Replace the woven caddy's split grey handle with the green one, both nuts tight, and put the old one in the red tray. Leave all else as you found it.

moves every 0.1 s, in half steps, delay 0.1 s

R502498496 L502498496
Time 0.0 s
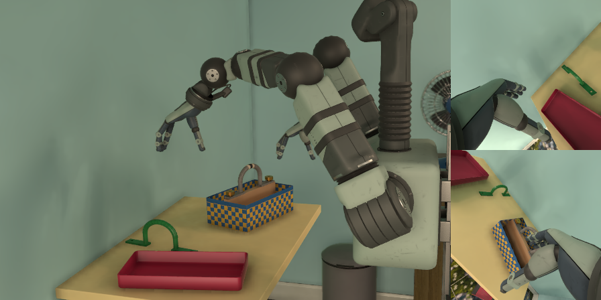C513 R546610684501600499405501530081t513490603i518589604m503590605r489590602e563531625 L468581601500600499596500470081t513510603i518411604m503411605r489410602e532536536

B501498499
B502491497
B505482493
B507473490
R503504508 B509465486
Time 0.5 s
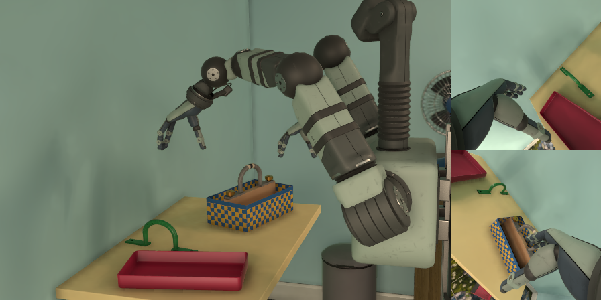C513 R548609689501600500405501531081t513490603i518589604m503590605r489590602e564531629 L469581606500600500595500469081t513510603i518411604m503411605r489410602e533536541

B511457484
B512451481
B514446479
B514441478
B515438477
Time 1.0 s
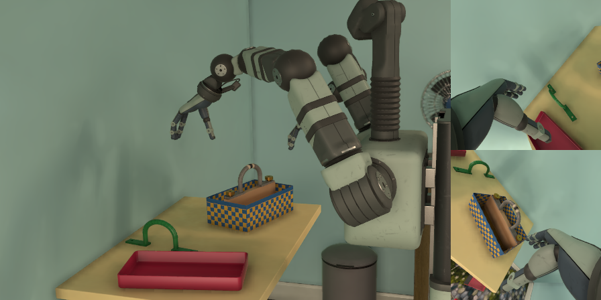C513 R559610718501600499407501537081t513490603i518589604m503590605r489590602e570531655 L475581641500600499593500463081t513510603i518411604m503411605r489410602e534536568

B515436476
B516436475
B516437476
B515440477
B514443478
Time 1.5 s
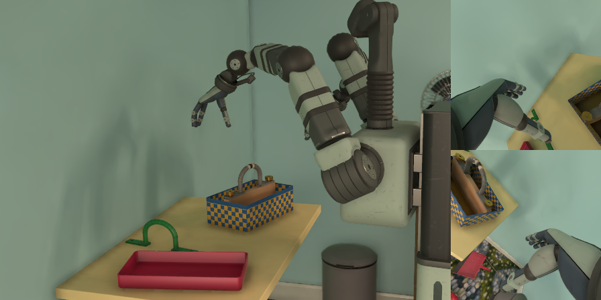C513 R577610755500600499411501545081t513490603i518589604m503590605r489590602e583531690 L486581686500600499589500455081t513510603i518411604m503411605r489410602e538536607

B513447480
B512454482
B510461485
B508469488
B506477492
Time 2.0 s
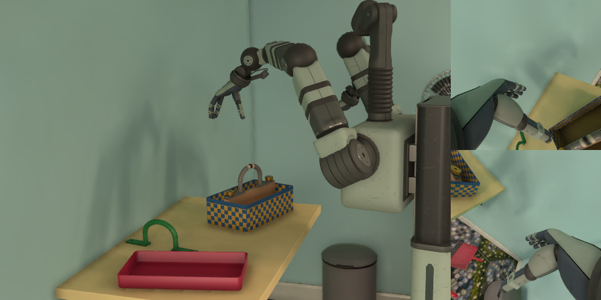C513 R592610781500600499414501551081t513490603i518589604m503590605r489590602e594531717 L497581718500600499586500449081t513510603i518411604m503411605r489410602e544536638

B504486494
hold
hold
L499500494
hold
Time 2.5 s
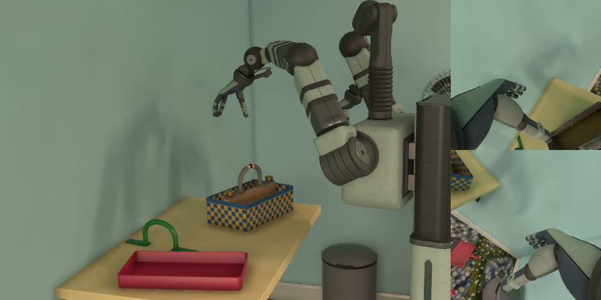C513 R595610786500600499415501552081t513490603i518589604m503590605r489590602e598531724 L500581724500600499585500448081t513510603i518411604m503411605r489410602e546536645

hold
hold
hold
hold
hold
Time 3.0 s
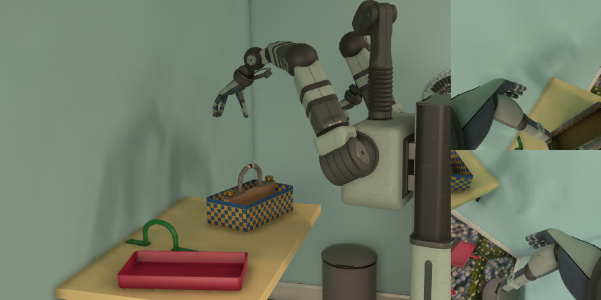C513 R595610786500600499415501552081t513490603i518589604m503590605r489590602e598531725 L500582724500600499585500448081t513510603i518411604m503411605r489410602e546536646

E509501
E533505
E566510
E600515
E626519
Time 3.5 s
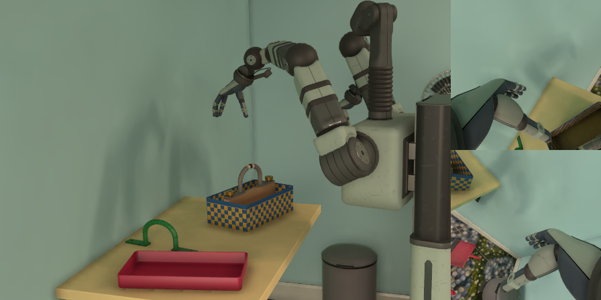C513 R595610786500600499415501552081t513490603i518589604m503590605r489590602e598531725 L500581724500600499585500448081t513510603i518411604m503411605r489410602e546536646

E638520
E635520
E617517
E585513
hold
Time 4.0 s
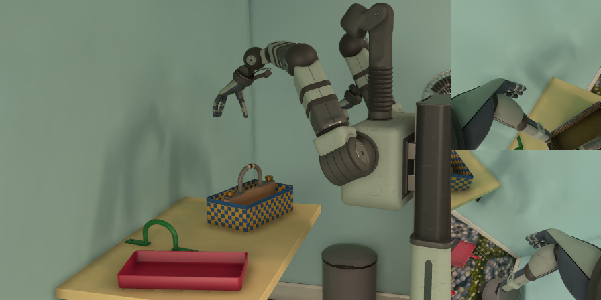C513 R595610786500600499415501552081t513490603i518589604m503590605r489590602e598531725 L500581724500600499585500448081t513510603i518411604m503411605r489410602e546536646

hold
hold
hold
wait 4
Lr500504501
Li501500500m501500500r500524499
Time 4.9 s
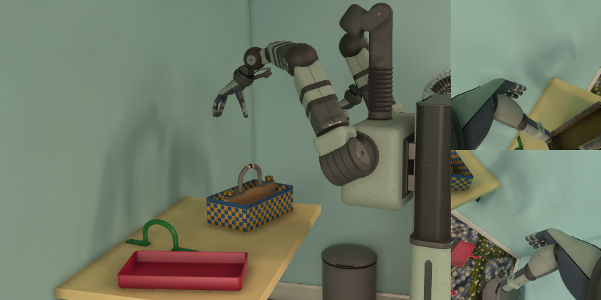C513 R595610786500600499415501552081t513490603i518589604m503590605r489590602e598531725 L500581724500600499585500448081t513510603i518411604m503411605r489410602e546536646

Li502500500r501551481
Lm502500500r502550460
Lr503529456
hold
hold
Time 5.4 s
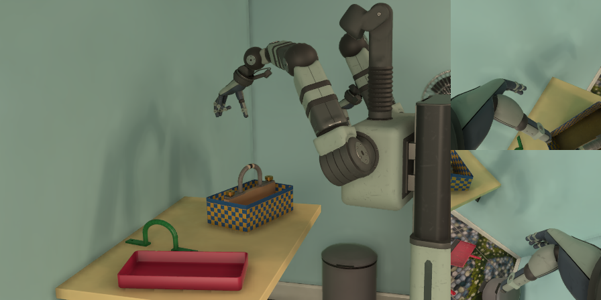C513 R595610786500600499415501552081t513490603i518589604m503590605r489590602e598531725 L500581724500600499585500448081t513510603i520411604m505411605r492466567e546536646

Lr500500497
hold
Rr500496501
Ri501500500m501500500r500476499
Ri502500500r501449481
Rm502500500r502450459
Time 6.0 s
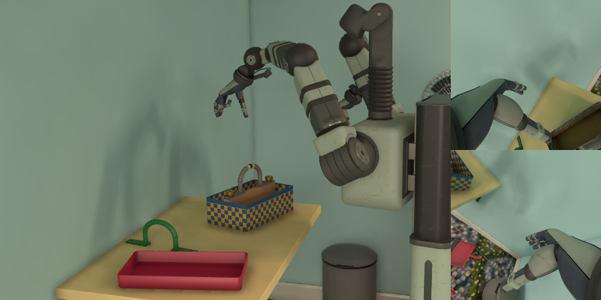C513 R595610786500600499415501552081t513490603i518589604m503590605r489582603e598531725 L500581724500600499585500448081t513511603i520411604m505411605r491466556e546536646

Rr503471459
Rr502493472
hold
Rr500500495
hold
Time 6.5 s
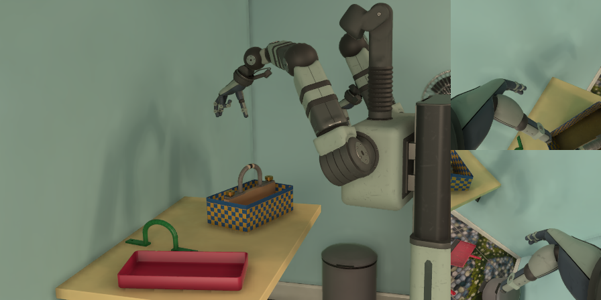C513 R595610786500600499415501552081t513489603i520589604m505590605r492534558e598531725 L500581724500600499585500448081t513511603i520411604m505411605r491466556e546536646

R497500497498500501500
R490504496497500503500
R483508494493498505500 L501500497
R473512492490496506500e510502513
R464516491487496510500e515502516
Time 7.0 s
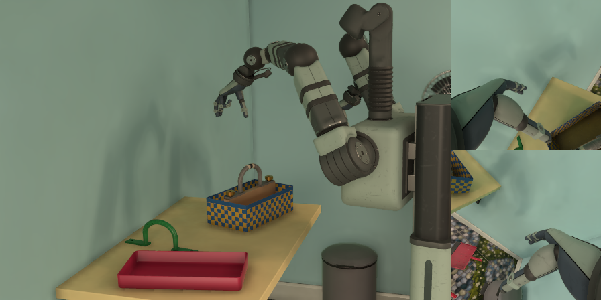C513 R593611786498600496414501552081t513489603i520589604m505590605r491534556e598532726 L500581724500600499585500448081t513511603i520411604m505411605r491466556e546536646

R454518488486496512500e516502519
R444518484482494514500e515504522
R435516477479494517500e519506525
R426512472477494518500e519508527
R418506468474492521500e522508528
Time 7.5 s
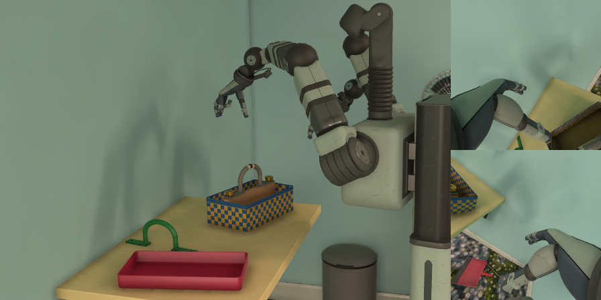C513 R580616782488597481412499548081t513489603i520589604m505590605r491534556e602532730 L500582724500600499585500448081t513511603i520411604m505411605r491466556e546536646

R410502465472492522500e525510531
R408500464473496519500e525510529
R410504465473506513500e520508522
R414512470474518504500e516506517
R423524475476528494500e511504511
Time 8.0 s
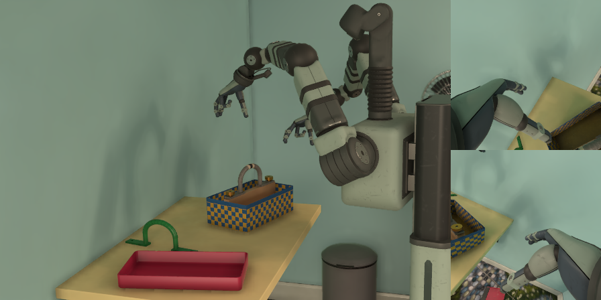C513 R556617773473587457411496546081t513489603i520589604m505590605r491534556e608534737 L500582724500600499585500448081t513511603i520411604m505411605r491466556e546536646

R433530479480534489500e505502507
R441530481485538484500e503502503
R446524479490538485500e505500502
R451514475493536488500e504500500
R456506472496536489500e504498500
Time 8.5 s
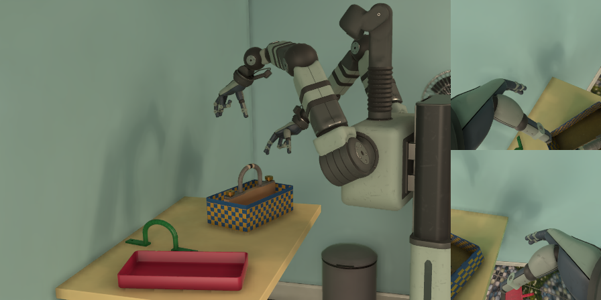C513 R538624767468581452429513570081t513489603i520589604m505590605r491534556e610535738 L500582724500600499585500448081t513511603i520411604m505411605r491466556e546536646

R466502469500532489500e502498499
R476498462506526487500e501498497
R492500454510518481500e500498496
R505500448512510476500e497496493
R517498446516504474500e494496491
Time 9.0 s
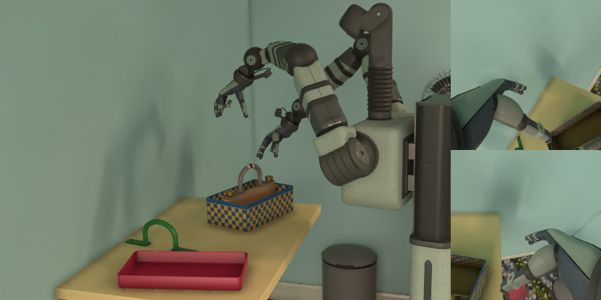C513 R530625759466586461451520585081t513489603i520589604m505590605r491534556e612534737 L500582724500600499585500448081t513511603i520411604m505411605r491466556e546536646

R523494450518504475500e496496491
R527486459520504479500e496496491
R528480467520504481500e497494493
R530474473522502485500e497494493
R528472478523504487500e497496493
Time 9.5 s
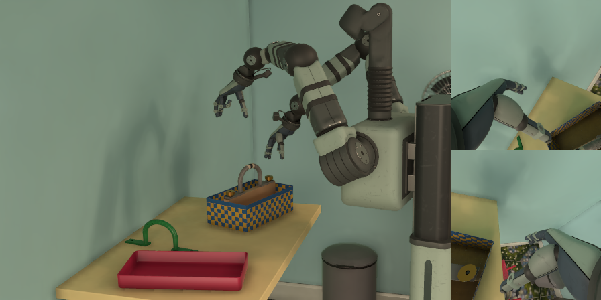C513 R536623748483596476458515589081t513489603i520589604m505590605r491534556e612532735 L500582724500600499585500448081t513511603i520411604m505411605r491466556e546536646

R527470482522504489500e497498493
R524472486520502490500e498498494
R525474488517500489500e499498496
R523476488513500488500e499498496
R522480489511500489500e499498496
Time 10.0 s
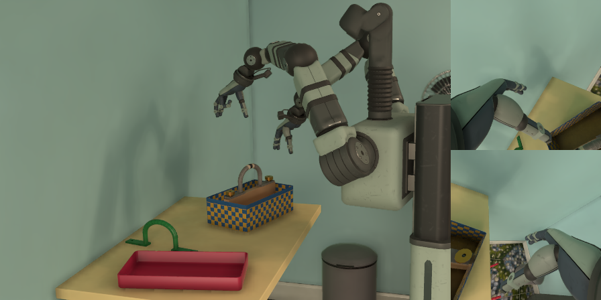C513 R543616745492600494461502592081t513489603i520589604m505590605r491534556e612531733 L500582724500600499585500448081t513511603i520411604m505411605r491466556e546536646

R520486490507500491500e497500499
R514492492505498491500e498500501
R509494494
hold
R501498497
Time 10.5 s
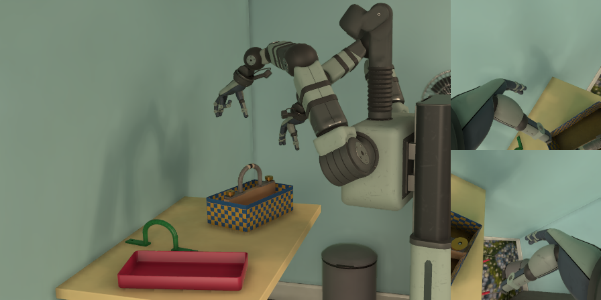C513 R547613743500600500460500592081t513489603i520589604m505590605r491534556e612531733 L500582724500600499585500448081t513511603i520411604m505411605r491466556e546536646

hold
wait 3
R502498495
hold
hold
R499498496500502500500t500501500i500497501m500499500 L499502492500510500500t500499500i500503501m500501500
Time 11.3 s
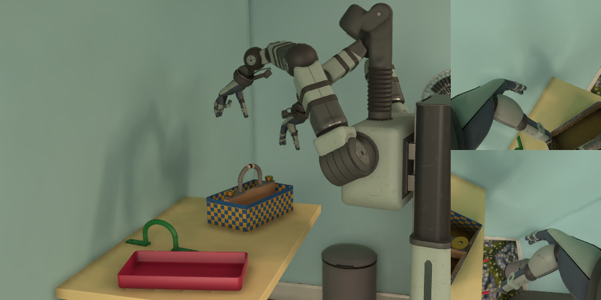C513 R547613743500600500460500592081t513489603i520589604m505590605r491534556e613531732 L500582724500600499585500448081t513511603i520411604m505411605r491466556e546536646

R495498493500504500500t500504501i500493501m500496500 L498508486500524500500t500496501i500507501m500504500
R491498489500506500500t500507501i500490501m500492500 L496516474500548500500t500493501i500510501m500508500
R488498486500508500500t500509501i500489500m500490500 L494524464502570499500t500491501i500511500m500510500
R484498481500510500500t500511501i500490500m500489500 L490530454502590499500t500489501i500510500m500511500
R478500479502514499500t500511500i500490500m500489500 L491536452502602499500t500489500i500510500m500511500
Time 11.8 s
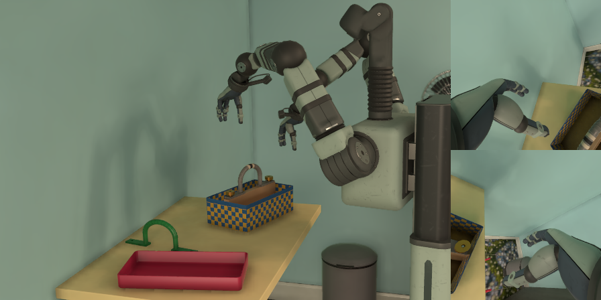C513 R545613741500600500464500593068t513498605i520577605m505581605r491534556e610530730 L499586719499600499558500419068t513502605i520423605m505420605r491466556e537534634

R473500476502518499500t500511500i500489500m500489500 L491538450500606500500t500489500i500511500m500511500
R470500473500520500500t500510500i500489500m500489500 L491538450500606500500t500490500i500511500m500511500
R468500470501522502500t500510500i500496500m500490500 L491538452500608500500t500490500i500504500m500510500
R466500469501524502500t500503500i500496500m500495500 L491538452500608500500t500497500i500504500m500505500
R463506467500526500500t500503500m500496500 L491538452500608500500t500497500m500504500
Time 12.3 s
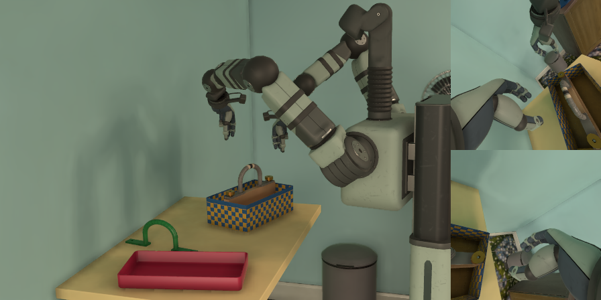C513 R537613735500600500481500598038t513513605i520563606m505564605r491534556e598530721 L496596706500600500467500406038t513487605i520437606m505436605r491466556e519541619

R465512467498526501500t500499500i500499500m500499500e443512443 L491538452500608500500t500501500i500501500m500501500
R468522470501522502500t501512498i500494499m500494499r500500499e447516448 L491540452500608500500t501488498i500506499m500506499r500500498
R474530474501520502500t500501500i501500500m500499500r500500499 L494540453500606500500t500499500i501500500m500501500r500500499
R483538479500516500500t500505499i500498499m500498499 L494540453498608501500t500496500i500501500m500502500
R488538487500510500500t499498500i500503500m500502500r500500501 L493542455498608501500t499502500i500497500m500498500r500500501
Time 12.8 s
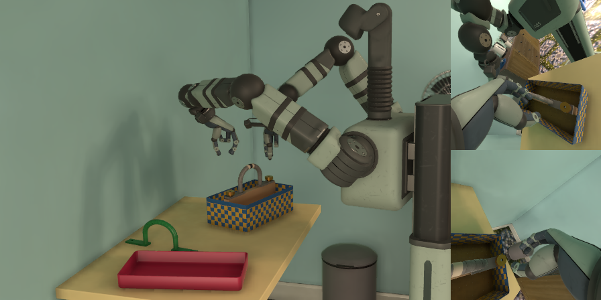C513 R529618727500600500502500600029t513518604i520560605m505560605r491534555e584534709 L493607694500600501403500474029t513482604i520440605m505440605r491466555e511553628

R494536491500506500500r500500501 L497552465498606501500m500498500
R498532494499504503500 L501564476498600501500i500499500e514536566
R500526496499504503500 L507572491498584501500t500501500
R503520497500502500500 L510568503500566500500
R501512497 L509552507500544500500
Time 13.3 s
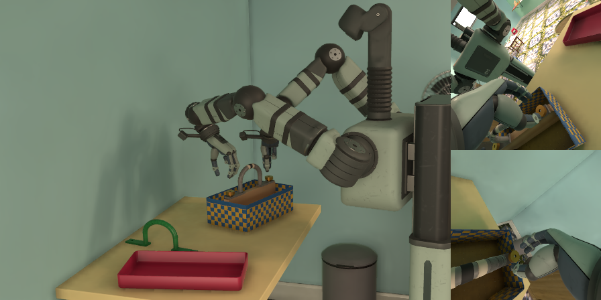C513 R527627725500600500507500600031t513518604i520562605m505561605r491534556e577539708 L492623688500600500418500557032t513483604i520438605m505438605r491466556e513562644

R499508498500500500500 L506532504500526500500
R501502497 L504514500
hold
L504498499500500500500
hold
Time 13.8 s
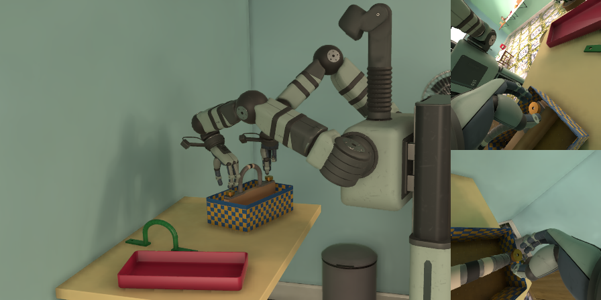C513 R527629724500600500508500600031t513518604i520562605m505561605r491534556e575540708 L493629689500600500428500570032t513483604i520439605m505438605r491466556e515566650

hold
hold
R503500501
L504498499501500502500
hold
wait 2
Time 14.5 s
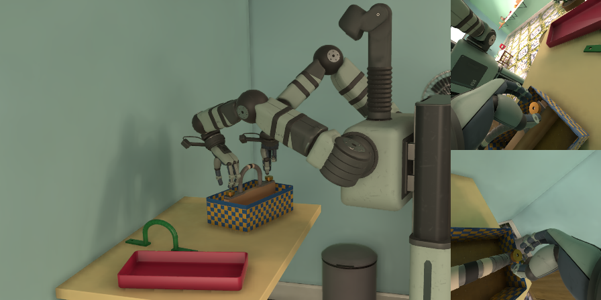C513 R527629725500600500508500600031t513518604i520562605m505561605r491534556e575540708 L493629689500600500429500570032t513483604i520439605m505438605r491466556e515565650

R507506508 L510504498
R510514515 L517512500
R514522518 L518518501
R511526517 L515524500
R508524510 L510524498
R503522503 L506520498
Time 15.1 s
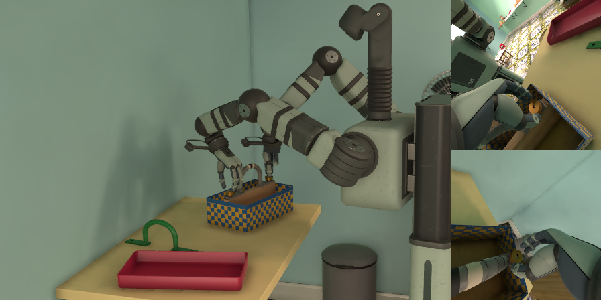C513 R529633728500600500508500600031t513518604i520562605m505561605r491534556e575542711 L496632689500600500429500570032t513483604i520439605m505438605r491466556e516565651

R501512497
hold
hold
hold
R502500499t500501500i500499500m500499500 L502500499t500499500i500502500m500501500
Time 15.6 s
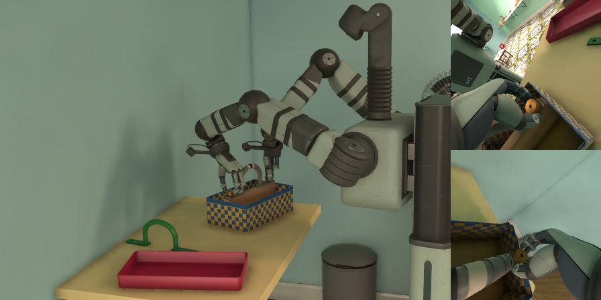C513 R529636728500600500508500600031t513518604i520562605m505561605r491534556e573543712 L496635689500600500429500570032t513483604i520439605m505438605r491466556e516566652

Rt500504500i500496500m500496500 L500502500t500495500i500505500m500505500
hold
R502496499t500504500i500496500m500496500 L501498497i500505500m500505500
Rt500499500i500496500m500496500 Lt500496500i500505500m500505500
R504498500500498500500t500498500i500496500m500496500 L504496499500498500500t500501500i500505500m500505500
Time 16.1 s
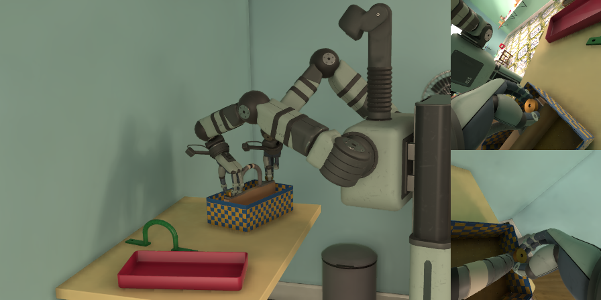C513 R529636728500600500508500600024t513520604i520557605m505557605r491534556e573543712 L496635689500600500429500570023t513479604i520444605m505443605r491466556e516566652

R503498501500490500500i500498500m500496500 L502498499500488500500t500499500i500501500m500501500
R502498499500478500500i500501500m500496500 L502498499500478500500t501492498i499504498m500503498r500500499
R502498499500468500500m500496500 L502498499500468500500t502483495i499507497m500505497r500500497
R504500499500462500500t501507499i500497499m500498499r500500499 L504498499500464500500t503479493i499509497m499508496
R504500499500460500500t501513498i499493499m500496498r500500497 L504498499500460500500t503481494
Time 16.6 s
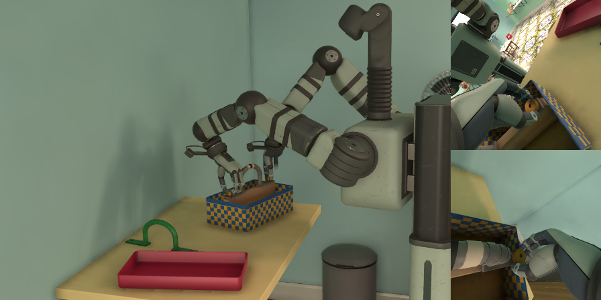C513 R529636728500600500490500600024t513518604i520557605m505552605r491534556e576541713 L496635689500600500417500556019t512477604i520445605m506446605r491466554e514566649

R501498497500462500500t501509498i499495499m500498498 L504498499502460499500i498510497m499508497r500500498
R502498499500466500500i499495499m500497499 L504496499502466499500r500500498
R502498499500472500500t500508498i499494498m500496498r500500498 L502496499500472500500r500500498
R502498499500484500500t500510498i499493498m500495498r500500498 L502498499500484500500r500500498
Rr500500498
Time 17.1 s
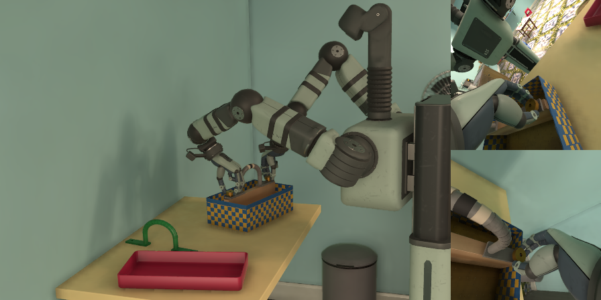C513 R529636728500600500461500592019t513522604i520555605m505552604r491534552e581538718 L496635689500600500404501529018t513477604i520445605m504446604r491466551e511564643

Rt500512497i499492498m500494498r500500498 Lt502482494r500499498
Rr500500498
Rr500501498
Rm499495498r500501498 Lr500499498
L504496500
hold
Rt499511497r500501499 L504496499
hold
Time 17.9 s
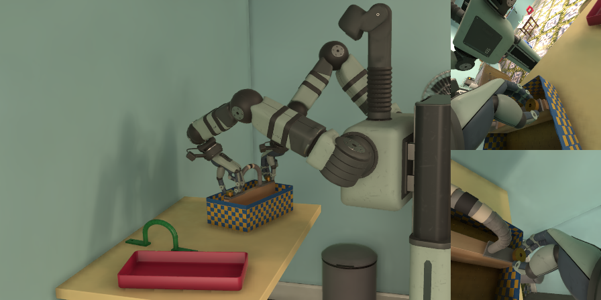C513 R529636728500600500460500592018t513522604i519555605m505551605r491535548e582538718 L496635689501600500404501529018t513477604i520445605m504447604r491464547e511564643

L504496499t501482494i499511497r500499500
hold
R504498499500490500500 L504496499501490502500
R504500499500472500500 L504496499500472500500
R504500499500450500500 L504496499500450500500
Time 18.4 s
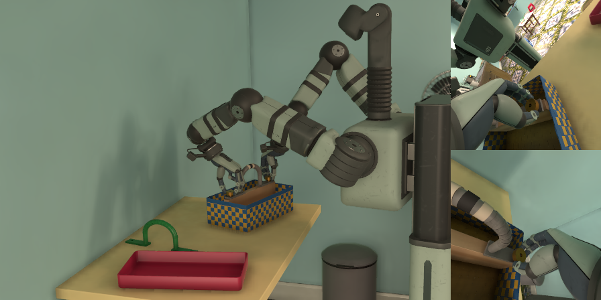C513 R529636728500600500456500590018t512522604i519555605m505551605r491536547e582538718 L496635689500600500403500524018t512477604i521446605m504447604r491463547e511563642

R502500499499428498500 L504496499500428500500
R503500497499412498500e564510599 L504496500500412500500
R503500497499404498500 L503496501500404500500
R503500497497400499500e580536608 L503496503500402500500
R504500499499398498500t501512497i500492498e575540589 L503496503500400500500
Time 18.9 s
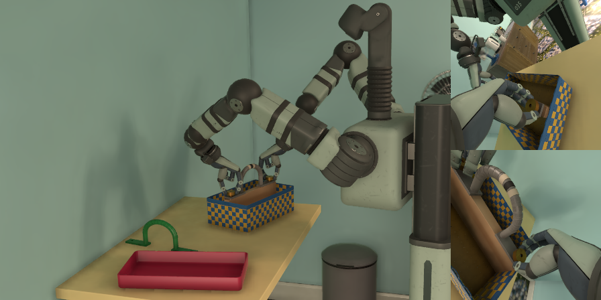C513 R529636728501600500408501539018t512522604i519554605m504551605r491536547e596539737 L496635689500600500411500454018t512477604i521446605m504447604r491463547e509556629

R503500497500396500500t502516495i499490497m500494497 L503494501502398499500t502481494m501506498
R501500497500390500500t501512497i500493498m500496499r500501499 L503494501500392500500
R501500497500384500500t502514496i499492498m500495498 L503496501500386500500e526464453
R501500497500380500500t502516495i499491497m500494498 L503496501500382500500
R501500497500380500500t502518494m500493497 L503496501500382500500
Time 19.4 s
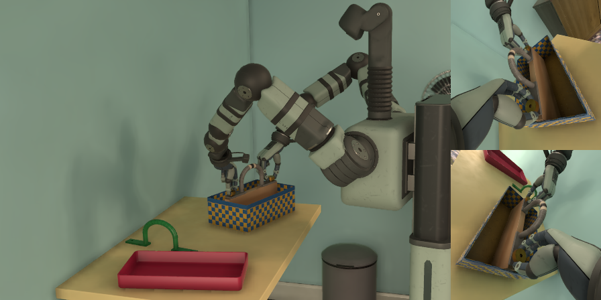C513 R529636728500600500416500446018t511522604i520554605m504551604r491537547e609550755 L496635689501600499488500401018t510477604i521447605m506446605r491463547e514545613

R502500499499382498500i498490497 L503496501500384500500
R503498501499384498500m500494498 L503498501498386501500t505480494e552468565
R502498499499386498500t502517495 L502498499498386501500e535488576
R504498499500386500500t501516495 L500498500498386501500
R503498497502386499500t500511497i499491497m501496498 L500500500500384500500e554506612
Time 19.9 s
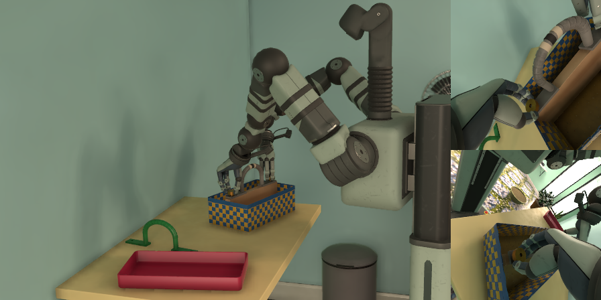C513 R529636729500600500504500400017t513523604i520555605m504551605r491537546e591553750 L497635689501600500579499439018t512477604i521446605m506446605r491463547e525537622

R504498499502384499500 L500498500499382503500
R502498499501388497500 L501498497499386503500
R502496499501398497500i499492498 L501500497500396500500
R502496499499418498500 L501500497500416500500
R502496499500440500500 L500498496500438500500t504481494
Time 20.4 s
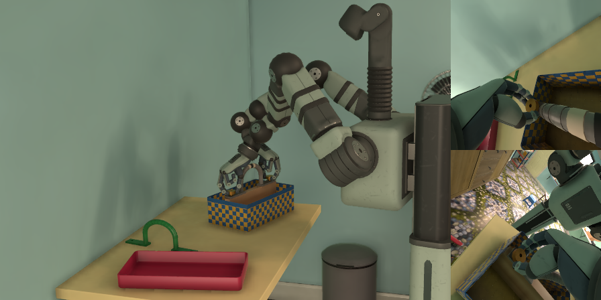C513 R529636728500600500586500448018t512522604i520554605m506551605r491537546e570553727 L497635689500600500595500532018t512477604i521446605m506447605r491463547e537542648

R502496499500464500500t502514496i499491497m499495498e480508467 L500498496500464500500
Rt502513497i499492498 L501500497500484500500
Rt502515496i499491497
Rt502517495i498490497m500494498
Rt502518495
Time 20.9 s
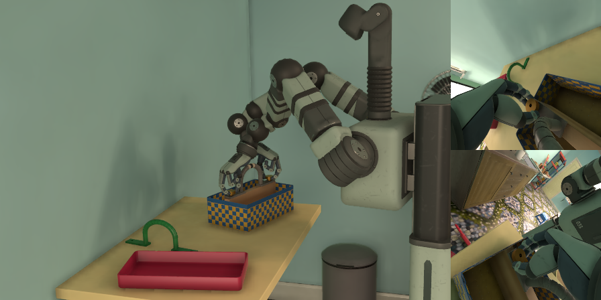C513 R529636728500600499595500468018t512522604i520554605m505551605r491537546e566553718 L497635689500600500585500553018t513477604i521446605m506447605r491463547e539546654

Rt502520494i498488496m500492497 Li497511496
Rt502514496i499492497m500495498 Lt503486496i498508497m499504498
Rt501504499i500498499m500499499 L501498497t501496499i500502499m500501499
R503494497500502500500t500499500i500501500m500501500 L501496497500504500500t500501500i501500500m500499500
R503492497501518502500 L501494497500520500500i500499500
R501490497501540502500t500499500i500501500m500501500 L501490497500540500500i500499500m500499500
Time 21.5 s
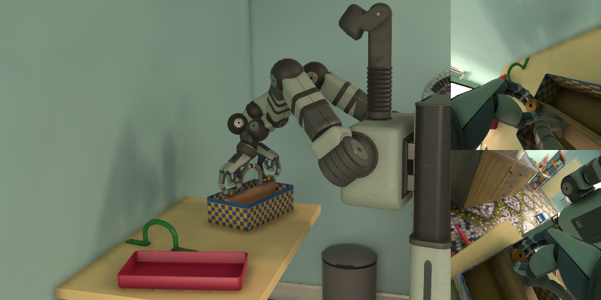C513 R529636728500600499595500467020t512521604i520554605m505551605r491537546e566553719 L497635689500600500586500552021t513479604i521445605m506446604r491463547e539546654

R504488499500566500500i500501500m500501500 L501486497501566502500t499500500i500499500m500498500
R504486499500586500500t501497500i500504500m500504500 L502484499503586501500t500503500i500497500m500496500
R504484499501602502500t501495500i500506500m500508500r500499503 L502482499502604499500t500505500i500494500m500494501r500501503e464462407
R501484497501612502500t501496500m500508500r500498505 L504480499502614499500t500504500i499495500r500501504e448474387
R501484497500616500500t500499500r500498506 L503482497500616500500t500501500m500496500r500501504e438492378
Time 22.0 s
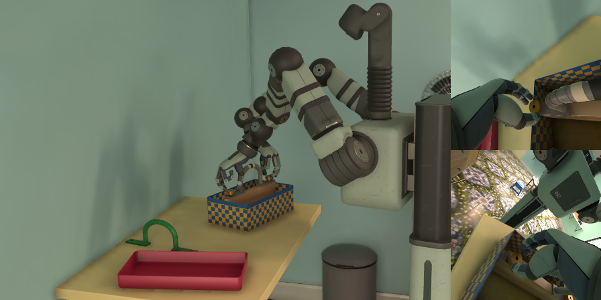C513 R529633729500600500557500418028t512517604i520558605m505556605r491536547e577551735 L496632689500600500600500491027t513482604i521441605m506442605r491464548e535537639

R501488497500616500500t500501500m500503500r500498505 L501488497501616502500m500498500r500501504
R501492497501614502500t500502500r500499504 L499492498503614501500r500501504
R501496497501614502500 L499494498502616499500
R501498497501616502500 L499494496501618502500r500501502
R500498500501618502500r500500501 L499498498501620502500
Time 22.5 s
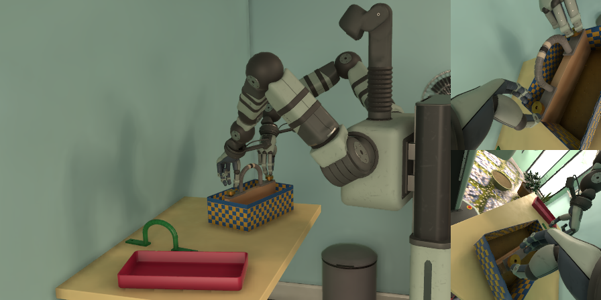C513 R529630728501600500458501409032t512517604i520561605m505562605r492534555e601548750 L497629689501600500543499410032t513483604i520438605m506438605r491465554e519540610

R500498500501620502500 L499498498501620502500
R500500500501620502500 L499500498501620502500
R501500502501620502500 L501500497501620502500
R500498500501616502500e457470453 L503500497500618500500
R500498500501612504500e434482449 L503500497500612500500
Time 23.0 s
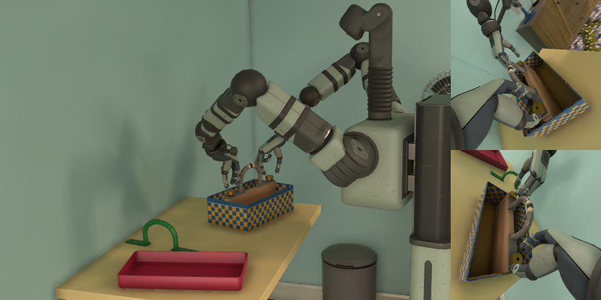C513 R529630728501600500400501493032t512517604i520561605m505562605r492534555e609540745 L496629689500600500441500419032t513483604i520438605m506438605r491466555e510549613

R500498500501608504500 L502502499500608500500
R500502500501610502500 L504504499498608501500
R499504498501616502500e401496389 L502508495498614501500
R501510497501614502500 L503512497500612500500
R502514499501606502500 L502516499500604500500
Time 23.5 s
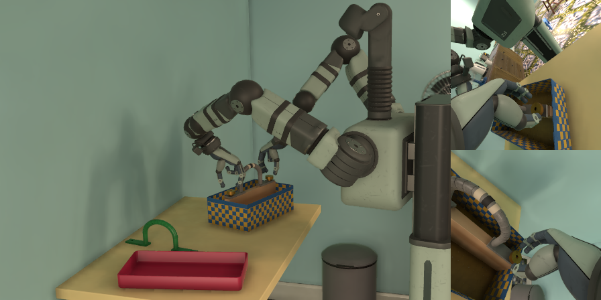C513 R529631728501600500440501580032t512517604i520561605m505562605r492534555e589535723 L496630689500600500400500507032t513483604i520438605m506438605r491466555e511558637

R503516501501588502500 L504518499498586501500
R502516499501566502500 L504516499498564501500
R502512499501540502500 L504510499500538500500
L504504499500516500500
R502500499500504500500
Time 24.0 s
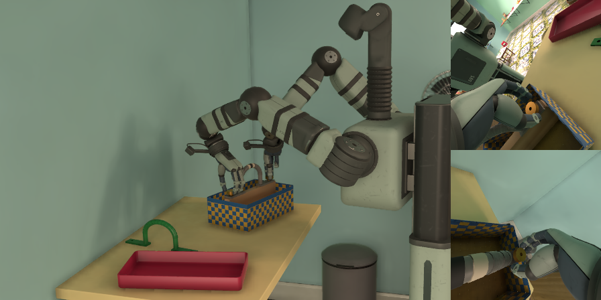C513 R529635728500600500506500600032t512517604i520562605m505562605r492534555e574542711 L496634689500600500428500569032t513483604i520438605m506438605r491466555e517564651

hold
R502500499
R503500501t500503500i499496500m500497500 L503500501t500496500i500503500m500503500
R503502507t500505500i499495500m500496500 L504502505t500495500i500505500m500505500
R503502507i500495500m500496500 L505504507i500505500m500505500
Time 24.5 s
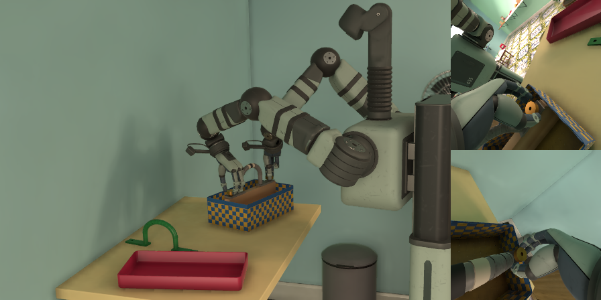C513 R529635729500600500508500600030t512518604i520560605m505560605r492534555e574542711 L497634689500600500429500570029t513481604i520440605m506440605r491466555e517564652

Rt500504500i500501500m500496500 Lt500496500i500505500m500505500
Rt500504500m500496500 Lt499501500i500505500m500505500
Rt500499500m500496500 Li500501500m500503500
R503498501500490500500m500496500 L502498499501490502500t500492498i499503499m500503499
R503498501500474500500t500503500i500498500m500499500 L502498499501474502500t501483495i499505498m499505497r500500498
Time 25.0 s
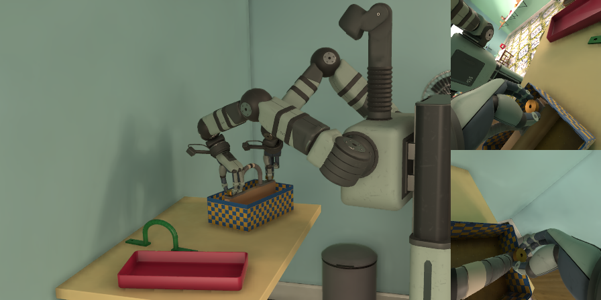C513 R529636729500600500507500600024t513521605i520560605m505555605r492534555e574542712 L497635690500600500428500569023t513480605i520445606m506445606r491466555e517565653

R502500499500450500500t501509498i500495499m500498499r500500498 L502498499500450500500t502481495i499507498m499507497
R502500499500426500500t501511498m500498499 L502498499502426499500t502483495i499507498m499508497r500500497
R502500499500406500500i499495499m500495498r500500497 L504498499502406499500i499508498m500509497
R504500499499392498500t500511497i499495499m500494498e570486588 L504496499500392500500i499509497r500500498
R503500497499388498500t500512497i499494499m500493498r500500498 L502496499500388500500t502483495r500500498
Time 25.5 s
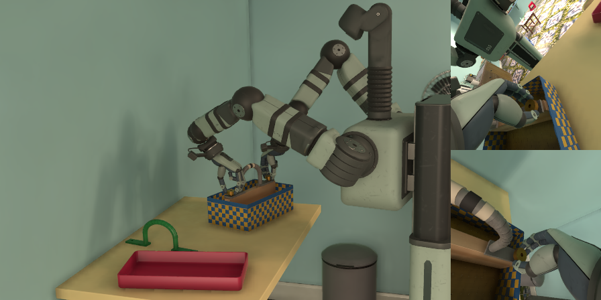C513 R529636730500600500449500586020t513524604i520558605m505555605r492534553e583537719 L497635690500600500401500515019t513477604i520446605m505445605r491466552e512562643

R503500497499392498500t500514496i499492498m500492497r500500498 L503496501500394500500m500509496r500500498
R501500497499396498500t500512496i499493498r500500498 L503496501502398499500t502482494r500500498e486474413
R501502497499398498500r500500498e576542597 L503496501502400499500i498508498m499509496r500499498
R501500497498398501500t502513496r500500498e560542573 L502496499500400500500t501481494r500499498
R502500495500392500500t502515496r500501498 L503496501500394500500
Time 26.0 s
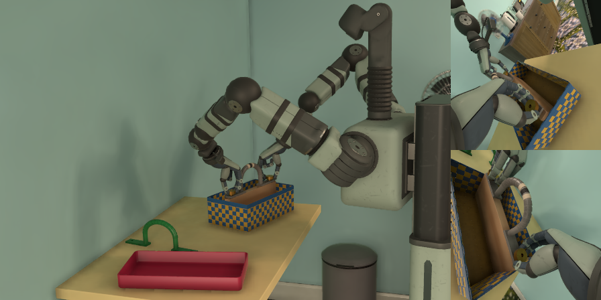C513 R529636730501600500400501509019t512524604i519556605m505554605r492534550e604542746 L497635690500600499430500429019t513477604i520446605m505445605r491466549e508554620

R502500495500384500500r500501498 L503496501500386500500
R501500497500380500500t502514496i500495499m500494498 L501496502502382499500t502480493r500499499
R501498497500378500500t502517495i500494499m500493497r500501499 L501496502502382499500
R501498497499380498500t502519494i499493499m500492497r500501499 L501496502500384500500
R501498497499386498500t502520494i499492498r500501499 L501498502498386501500e545462564
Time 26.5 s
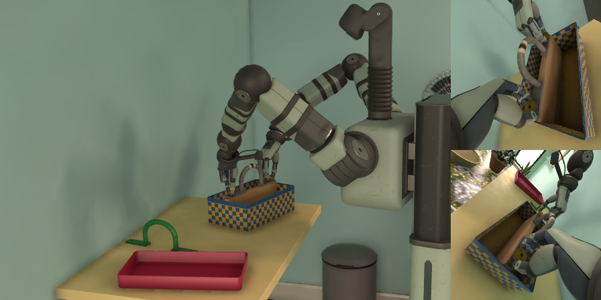C513 R529635729500600500442500419019t512524604i520557605m505553605r492535548e605550754 L497635689501600500525499403018t512477604i520446605m505445605r491464547e513546609

R502498499500390500500 L503498501499390503500
R502498499500390500500t502519494 L502498499501390502500
R502498499501388497500t501512496i499494498m500494497 L500498500500388500500e562490617
R504498499501386497500i499493498 L500498500498384501500t503482494i499509497m500510496
R504498499501388497500m500493497 L499498498498384501500
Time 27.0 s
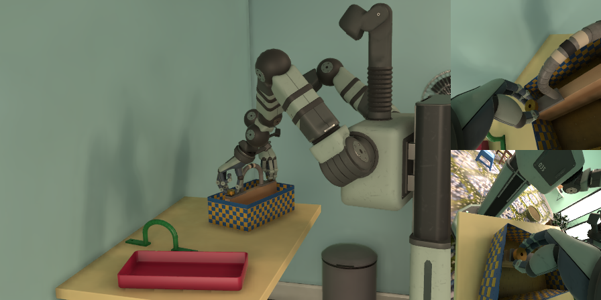C513 R529636730500600500538500408019t513525604i520558605m505554605r492536547e583553743 L497635690501600500595499469018t513476604i520446605m505445605r491464547e527538631

R502496499499394498500 L500498496500392500500
R502496499500410500500t501513496 L500498496500408500500
R502496499502432499500 L500498496500430500500
R504496499502456499500t502516495i499493498m499492497 L501498497499454503500
R504496499500480500500t502518494i499492498m499491497 L501498497501478502500
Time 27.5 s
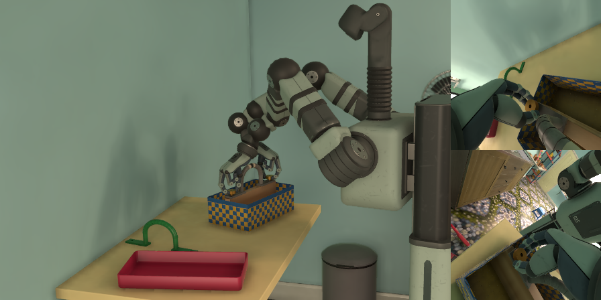C513 R529636729500600500593500464019t512524604i520557605m505554605r492536547e567553721 L497634690501600500588499548018t514477604i521447605m505446605r491464547e536545652

R504496499500494500500t502519494i499491498 L501498497500494500500
hold
hold
Rt501511497i499495499m500495498 Lt501488497i499505499m500505498
R502494499500504500500t500502500i500499500m500499500 L500496496500504500500t500498500i500501500m500501500
R501492497500518500500t500499500i500501500m500501500 L500494496500518500500t500501500i500499500m500499500
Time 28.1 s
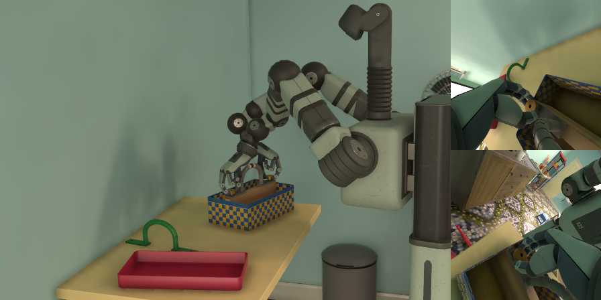C513 R529636729500600500595500468019t512524604i520557605m504554605r492536547e566553718 L497634690500600500585500552019t514478604i521446605m505446605r491464547e537547654

R501490497501538502500 L501492497500538500500
R503488497501562502500t500500499i500501500m500501500 L502488499500562500500i500499500m500499500
R504486499501584502500t500499500i500502500m500501500 L502484499501584502500t499500500i500498500m500498500
R504484499498602501500t501496500i500504500m500504500 L501480497503602501500t499502499i500496500m500495500e464462407
R503482497499612503500t501495500i500504500m500506500r500499503 L504480499502614499500t499504500i500494500m500495500r500501503e447472385
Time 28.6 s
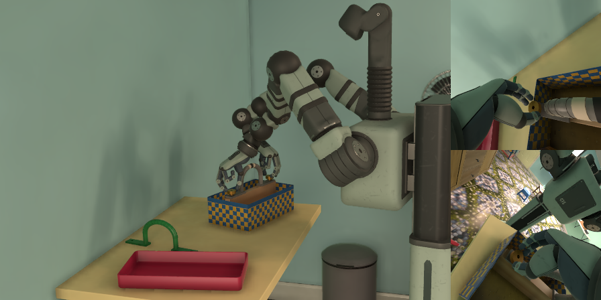C513 R529633730500600500567500426023t512521604i521559605m504555605r492536547e573552730 L497632690500600499600500503023t514480605i521444605m505444605r491464547e536540645

R503484497501616502500m501505500r500499504 L504484499502616499500t499503500m500496500r500502505
R501488497500616500500t500498500i499500500m501503500r500500505 L501486497500616500500i499497500r500502506
R501492497500614500500r500499505 L501490497501616502500m500499500r500501505
R501496497501614502500m500501500r500499504 L499494498501616502500
R502498499501616502500r500499503 L499498498503616501500r500500502
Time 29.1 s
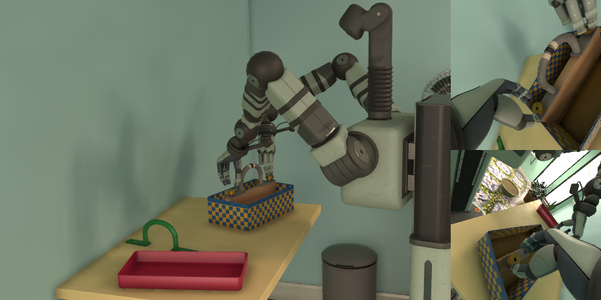C513 R529630729500600500470500405032t512517604i520561605m505561605r492535553e596549749 L497629690500600500554500416032t513483605i520439605m505439605r491467554e521538614

R502498499501618502500 L499498498501620502500
R500498500501620502500 L500498500501622502500
R500498500501620502500 L500498500501620502500
R501500502501616502500 L501500497500616500500
R501500502501610502500e465466450 L503500497500610500500
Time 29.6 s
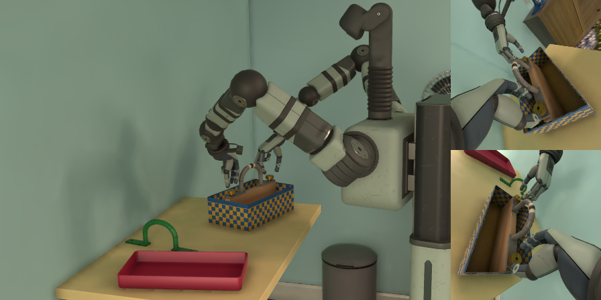C513 R529630729501600500402501481032t512517604i520561605m505562605r492534555e611543750 L497629690500600500452500412032t513483605i520439605m505439605r491466555e510549609

R500498500501606502500e442470437 L503500497500606500500
R500498500501604502500 L504502499500604500500
R500498500501608502500 L504504499498606501500
R500502500501614504500 L503506497498612501500
R502508499501616504500 L503510497500614500500
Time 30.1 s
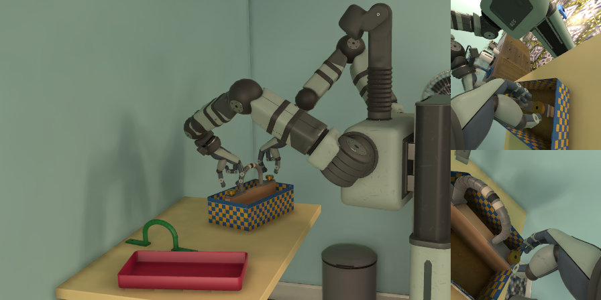C513 R529630730501600500428501569032t512517604i520561605m505562605r492534555e597534729 L497629690500600500401500490032t513483605i520439605m505439605r491466555e509556630

R502514499501608502500 L502516499500606500500
R502518499501594502500 L502518499498592501500
R502518499501572502500 L504516500498570501500e531516556
R504514499501548502500 L504514499500548500500
R504506499500524500500 L504506499501524502500
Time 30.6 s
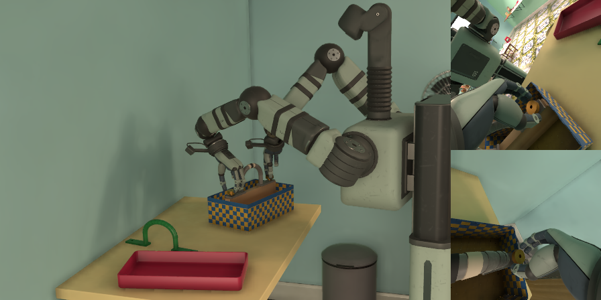C513 R529634729500600500502500600032t512517604i520561605m505562605r492534555e577539710 L497634690500600500424500565032t513483605i520439605m505439605r491466555e517563651

hold
hold
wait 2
R503502501t500501500m500499500 L503500501t500499500
R503504503t500504500i500496500m500496500 L505502502t500495500i500504500m500504500
Rt500505500i500495500m500495500 Li500505500m500505500
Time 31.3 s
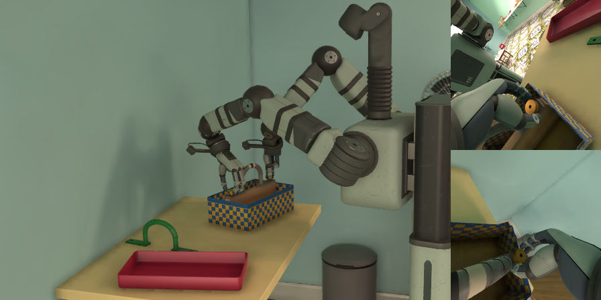C513 R529635730500600500508500600032t512517604i520561605m505562605r492534555e574541709 L497634690500600500429500570032t513483605i520439605m505439605r491466555e519563653

Rt500505500i500495500m500495500 Lt500495500
R502498499t500499500i500495500m500495500 Lt500495500i500505500m500505500
R502498499501496502500t500499500i500495500m500495500 L502500499500496500500t500496500i500499500m500505500
R502498499500482500500i500500499m500495500 L502500499500482500500t500498499i500501499m500501499
R502500499500462500500t500501500i500498500m500499500e517490521 L501498497500462500500t501490497i499505498m500504498r500500499
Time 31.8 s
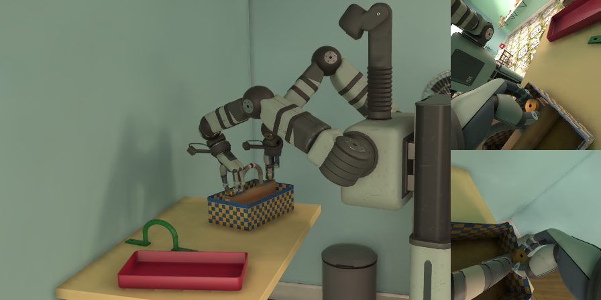C513 R529636730500600500507500600023t512519605i520555606m505554605r492534555e574541710 L497635690500600500428500570022t513478605i520443606m505444606r491466555e519563653

R501500497500438500500t501509498i500495498m500497498 L501498497500438500500t501484495i499510498m500507497r500500497
R501500497500416500500t501515496i499492498m500495497r500500497 L501498497500416500500t502487496i499507498m500505498
R502498499499398498500t501512497 L503496497502398499500i499507498m499506498
R503498497499388498500t501513497i499492498m500495498 L503496497502388499500i499508498r500500498
R503498497499388498500r500500498 L504496499500390500500t503487496r500500498
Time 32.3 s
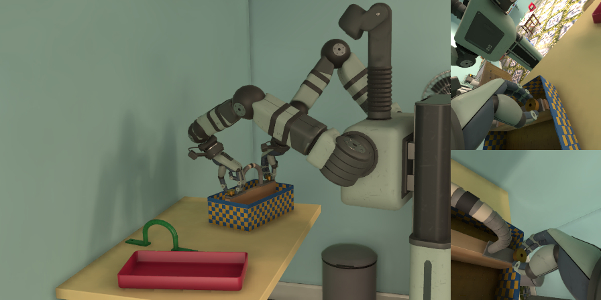C513 R529636730500600500449500586019t513522604i520554605m505552605r492534553e585536719 L497635690500600500401500516019t512476604i520444605m505445605r491466552e511561641

R503500497500394500500r500500498e585530625 L503496501500396500500r500500498
R502500499500398500500t500512497r500500498 L503496501502400499500t502486496r500500498
R502500499499400498500r500500498e566540583 L503496501502400499500t502485496r500499498
R501500497499396498500t501512497r500501498 L503496501500398500500t502483495i498509498r500499498e502482424
R500498496500388500500t501513497r500501498 L503496501500390500500t503481494m500505498r500499498
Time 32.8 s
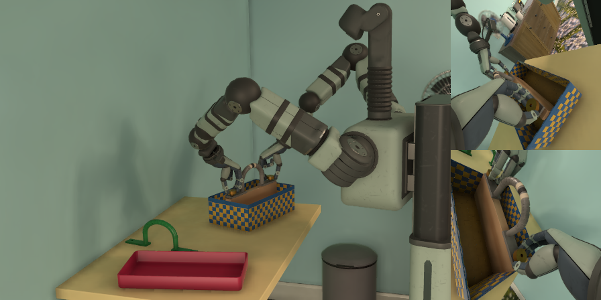C513 R529636730500600500400501509018t512522604i520554605m505552604r492534550e606542746 L497635690500600500430500429018t513477604i520445605m505447604r491466549e508553618

R501498497498382501500r500501498 L503496501500384500500
R502498499500378500500t502516496i498492498m500495498 L503496501500380500500i499509497r500499499
R502498499500378500500t503518494i498491497m500494497r500501499 L503498501500382500500
R501498497500384500500t502519494i498490497 L501498502500386500500
R501498497500388500500 L501498502500388500500e542464578
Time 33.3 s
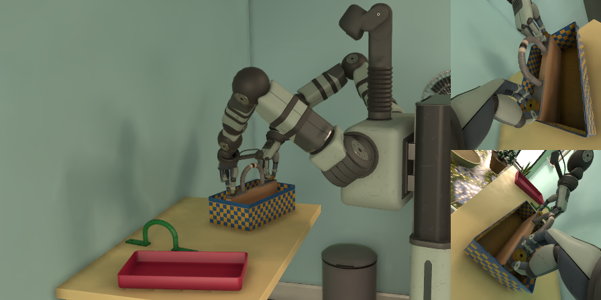C513 R529635730500600500442500419018t513522604i520554605m505551604r492535547e603550753 L497635690501600499525499403018t512476604i520445605m505447604r491465547e513546608

R501498497499390498500 L503498501498390501500
R501498497501390497500t500516495m500495498 L502498499498390501500
R501496497502388499500t500518494i499489496m500494498 L500498500498386501500
R504496499502384499500t500516495m500495498 L500500500499382503500
R504496499501390497500t500512497i499492497m499496499 L502500499499388503500e540532605
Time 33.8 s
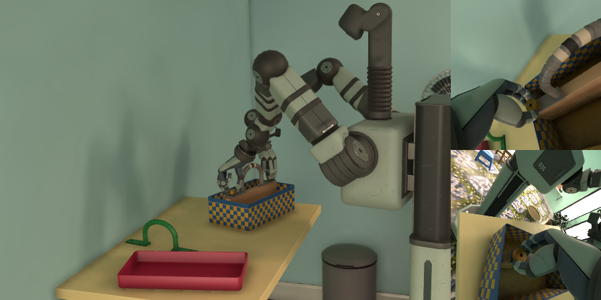C513 R529636730500600500538500407018t513522604i520554606m505552604r492536547e580552741 L497634690501600500595499469018t512476604i520444605m505447604r491464547e528539633

R501496497501400497500 L501498497500398500500
R501496497499422498500 L500500496500420500500
R501496497500444500500i499492498 L500498496500442500500
R504496499500468500500 L501498497500466500500
hold
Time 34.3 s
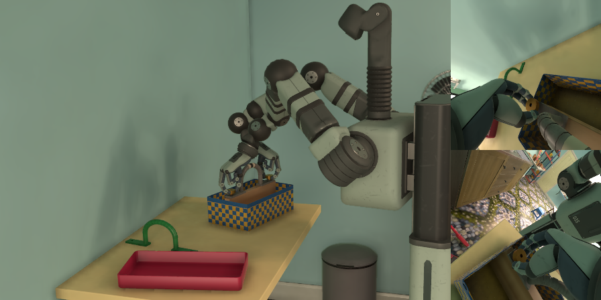C513 R529636730500600499593499463018t513522604i520554605m504552605r492536547e567553721 L497634690500600500588500547018t512476604i520445605m505447604r491464547e535547653

hold
R502496499t500511497i499494498m500497499 L501498497t503484495
R502494499t500505499i500497499m500499499 L501496497500504500500t501493498i499504499m500502499
R504492499501518502500t501500500i500501500m500501500 L501494497500518500500t500501500i500499500m500499500
R503490497501538502500t500499500 L501492497500538500500
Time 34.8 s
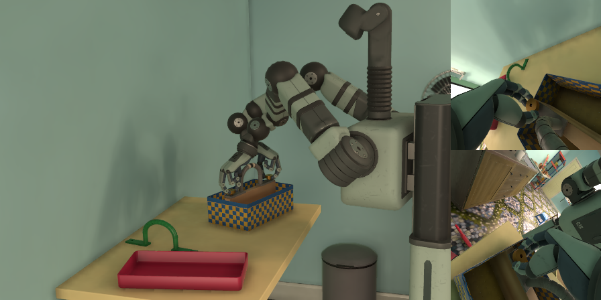C513 R529635730500600499594500467020t512521604i520554605m504552605r492536547e566553719 L497634690500600500586500551019t512477604i520444605m505447604r491464547e535547654

R503486497501562502500i500501500 L504486499501562502500i500499500m500499500
R503486497500584500500t501499500i500501500m500501500 L504484499501584502500t500500499i500499500m500499500
R504484499500602500500t501499500i500502500m500502500 L502482499502602499500t500502500i500498500m500497500
R504484499500612500500t501495500i500506500m500507500r500499502 L502480499502614499500t500505500i500496500m500495500r500501502
R501484497501616502500t500497500m500508500r500499504 L501482497502616499500m500495501r500501504
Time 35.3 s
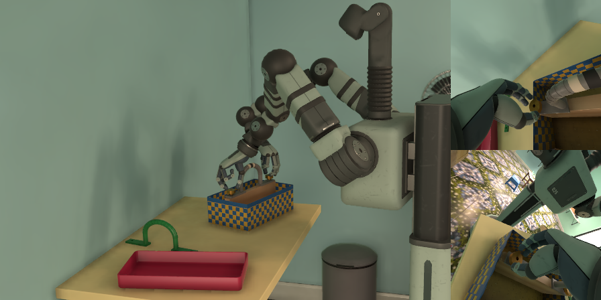C513 R529632730500600500550500414024t513519605i520556605m504554605r492536547e576552735 L497631690500600500599500483024t513479604i521441605m505444604r491465547e532539639

R501488497501616502500t500499500r500498505 L501486497501616502500m500496501r500501505e429516373
R501492497499614503500m501503500r500499505 L501490497501614502500r500501505
R501496497499614503500r500499504 L501494497501616502500i499500500m501498500r500501504
R501498497501616502500r500500503 L499498498500618500500
R502498499500618500500 L500498500501620502500r500500502
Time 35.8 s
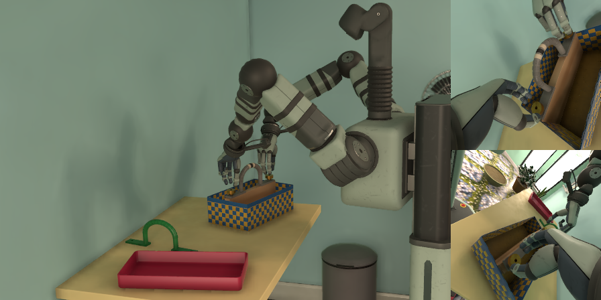C513 R529630730500600500451500413032t513517605i520561605m505562605r492534554e601548751 L497629690500600500535500406031t513482604i520438605m505439605r492467554e516542609

R501498502500620500500 L500498500501620502500
R501500502501620502500 L502498499501622502500
R501500502501620502500e489460452 L501500497500620500500
R500498500501616502500e462472455 L501500497500616500500
R500498500503614501500e437490463 L501502497500614500500
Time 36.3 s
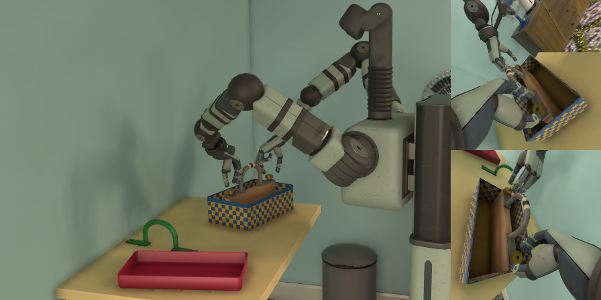C513 R530630730501600500400501502032t513517605i520561605m505562605r492534555e610540746 L497628690500600500435500424032t513482604i520439605m506438605r491466556e509551612

R500500500503612501500e414490442 L504502499500612500500
R500502500501614504500 L504504499500612500500
R499504498501618504500 L503508497500616500500
R501508497501616504500 L503512497498614501500
R501514497501606502500 L504516499498604501500
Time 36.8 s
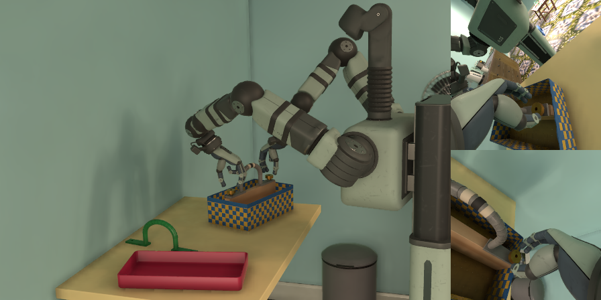C513 R529631730500600500449500586032t513517605i520561605m505562605r492534555e590536727 L497630690500600501402500517032t513482604i520439605m506438605r491466556e511558637

R502518499501586502500 L504518500500584500500
R502518499501564502500 L502516499500564500500
R504512499500540500500e469518471 L503512497500540500500
R504504499500518500500e486506482
L504500499
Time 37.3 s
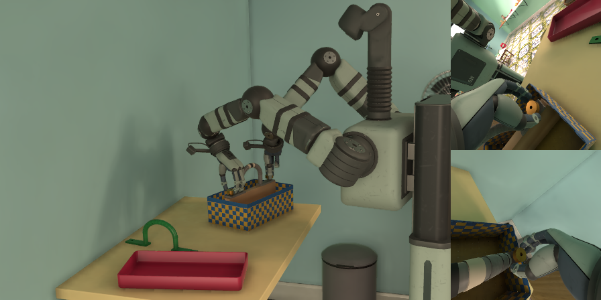C513 R529635730501600500508500600032t513517605i520561605m505562605r492534555e574542713 L497634690501600500429500570032t513483604i520439605m506438605r491466556e519563653

hold
hold
R500500500
hold
L501500497
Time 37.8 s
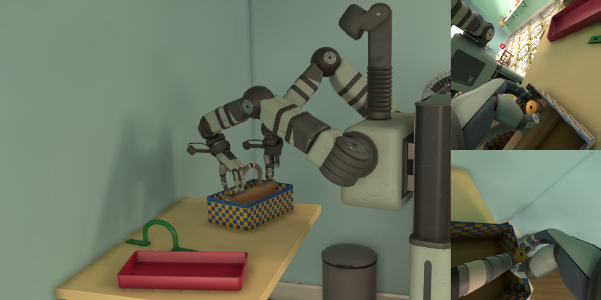C513 R529635730500600500508500600032t513517605i520561605m505562605r492534555e574542712 L497634691501600500429500570032t513483604i520439605m506438605r491466556e519563653

hold
hold
hold
R503500503t500504500i500496500m500497500 L501500502t500497500i500503500m500503500
R502502506t500506500i500494500m500495500 L500500504t500496500i500505500m500505500
Rm500495500 Lt500496500
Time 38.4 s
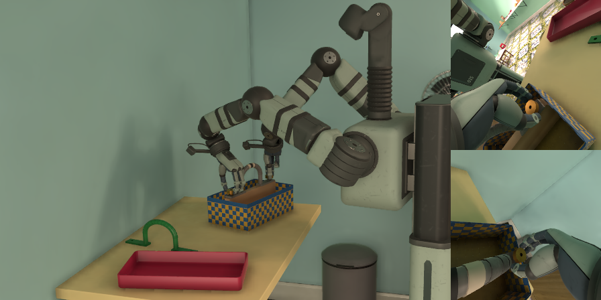C513 R529635730500600500508500600029t513518605i520559605m505560605r492534555e574542712 L497634691500600500428500570029t513481604i520440605m506440605r491466556e518564653

Rt500505500i500494500m500495500 Lt500496500i500505500m500505500
Rt500500499i500494500m500495500 Lt500497500i500505500m500505500
R502498499500498500500i499499500m500495500 L502500499500498500500t500501500i500501500m500501500
R502500499500482500500m500495500 L502500499500484500500t500494499i500503499m499503499r500500499
R502500499500462500500t500502500i499496499m500499500 L502500499500464500500t501486496i499506498m499506497r500500497
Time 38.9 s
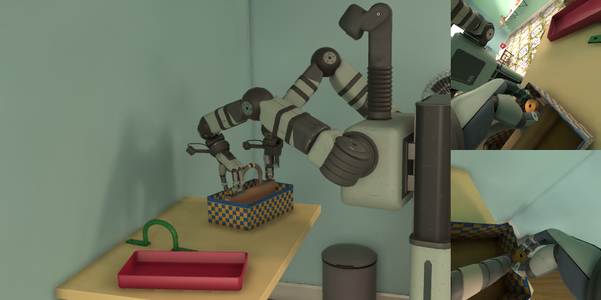C513 R529635731500600500506500600022t513520604i520555606m505553606r492534555e574542712 L497634691501600500427500569023t513479604i520444606m506444606r491466556e518564653

R501500497500438500500t501510498i499492498m500498498r500500499 L501498497501438502500t502481494i499510497m499509496
R501500497499416498500t501516496i499489497m500495497r500500497 L504498499501416502500
R501500497499398498500 L504498499500398500500t502482494i498510497m500510496r500500498
R503500497497388499500i499489497m499494498 L504496499502386499500r500500498
R503500497497388499500t502515496m499493497r500500498 L502496499502388499500t501488497i499507498m500507498r500500498
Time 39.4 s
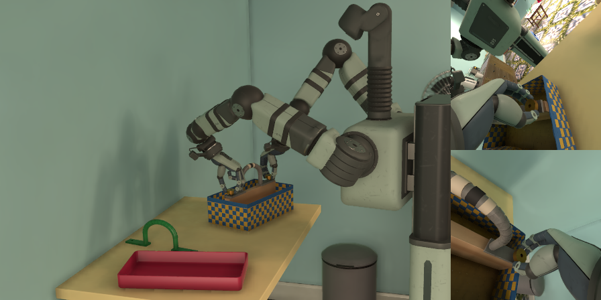C513 R529635731500600500440500580019t512522604i520554606m506553605r492534552e585537721 L497635691500600500400500506019t513476604i520445605m505445605r492466552e511561641

R503500497499394498500t502516496i498488496r500500498 L503496501500396500500r500500498e477480406
R502500499500398500500t503517495i498488496m500493497r500500498 L503496501500400500500t501485496r500500498
R501500497500400500500t502513497i498490497m500495498r500500498e568542583 L502496499500402500500t501484495i498508498m500508497r500499498
R501500497499396498500t503514496r500500498 L502496499502398499500t502482494r500499498
R501500497499388498500t503516496i498489497m500495498r500501498 L500496500502390499500t502481494i498508498m500509497
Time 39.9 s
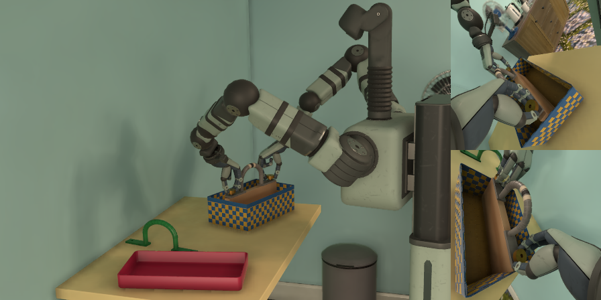C513 R529635731500600500400500500018t512522604i521554606m505551604r492534550e606543748 L497635691500600499436499423019t512477604i520446605m505445605r491466549e506555617

R501500497500380500500t503517495r500501498 L500496500500384500500i499509497m500509496r500499499
R502498499501378502500t503519494i498488496m500494497 L501496502500380500500r500499499
R502498499500380500500r500501499 L500498500500380500500
R502498499500384500500i497487496 L500498500500384500500
R502498499500388500500m500494498 L499498498500388500500e539464575
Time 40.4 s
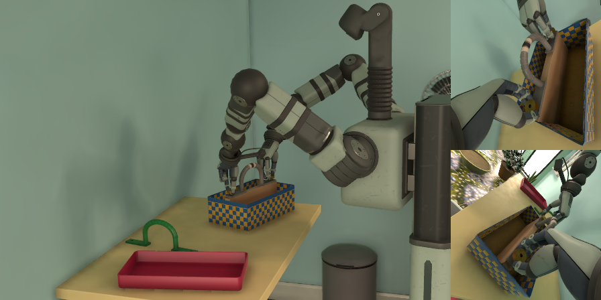C513 R529635731500600500451500413018t512522604i521554606m505551604r492535547e603551754 L497635691501600499535499406019t512477604i521446605m506445605r491464547e511548608

R504498499501390497500 L501498497500390500500
R504498499501390497500 L501498497500390500500
R504496499502388499500 L499498498500386500500
R502496499502384499500 L499498496500380500500
R502496499501390497500 L499498496500386500500t503481494r500499500e540530605
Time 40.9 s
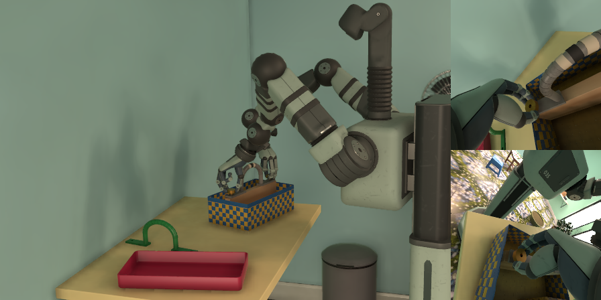C513 R529635731499600500547500412018t512523604i520554606m505552605r492536547e581553741 L497634691501600500598499478019t512477604i521446605m506445605r491464547e525541633

R502496499501400497500 L500498494498398501500
R503496497500422500500 L500498494498420501500
R503494497500444500500 L500498494501442502500e521528547
R504494499502468499500 L500498496501468502500
L500498496500488500500
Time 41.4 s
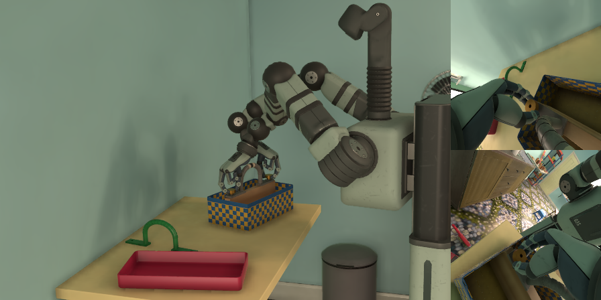C513 R529635730500600499594500466018t512522604i520554606m505551605r492536547e567553721 L497634691500600500587500550019t513477604i521446605m506445605r491463547e533548653

hold
L500498496500500500500
Rt503516496i499489497m500495498 Lt502483495i498507498m499507498
Rt501507499i499495499m500498499 Lt501493498i499503499m500503499
Rt500500499i499500500m500501500 L499496496t500501500i501500500m501500500e508498503
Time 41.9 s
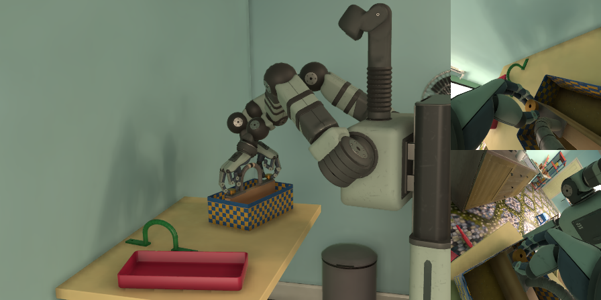C513 R529635730500600500595500469018t512522604i520554606m505551605r492536547e566553719 L497634691500600500585500553019t513477604i520446605m506445605r491463547e534548654

R504494499500516500500t500500499i499501500 L499494496500516500500i500499500m500499500
R503490497501534502500t500500499i500501500m500501500 L501492497500534500500i500499500
R501488497499558503500t501500500i500502500m500501500 L502490499500558500500t500499500i500498500m500498500
R501488497499580503500t501499500i500503500m500502500 L502486499500580500500t500501500i500497500m500497500
R504486499498598501500t501495500i500507499m500507500r500499502 L501482497502600499500t499503500i500495500m500495500r500501502
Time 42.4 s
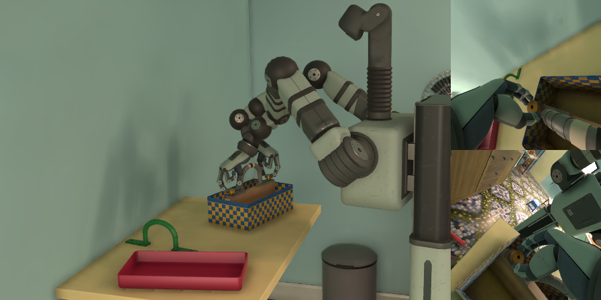C513 R529633731500600500581500441023t511519604i520556606m505553605r492536547e570553726 L497632691500600499597500525024t513480605i521444605m506444605r491463547e535544649

R503482497500612500500i500507499m500508500r500499504 L502480499502614499500i500495500r500502505
R503484497500616500500t501497500i500504499r500499504 L504482499503616501500r500502506
R501486497501616502500t501500501r500499505 L503486497503616501500i499498500r500501505
R501492497501614502500t500502501r500499504 L501490497501616502500m499499500r500501503
R501494497501614502500r500499504e587484534 L499492498501614502500r500500502
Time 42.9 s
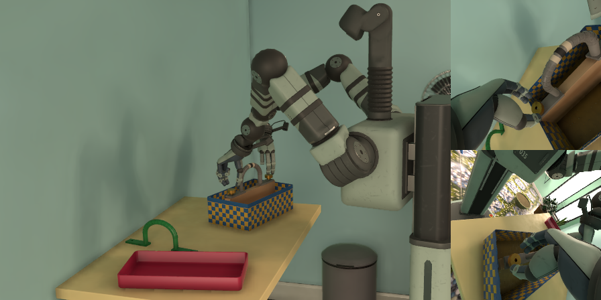C513 R529630731500600500493500400034t513515604i520562605m505561605r492534553e590550746 L497629691500600500573500431032t513483605i520439605m506439605r492466553e524538621

R502498499500616500500t500501500r500500502 L499496498500616500500
R502498499501618502500 L500498500500620500500r500500501
R502500499501618502500 L500498500503622501500
R501500502501620502500 L500498500503620501500
R501500502501620502500 L499500498501620502500
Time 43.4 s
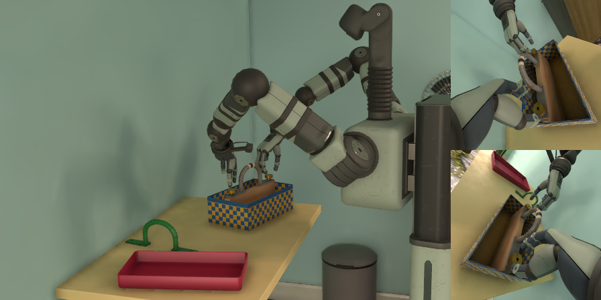C513 R529630730501600500410501456032t512517604i520562605m505561605r492534555e610545751 L497628691500600500476500403032t513483605i520439605m505438605r492466555e511548606

R500498500501618502500e469468454 L501502497501618502500
R500498500501614502500e443490467 L503500497500614500500
R500498500501612504500e419492453 L503502497498610501500
R500500500501612504500 L504504499498612501500
R500504500501616502500 L504506499500616500500
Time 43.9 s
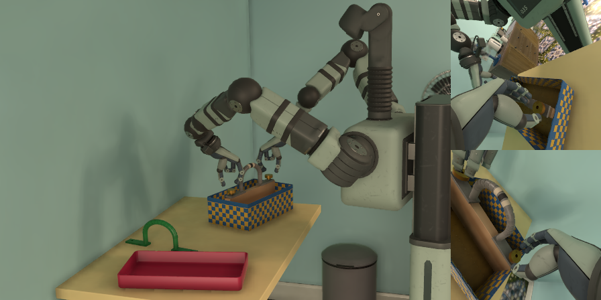C513 R529630731500600500416500555032t512517604i520562605m505561605r492534555e602538740 L496629691500600500404500471032t513483605i520439605m505438605r492466555e509555626

R499508498501616502500 L503510497500614500500
R501514497501608502500e408528423 L503516497498606501500
R501518497501592502500e425534442 L502518499498590501500
R503518501501570502500e445528449 L503518501498568501500
R503512501501546502500e466518464 L504512499500544500500
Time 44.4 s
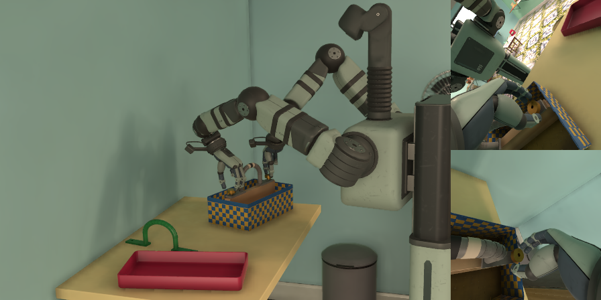C513 R529633731500600500493500600032t512517604i520562605m505561605r492534555e578540717 L496632691500600500420500560032t513483605i520439605m505438605r492466555e515563649

R503506497500522500500 L505506496500520500500
hold
hold
hold
R500500504t500503500i500498500m500498500 L503502501t500496500i500502500m500503500
R500502504t500505500i500496500m500496500 L505502502t500494500i500504500m500505500
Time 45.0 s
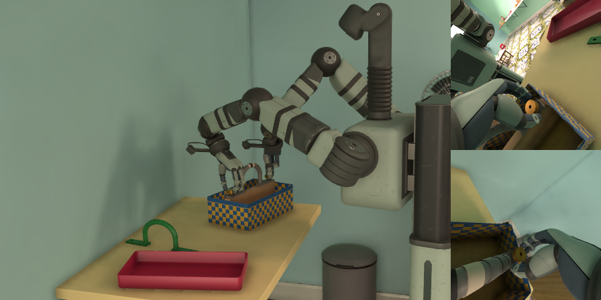C513 R529635730500600500508500600032t512517604i520562605m505561605r492534555e574542712 L497634691500600500429500570032t513483605i520439605m505438605r492466555e518564653

Ri500496500m500496500 Li500504500
Rt500504500i500496500m500496500 Lt500495500i500504500m500505500
R502498499t500499500i500496500m500496500 Lt500495500i500504500m500505500
R503498501500496500500t500499500i500496500m500496500 L502500499500498500500t500499500i501500500m500501500
R501498502500482500500i500501500m500496500 L502500499500484500500t500492497i500503499m500503498r500500499
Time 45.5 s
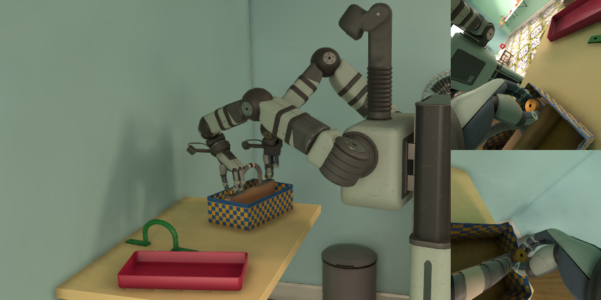C513 R529635731500600500508500600024t513521605i520557605m505556605r492534555e574542713 L497634691500600500428500570022t513478605i520443605m505444606r492466555e518565653

R502498499500464500500i500501500m500496500 L502500499500464500500t501485495i499507498m500506497r500500497
R502498499500438500500t500502500i500499500m500501500 L501498497500436500500t502481493i498510497m500509496
R504500499500416500500t501510498i500494499m500498499r500500499 L503498497500416500500m500508497
R504500499499398498500t501516496i499492498m500495497r500500497 L503496497501398502500t503482494i498510497m500508497r500500498
R503500497499388498500t500509498i499496499m500497499 L504496499501388502500r500500498
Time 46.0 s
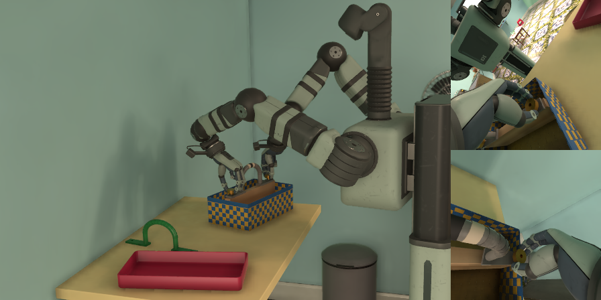C513 R529635731500600500466500594021t513520605i520555605m505554605r492534555e581538718 L497634691500600500406500535018t512475604i520443605m505445604r492466552e513563646

R501498497499388498500t500509498i499494499m500496499 L504496499502388499500r500500498
R501500497500394500500t500510497i499492498m500495498r500500498 L504496499502396499500r500500498
R501500497500396500500t501511497r500500498 L503496501500398500500e488478412
R503500497497396499500t501512497r500500498e569544584 L503496501500398500500r500499498
R502498495499392498500r500500498 L503496501502394499500
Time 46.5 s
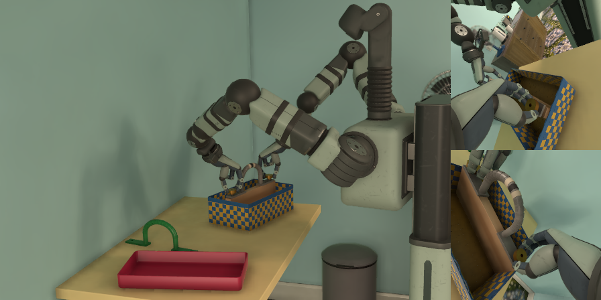C513 R529635731500600500404500527019t512522604i520554605m505552604r492534551e603541744 L497635691500600499418500442018t512476604i520444605m505446604r492466550e508555622

R500498496500386500500r500500498 L503494501502388499500
R499498496500380500500t502515496m500495498r500501498 L503496501500384500500t503481494r500499499
R499498498500378500500t503517495i499493498m500495498r500501498 L501496502500380500500
R499498498500380500500t502519494i499492497m500494498 L501496502500382500500
R501498497500384500500r500501499 L503496501500386500500
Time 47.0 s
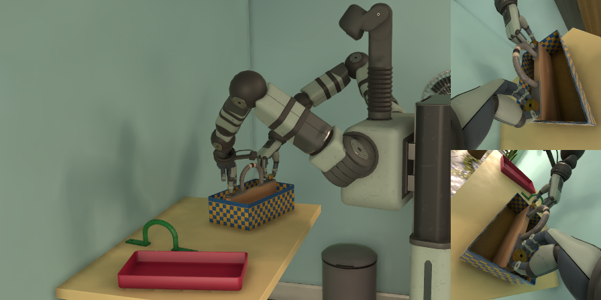C513 R529635731500600500427500432018t513522604i520554605m505552604r492535548e606550754 L497634691501600499506499400018t512476604i520444605m505446604r492464548e511548608

R501496497500388500500t501520494i499489497m499492498 L503498501501388502500e545464579
R501496497499390498500m499492497r500501499 L503498501501390502500
R501496497499390498500 L500498500498390501500
R501496497501386497500 L500498500498386501500t505481494r500499499
R502496499502384499500 L500498500498382501500
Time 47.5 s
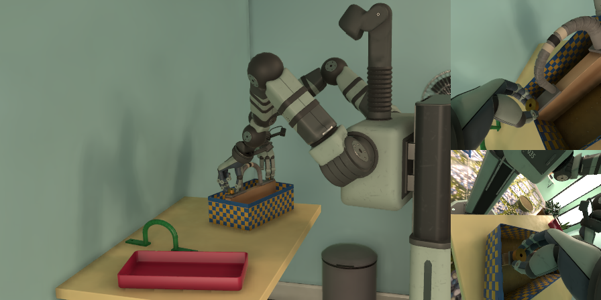C513 R528635731500600500520500402018t513523604i520554606m505551605r492536547e585553745 L497634691501600500587499451018t512476604i520444605m505446604r492464548e524539628

R504496499502390499500 L501498497500388500500
R503494497501402497500 L501498497501400502500
R503494497501424497500 L500498496501422502500
R501496497500446500500 L500498496500444500500
R502496499500472500500 L501498497500470500500
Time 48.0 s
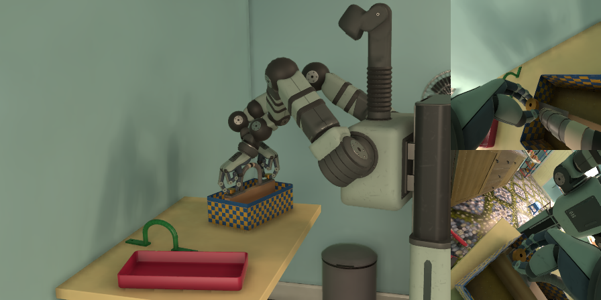C513 R528635731500600500590500456018t513523604i520554606m505551605r492536547e568554724 L497634691500600500592500540018t514476604i520444605m505446604r492463547e535545652

R504496499500490500500 Lt501481493m500506498
R504496499
L503498497500500500500
Rt502516495i498491497m500494497 Lt501485495i499508498m500505498
Rt501506499i499497499m500498499 Lt500494498i500503499m500502499
R502494499t500499500i500501500m500501500 L501496497500502500500t500501500i500499500m500499500
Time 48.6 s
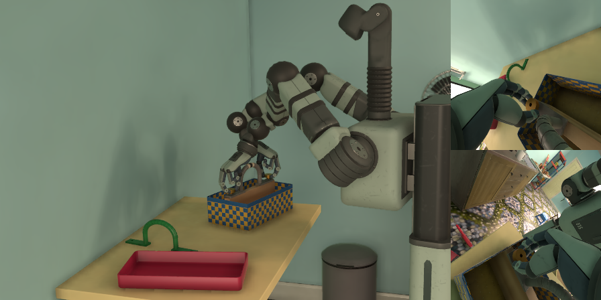C513 R528635731500600499595500468018t512522604i520554606m505552605r492536547e566554720 L497634691500600500585500552018t514476604i520443605m505446605r492463547e536548654

R502492499501516502500 L501494497500516500500
R503490497501536502500i500501500 L501492497500536500500m500499500
R503488497500560500500t500499500m500501500 L501488497501560502500t500501500i500499500m500499500e482470451
R504486499500582500500t500498500i500502500m500502500 L502486499500582500500t500502500i500497500m500497500
R504484499500600500500t501495500i500506500m500508500r500499502 L502482499500600500500t499505500i500494500m500494500r500501502
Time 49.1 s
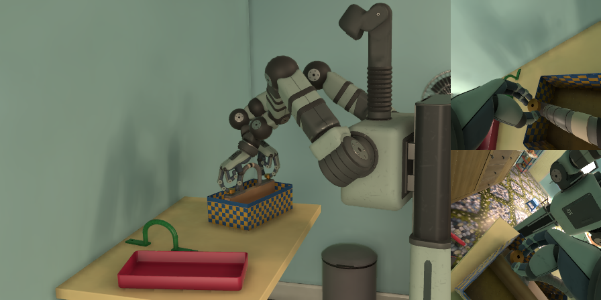C513 R528633731500600500580500440023t512519605i520556606m505553605r492536547e570553727 L497632691500600500597500523023t514479605i520441605m505444605r492463547e535544649

R503482497501612502500r500499504 L502480499502612499500i500496500m500495500r500502505
R503484497501616502500t500498500r500499504 L503482497502616499500r500502505
R501488497501616502500r500499505e589484559 L501484497503616501500i500501500r500502506
R501492497498614501500t500501500m501501500r500499505e589484544 L499490498503616501500r500501504
R501496497498614501500t500501500e586484532 L499494498501616502500
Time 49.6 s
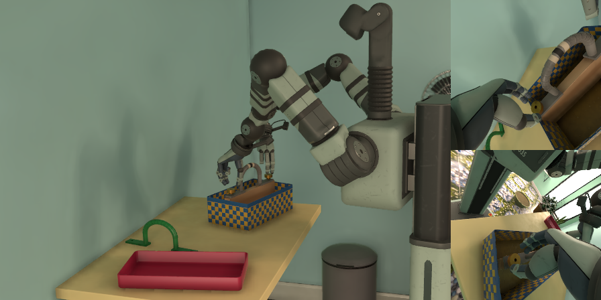C513 R529629731500600500491500400033t512516605i520562606m505561605r492534552e590549746 L497628691500600500571500430033t513483605i520437605m505439605r492466553e524538621

R502498499501616502500e584488526 L499496498501618502500
R502498499501618502500r500500501 L500498500501620502500r500500501
R503500501501620502500 L502498499501620502500
R501500502501620502500 L502500499501620502500
R501498502503618501500 L499500498500620500500
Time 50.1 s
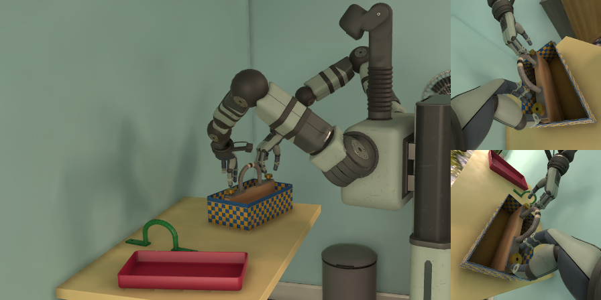C513 R529629731501600500409500459032t513517605i520562606m506561605r492534555e611545751 L497628691500600500474500403032t513483605i520438605m505439605r492466555e511548606

R500498500503618501500e466464447 L501500497500618500500
R498498501501614502500e441478450 L501500497500614500500
R500500500500608504500 L504502499500608500500
R501502502501608502500e408476399 L504504499498608501500
R502504499501614502500 L503508497498612501500
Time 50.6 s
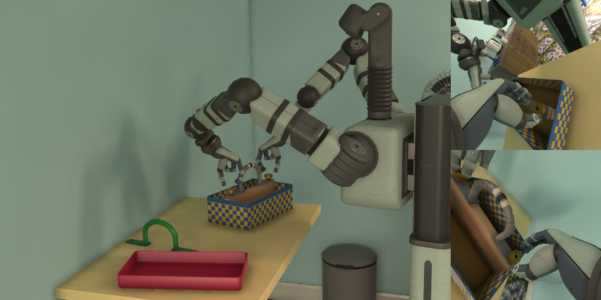C513 R529630732500600500416500555032t513517605i520562606m506561605r492534555e601536736 L497629692500600500404500472032t513483605i520438605m505439605r492466555e509555626

R501508497501616502500 L503510497500614500500
R502514499501608504500 L504516499500606500500
R502516499501592502500 L502518499498590501500
R502516499501570502500 L504518500498568501500
R502514499501546502500 L504512499500544500500
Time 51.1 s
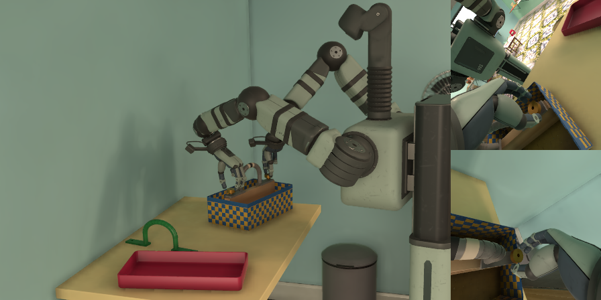C513 R529633731500600500494500600032t513517605i520562606m506561605r492534555e579538714 L497632691500600500420500560032t513483605i520438605m505439605r492466555e516563649

R502506499500522500500 L503506497500520500500e513504516
R501500497500506500500
hold
hold
R501502502t500503500i500496500m500497500 L501500502t500497500i500502500m500502500
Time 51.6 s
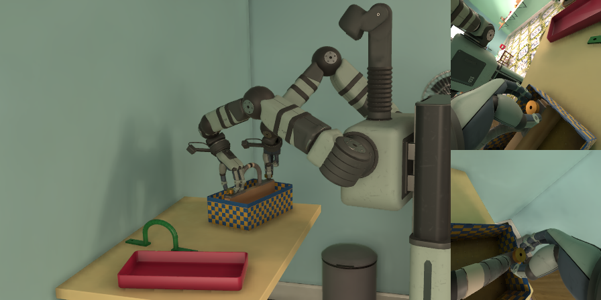C513 R529634731500600500508500600032t513517605i520562606m506561605r492534555e575542711 L497634691500600500429500570032t513483605i520438605m505439605r492466555e519563654

R501504504t500506500i500494500m500495500 L501502504t500494500i500504500m500504500
Ri500494500 Lm500504500
Rt500505500i500493500m500495500 Lt500495500i500504500m500504500
R502498499t500500499i500498500m500495500 Lt499500499i500504500m500504500
R502498499500496500500m500495500 L502498499501498502500t499501499i500504500m500504500
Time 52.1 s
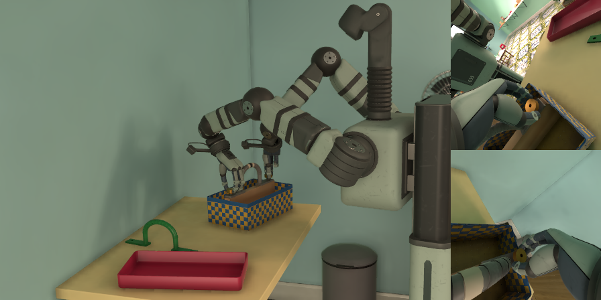C513 R529635732500600500508500600022t513521605i520556606m506556605r492534555e574542711 L497634692500600500429500570023t513479605i520443605m505443605r492466555e519564654

R502498499500482500500t500502500i499496499m499500500 L502498499500482500500i500504500m500504500
R502498499500462500500t501510498i499492498m500498498r500500499e517490521 L502498499500462500500t500495500i500501500m500501500
R501500497500438500500t501517496i499490497m500495497r500500497 L501500497502438499500t501487498i499504499m500504498r500500498
R502500499499416498500t500513497i499492498m500496498 L501498497500416500500t502481495i499508498m500507497
R504500499499398498500t501514496i499491497m500495498 L503498497500398500500t503481494i499509497m499509496r500500497
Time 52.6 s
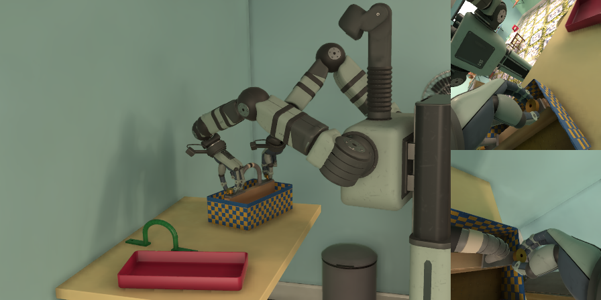C513 R529635732500600500475500597020t513522604i521555606m505554604r492534553e578539715 L497634692500600500410500543020t512477604i520444605m505445605r492466554e515563649

R503500497499388498500t501515496i498490497r500500498 L504498499500388500500t503484495i499508497m499507497
R503500497499390498500t501516495i498489497m500494498r500500498 L504496499500390500500t503483494i498509497m499508496r500500498
R503500497499394498500t501518495i498488497m500493498r500500498 L504496499502396499500t503485496i499507498m500506498r500500498
R504500499500396500500t502519494i498488496m499492497r500500498e581538603 L502496499502398499500t502487496i499506498m500505498r500500498
R503500497500396500500i498487496r500500498e567542585 L503496501500398500500t502485496i499507498r500500498
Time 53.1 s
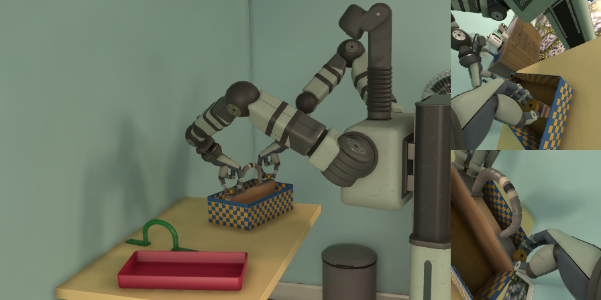C513 R529635732500600500406500535019t512523604i521554606m505554605r492534550e599538738 L497634692500600500413500450019t512477604i520445605m505446604r492466551e507557627

R501500497499392498500t503519494r500501498 L503496501500394500500t502482494i498509497m500507497r500500498
R501500497499386498500t503520494r500501498 L503496501500388500500r500499498
R501500497500380500500 L503496501502382499500r500499498e514480449
R501498497500378500500 L503496501502380499500i499508498
R499498498500378500500i497489496r500501499 L503496501500380500500
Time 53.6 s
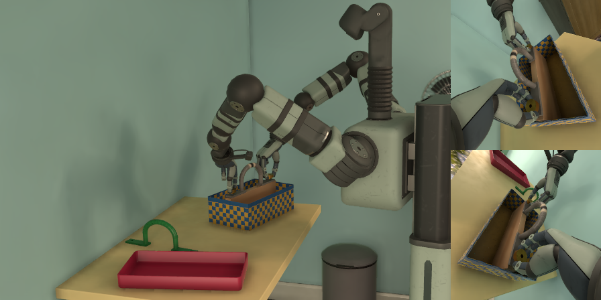C513 R529635732500600500420500440018t512522604i521553606m504553604r492535548e609548754 L497634691501600499495500400018t511477604i519445605m505446604r492465548e509551608

R500498500500382500500 L501496502500382500500t504482494r500499499
R502498499500384500500 L501498502500386500500e543464584
R501498497499388498500 L501498502498388501500
R501498497501388497500 L501498502498388501500
R501496497502386499500 L500498500498386501500e562500626
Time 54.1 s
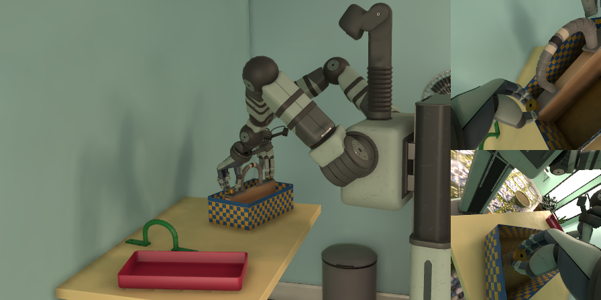C513 R528635732500600500512500401018t513522604i520554606m504553604r492536547e589552748 L497634691501600500583499445018t513476604i520444605m505446604r492464547e519542622

R501496497500384500500 L502500499498384501500
R500496496499392498500 L501500497498388501500
R501496497501404497500 L502500499499400503500
R503494497502426499500 L502498499500424500500
R501492497502448499500 L501496497500448500500t500483495i499510497r500499500e527522545
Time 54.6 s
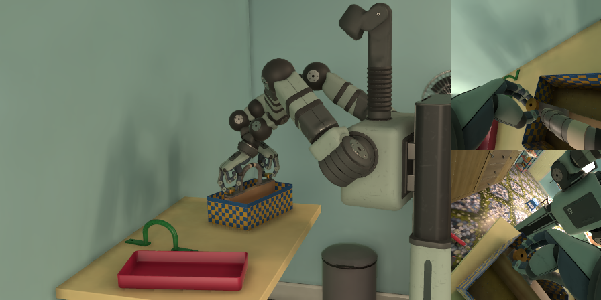C513 R528635732500600500588500452018t513523604i520554606m504553604r492536547e569554727 L497633691500600500593500536018t513476604i520444605m505446604r492464547e532545649

R501492497500474500500 L501494497500472500500
R501492497500492500500 L501492497e520498511
hold
hold
R502500499500500500500 Lt501488497i499506498m500503499
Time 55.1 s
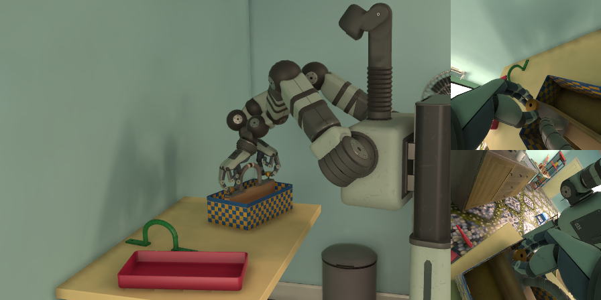C513 R528633732500600500595500468018t513523604i520554606m504553604r492536547e566554720 L497632691500600500585500552018t512476604i520445605m505446604r492463547e537547655

L501498497
R503496497t501519494m501494498 L501496497t501489497
R503486497t501517494m501495498 L501486497t500490497
R505476496500504500500t501516495i498489497m501496499 L502476495500504500500t500491497i499505498m500503499
R511472485500520500500t501515496i498490497 L501472482500520500500t500492498i499505499
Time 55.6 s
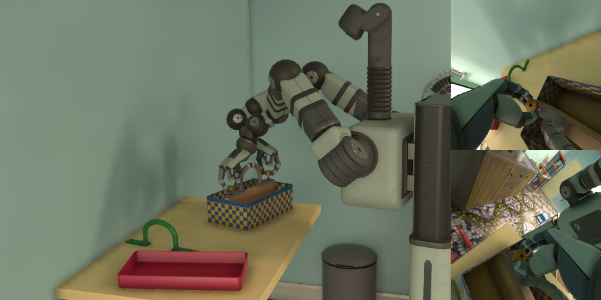C513 R528632732500600500595500468019t512522604i520554606m505553605r492536547e567553720 L497631691500600500585500552019t512477604i520444605m505446605r492463547e538546654

R518476469501540502500 L498474464500540500500
R529486449501568502500t502514496 L495484439501566502500m501502499
R538498433500590500500 L495496422503588501500
R543504424500602500500 L496502411502602499500t501490497m500503499
R543504424500604500500 L498504410500606500500t501489497i499506498m500504499
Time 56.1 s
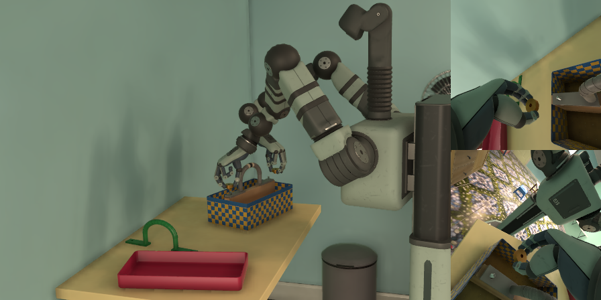C513 R535628720500600500564500423019t511522604i520554606m505554605r492536547e578546729 L495627678500600500600500500020t512477604i520444605m506445605r492463547e534535634

R541504430500598500500t503513496 L497506417500598500500m500505499e439528305
R535506438499590503500t503513497e576480534 L496508426500588500500i499507498e444560307
R531520444499586503500i498490497e563486522 L495524435501584502500
R529546449500588500500e541496520 L495552446501584502500
R523572461500586500500 L497580460501578502500
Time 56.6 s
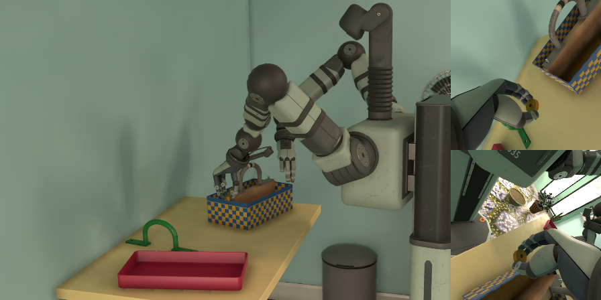C513 R544632704500600500484500401020t512522604i520554606m505554605r492536547e599540741 L495632659500600500567500426019t512476604i520444605m506445605r492463547e520544585

R513590480499572503500 L496598480501564502500
R505596496499556503500 L500600494498548501500
R501584504501540502500 L500586500498534501500
R503564501501526502500 L503564501501524502500
R504540499 L504540499501512502500
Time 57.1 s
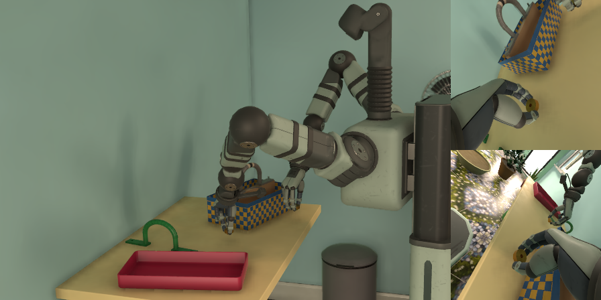C513 R546654700501600500436500423020t512522604i520554606m505553605r492536547e593547746 L494655655501600500527500404019t512476604i520444605m506445605r492463547e510566573

R504522499 L504520499
L502506499
R501502502500500500500
hold
hold
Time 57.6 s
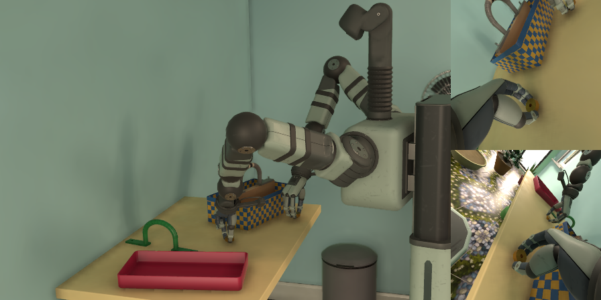C513 R546658700500600500434500425020t512522604i520554606m505553605r492536547e589552747 L494660655500600500523500403019t512476604i520444605m506445605r492463547e507569574

R502498499 L503502501
hold
L502502499
L502502499t502489497i499506499
hold
hold
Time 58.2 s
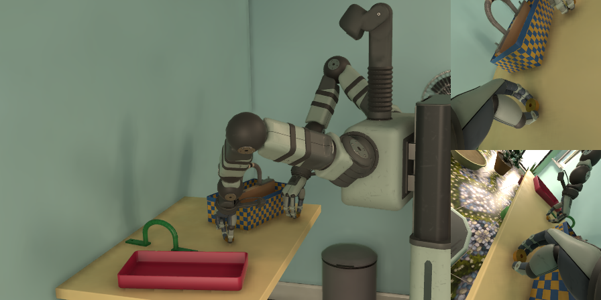C513 R546658700500600500434500425020t512522604i520554606m505553605r492536547e589552747 L494660655500600500524500403019t512476604i520444605m506446605r492463547e507569575

Rt503514496i499491497m500496498 Lt501494499i500503499m500502499
L502500499t499500500i500500499m500500501
Li500499500m500499500
Lt500501500m500499500
Li500499500m500499499
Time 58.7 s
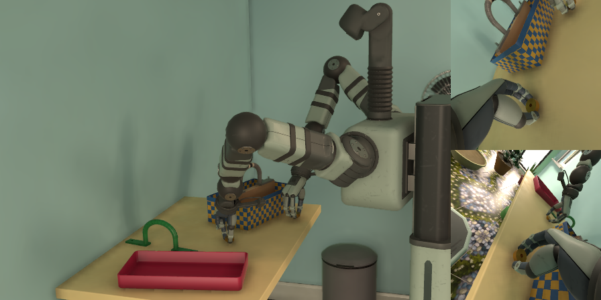C513 R546658700500600500434500425019t513522604i521554606m505554605r492536547e589552747 L494660655500600500524500403021t512478604i520443605m506445606r492463547e507569575

L503500501500502500500t500501500i500499500m500498500
Lt500504500i500496500m500496500
L502496499
L502484499m500496500r500501502
L504468499t501502500r500502505
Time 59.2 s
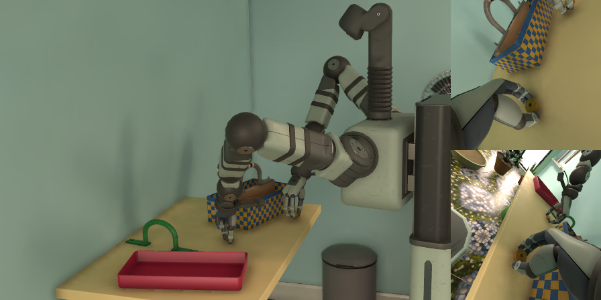C513 R546658700500600500434500425019t513522604i521554606m505554605r492536547e589552747 L494660655500600500523500403028t512481604i520440605m506441605r492463547e507569575

L504438500r500502505
L503412501r500502505e530466479
L503392501r500501504
L504384499
L506382504498498501500e535464486
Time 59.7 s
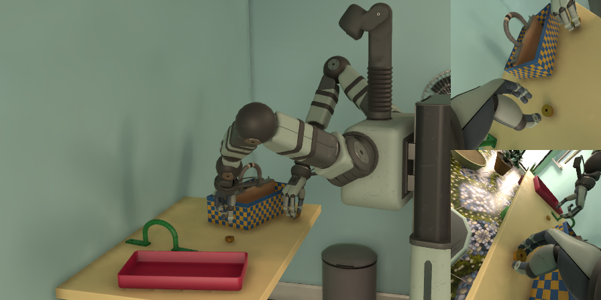C513 R546658700500600500434500425019t513522604i521554606m505554605r492536547e589552747 L494643655500600500523500403031t513483604i520439605m506439605r492466554e514562570

L507384512498496501500r500500501e521478494
L514398540500488500500e504476520
L522416566500478500500e496456553
L532448591499470498500e495436590
L539476607499466498500e500428618
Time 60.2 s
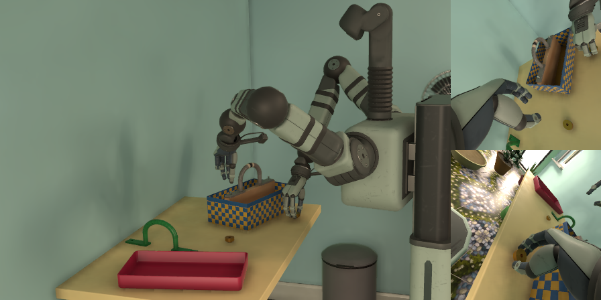C513 R546658699500600500434500425019t513522604i521554606m505554605r492536547e589552747 L496615662500600500532500405031t513483604i520439605m506439605r492466555e519553572

L542494615500464500500e508432637
L542498615500462500500e518444646
L541500613502462499500
L540500611502462499500
L537500602500466500500
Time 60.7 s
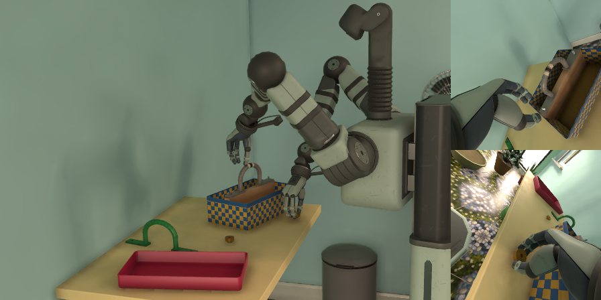C513 R546658700500600500434500425019t513522604i521554606m505554605r492536547e589552747 L506612691500600499560499420031t513483604i520439605m506439605r492466555e522537607

L533500588500470500500
L524500564501478502500
L515500537503486501500
L506498515
hold
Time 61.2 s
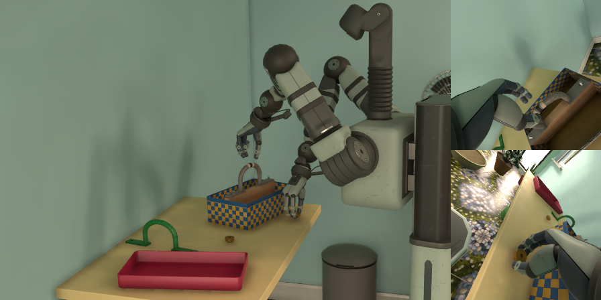C513 R547658700500600500434500425019t513522604i521554606m505554605r492536547e589551747 L513612712500600500577500436031t513483604i520439605m506439605r492466555e533536633

L501498497500500500500
hold
hold
Ri497490497 L498508494
L496516491
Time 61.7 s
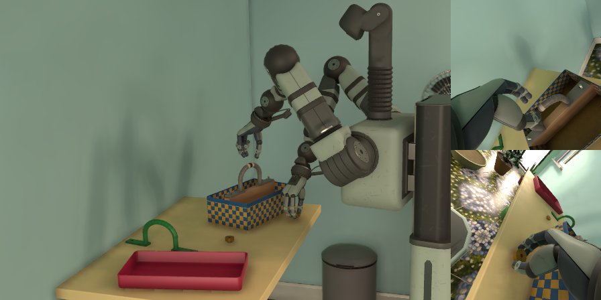C513 R546658700500600500434500425019t513522604i521554606m505554605r492536547e589552747 L513612712500600500578500437031t513483604i520439605m506439605r492466555e533536634

L496526489
Rt502512497i499491498m500497499 L496530491500498500500
Rt502510498i499492498m500498499 L498530494
L501522497
Rt501510498
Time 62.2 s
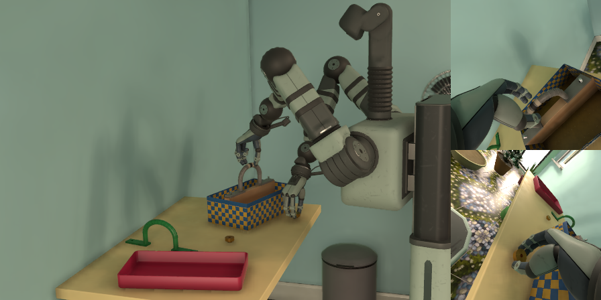C513 R546658700500600500434500425020t513522604i520555606m505554605r492536547e589552747 L512619711500600500578500438031t513483604i520439605m506439605r492466555e531538635

L501502497
hold
L501500497
hold
hold
Lt501492501i498504501m498504501
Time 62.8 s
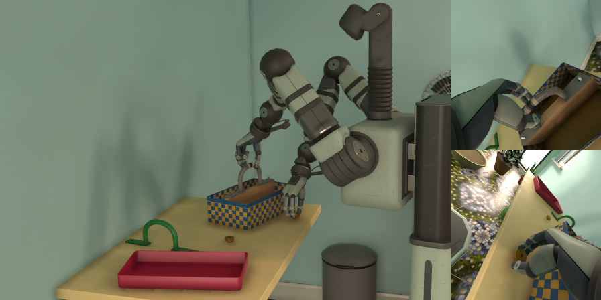C513 R546658700500600500434500425020t513522605i520555606m505554605r492536547e589552747 L512620711500600500578500438031t513483604i520439605m506439605r492466555e530538636

Lt501488499i499508498m498508497
Lt501487498i499508498m498508497
Lt502485497i500508498m499508497
Lt502487497i499508497m500508496
Lt501488497i499508497
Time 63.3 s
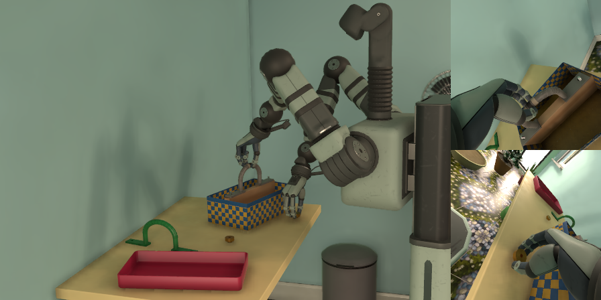C513 R546658700500600500434500425020t513522605i520555606m505554605r492536547e589552747 L512620711500600500578500438010t514470603i519447604m503447603r492466555e530538636

Lt501486496m501507497
Lt501484494
Rt500510498 Lm500506498
Lt500484494
hold
hold
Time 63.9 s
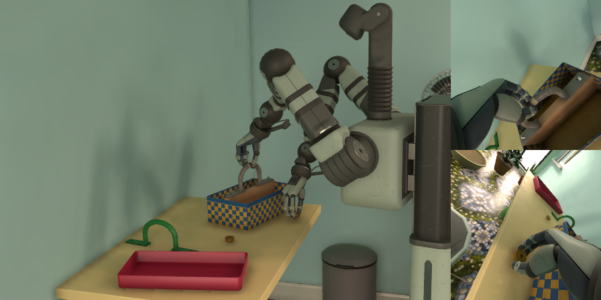C513 R546658700500600500434500425020t512522605i520555606m505554605r492536547e589552747 L512620711500600500578500438009t514469604i518448603m503448602r492466555e530538636

L501488497
L500474496
L498462490500502500500
L494458479500506500500
L478470444500514500500e471494428
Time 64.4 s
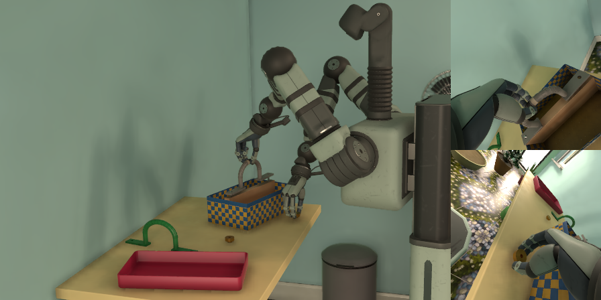C513 R546658700500600500434500425020t512522605i520555606m505554605r492536547e589552747 L512616710500600500578500437008t513469604i518448603m503448602r492466555e531537633

L463486407500522500500
L450498382502528499500
L448498372502532499500
L448498372500532500500
L449498374499532503500
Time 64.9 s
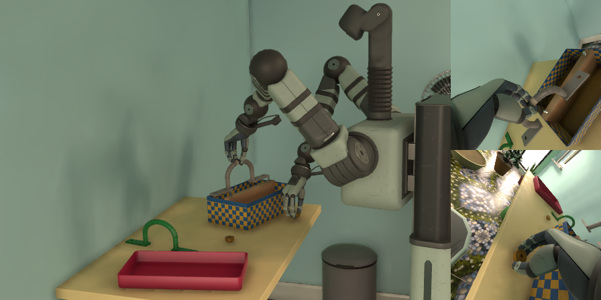C513 R546658700500600500434500425020t512522605i520555606m505554605r492536547e589552747 L502613687500600500564500423008t513469604i518447603m503448602r492466555e522538604

L449498374501534502500e486574353
L449498374500534500500e485600362
L448498372500532500500e487620382
L447498373498532501500e491622409
L448498372498532501500e503600432
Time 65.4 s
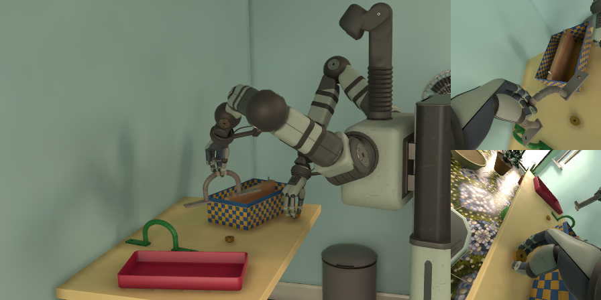C513 R546658700500600500434500425020t512522605i520555606m505554605r492536547e589552747 L488613655500600501538501408008t514469604i518447603m503448602r492466555e518560566

L448498372498532501500e512566454
L449496374499534503500
L449496374499534503500
L450496376496532501500
L451500379496530501500e493448526
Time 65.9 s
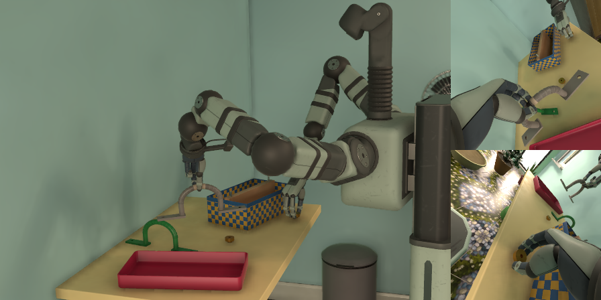C513 R546658700500600500434500425020t512522605i520555606m505554605r492536547e589552747 L475613621500600501509501400008t514468604i518447603m503448602r492466555e520577554

L453516389498528501500e495432536
L458536401499526503500e491432547
L472558430497516503500e490468528
L488572466496508501500e492512501
L500564489e496526489
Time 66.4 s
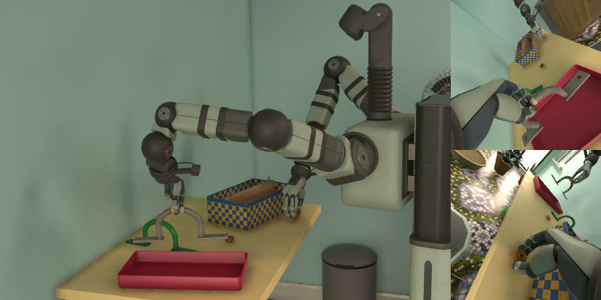C513 R546658700500600500434500425020t512522605i520555606m505554605r492536547e589552747 L464621595500600501486501401008t514468604i518447603m503448602r492466555e519566561

L503542497e498522490
L503518501
hold
L503498501
hold
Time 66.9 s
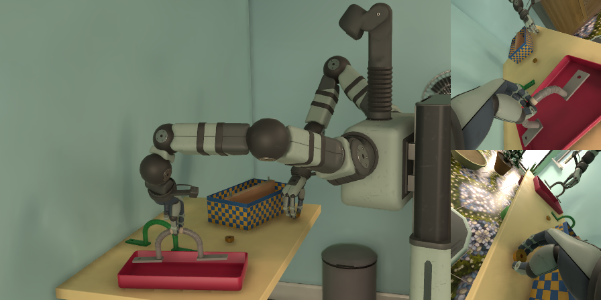C513 R546658700500600500434500425020t512522605i520555606m505554605r492536547e589552747 L463631594501600500485500401008t514468604i518447603m503448602r492466555e518570559

L504500499501500502500
L508508499500500506500
L510520498502500510500
L508536499
L506550500
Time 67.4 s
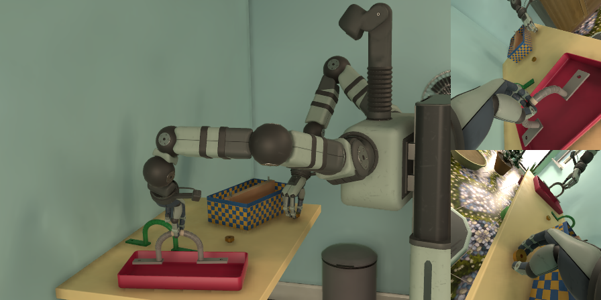C513 R546658700500600500434500425020t512522605i520555606m505554605r492536547e589552747 L464633594497600501485500401008t514468604i518447603m503448602r492466555e520574556

L504544500
L503528501
L503512501501500502500
hold
L504498500
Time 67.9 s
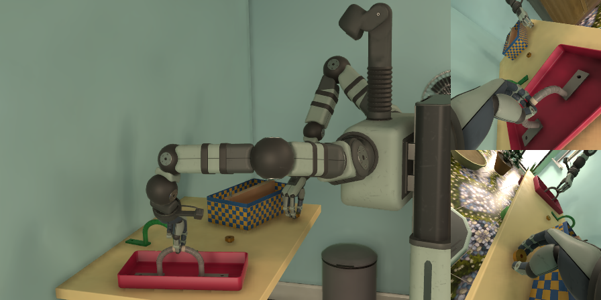C513 R546658700500600500434500425020t512522605i520555606m505554605r492536547e589552747 L464643594496600501484501401008t514468604i518447603m503448602r492466555e520580554

hold
Lt500488496i500506498m500505498
Lt500495498i500502499m500502499
Rt502510497m500498500 L504496500t500501500i500499500m500499500
hold
L503496501i500499500m500499500
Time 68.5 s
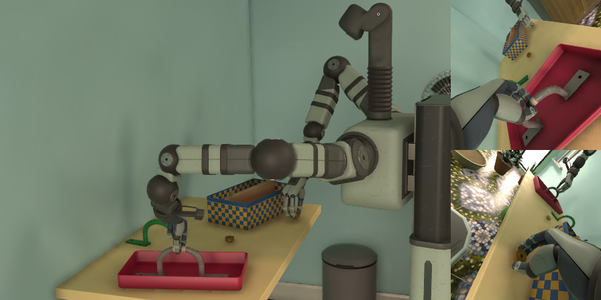C513 R546658700500600500434500425020t512522604i520555606m505554605r492536547e589552747 L464643594495600502484501401011t514470604i518446603m503447603r492466555e520580553

Lt500501500i500499500m500499500
Lt500502500i500497500m500498500
Lt500509500i500493501m500493501
L504496499t500511500i501492501m501492502
L504486500499500498500t499509500m502494502
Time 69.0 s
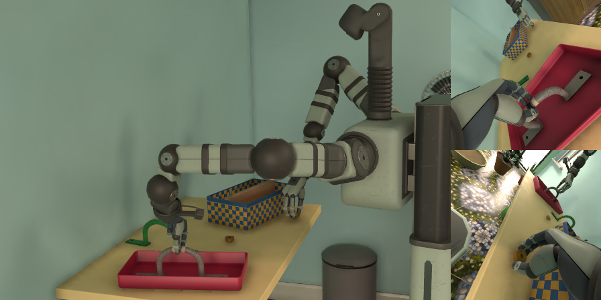C513 R546658700500600500434500425020t512522604i520555606m505554605r492536547e589552747 L464643594495600502484501401021t513475604i519441604m503442603r492466555e520580554

L503474503499500496500i501497501
L494464522498504494500t499503500i501499501
L485460549498510494500i500501500m501501500
L474472580498516494500t500501500i500502500
L468488601499520498500
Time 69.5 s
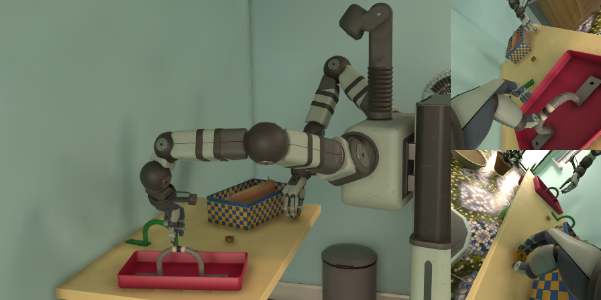C513 R546658699500600500434500425020t512522604i520555606m505554605r492536547e589552747 L462635600499600500480500402033t512483604i520437605m505438605r492466555e517572559

L465500611500522500500
L465500611501522502500
L465500611501522502500
L464500609500522500500
L467500604502520499500
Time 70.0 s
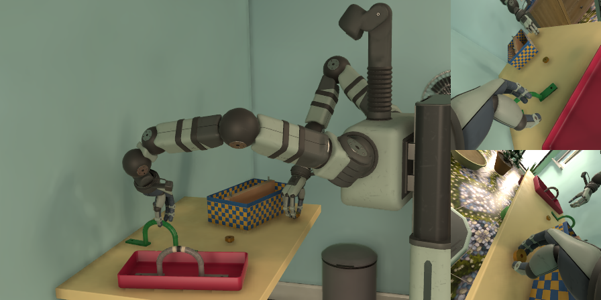C513 R546658700500600500434500425020t512522604i520555606m505554605r492536547e589552747 L451635628500600499461500408032t513483604i520438605m505439605r492466555e504568583

L471500594503518501500
L480498568501514502500
L489498541501510502500e488528565
L497498519e495518536
hold
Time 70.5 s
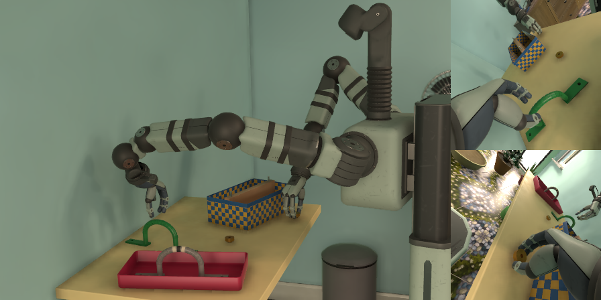C513 R546658700500600500434500425020t512522604i520555606m505554605r492536547e589551747 L445636647500600500449500414032t513483604i520438605m505439605r492466555e497574607

hold
hold
L503506501
L504514505
L504524505
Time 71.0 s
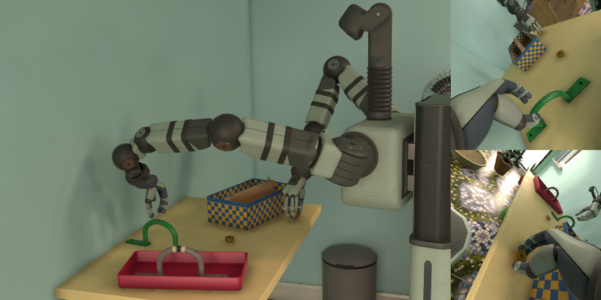C513 R546658700500600500434500425020t512522604i520555606m505554605r492536547e589551747 L445637648500600500449500414032t513483604i520438605m505439605r492466555e497575608

L506528504
L505528502
L504520500500498500500
L502510499
hold
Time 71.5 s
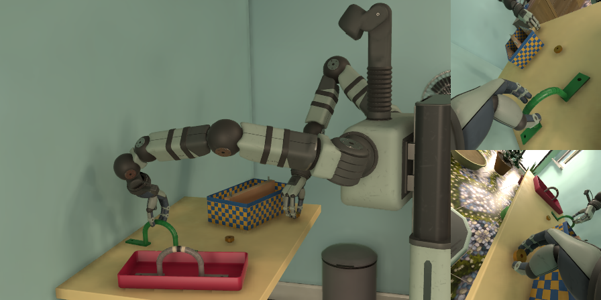C513 R546658700500600500434500425020t512522604i520555606m505554605r492536547e589551747 L445643648500600500450500413032t513483604i520438605m505439605r492466555e496578607

hold
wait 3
L505496502
hold
hold
hold
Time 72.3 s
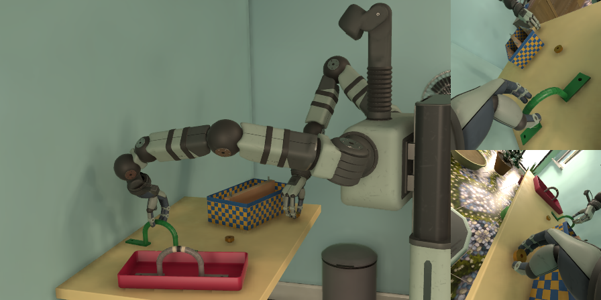C513 R546658700500600500434500425020t512522604i520555606m505554605r492536547e589551747 L445643649500600500450500413032t513483604i520438605m505439605r492466555e496578607

Lt501491501i499504501m498504501
Lt501487499i499508498m498508497
Lt501486498i499508498m498508497
Lt502485497i500508498m500508497
Lt502487497i499508498m500507497
Rt500509498m501497499 Lt502487496i499508497m500507496
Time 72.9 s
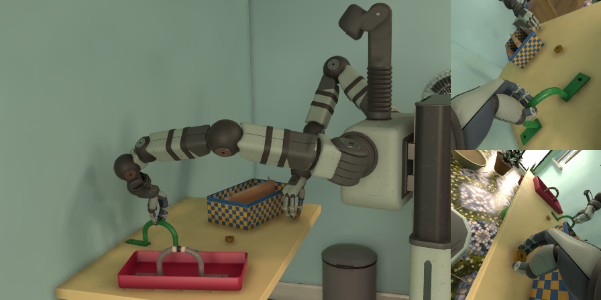C513 R546658700500600500434500425020t512522604i520555606m505554605r492536547e589551747 L445643649500600500450500413010t514469603i519446604m504447603r492466555e496578607

Lt501484494m500507496
Lt501483494i500507498m500506497
hold
Lt501484494
Rt502510498 Lt501485494i499508497m501507497
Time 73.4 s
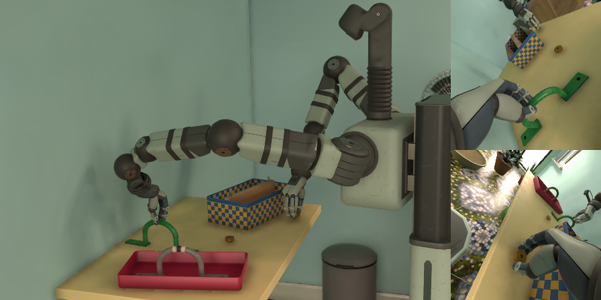C513 R546658700500600500434500425020t511522604i520555606m506554605r492536547e589551747 L445643649500600500450500413008t514467604i519446604m503447602r492466555e496578608

hold
L504498499
Rt503511498 L504486499
Rm499496499 L504470500
Ri499491497 L504442500
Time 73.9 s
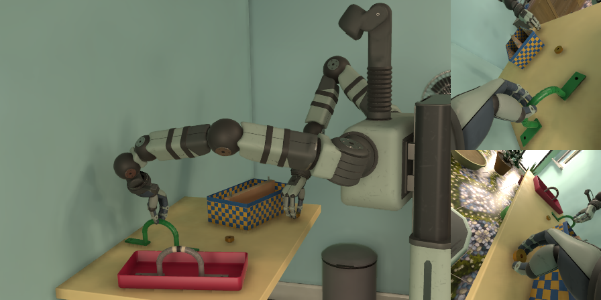C513 R546658700500600500434500425020t512522604i520555606m506554605r492536547e589551747 L445642648500600500450500413007t514467604i519446604m504448602r492466555e496577607

L504416500
L504396500
Rt501510498i498493498m501498499 L508390503498498501500
L523402521500486500500e521452509
L542424541500472500500e523450482
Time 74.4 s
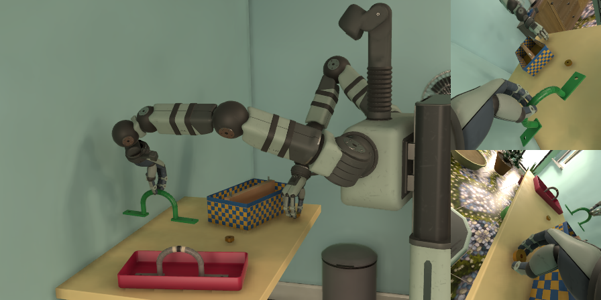C513 R546658700500600500434500425020t513521605i520554606m505554605r492536547e589551747 L446619649500600500452500413007t514467604i519446604m504448602r492466555e499567609

Rm500498499 L563458561499460498500e520466438
L577484573499450498500
L581496577500446500500
L582496579501444502500
L584496585502442499500
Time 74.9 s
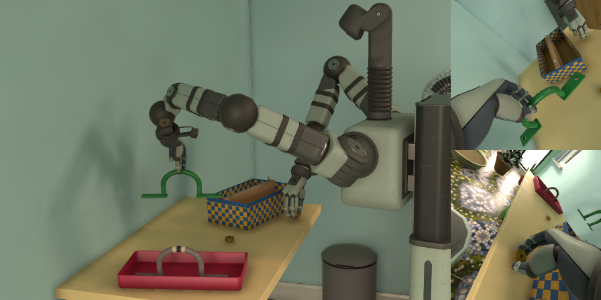C513 R546658699500600500434500425020t512521605i520554606m506554605r492536547e589551747 L463611666500600499490499401007t514467604i519446604m504448602r492466555e504561594

L585496587502442499500
L585500587502442499500
L584500585502444499500
L585500582501442497500
L585500582499442498500e517460605
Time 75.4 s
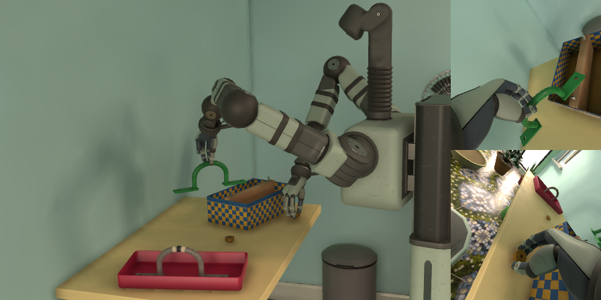C513 R546658700500600500434500425020t512521605i520554606m506554605r492536547e589551747 L484611688500600500540500408007t514467604i519446604m504448602r492466555e505559597

L582502581500444500500
L579502578500450500500
L572504570500462500500
L563508561502478499500
L545508542502490499500e537486560
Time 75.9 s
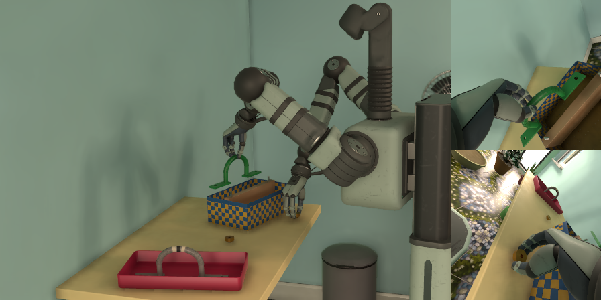C513 R546658700500600500434500425020t512521605i520554606m506554605r492536547e589551747 L504612708500600500574500433007t514467604i519446604m504448602r492466555e513549626

L528506526e528490536
L515502511e514496518
hold
hold
hold
hold
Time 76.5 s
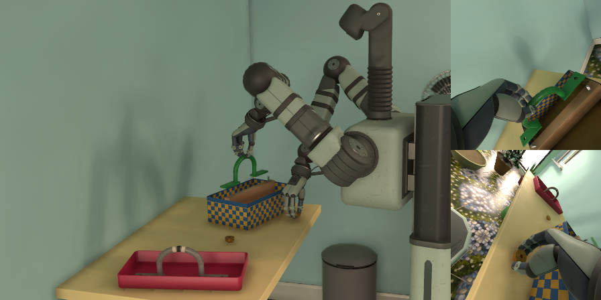C513 R546658700500600500434500425020t512521605i520554606m506554605r492536547e589551747 L509613714500600500576500435007t514467604i519446604m504448602r492466555e519546635

hold
L498500494
hold
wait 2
L510500494497500499500
L517502489496502495500
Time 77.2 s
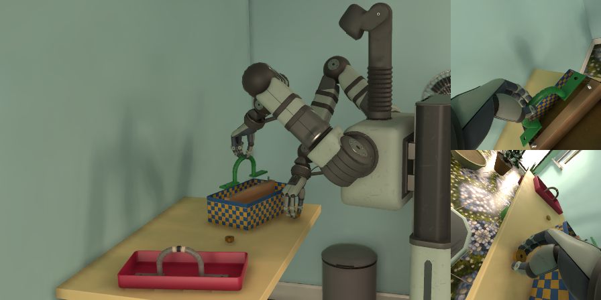C513 R546658700500600500434500425020t512521605i520554606m506554605r492536547e589551747 L508613713500600500576500435007t514467604i519446604m504448602r492466555e519547634

L521504487496504495500
L518504486496504495500
hold
L505498496
hold
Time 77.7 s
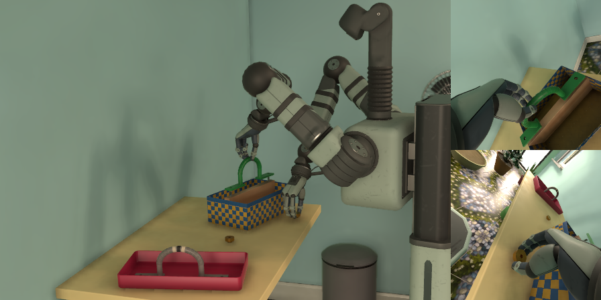C513 R546658700500600500434500425020t512521605i520554606m506554605r492536547e589551747 L512614711503600497574495433007t514467604i519446604m504448602r492466555e519546633

hold
L501502497
L501504497503500501500
Rt501511497i499494498 L501506497
L501506497
L501506497
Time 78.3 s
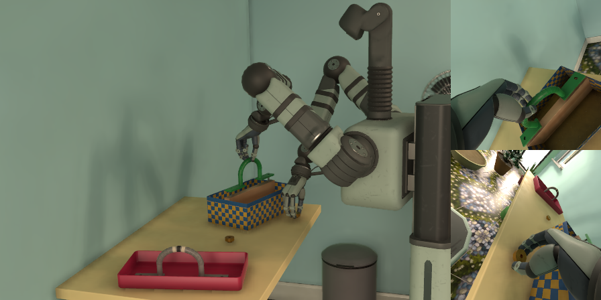C513 R546658700500600500434500425020t512522605i520555606m506554605r492536547e589551747 L512616711503600498574496433007t514467604i519446604m504448602r492466555e519546633

L502506499
hold
hold
hold
L499502498
L499506498
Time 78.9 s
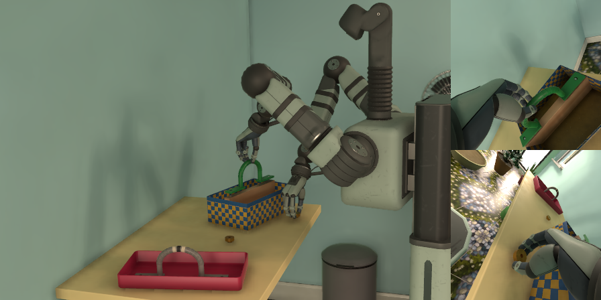C513 R546658700500600500434500425020t512522604i520555606m506554605r492536547e589551747 L512617711503600498574496433007t514467604i519446604m504448602r492466555e518547634

L501508497
L501510497
L501510497
L501508497
L503504497
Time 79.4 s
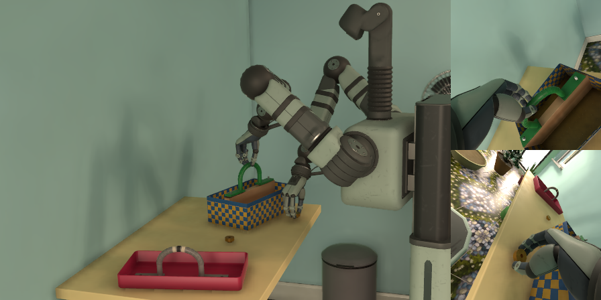C513 R546658700500600500434500425020t512522604i520555606m506554605r492536547e589551747 L512619711503600498574496433007t514467604i519446604m504448602r492466555e518548634

hold
L501500497
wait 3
Lt500492498i500504499m500503499
L501498497t500499500i500501500m500501500
Lt500501500i500499500m500499500
hold
Lt500500499i500499500m500499500
Lt500501500i500499500m500498500
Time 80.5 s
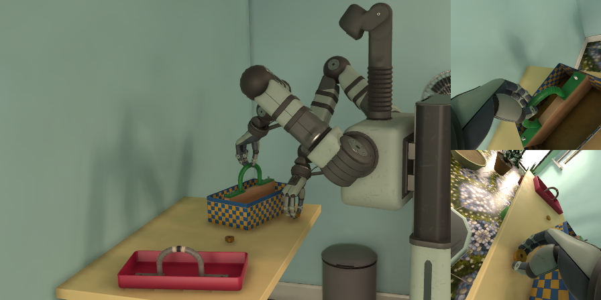C513 R546658700500600500434500425020t512522604i520555606m506554605r492536547e589552747 L512620711503600498574496433011t514469604i519445604m504446602r492466555e517548634

Lt500505499i500495500m500495500
L502496499t499513500i500491501m501491502
L502486499i501491501m501492502
L501472493503500503500i501495501m501494502
L494462470504506505500t499504500m501498501
L485462441504516505500i500501500m501500501
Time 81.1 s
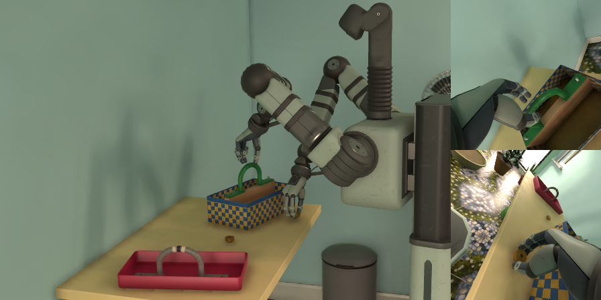C513 R546658700500600500434500425020t512522604i520555606m506554605r492536547e589551747 L512616710502600499574498433033t513482604i520435605m505437604r492466555e518547633

L475476411503526503500i500502500m500502500
L467492392501532502500i500503500m500502500e454526365
L464502383500534500500e459544355
L466502384500534500500e473554353
Rm500496499 L466500384500534500500e489560356
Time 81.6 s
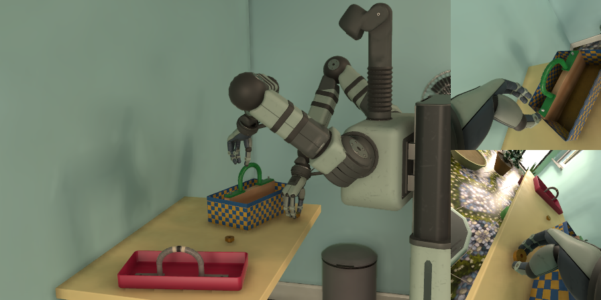C513 R546658700500600500434500425020t512522604i520555606m506554605r492536547e589552747 L504613686500600500555500416032t513483604i520438605m505438605r492466555e510550604

L467502386498534501500e502568366
L467510386498534501500
L468526394500532500500
L476558419500524500500
L485590448498516501500
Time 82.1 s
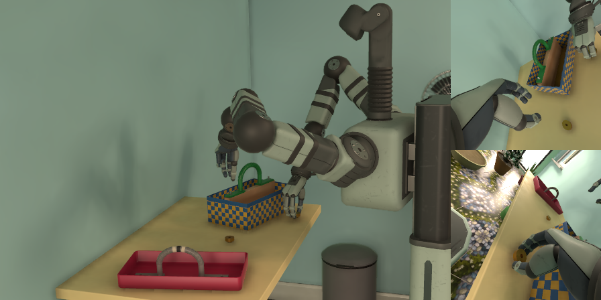C513 R546658700500600500434500425020t512522604i520555606m506554605r492536547e589552747 L496617657500600501528501404032t513483604i520438605m505438605r492466555e511568569

L493610477
L498614494
Rm500496498 L502608499
Rt501511497i499492498 L503596501
L503572501
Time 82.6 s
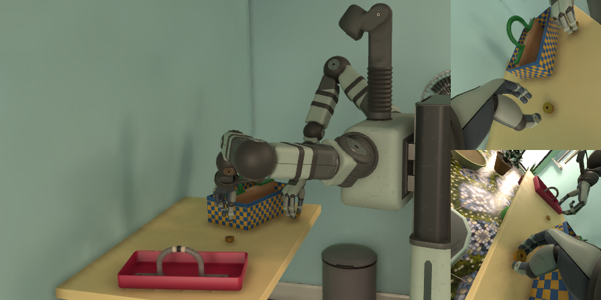C513 R546658700500600500434500425020t512522604i520555606m506554605r492536547e589552747 L494645652500600499523499403032t513483604i520438605m505439605r492466555e511582563

Rt501512497 L502544499
L502520499
hold
Rm500495498
Rt502513497
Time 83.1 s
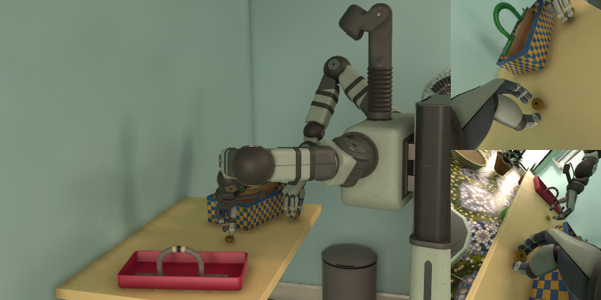C513 R546658700500600500434500425020t512522604i520555606m505554605r492536547e589552747 L494654652500600500523500403032t513483604i520438605m505439605r492466555e509585564

hold
Ri499492498
L503498503
Rt502514497i498491498 L504496505
hold
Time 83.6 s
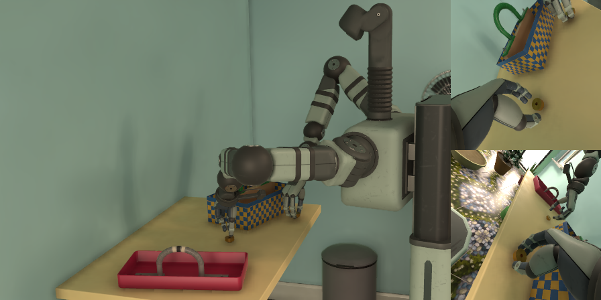C513 R546658700500600500434500425019t512522604i521555606m506554604r492536547e589552747 L494654653500600500523500403032t513483604i520438605m505439605r492466555e509585564

hold
hold
L501506504
L499514509
L500520511
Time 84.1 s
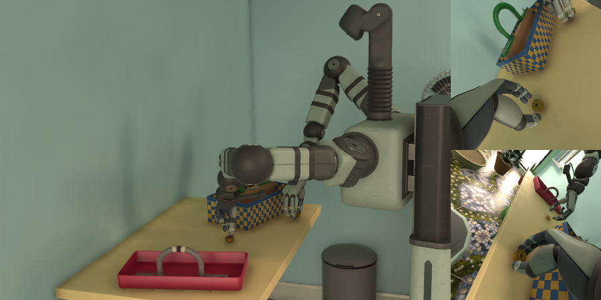C513 R546658700500600500434500425020t512522605i520555606m506554604r492536547e589552747 L495654653500600500523500403032t513483604i520438605m505439605r492466555e509585564

L501524508
L502522506
L501518502
hold
L502502499
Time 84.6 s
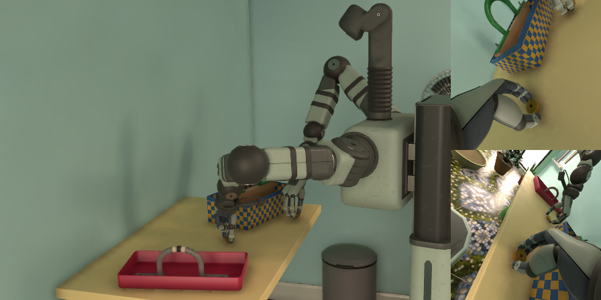C513 R546658700500600500434500425020t512522605i520555606m506554604r492536547e589552747 L494660655500600499523499403032t513483604i520438605m505439605r492466555e507586567

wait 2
Rt502515496 Lt500498500i500503500m500503500
Ri499490497 Lt500496500i500505500m500504500
Lm500504500
Lt500497500i500505500m500504500
Lt500497500i500505500m500504500
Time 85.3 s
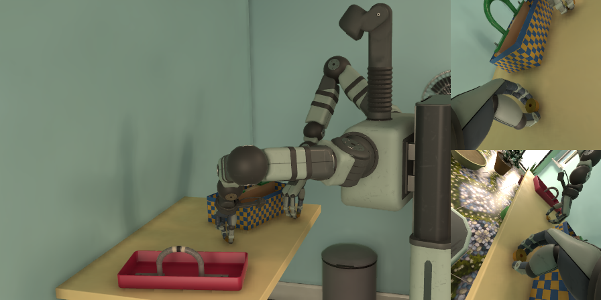C513 R546658700500600500434500425019t512522605i521554606m506554604r492536547e589552747 L494660655500600500523500403024t513480604i520443605m505442605r492466555e507586567

Lt500497500i500505500m500504500
Lt500501500i500499500m500504500
Lm500504500
Lt500499500i500502499m500499500
Lt500492499i500506499m500501499r500500499
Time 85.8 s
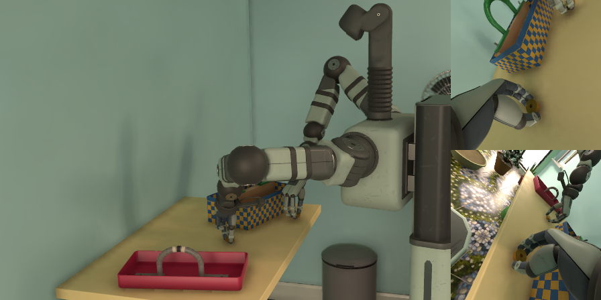C513 R546658700500600500434500425019t512522605i521554606m506554604r492536547e589552747 L494660655500600500523500403022t513481604i520444605m505448605r492466555e507586567

Lt501487498i499508499m500502499r500500497
Lt501493498i499505499m500502499
R502494499500498500500 L503494501500498500500t501493498m500503499
R503484501500494500500 L503484501500494500500t501492498i499507498r500500498
R503466501500486500500 L503464501500488500500t501491498m500503499r500500498e503498492
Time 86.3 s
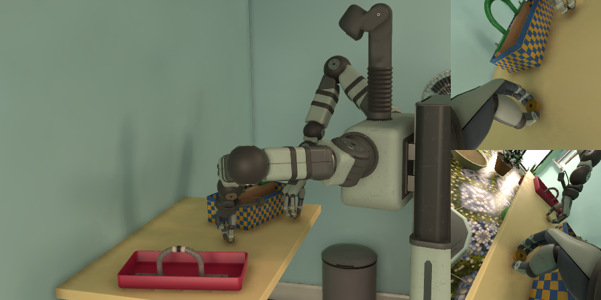C513 R546658700500600500435500424019t512522605i521554606m506554604r492536547e589551747 L494659655500600500524500403019t512478604i520446606m505447605r492466553e507586567

R503446501500476500500 L504440499500480500500r500500498e507486491
R502426499500464500500 L504418499500474500500r500500498
R504410499500456500500 L503400501500468500500r500500498
R499404509500444500500t503515496i497490497 L504398509500456500500t502489498i499507498m500503499r500499498
R490410523500426500500 L505404524500440500500t502488497i499508498m500504499r500499498
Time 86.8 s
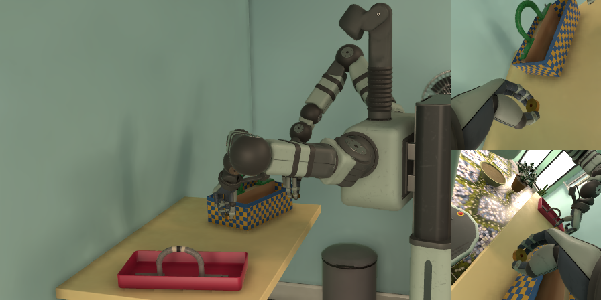C513 R546640700500600500460500409019t512522605i521554606m506554604r492536547e598542743 L494640655500600500545500411019t512478604i520446606m505448605r492466549e509580566

R480432541499416498500 L507426545499426498500t502486496m500505498
R470464555499414498500 L506460562499416498500i499509497r500499499
R468488565499414496500 L506486573499412498500e502402691
R467496567499410498500 L507496577499408498500t502487497i498509497r500499499e520428705
R465494568499408498500 L512498579499404498500e553440705
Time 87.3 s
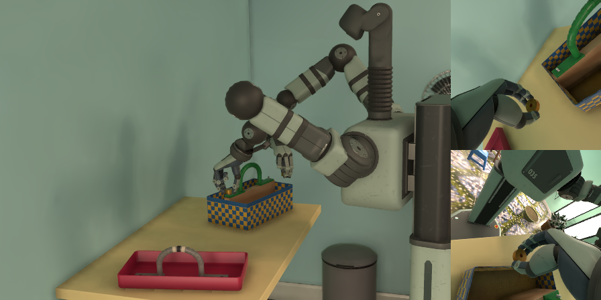C513 R539629713500600500533500406019t513522605i520554606m506554604r492536547e592541738 L495628669500600500592499461018t513478604i521446605m505448604r492465547e508554597

R465494568502406499500 L513498581500402500500e593448698
R465494568502408499500 L511496580499404503500e617466683
R469498558502420499500 L509500570499416503500e611494653
R475504545500436500500 L505504556501434502500e591516619
R484512526500460500500t501513496i498491497m500497499 L503514533503460501500e553522573
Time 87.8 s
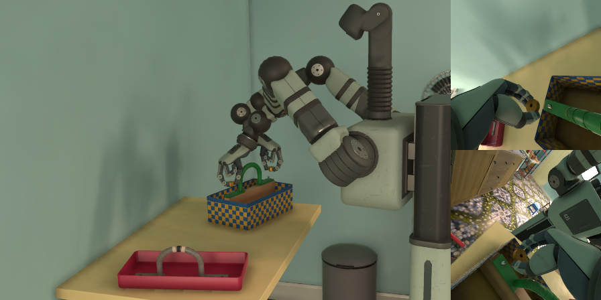C513 R530628730500600500590500456019t513522605i520554606m506554604r492536547e572549724 L497628688500600499591500540018t513478604i520446605m505448604r492464547e530544644

R495518509t501511497i499492498m500498500 L503518512502482499500e521518537
R500514500502496499500 L504514499500496500500
L503506497
Rt501511497m500497499
hold
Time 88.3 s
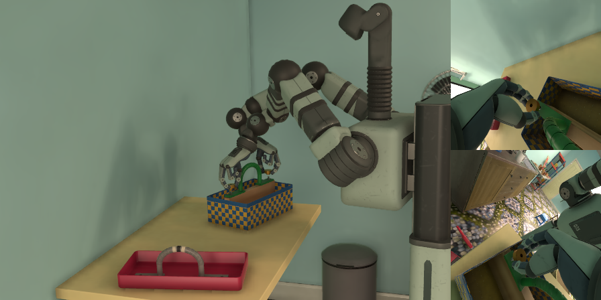C513 R528632732501600500595499469020t513522605i521555606m506555605r492536547e567553721 L497631692500600500585500552018t513478604i520446605m505448604r492464547e537547654

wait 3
R502498495 L500498496
Lm499503499
hold
L501500497
hold
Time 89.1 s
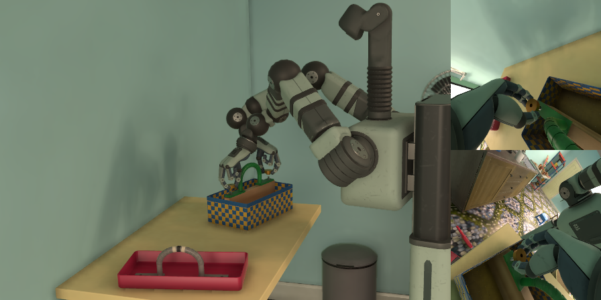C513 R528632732500600500595500468020t513522604i521555606m506555605r492536547e567553720 L497631691500600500586500552018t513478604i520446605m505448604r492464547e537547654

R502500499 L501500497
R501504497 L500504496
R501506497 L500506494
R501506497 L500506496
R501504497 L501506497
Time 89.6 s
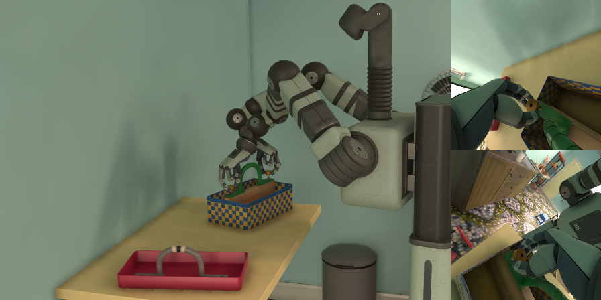C513 R528633732500600500595500468020t513522604i521555606m506555605r492536547e567554720 L496632691500600500586500552018t513478604i520446605m505448604r492464547e536547654

R502504499 L503506497
R502504499 L503506497
L501504497
R501502497 L501502497
hold
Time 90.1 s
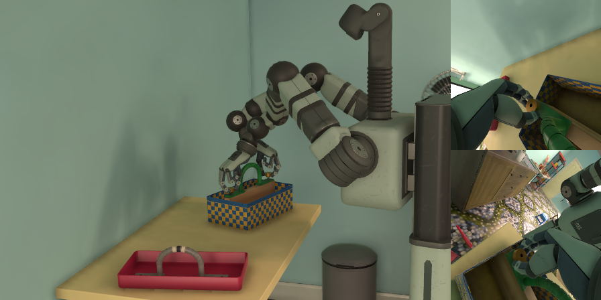C513 R528634732501600500595499468020t513523604i521555606m506555605r492536547e566554720 L496633691500600500586500552018t513478604i520446605m505448604r492464547e536548654

L501500497
hold
hold
R501502497t502512497i497490497m500495498 L501500497t501484495i499510497m501504499
R501506497501504502500t502514496 L501504497500502500500t501481494i499511496m500505498
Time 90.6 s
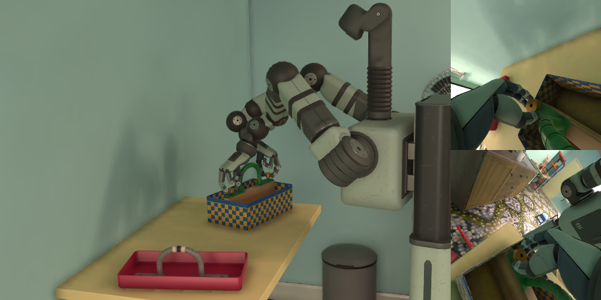C513 R528634732501600500595499468020t513522604i521555606m506555605r492536547e566554720 L496634691500600500586500552018t513478604i520446605m504448604r492464547e536548654

R501504497501518502500i498489496m500494498 L501504497500518500500i498512496m500505498
R502502499500538500500 L501502497500538500500t501480494i498513496m500506498
R502500499498562501500i498490497 L499502498502562499500
R500500500501584502500 L499502498501584497500
R499500498501602502500t503517495i498490497 L500502500500604500500
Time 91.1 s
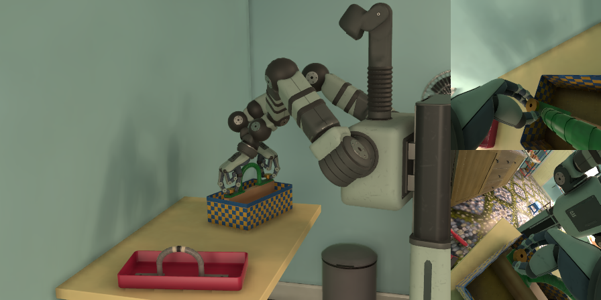C513 R528635732500600500583500445019t512522604i521554606m506554605r492536547e569555728 L496634691500600500596500529017t512478604i520447605m505449604r492464547e534544649

R501502497501612502500t503519494i498488496m499493497 L500502500500614500500
R502502499499614503500t504521493i498487496 L503502501502616499500
R502502499498612501500 L503502501502614499500
R502502499500610500500 L503500501502612499500t503480494
R504502499500608500500 L503500503502612499500e434544406
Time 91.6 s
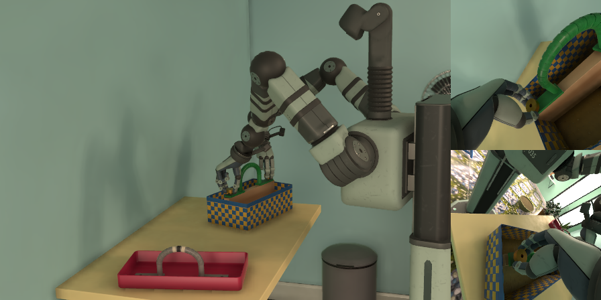C513 R528635732500600500501500400018t512523604i521554606m505553604r492536547e588552747 L495634691500600499578499438017t511477604i521447605m505448605r492464547e522540624

R504502499501610502500 L503500503503614501500
R504504499501616502500 L503500503503618501500
R504504500501620502500 L505500502501622502500t504479494
R504504500500620500500 L505500502501622502500
R504504500502616499500 L504500500502618499500
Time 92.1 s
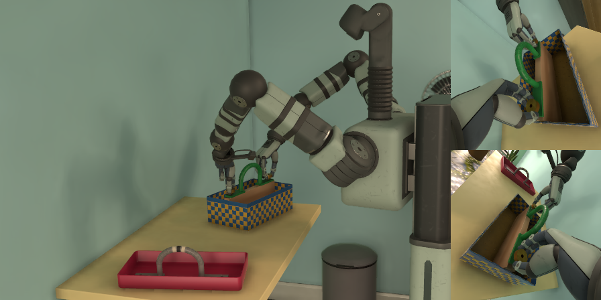C513 R528635732500600500415500448018t512523604i521553606m505553604r492536547e607547752 L496635692500600499486499401017t511478604i521447605m505449605r492464547e510550610

R504504500502610499500e465466451 L504500500500612500500
R504504500502606499500e443472443 L504502500500606500500
R504504500503604501500 L506502500500602500500
R504504500503602501500 L506502498500602500500
R504502500502608499500 L505502496498608501500
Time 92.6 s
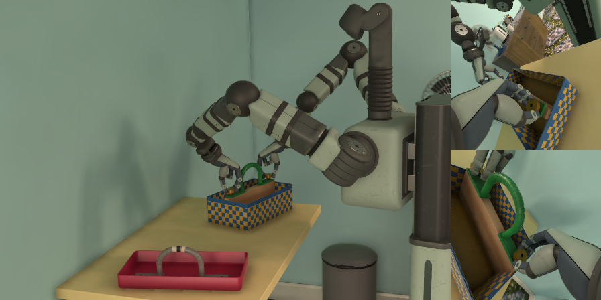C513 R528635732500600499409500542018t512523604i521554606m505554604r492536547e599538738 L496635693500600500410500457017t513478605i521447606m505449605r492464547e507557628

R503502501502614499500 L506502498498612501500
R503502501502612499500 L505502496498608501500t504479493i497514495
R504502500503602501500 L503502497500598500500
R504502499501578502500 L503502497498578501500
R504502499500556500500 L503502497499556503500e528506538
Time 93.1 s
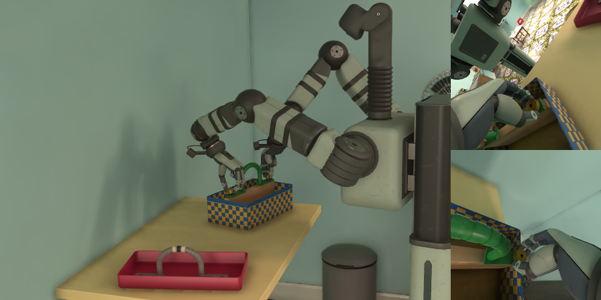C513 R528635732500600500481500598018t513522604i521554606m505553604r492536547e579538714 L497634692501600500413500549017t513477605i520446606m505449605r492464547e514565649

R502502499499532498500 L501502497499530503500
L501502497500510500500
hold
hold
R502498499t501511497i498493498m500497499 L499500498t501488497i499508498m500503499
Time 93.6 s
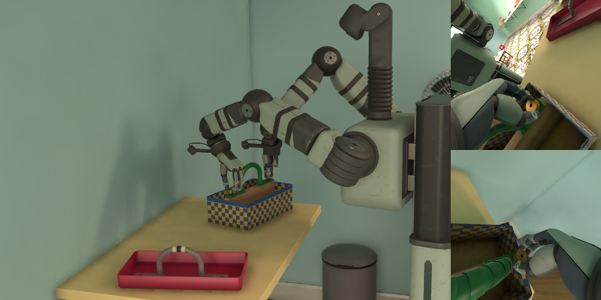C513 R528635732500600500508500600018t513523604i521554606m505553604r492536547e574542710 L497634692501600500430500571017t513477605i519446606m505449605r492464547e518566654

R502494499500496500500t500501500i500499500m500499500 L497496497501494502500t500499500i500501500m500501500
R502492499502482499500t500499500i500501500m500501500e508494510 L497494497501480502500t500501500i500499500m500499500
R502490499502464499500 L499492496500460500500
R502488499499438498500t500501500i500501500m500501500 L500488496500434500500t501500500i500499500m500499500
R502484499499416498500t500501500i500501500m500502500 L503484497500414500500t501500500
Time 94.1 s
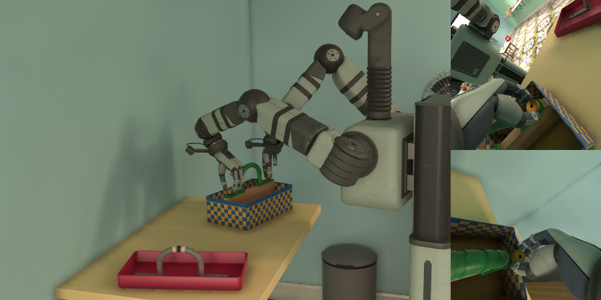C513 R528634732500600500490500600023t513519605i521555606m505554605r492536547e577540712 L497634692501600500418501557022t512480605i520444606m505447605r492464547e516565651

R504482499499396498500t500497499i500505500m500505500 L503478497501396502500t501503499i500496499m500496499
R504482499499386498500t499496499i500507499m500506500r500499504 L504478499500386500500t500505499i500494499m500492499r500501504
R504486499498388501500t499497500 L502482499500386500500t500503500
R502490499498392501500i499503499m501503500r500499504 L502488499500392500500i500497500r500500505
R501494497499392498500i499501500r500499505e582546613 L503492501500394500500t500499500r500501505e490476405
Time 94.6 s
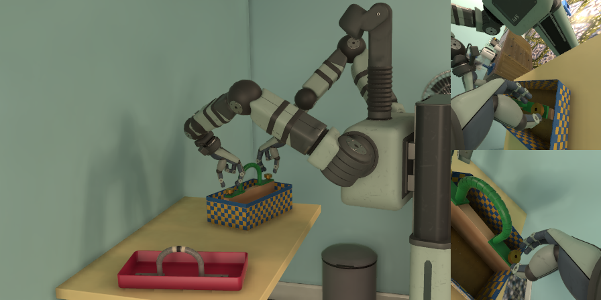C513 R528630732500600499414500551032t513516604i521562605m505560605r492535550e597534730 L496629692500600500406500466033t513484605i520439605m505439605r492465550e509557631

R499496498499390498500t500501500 L503494501502392499500m500500501e495480407
R501498497500386500500m500501501 L499496498502388499500r500501503
R501498497500382500500r500500502 L499496498500384500500t499500500
R501498497500380500500 L501498497500382500500
R500498500500380500500 L502498499500380500500
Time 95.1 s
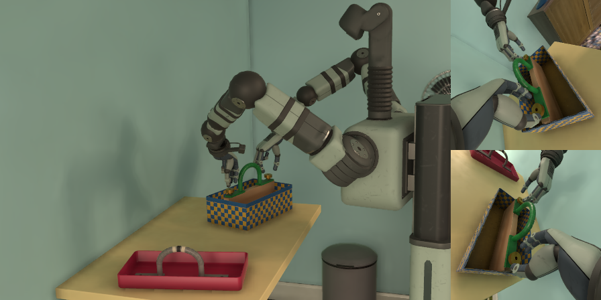C513 R528629732501600500411501454033t513517604i520562605m505562605r492534555e612546752 L497629692500600499478499402032t513483604i520438605m505438606r492466555e510549609

R500498500500380500500 L500500500500382500500
R502498499500382500500 L500500500500384500500
R504500499500384500500 L500500500502384499500
R503500497499384498500 L502500499500384500500e560472607
R503500497499386498500 L502504499500384500500
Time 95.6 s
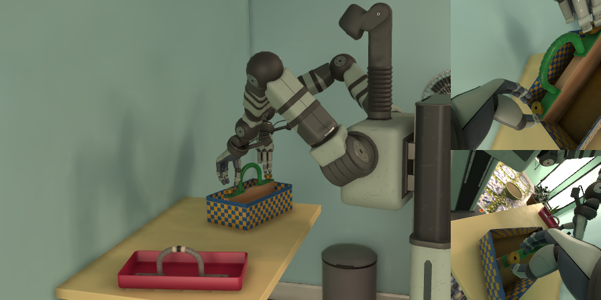C513 R528629732499600500497500400033t513517604i520562605m505562606r492534556e594550749 L496629691500600500574499433032t512483605i520438605m505438606r492466555e521539617

R501504497501384497500 L500508500500382500500
R501510497502386499500 L499512498500384500500
R501514497501394497500 L501516497500392500500
R501516497499410498500 L503518497500408500500
R501516497500432500500 L501518497500430500500
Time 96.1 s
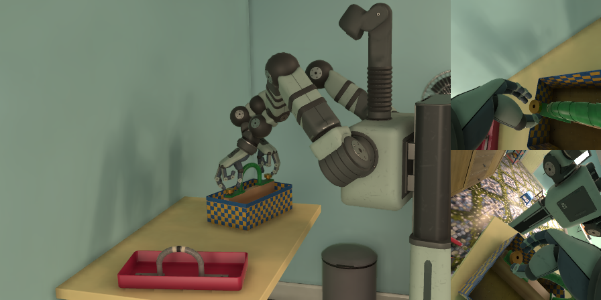C513 R528632732500600500582500443033t513517604i520562605m505562606r492534556e572553730 L496631692500600500597500526032t512483605i520438605m505438606r492466555e535541646

R501512497500456500500 L501512497500454500500
R502504499500478500500 L501506497501478502500
R504500499
hold
hold
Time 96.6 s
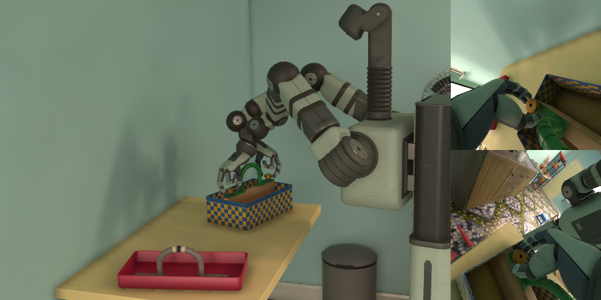C513 R528634732500600499595500469033t513517604i520562605m505562606r492534556e566554720 L496634691500600500585500552032t512483605i520438605m505438606r492466555e536548655

R501502497t500503500i500497500m500496500 L499500498t500497500i500502500m500504500
R501504497t500505500i500495500m500494500 L497502499t500495500i500504500m500506500
Ri500495500 Lt500495500i500504500
R501500497t500504500i500495500m500494500 L501500497t500495500i500504500m500506500
Rt500504500i500495500m500494500 Lt500495500i500504500m500506500
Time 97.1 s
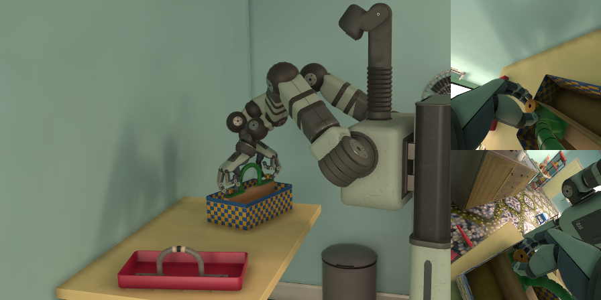C513 R528635732500600500595500468024t513521604i520557605m505557606r492534556e566554720 L496634692500600500585500552024t512479605i520442605m505444606r492466555e536548655

R501500497502504499500t500499500i500495500m500499500 L501498497500502500500t500501500i500504500m500501499
R501500497500518500500t500504499i500498499m500497498 L501498497500518500500t500496499i500501500m500503499
R502500499500536500500t501512497i499495498m500494497r500500498 L502500499500538500500t501488497i499504499m500506497r500500498
R502500499501562502500t502518494i499493497m500491496 L502500499500562500500t501481494i499507497m500509496
R504500499501584502500t502514496i499494498m500494497r500500497 L502498499500584500500t501485496i499506498m500507497r500500497
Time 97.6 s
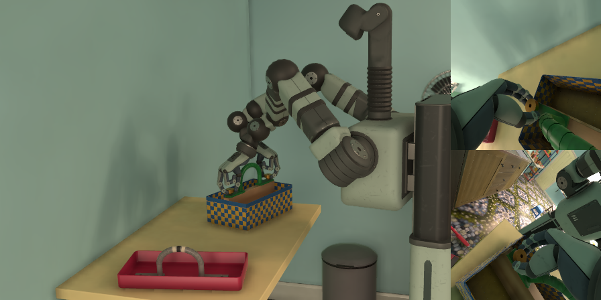C513 R528635732500600500588500452020t512522604i520555605m506554605r492534555e567555724 L496634691500600500593500535020t513478605i520444605m505446606r492466554e535546652

R504500499499602503500m499493498 L502498499500602500500t500486496e459468415
R504500499499612503500t503515496i499493499m499492498r500500498 L502498499502612499500r500500498
R503500497500614500500t503518495i498492498m499492497r500500498 L504498499502614499500r500500498
R503500497500612500500t503520494i498491498m500491497r500500498 L504496499503612501500
R503502497500610500500r500500498 L504496499501610502500r500500498
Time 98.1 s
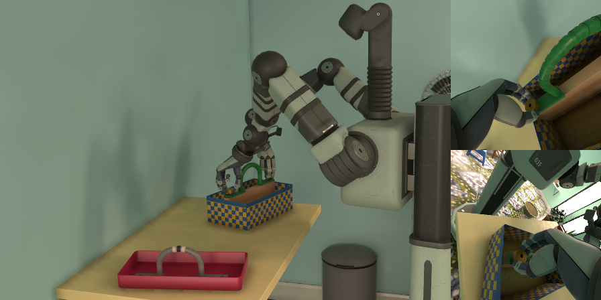C513 R528635732500600500511500401018t512523604i520554605m505553605r492534551e584553744 L496635691501600499584499445020t513477604i520444605m505446605r492466551e525539630

R503502497501610502500i499491497m500492497r500500498 L502496499501610502500
R504502499501610502500r500500498 L503496501503614501500i499507498m500508497r500500498
R502502499501616502500e570488517 L503496501503618501500
R502502499500620500500 L503496501501622502500
R502502499501620502500t504520494r500501499 L502496499501622502500t501484495i499508498m499509497r500499499
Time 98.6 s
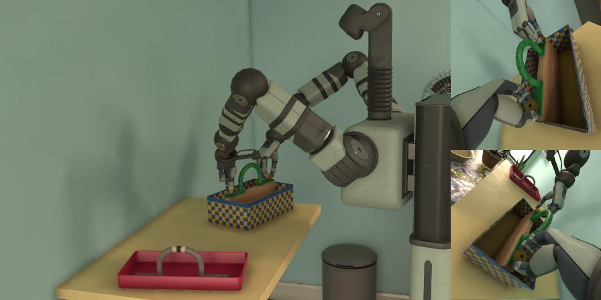C513 R528635732500600500421500439018t512522604i520554605m505553605r492534549e605549753 L496635691500600500498500400020t513477604i520444605m506446605r492466549e511548609

R502504499501616502500 L502496499503618501500t501481494i499509498
R502504499503610501500e466470458 L502496499500612500500m499510496
R502502499502606499500e440476449 L502498499500606500500i499509497r500499499
R502502499500602500500r500501499 L502498499500602500500i499510497
R502502499503602501500 L503498497500602500500
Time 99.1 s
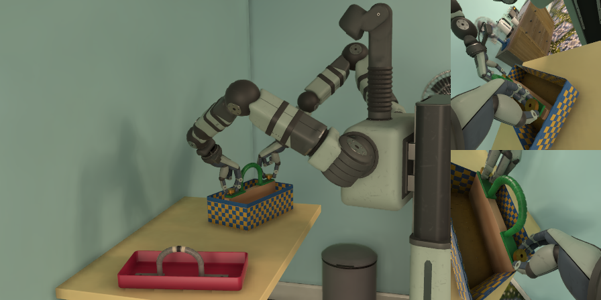C513 R529635732500600499406501533018t513523604i520554605m505553605r492535548e603541744 L496635692500600500414500449019t513476604i520444605m504446605r492465547e507556623

R502502499503608501500 L503498497501608502500
R500502500503616501500 L503498497499614503500t500487496i498506498m501507497r500499500
R500502500503612501500 L503498497498608501500
R502500499501600502500 L501498497498598501500
R502500499500578500500 L501498497498576501500t501487496e532516552
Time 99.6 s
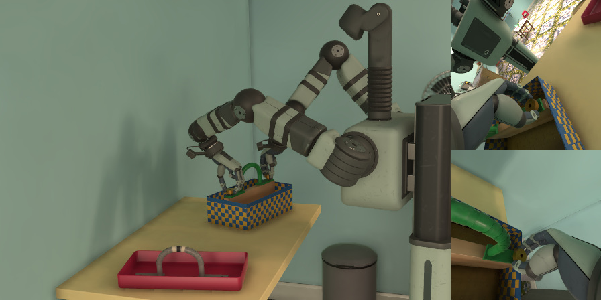C513 R528635732500600500473500596018t513523604i520554605m505553605r492536547e582538718 L496635692500600501409500542019t512477604i520444605m505446605r492464547e513564646

R504500499500556500500 L502498499498554501500t502486496
R504500499500532500500 L504498499500530500500t502484495i499507498m500508497
hold
hold
Rt502516495i499493498m500494498 Lt502486496m500507498
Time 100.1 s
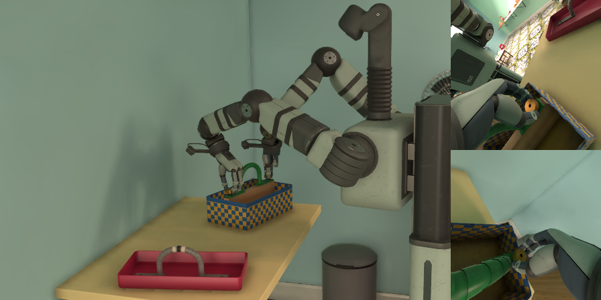C513 R529635732500600500508500600018t513523604i520554605m505552605r492536547e574542712 L496635692500600500429500571019t512477604i519444605m505446605r492463547e518566654

R502498499502496499500t501506498i499497499m500498499 L501496497500496500500t501495499i500502500m500503499
R502496499502482499500t500499500i500501500m500501500 L501494497500482500500t500501500i500499500m500499500
R502494499500464500500e519486520 L503490497500462500500
R502488499500438500500i500501500m500501500 L503486497500436500500t500501500i500499500m500499500
R502484499499416498500t499500500m500501500 L504484499500416500500i500499500
R502482499499396498500t500498500i500502500m500503500 L503482497500398500500t500502500i500497500m500497500
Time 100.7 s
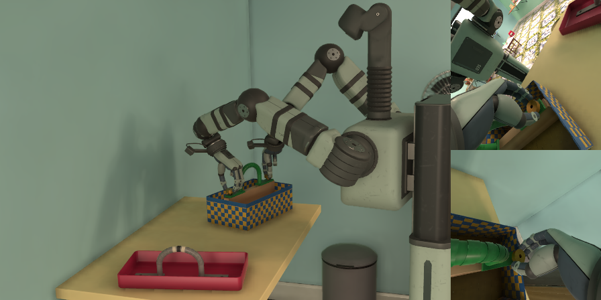C513 R528634732500600500483500598022t514520605i520556605m505554605r492536547e579539715 L496633692500600500413500550023t511479605i519443605m505444606r492463547e515564649

R503482497499388498500t499495500i500505500m500507500r500499502 L501480497500388500500t501504500i500495500m500494500r500501502
R503486497499388498500t499496500r500499504e597508616 L502482499500388500500i500496500r500501504
R502490499497390499500t499498500r500498505e594532622 L503488501500392500500i500498500r500501504
R503494501497392499500r500499505e587548614 L503492501500394500500r500501505
R502494499500392500500r500499504 L500494500502392499500r500501504
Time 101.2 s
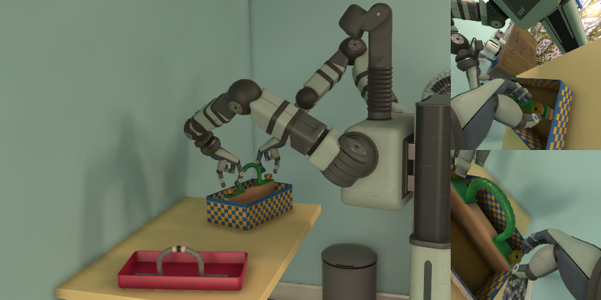C513 R528630731501600499409501542032t513516605i520561605m505561605r492535551e602537738 L496629692500600500410500457032t512483605i520438605m505439606r492465550e508555626

R501498497500388500500r500500503 L499496498502390499500r500501504e503480417
R499498498500382500500 L499498498500386500500
R499498498500378500500 L500498500500382500500
R502498499500378500500 L500498500500380500500
R502498499500380500500 L502498499500380500500
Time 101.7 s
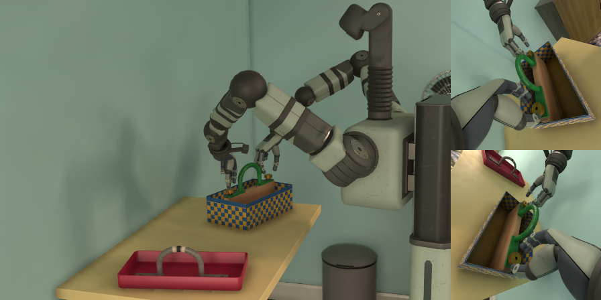C513 R528630732501600500417501445032t513516605i520561605m505562605r492534555e611549755 L496629691500600499489499401032t512483605i520438605m505438606r492466555e511548607

R502498499500384500500 L502500499500384500500
R501498497500384500500 L500500500500386500500e552462585
R503500497499386498500 L500500500500384500500
R503502497499384498500 L500502500500382500500
R501506497499382498500 L500508500500382500500
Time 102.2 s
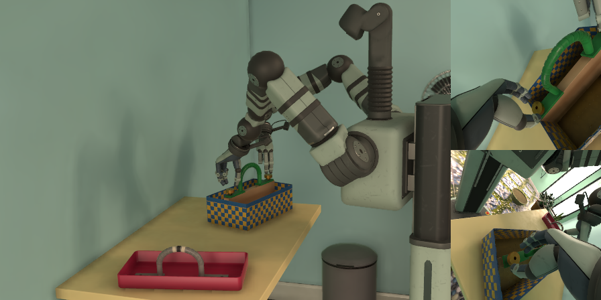C513 R528630732500600500507500400032t513516605i520561605m505562605r492534555e589551747 L496629691501600499581499441032t512483605i520438605m505438606r492466555e524538622

R501508497501386497500 L501512497500384500500
R501512497502396499500 L500516496500392500500
R501516497500410500500 L501518497500408500500
R501516497499432498500 L501518497500430500500
R503512497501454497500 L502514499500454500500
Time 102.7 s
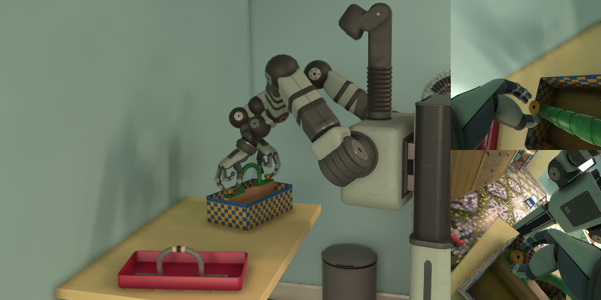C513 R528633732500600500586500449032t513516605i520561605m505562605r492534555e569553726 L496632691501600500594499533032t512483605i520438605m505438606r492466555e535544650

R502506499
R502500499501494502500 L503500497501494502500
hold
hold
R503502497t500503500i500497500m500497500 L502502499t500497500i500502500m500504499
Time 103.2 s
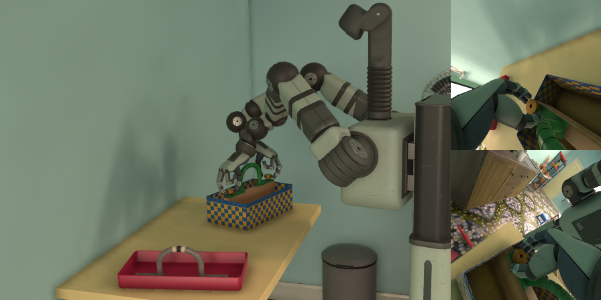C513 R528635732500600500595500469032t513516605i520561605m505562605r492534555e566554719 L496634691500600500585500553032t512483605i520438605m505438606r492466555e536548655

Rt500506500i500495500m500494500 Lt500495500i500504500m500506499
R503502497 L501502497t500495500
Rt500505500i500495500m500494500e496512510 Lt500495500i500504500m500505500
Rt500499500i500495500m500494500 Lt500501500i500504500m500504500
R502498499500504500500t500499500i500495500m500494500 L501498497500504500500i500504500m500504500
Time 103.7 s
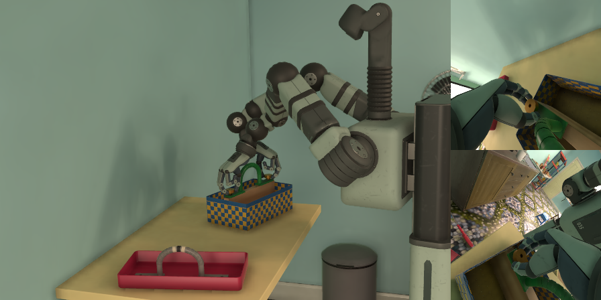C513 R528635731500600500595500468023t513520605i520556605m505556606r492534555e566554720 L496634691500600500585500552023t513479605i520442605m505444605r492466555e536548655

R501498497500518500500t500505499i499499500m500498499 L501498497500518500500i500502500m500499500
R501500497500538500500t501514497i499497499m500496498r500500499 L502500499500538500500t501490498m500502499r500500499
R502500499500562500500t502521494i498493498m499493496r500500497 L502500499500562500500t501482496i499504499m500506498r500500497e480476456
R504500499501584502500t502522493i499491497m499491496 L502498499500584500500t501481495i499507498m500508497
R503500497501602502500t503522493i499490496m499490495 L502498499500602500500t500486497
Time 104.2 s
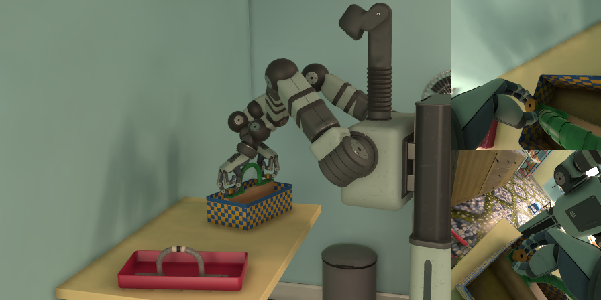C513 R528635731500600500584500445020t512522604i520554605m505554606r492534554e569555728 L496635691500600500596500529020t513477604i520444605m505446605r492466554e534545650

R503500497499614503500i499490497r500500498 L504498499502612499500r500500498
R504500499499614503500m500490496r500500498 L504496499502614499500i499508498r500500498
R503500497500610500500r500500498 L504496499503612501500t500485495i499509497m499508497r500500498
R503500497500610500500t503519494i498491497m500492497r500500498 L502498499503610501500t500487496i499508498m499507497r500500498e442520398
R501500497501610502500t503516496i498493498m500494498r500500498 L500496500503610501500r500500498
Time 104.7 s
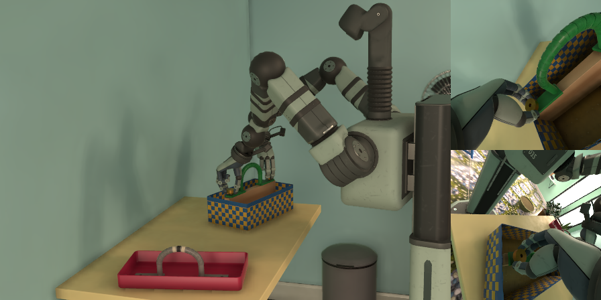C513 R528635732500600500502500400018t512522604i520554605m505552605r492534550e588551746 L496635691501600499578499437019t513477605i520444605m505446605r492466551e522540624

R503502497501612502500t503519495i498492498m500493498r500501498 L502496499501614502500r500500498
R501502497501616502500t503521494m500492497e570488519 L503496501501618502500t500486496r500499498
R502502499501618502500t503522493i499491497 L503496501501622502500t501484495i499509497m500508497
R502502499501618502500r500501499 L501496502503622501500t500486496i499507498m500507498
R502502499500618500500e491464463 L502496499503620501500t501484495i499508497m500508497r500499499
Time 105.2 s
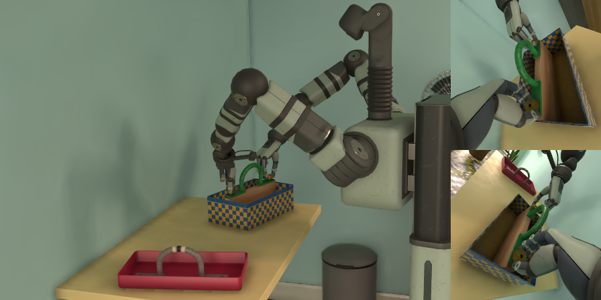C513 R528635731500600500415500447019t512522605i519553605m505552605r492535548e607547752 L496635691500600499487499401019t513477605i519445605m505447605r492465548e511549610

R502504499500614500500e466474460 L502496499501614502500t501481494i499509497
R502502499503610501500e443482454 L504498499500610500500i499510497m500509496
R502502499503604501500 L504498499500606500500t500481494
R500502500503602501500 L503498497500602500500t500484495i499509498m500507497
R500500500503610501500 L503498497498608501500t499487496i499507498m500506497
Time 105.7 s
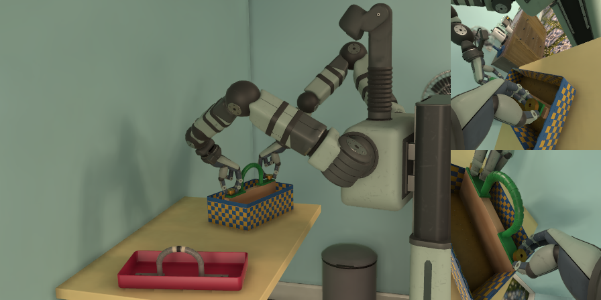C513 R529635731500600499410500543018t512522604i520554605m505552605r492536547e599539740 L496635692500600500409500459018t513476604i520445605m505447605r492464547e508558628

R500500500503616501500 L501498497498614501500
R502500499501610502500e417522417 L502498499498608501500
R502500499501598502500 L502498499498596501500
R502500499501576502500 L504498499498574501500e531512550
R501500497501554502500 L503498497500552500500
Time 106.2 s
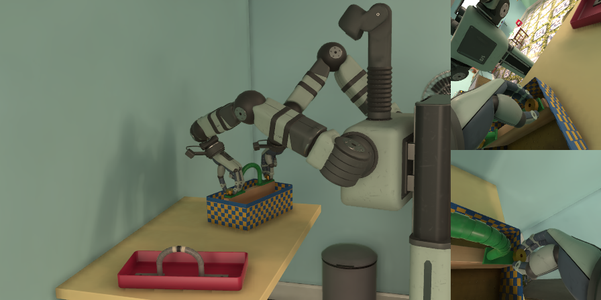C513 R529635731500600500483500599018t512522604i520554605m505552605r492536547e578540716 L496635692500600500414500551019t512477604i519445605m505446605r492464547e514566649

R502500499500528500500 L503498497500528500500
R502500499500510500500
hold
hold
R502498499t502516496i499492498m500493497 Lt500490497i500505498m500505498
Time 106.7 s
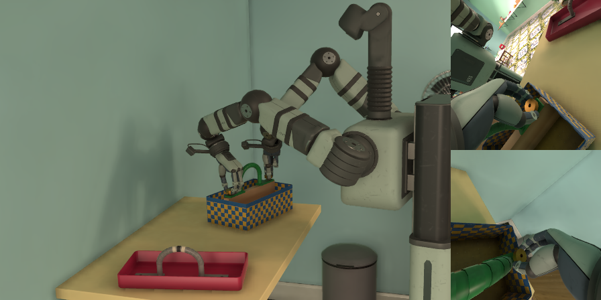C513 R529635731500600500508500600018t512522604i520554605m505552605r492536547e574542712 L496635692500600500429500570019t512477604i519445605m505447605r492464547e518566654

R502496499500496500500t501505499i500497499m500498499 L502496499500496500500t500497499i500502499m500502499
R502494499500482500500t500499500i500501500m500501500 L502492499500482500500t500501500i500499500m500499500
R502492499500464500500 L501490497500462500500
R502488499502438499500t499500500i500501500m500501500 L503486497501438502500i500499500m500499500
R504486499499416498500t500499500m500501500 L503484497501416502500t501500500i500499500
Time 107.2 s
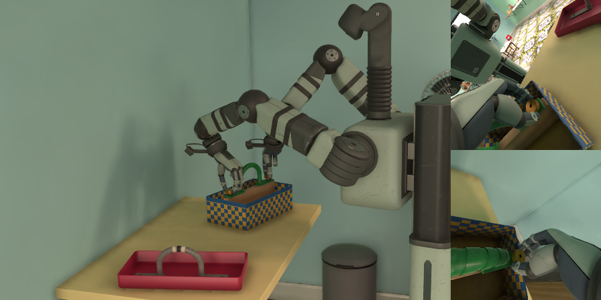C513 R528635731500600500490500599022t512521605i520556605m505554606r492536547e576540714 L496634692500600500417500556023t511479605i520443605m505445605r492464547e516565651

R504484499499398498500t500497500i500503500m500503500 L503480497502398499500t501502500i500497500m500497500
R503482497499386498500t500495500i499506500m500508500r500499502e592490601 L504480499502386499500t501504500i500495500m500494500r500501502
R501486497500386500500t500497500m500507500r500499504 L502484499500388500500i500496500r500501504
R502490499500392500500i500503500r500498505 L502488499499392498500r500501504
R502492499499394498500r500499505 L503490501501394497500m501499500r500501505
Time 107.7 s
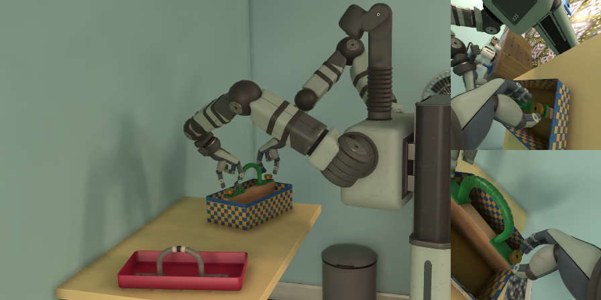C513 R528631731500600500414500550032t512517605i520562606m505561606r492535550e597536733 L496630692500600500406500466031t512483605i520439605m505439605r492465550e509557631

R502494499499392498500r500499504 L502494499502394499500r500501504
R501498497500386500500r500500503 L501496497500390500500r500501504e506476420
R501498497500382500500 L500498500500384500500
R500498500500380500500 L500498500500382500500
R500498500500378500500 L500498500500380500500
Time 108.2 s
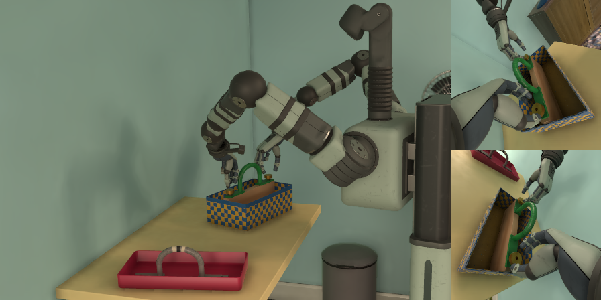C513 R529630731500600500411500454033t512517605i520562606m505562606r492534555e612548754 L496629692500600499479500402032t512483604i520438605m506439605r492467555e510549609

R502500499500380500500 L499498498500380500500
R501498497499382498500 L500500500500384500500
R501498497499384498500 L502500499500386500500
R503500497499386498500 L502500499500386500500e560472607
R504502499500384500500 L501502497500384500500
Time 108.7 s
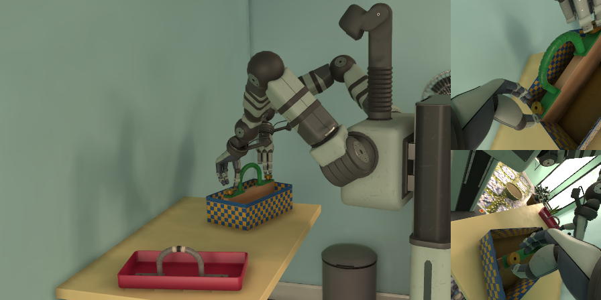C513 R528630731500600500497500400033t512517605i520562606m505562606r492534555e595551750 L496629691501600499574499433032t512483604i520438605m506439605r492467555e522539617

R504506499500382500500 L499508498500380500500
R501510497501386497500 L499512498500382500500
R501514497501394497500 L502516499500392500500
R501516497501410497500 L501518497500408500500
R501514497500432500500 L501518497500430500500
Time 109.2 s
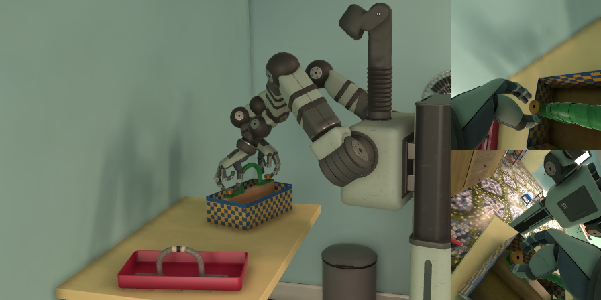C513 R528633732500600500583500444033t512517605i520562606m505562606r492534555e572553730 L496632691501600500596499527032t512483604i520438605m506439605r492467555e535541646

R501512497500456500500 L501512497501454502500
R502506499500480500500 L502506499
hold
L501500497500500500500
hold
R501500497t500504500i500496500m500496500 Lt500497500i500502500m500503500
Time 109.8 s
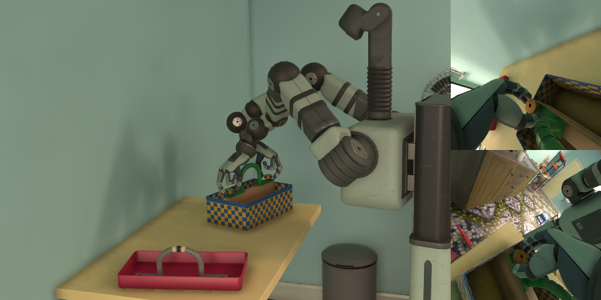C513 R528635732500600500595500468033t512517605i520562606m505562606r492534555e566554719 L496634691500600500585500552032t512483604i520438605m506439605r492467555e537548655

R502500495t500506500i500494500m500494500 L499500498t500495500i500504500m500505500
R502502495i500494500 Lt500495500m500505500
Rt500505500i500494500m500494500 Lt500495500i500504500m500505500
Rt500500499i500494500m500494500 Lt500496500i500504500m500505500
Ri500499500m500494500 Lt500501500i500504500m500501500
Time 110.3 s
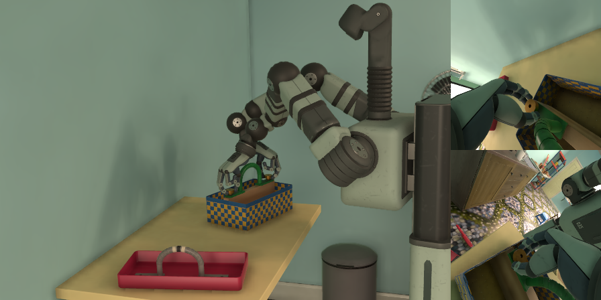C513 R528636731500600500595500468022t512521605i520555606m505555606r492534555e566554719 L496634691500600500585500552022t513479605i520443605m506444606r492467555e537548655

R501498497500506500500t501508498i499497498m500497498 L501500497500506500500t500498499i500499500m500502499
R499498498501522502500t501517496i499494498m500495497r500500498 L501500497500522500500t501490497i500503499m499505498r500500499
R499500498501544502500t501519495i499492497m500494496 L502498499500546500500t501482495i499506498m499508497r500500497
R503500497500570500500t501515496i499492498r500500497 L502498499500570500500t501479493i499509497m499509496
R504500499500590500500i498492498 L502498499500590500500t501482495i499508498m500508497e470468430
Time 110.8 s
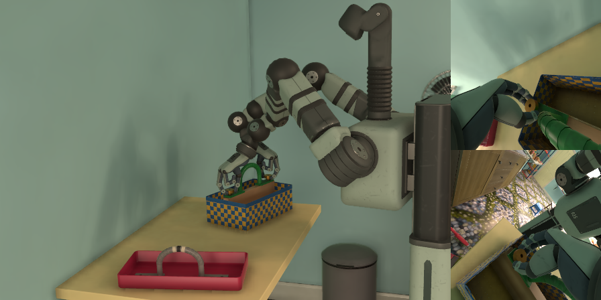C513 R528636731500600500585500448019t512523604i521554605m505554605r492534553e568554724 L496635691500600500595500531019t513477604i520444605m505446605r492466554e536545652

R504500499501606502500r500500498 L502498499500606500500t500487497i499506499m500506498r500500498
R503500497501614502500t503515496m500493497r500500498 L504498499502614499500r500500498
R503500497499614503500t504517495i498491497m500492497r500500498 L504496499503614501500i499507498r500500498
R504500499498610501500t504516496i499493498m500493498r500500498e581490558 L504498499503612501500t500488496r500500498
R502500499500608500500r500500498 L503498501501610502500
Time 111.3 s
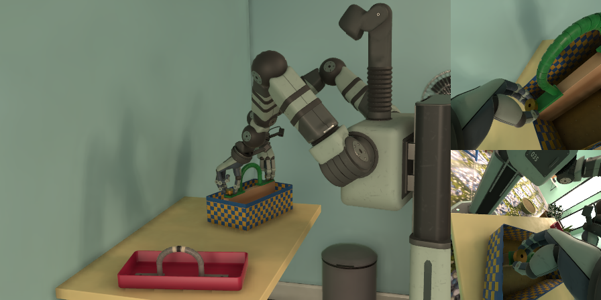C513 R528635731500600500505500400019t512522604i520554605m505554605r492534550e585553745 L496635691500600500580500440019t513476604i520444605m504445605r492466551e525539628

R501502497500610500500t503519495i498491498m500492497r500501498 L500496500500610500500m501507497r500500498
R501502497501614502500t504521493i498490497m500491496e578490527 L500496500500614500500
R504502499501618502500i498491497 L503496501503620501500
R502502499501620502500r499501499 L503496501503622501500r500499499
R502502499502618499500 L502496499503620501500t502484495
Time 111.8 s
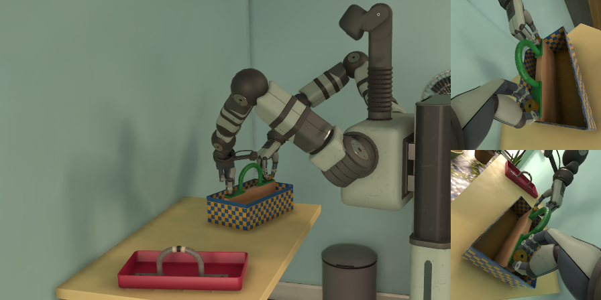C513 R528635731500600500417500444019t511522604i521553605m505554605r492535548e606549753 L496635691501600499491499400019t512477604i520445605m506446605r492466548e511548610

R502502499502612499500 L502496499501614502500t502482495i499507498m499508497
R502502499503606501500e459474458 L504496499501608502500t502480494i499508498m499509497r500499499
R502502499501602502500e439478449 L504498499500602500500t501481494i499509498
R503502501501600502500 L504498499500600500500t501485495i499508498m500508497
R500500500502602499500 L504498499500602500500t501483494i498509497m500508496r499499499
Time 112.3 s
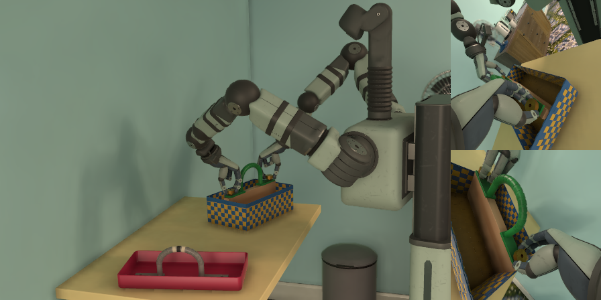C513 R529635731500600499407500536019t512523604i521554605m505554605r491536547e602541743 L496635692500600500412500452019t513476604i520444605m505446605r492465547e507556624

R500500500502610499500 L504498499500610500500t501482494i498510497m500509496
R500500500503616501500 L502498499498614501500t500488496i499507498m500506497
R500500500503610503500e420526418 L502498499498606501500
R502500499503596501500 L504498499498594501500
R502500499501574502500 L503498497498572501500m500506498e530512548
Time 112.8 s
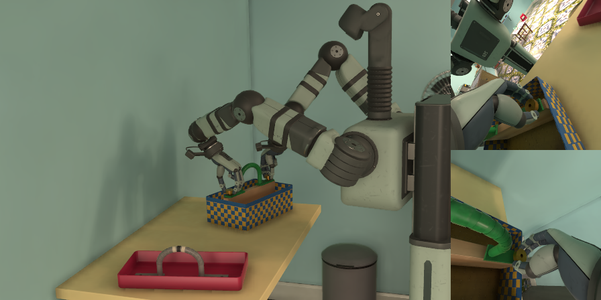C513 R528636731500600500476500597019t513523604i521554605m505554605r491536547e581538717 L496635692500600500411500545019t512477604i520444605m505446605r491464546e512565647

R502498499501552502500 L503498497500550500500
R502498499500526500500t503518495m499492497r500501499 L504498499500524500500
R502500499500508500500t503516495i498491497m499493497
Rt503514497i498492498m500494498 L501498497501500502500
hold
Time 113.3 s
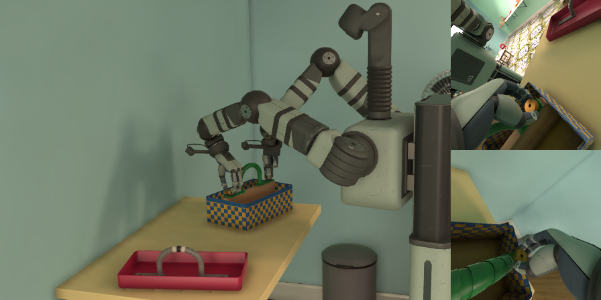C513 R528636731500600500508500600019t513523604i521554605m504554605r491536547e574542712 L496635692501600500429500570019t512477604i520444605m505446605r491464546e517566654

hold
R502498499t502510497i499494498m500496498 L502498499t501490498i499505499m500505499
R502496499500498500500t500503499i500498499m500499499 L502496499500498500500t500497500i500501500m500501500
R502496499500482500500t499500500i500501500m499500500 L502494499500482500500t500501500i500499500m500499500
R502492499500462500500t500499500m500501500 L503490497500462500500
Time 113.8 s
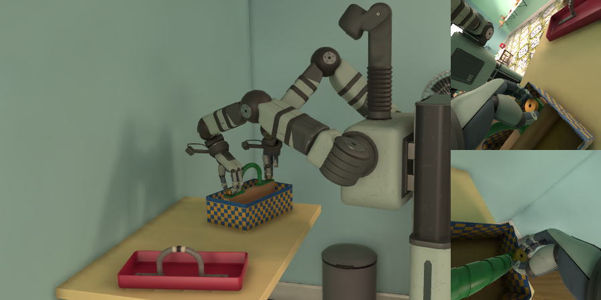C513 R529635731500600500506500600021t513522605i521555605m505555605r491536546e574542712 L496635692500600500427500569021t512478604i520444605m505445606r491464546e517566654

R504488499500438500500i500501500m500501500 L503486497500438500500t500501500i500499500
R504484499499418498500t500500499i500501500m500501500 L503484497500416500500i500499500m500499500
R504484499499398498500t500497500i500503500m500503500 L504482499500398500500t500503500i500496500m500497500
R501484497499386498500t499496500i500506500m500506500r500499503 L504480499500388500500t501504500m500495500
R501486497500386500500r501498505e596508614 L502482499502388499500t501503500m500495500r500501504
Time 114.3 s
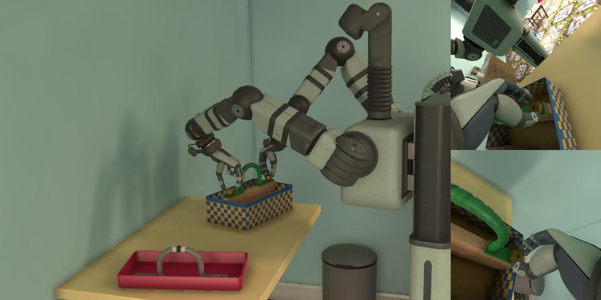C513 R529632731501600499440501580026t513519604i521558606m505557605r491536546e587535721 L496631692500600500400500506026t511480604i520441605m505443606r491464546e511561641

R502488499500392500500i499503500r501498506e594530622 L502486499502392499500
R504494499499392498500r500499505 L502492499500394500500i500499500r501501504
R502496499499390498500r500499504 L502494499500392500500r501501505
R500496500500386500500 L500496500500388500500e506478418
R499496498500384500500 L500496500502384499500r500501504
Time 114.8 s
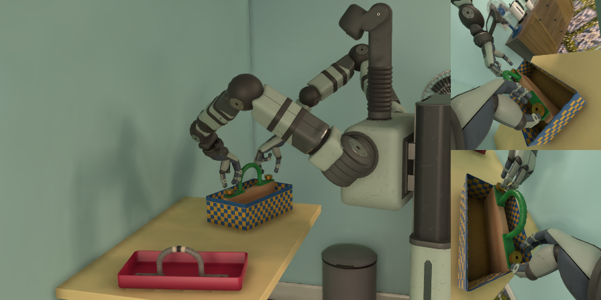C513 R528630731501600499400501495033t513517605i520562606m505562605r492534554e609542748 L496629692500600499441500420031t512483604i520439605m505438606r492466552e509552617

R501498497500380500500r500500501 L499498498500382500500
R501500497500378500500 L499500498500380500500
R502500499500378500500 L502500499500380500500
R502500499500382500500 L503498501500384500500
R502498499499384498500 L500500500500386500500
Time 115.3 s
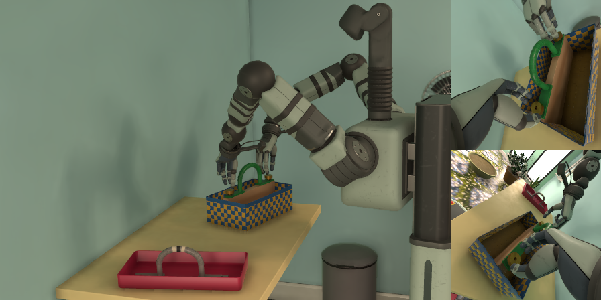C513 R528630731500600500457500410033t513517605i520562606m505562605r492534555e604550754 L496629691500600499542499409032t512483604i520439605m505438606r492466555e515544609

R503498497499386498500 L500502500500386500500
R503502497499386498500 L500504500500384500500
R501506497500382500500 L499506498500380500500e555510625
R502510499500384500500 L501510497500382500500
R501512497501394497500 L501516497501392502500
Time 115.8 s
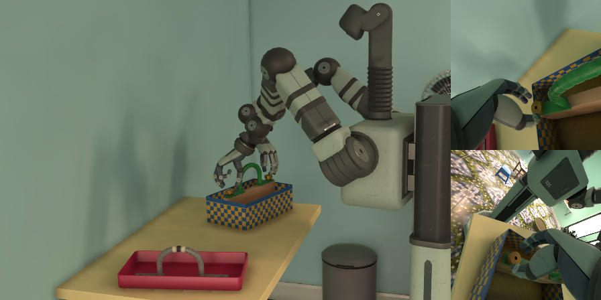C513 R528631731499600500557500418033t513517605i520562606m505562605r492534555e579552739 L496630691501600500599499490032t512483604i520439605m505438606r492466555e531538635

R501516497501412497500 L501518497501408502500
R501516497502432499500 L501518497500430500500
R503512497500456500500 L501514497500454500500
R503504497500480500500 L503506497500480500500
R502500499
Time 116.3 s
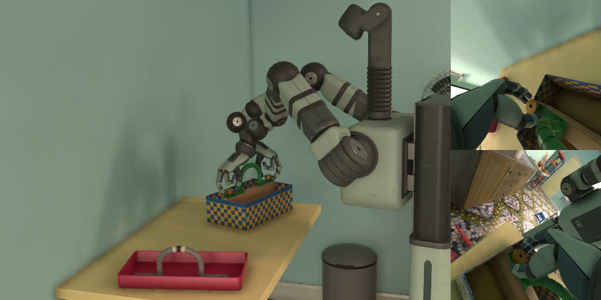C513 R528635731500600500595500468033t513517605i520562606m505562605r492534555e566554720 L496634691500600500585500552032t512483604i520439605m505438606r492466555e536548655

L502498499500500500500
hold
hold
R503502497t500503500i500496500m501497500 L499502496t500497500i500502500m500504499
Rt500505500i500494500m501495500 L499502496t500495500i500505500m500506499
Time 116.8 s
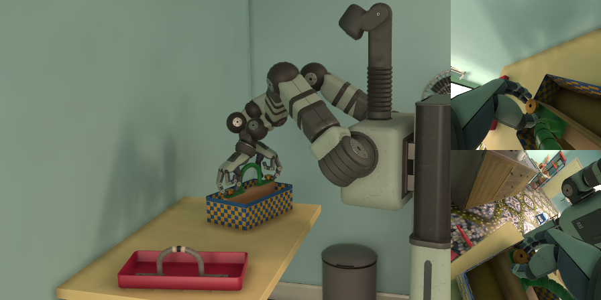C513 R528635731500600500595500468033t513517605i520562606m505562605r492534555e566554719 L496634691500600500585500552031t512483604i520439605m505439606r492466555e536548655

Rt500505500i500494500m500495500e496510506 Lm500505500
Rt500505500i500494500m500495500 Lt500498500i500505500m500504500
R502500499t500505500i500494500m500495500 Lt500501500i500505500m500504500
R501500497500502500500t500499500i500499500m500495500 L501500497500502500500i500505500m500505500
R501500497500516500500t500501499i500497499m500499499 L501500497500518500500t500498500i499500500m501500500
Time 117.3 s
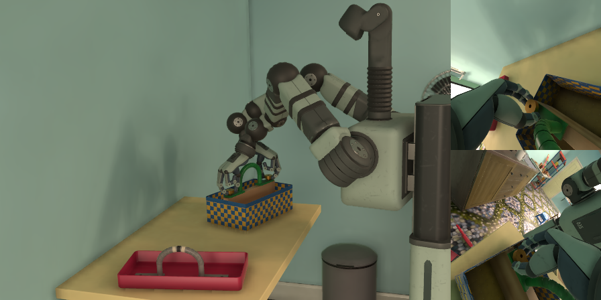C513 R528636731500600500595500468021t512521605i520555606m505555606r492534555e566555720 L495635691500600500585500552023t512481605i520445605m505445605r492466555e536548655

R502500499500536500500t501509498i499493498m500497498r500500499 L502500499500538500500t501490498i499502499m500502499r500500499
R502500499501562502500t501517495i499490497m500494497r500500498 L502500499500562500500t501482495i499505498m500505497r500500498
R502500499501584502500t503522493i498488496m499491496r500500497 L502498499500584500500t501478493i499509497m499508496r500500497
R503500497501602502500m499492497 L501498497502602499500t501480494
R503500497498614501500r500500498 L501498497503614501500i499509497m500509496r500500498e445476397
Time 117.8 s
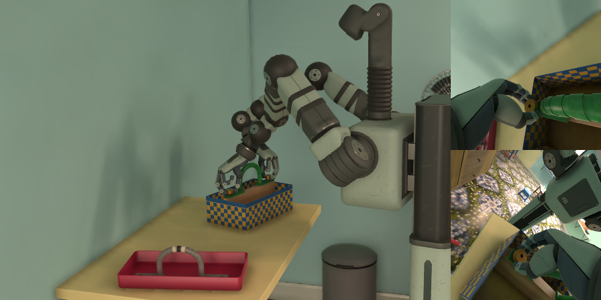C513 R528636731500600500567500426018t510523604i520553605m505553604r492534553e571554731 L495635691500600499600500504019t513478604i520446605m505446605r492466553e534543647

R503500497498616501500t505520494r500500498 L501496497503614501500m500509497r500500498
R504500499501612502500r500500498 L502496499503612501500t500481494r500500498
R503500497501610502500 L502496499503610501500r500500498
R503502497501608502500t506520493r500500498 L501496497501610502500
R504502499500610500500 L501496497501614502500r500500498
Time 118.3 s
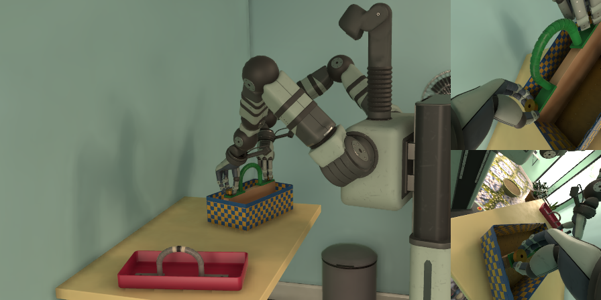C513 R528636731500600500472500404018t511523604i520553605m505552604r492534550e592551749 L496635691500600500557500418019t513477604i520446605m505446605r492466550e519541619

R504502499500616500500 L500496500501618502500
R504502499500620500500t505520494i498488496r500501498 L500496500503620501500
R504502499501620502500e526474483 L500496500503622501500r500499499
R502502499503618501500 L502496499501620502500
R502502499503614501500e466472458 L502496499501614502500
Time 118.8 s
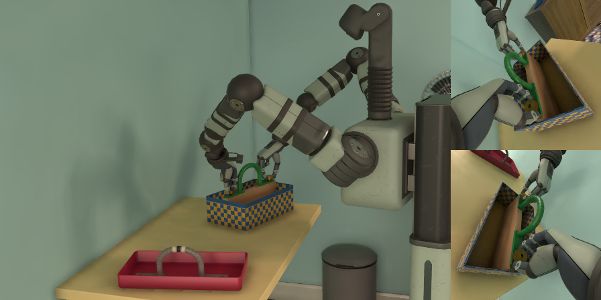C513 R529636731500600500403500477018t512523604i520554605m505552605r492535548e608545750 L496635691500600500456500410019t513477604i520446605m505446605r492466548e509551612

R503502501503608501500r500501499e440480453 L502498499500610500500
R503502501501604502500 L502498499500604500500m500510496r500499499
R501502502500604500500 L504498499498602501500
R502500499502610499500e403488384 L503498497498608501500
R502500499503616501500 L503498497498614501500
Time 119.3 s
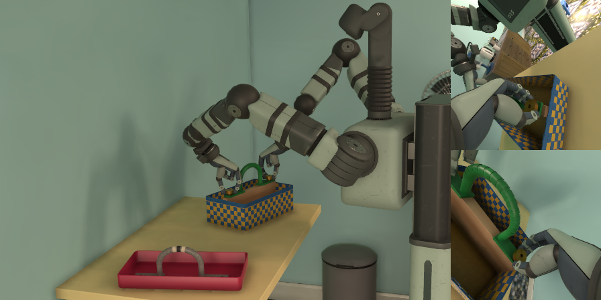C513 R529636731500600499425501566018t512523604i520554605m505552604r492536547e594537733 L495635692500600500401500486019t513477604i520446605m505446605r492464547e508559633

R500500500503610501500 L504498499500608500500
R499500498501598502500 L504498499500596500500
R501500497501576502500 L504498499498574501500
R503500497501554502500 L504498499498552501500e525508535
R501500497500528500500 L504498499500528500500
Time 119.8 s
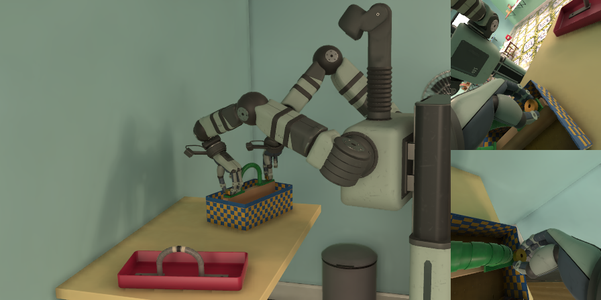C513 R529636731500600500499500600018t512523604i520554605m505552605r492536547e576541713 L496635692500600500423500564019t513477604i520446605m505446605r492464547e515567651

R502500499500510500500
hold
hold
R502498499t502510497i499494498m500497499 Lt500490498i499504499m500505498
R502496499500498500500t501500500i500499500m500499500 L504496499501496502500t501500500i500500501m500501500
R502494499500482500500t500499500i500501500m500501500 L504492499501482502500t500501500i500499500m500499500
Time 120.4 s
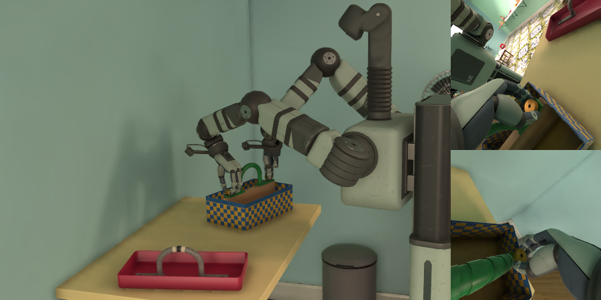C513 R529636731500600500507500600019t512523604i520555606m505553605r492536547e574542712 L496635692501600500428500570020t513478604i520446605m505446605r492464547e517567654

R502492499500462500500 L502490499500464500500
R502488499500438500500t500500499i500501500m500501500 L501488497500438500500t500500499i500499499m500499499
R502486499500416500500t500499500i500501500m500501500 L503486497500416500500t500501500m500499500
R502484499499398498500t500496500i500505500m500505500e573476574 L501480497500396500500t500505500i500495500m500495500
R503482497499388498500t500494500i500506499m500508499r500499504e588488600 L502480499500386500500t500504500m500494500r500501504
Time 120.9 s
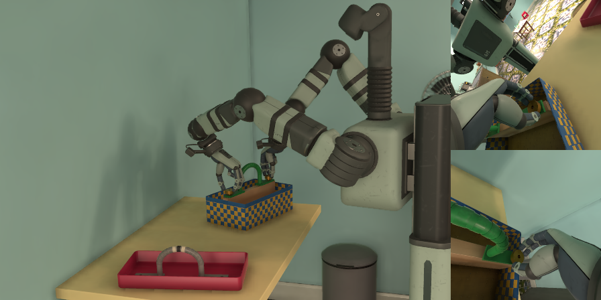C513 R529633731500600500457500590023t512520604i520557606m505555605r492536547e582537717 L496633692500600500403500526024t513480604i520444605m505443605r492464547e513563646

R503486497499388498500t500497500i500504499m500506500r500498506 L502482499500388500500
R504490499500390500500m501503500r500499507 L504486499502394499500m500498500r500500505
R502494499500394500500 L502490499502396499500i500499500r500501505
R502496499500394500500r500500503 L502494499502396499500r500501504
R499496498499390498500 L500498500500392500500r500501503
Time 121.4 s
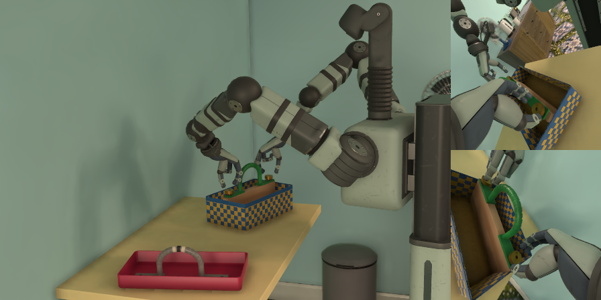C513 R529630731500600500401500515033t512516604i520562605m505561605r492534554e606540744 L496629692500600500425500434032t513483604i520439605m505438605r492466553e508554621

R499498498500384500500 L500498500500386500500e512478435
R501498497500382500500 L500498500500382500500t500499500
R502500499500380500500 L501498497500380500500
R502498499500380500500 L502498499500382500500
R502498499500382500500 L500500500502384499500
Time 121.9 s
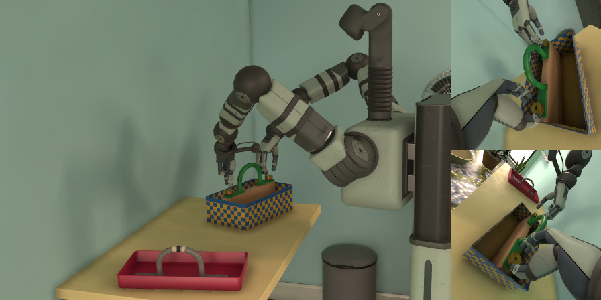C513 R528630731500600500437500423033t512516604i520562605m506561605r492534555e608550755 L496629691500600499520499402032t513483604i520439605m505438605r492466555e513546607

R502498499500384500500 L500500500502386499500
R501500497499384498500 L500500500500384500500
R503502497501384497500 L500502500500384500500e562486622
R503506497501382497500 L500506500500382500500
R501508497499384498500 L501512497500382500500
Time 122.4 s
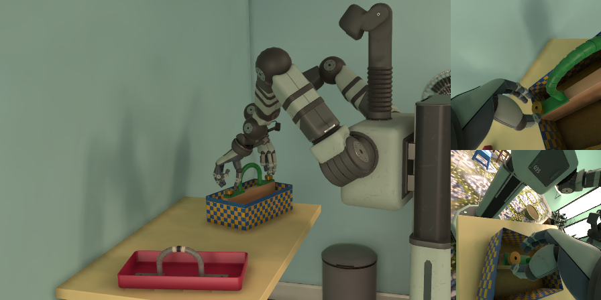C513 R528631731500600500536500407033t512516604i520562605m506561605r492534555e585551744 L495630691500600500594500466032t513483604i520439605m505438605r492466555e527537628

R501512497499394498500 L501516497500390500500
R502516499500410500500 L501518497500406500500
R501516497502430499500 L503518497500428500500
R501512497502452499500 L503514497500452500500
R503506497500476500500 L501508497500476500500
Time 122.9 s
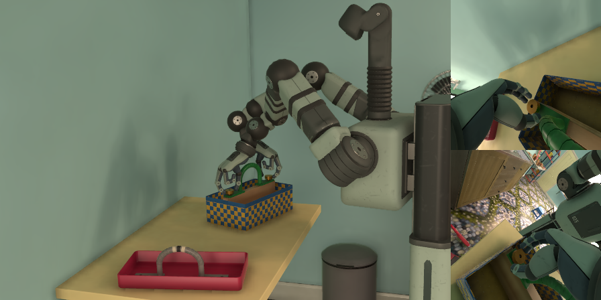C513 R528635731500600500593500463033t512516604i520562605m506561605r492534555e567554722 L496634691500600500588500547032t513483604i520439605m505438605r492466555e536546653

hold
hold
hold
R502500499t500503500i500499500m500498500 Lt500498500i499502500m500503499
R501502497t500505500i500496500m500496500 L499500498t500496500i499504500m500506499
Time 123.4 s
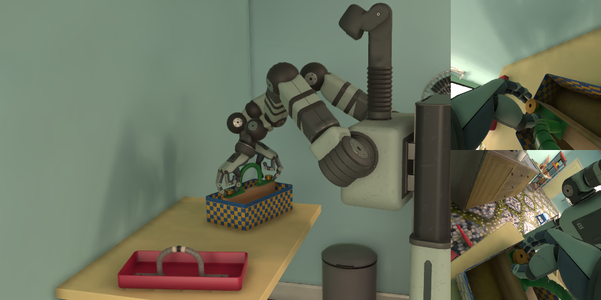C513 R528635731500600500595500469032t512516604i520562605m506561605r492534555e566554719 L495635691500600500585500553032t513483604i520439605m505438605r492466555e536548655

Rm500496500 Li500504500m500505500
Rt500504500i500496500m500496500 Lt499496500i500504500m500504500
Rt500504500i500496500m500496500 Lt500501500i500504500m500504500
R504498499500504500500t500499500m500496500 L501498497500504500500t500502500i500504500m500505500
R504498499500518500500i500496500m500496500 L501498497500518500500i500504500
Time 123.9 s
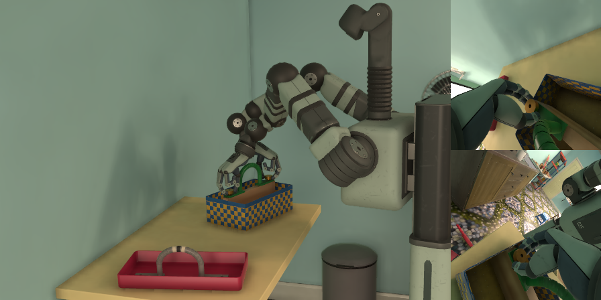C513 R528636731500600500595500468023t512521605i520556605m506556605r492534555e566554719 L495635691500600500585500552023t513480604i520444605m505445605r492466555e536548655

R501500497500536500500t501505499i499500500m500499500 L502498499500536500500i500505500m500499500
R501500497501562502500t502515497i499497499m499496498r500500498 L503498501500562500500t500496500i500501500m500501500
R502500499501584502500t502521494i499494498m499493497 L503500501500584500500t501490498i499503498m500504498r500500498e472468436
R504500499501602502500t501515496i499495498m500495497r500500497 L504500500502602499500t501485496i499506497m500507497
R503500497500612500500m500494498 L504498500503612501500t501487497i499507498r500500497
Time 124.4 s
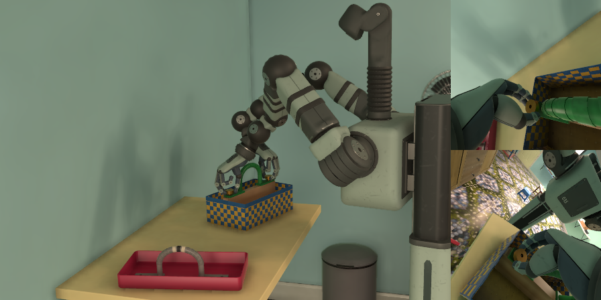C513 R528636731500600500567500426020t512523604i520556605m505555605r492534553e571554731 L495635691500600499600500504020t513479604i520446605m505447605r492466554e533543646

R503500497498614501500t501512497i499495499r500500498 L504496499503616501500
R503500497499610503500t502514496i499494499r500500498 L504496499503612501500r500500498
R503500497501610502500t502513497i499495499r500500498e581488547 L502496499502610499500r500500498
R501500497500610500500t502515495i499494498m500493497r500500498 L502496499500610500500t501489497r500500498
R501502497500612500500t502517495i499493498m500492497r500500498 L502496499501614502500
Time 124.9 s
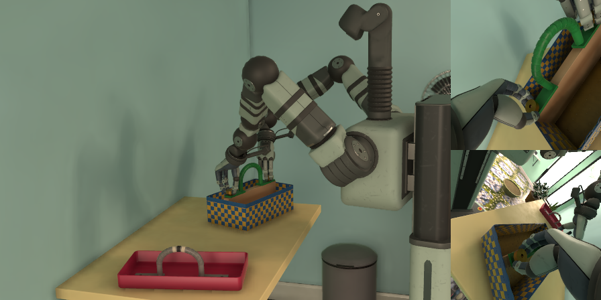C513 R529636731500600500472500404020t512522604i520555605m505555605r492534550e593551750 L495635691501600499557499418019t513478604i520446605m506447605r492466551e519541619

R501502497501616502500t502519494i499493498r500501498 L503496501503618501500m499506498r500500498
R502502499501620502500m499491496 L503496501503622501500
R502502499500620500500i499493498r500501499 L500496500503622501500t501486496i499507497m499507497r500499498
R500502500502616499500r500501499e489464461 L500496500501616502500t501484495i499508497
R501502502503608501500e466472460 L502498499501608502500t501482495i499510497m500507497
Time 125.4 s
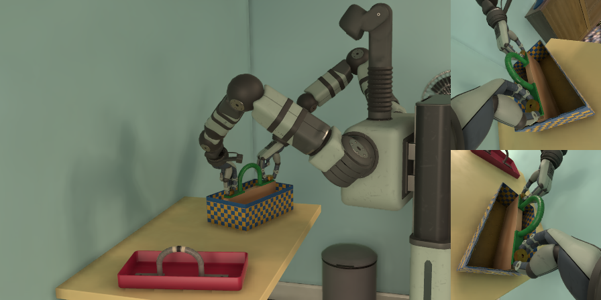C513 R529636730500600499403500476019t511523604i520555605m506555605r492535548e608546751 L495635692500600500456500410019t513478604i520446605m505448605r492466548e509551612

R503502501503602501500e446476451 L504498499500604500500r500499499
R503500501503602501500 L503498497500602500500i498511497m500508497
R501500502502602499500 L503498497500600500500t499488497i498510497m500507498
R501500502503608501500 L501498497498606501500m500506498r500499499
R501500502501616502500t503516495i499493498m499492497r500501499 L501500497498614501500
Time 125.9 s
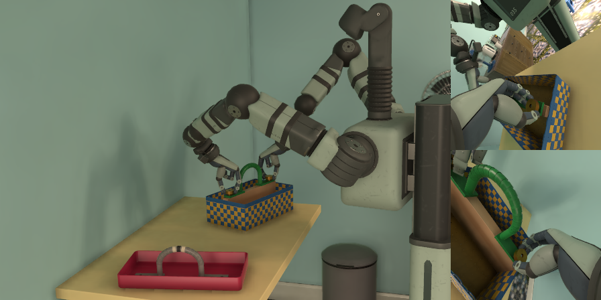C513 R529636730501600499422501563019t512523604i520555605m506555605r492536547e594537733 L495635692500600501402500482018t513478604i520445605m505448605r492465547e508559632

R501500502501612502500t502514496i499494499m499493498e419520416 L501500497498610501500t501486496m500508497
R503498501501602502500i499495499 L501500497498600501500t501487496
R503498501501580502500t503516495i499494498m500493497 L504498499498578501500t501485496i499510497
R502498499501558502500t504517495i498491497 L504498499500556500500t500482495i498511497m500508497e528506536
R502498499501534502500t505512497i499493498m500498499 L503500497500532500500t498481494
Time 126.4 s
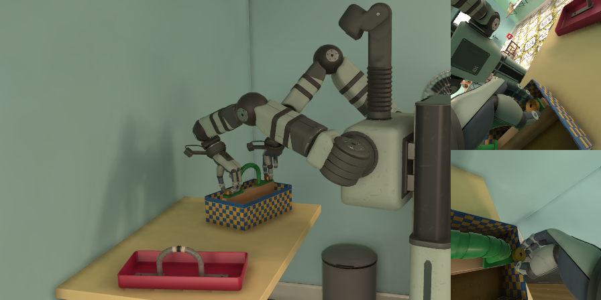C513 R529636731500600500497500600017t510524604i520555605m505552604r492537546e576540713 L495635692500600500422500563018t515479604i520446605m505450605r492464547e515567651

Rt506513496m500497499 Li498512496
Rt507515496i498492498m500496499 Lm500506497
Rt507517494i498491497m500495498
Rt506515496i498492498 Lt496483495i499510497m500505498
R502498499t503506499i499497499m500498499 L502498499t498493498i499504499m500502499
R502496499t500499500i501500500m500501500 Lt501500500i500499500m500499500
Ri500501500 Lt500501500
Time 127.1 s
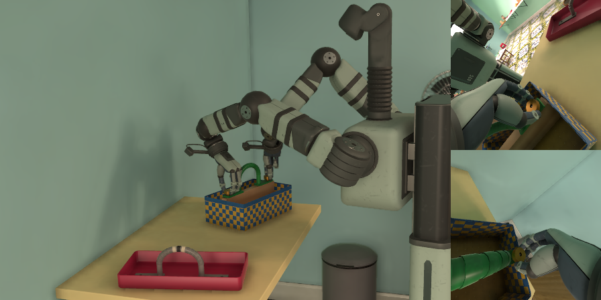C513 R529636731500600500507500600017t509524604i520556605m505552604r492537546e574542711 L495635692500600500428501569019t516479604i520446606m505450605r492464547e517567654

Rt500499500i500501500m500501500 L503498497i500499500m500499500
R502498499500494500500i500501500m500502500 L503498497501494502500t499501500m500499500
R502498499500484500500t500498500i500502500m500503500 L501498497501484502500t499502500i500498500m500497500
R502500499499468498500t501495500i500505500m500506501r500499502 L502498499500468500500t499505500i500494500m500492500r500501502
R502500499501450497500t503495500i500504500m500506501r500499504 L502498499500452500500t498505500m501489500r500501504
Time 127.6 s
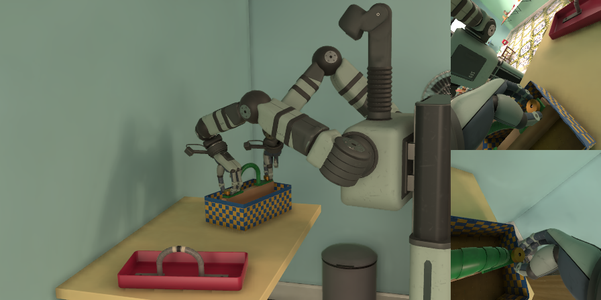C513 R529636731500600500499500600023t509521604i521558605m505555604r492537546e575541712 L495635692500600500423500564024t516482605i520443606m504447605r492464547e517566653

R502498499500440500500i499502500m500505501r500499504 L504498499502440499500t497502500m501492501r500501504
R503498497500434500500i499501500r500499505 L503496497502434499500t498499500r500501505
R504498499500436500500m500502500r500499504 L501496497500434500500t498498500r500501504
R502500499500438500500m500501500r500499504 L502498499500438500500t499498500r500501504
R500500500500452500500t501500500r500499503e529500551 L502498499500452500500m500501500
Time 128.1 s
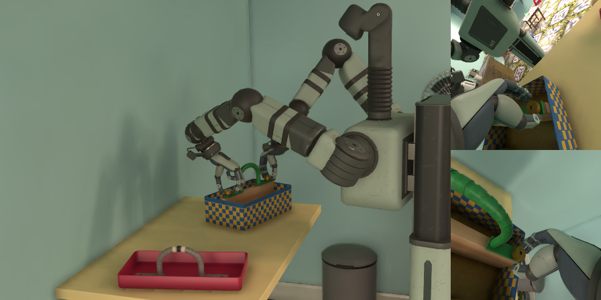C513 R529636731500600500447500585032t512517604i520562605m505561605r492535553e584537719 L495635692500600500401500514034t513484605i520438606m505438606r492466553e511563643

R502500499500468500500 L502498499500468500500
R502500499500484500500 L502498499500484500500
hold
hold
hold
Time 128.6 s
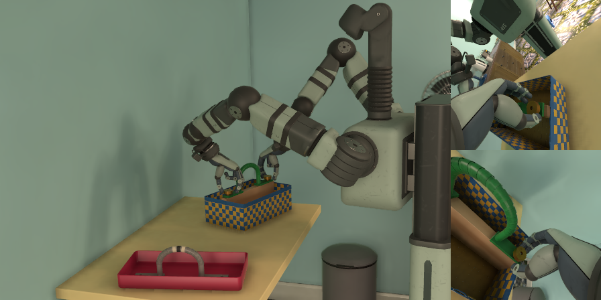C513 R529636731500600500431500572032t512517604i520562605m505561605r492534555e589536726 L495635692500600500400500493032t513483605i520438606m505439606r492466555e509561637

R498500501t500502500i500498500m500498500 L497502499t500497500i500504500m500504500
R496500501t500504500i500496500m500495500 L496504500t500494500i500506500m500506500
R496500500i500496500 L496502500i500507500
Rt500503500i500496500m500495500 Lt500495500i500507500m500506500
Rt500503500i500496500m500495500 Lt500495500i500502500m500501500
R502498499500502500500i500496500m500495500 L502498499501504502500t500495499i499504499m500503499
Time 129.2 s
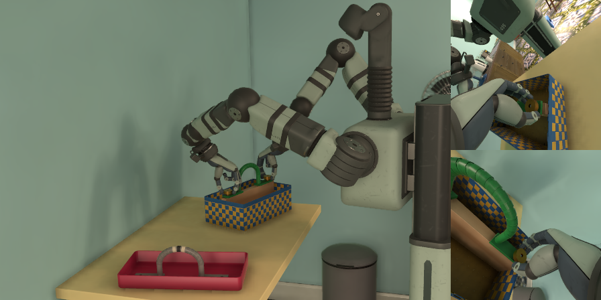C513 R528636731500600500431500572024t513520604i520557605m505556605r492534555e588537726 L494635692500600500400500494022t513479605i520444606m505444606r492466555e508562637

R502498499500518500500t500498500i500501500m500495500 L502500499500518500500t501485495i499508497m500507496r500500498
R502498499500536500500t501507499i500497499m500497499r500500499 L502500499500536500500t502477492i498512496m499511495
R502500499500552500500t502517496i499493498m500494497r500500498 L502500499500552500500t502476491i498512496m499511495r500500497
R502498499501562502500t502518495i499492498r500500497 L504498499500562500500t501476491i498513496m499512496
R502498499501566502500t504519494m499493496 L504498499500566500500m500511496r500500498
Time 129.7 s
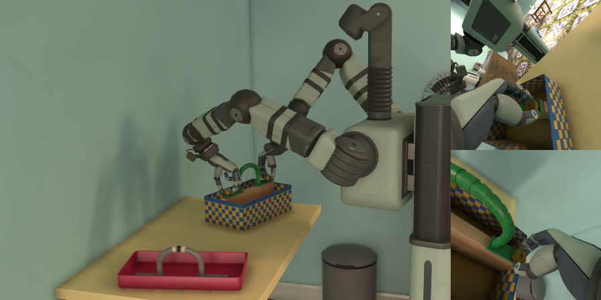C513 R528636731500600500449500586020t511521604i520555605m505553605r492534555e584537721 L494635692500600500401500516018t515476604i520446605m505446605r492466553e510564643

R502498499501564502500t507520493i498491497m499492496r500500498 L504500499500564500500t497477491r500500498
R501498497500558500500t507521493i498489496r500500498 L504500499500558500500t494477491m501508496r500500498
R499496498500548500500t507519493i498488496r500500498 L504498499500548500500
R499496498501528502500t508520493i498485495m500494498r500500498 L504498499500528500500t491477491r500500498
Rt510520493m500493498r500500498
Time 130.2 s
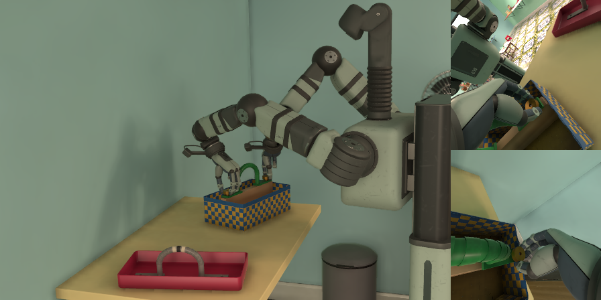C513 R528636731501600500500500600014t508526603i520555605m505549603r492534551e574542712 L494635692501600500423500564017t520476604i520445606m505448604r492466550e515568652

Lt489477491m500507497r500499498
Rt510520493i497484495m500496499r500501498
Rt508515495i497487496m500498499 Lt495483495i499510497m500505498
R500496500t503505499i499495499m500499500r500500501 Lt496494498i500504499m500502499
Rt500499500i499500500m500501500 L504498499t500501500i500499500m500499500r500501501
R500496500t500499500m500501500 L502498499501502502500
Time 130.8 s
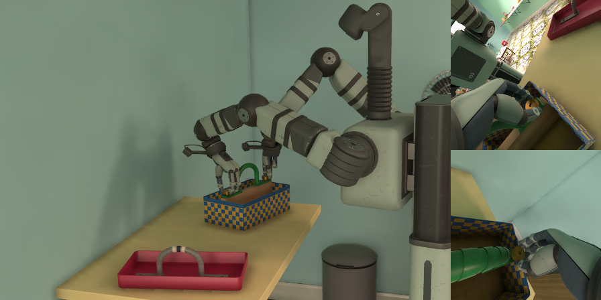C513 R528636731500600500504500600011t508527603i521556605m505546603r492535548e574542711 L494635692501600500426501567017t521477604i520445606m505448605r492465548e516568653

Rt500499500i500501500m500502500 Lt499500500i500499500m500499500
Rm500502500 Lt499500500i500499500m500499500
R502496499t501497500i500503500m500504500 L503496497t498503500i500497500m500497500
R502490499t502492500i500507499m500512501r500500502 L503488497t496507500i500494500m500492500r500500502
R504482499t503489500i499510499m500518501r500500503 L504476499t492511499i500491499m500489500r500500504
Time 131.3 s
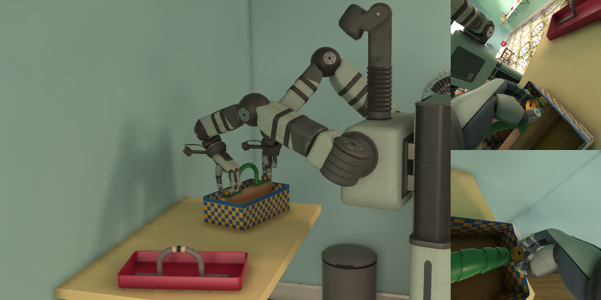C513 R528636731500600500504500600016t508525603i521558606m505549603r492534550e574542711 L494635692500600500426500568022t522479604i520443606m505446605r492466549e516568653

R504468499t503488501i499510500m500517501r500500504 L502458499500498500500t493510500i500491500m500489501r500500505
R506456498t503492501i499506500m500510501r500500503 L501444493500494500500t495506500r500500504
R512446504500494500500i499501500r500500503 L502442478500474500500t498502500i500497500m500496500r500500503
R526444511499486498500 L503446460500452500500
R545446521499476498500 L504450447500434500500
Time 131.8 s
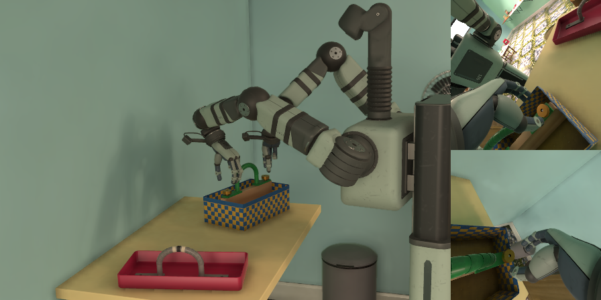C513 R528627731500600500502500600045t512511604i520569605m505568605r492534554e579537710 L494625691500600500421500562045t513490604i520432606m505433606r492466554e516562648

R559448528500468500500 L504454440500426500500
R566450530500464500500 L503456438500424500500
R563454528500464500500e600480561 L504458440500426500500
R555462523500470500500e585498567 L502464447500432500500
R542470520499476498500e569504554 L502470456500444500500
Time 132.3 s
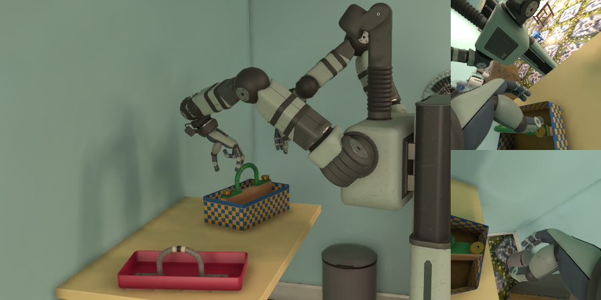C513 R542613738500600500475500597045t512511604i520568605m505568605r492534555e603528720 L495613676500600500400500502045t513490604i520432605m505432605r492466555e514547623

R528480515499484498500e548506534 L501478470500460500500
R516486508500490500500e527506524 L501486480500476500500
R510494503e510504515 L501494491
L501498497500496500500
L502498499
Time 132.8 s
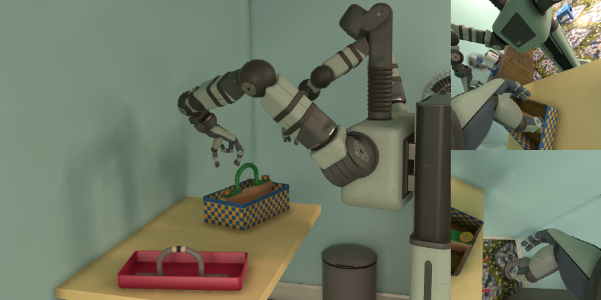C513 R549608741500600500462500592045t512511604i520568605m505568605r492534555e616529730 L495608668500600500405500470045t513490604i520432605m505432605r492466555e516543609

hold
R502498499
hold
hold
L503498501
hold
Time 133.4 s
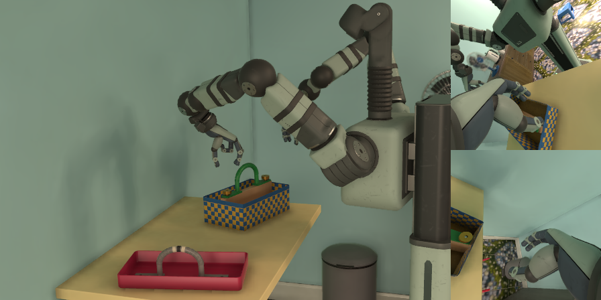C513 R549608742500600500462500592045t512511604i520568605m505568605r492534555e615529730 L495608668500600500405500469045t513490604i520432605m505432605r492466555e516543609

hold
hold
hold
hold
hold
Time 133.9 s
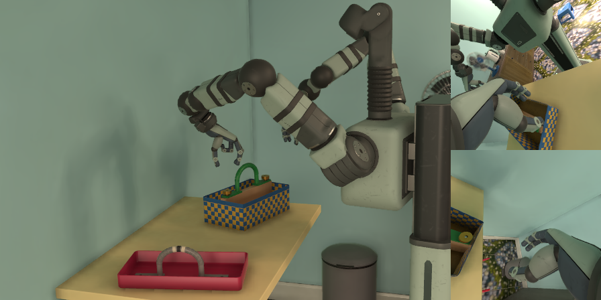C513 R549608742500600500462500592045t512511604i520568605m505568605r492534555e615529730 L495608669500600500405500469045t513490604i520432605m505432605r492466555e516543609

hold
hold
hold
hold
hold
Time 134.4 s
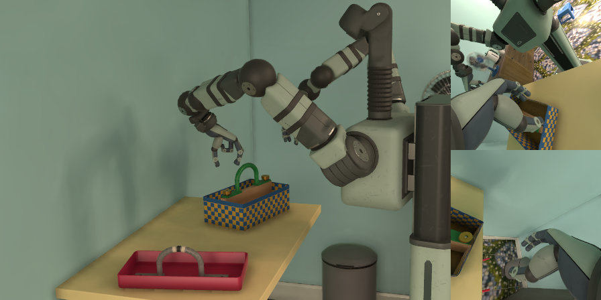C513 R549608742500600500462500592045t512511604i520568605m505568605r492534555e615529730 L495608669500600500405500469045t513490604i520432605m505432605r492466555e516543609

done
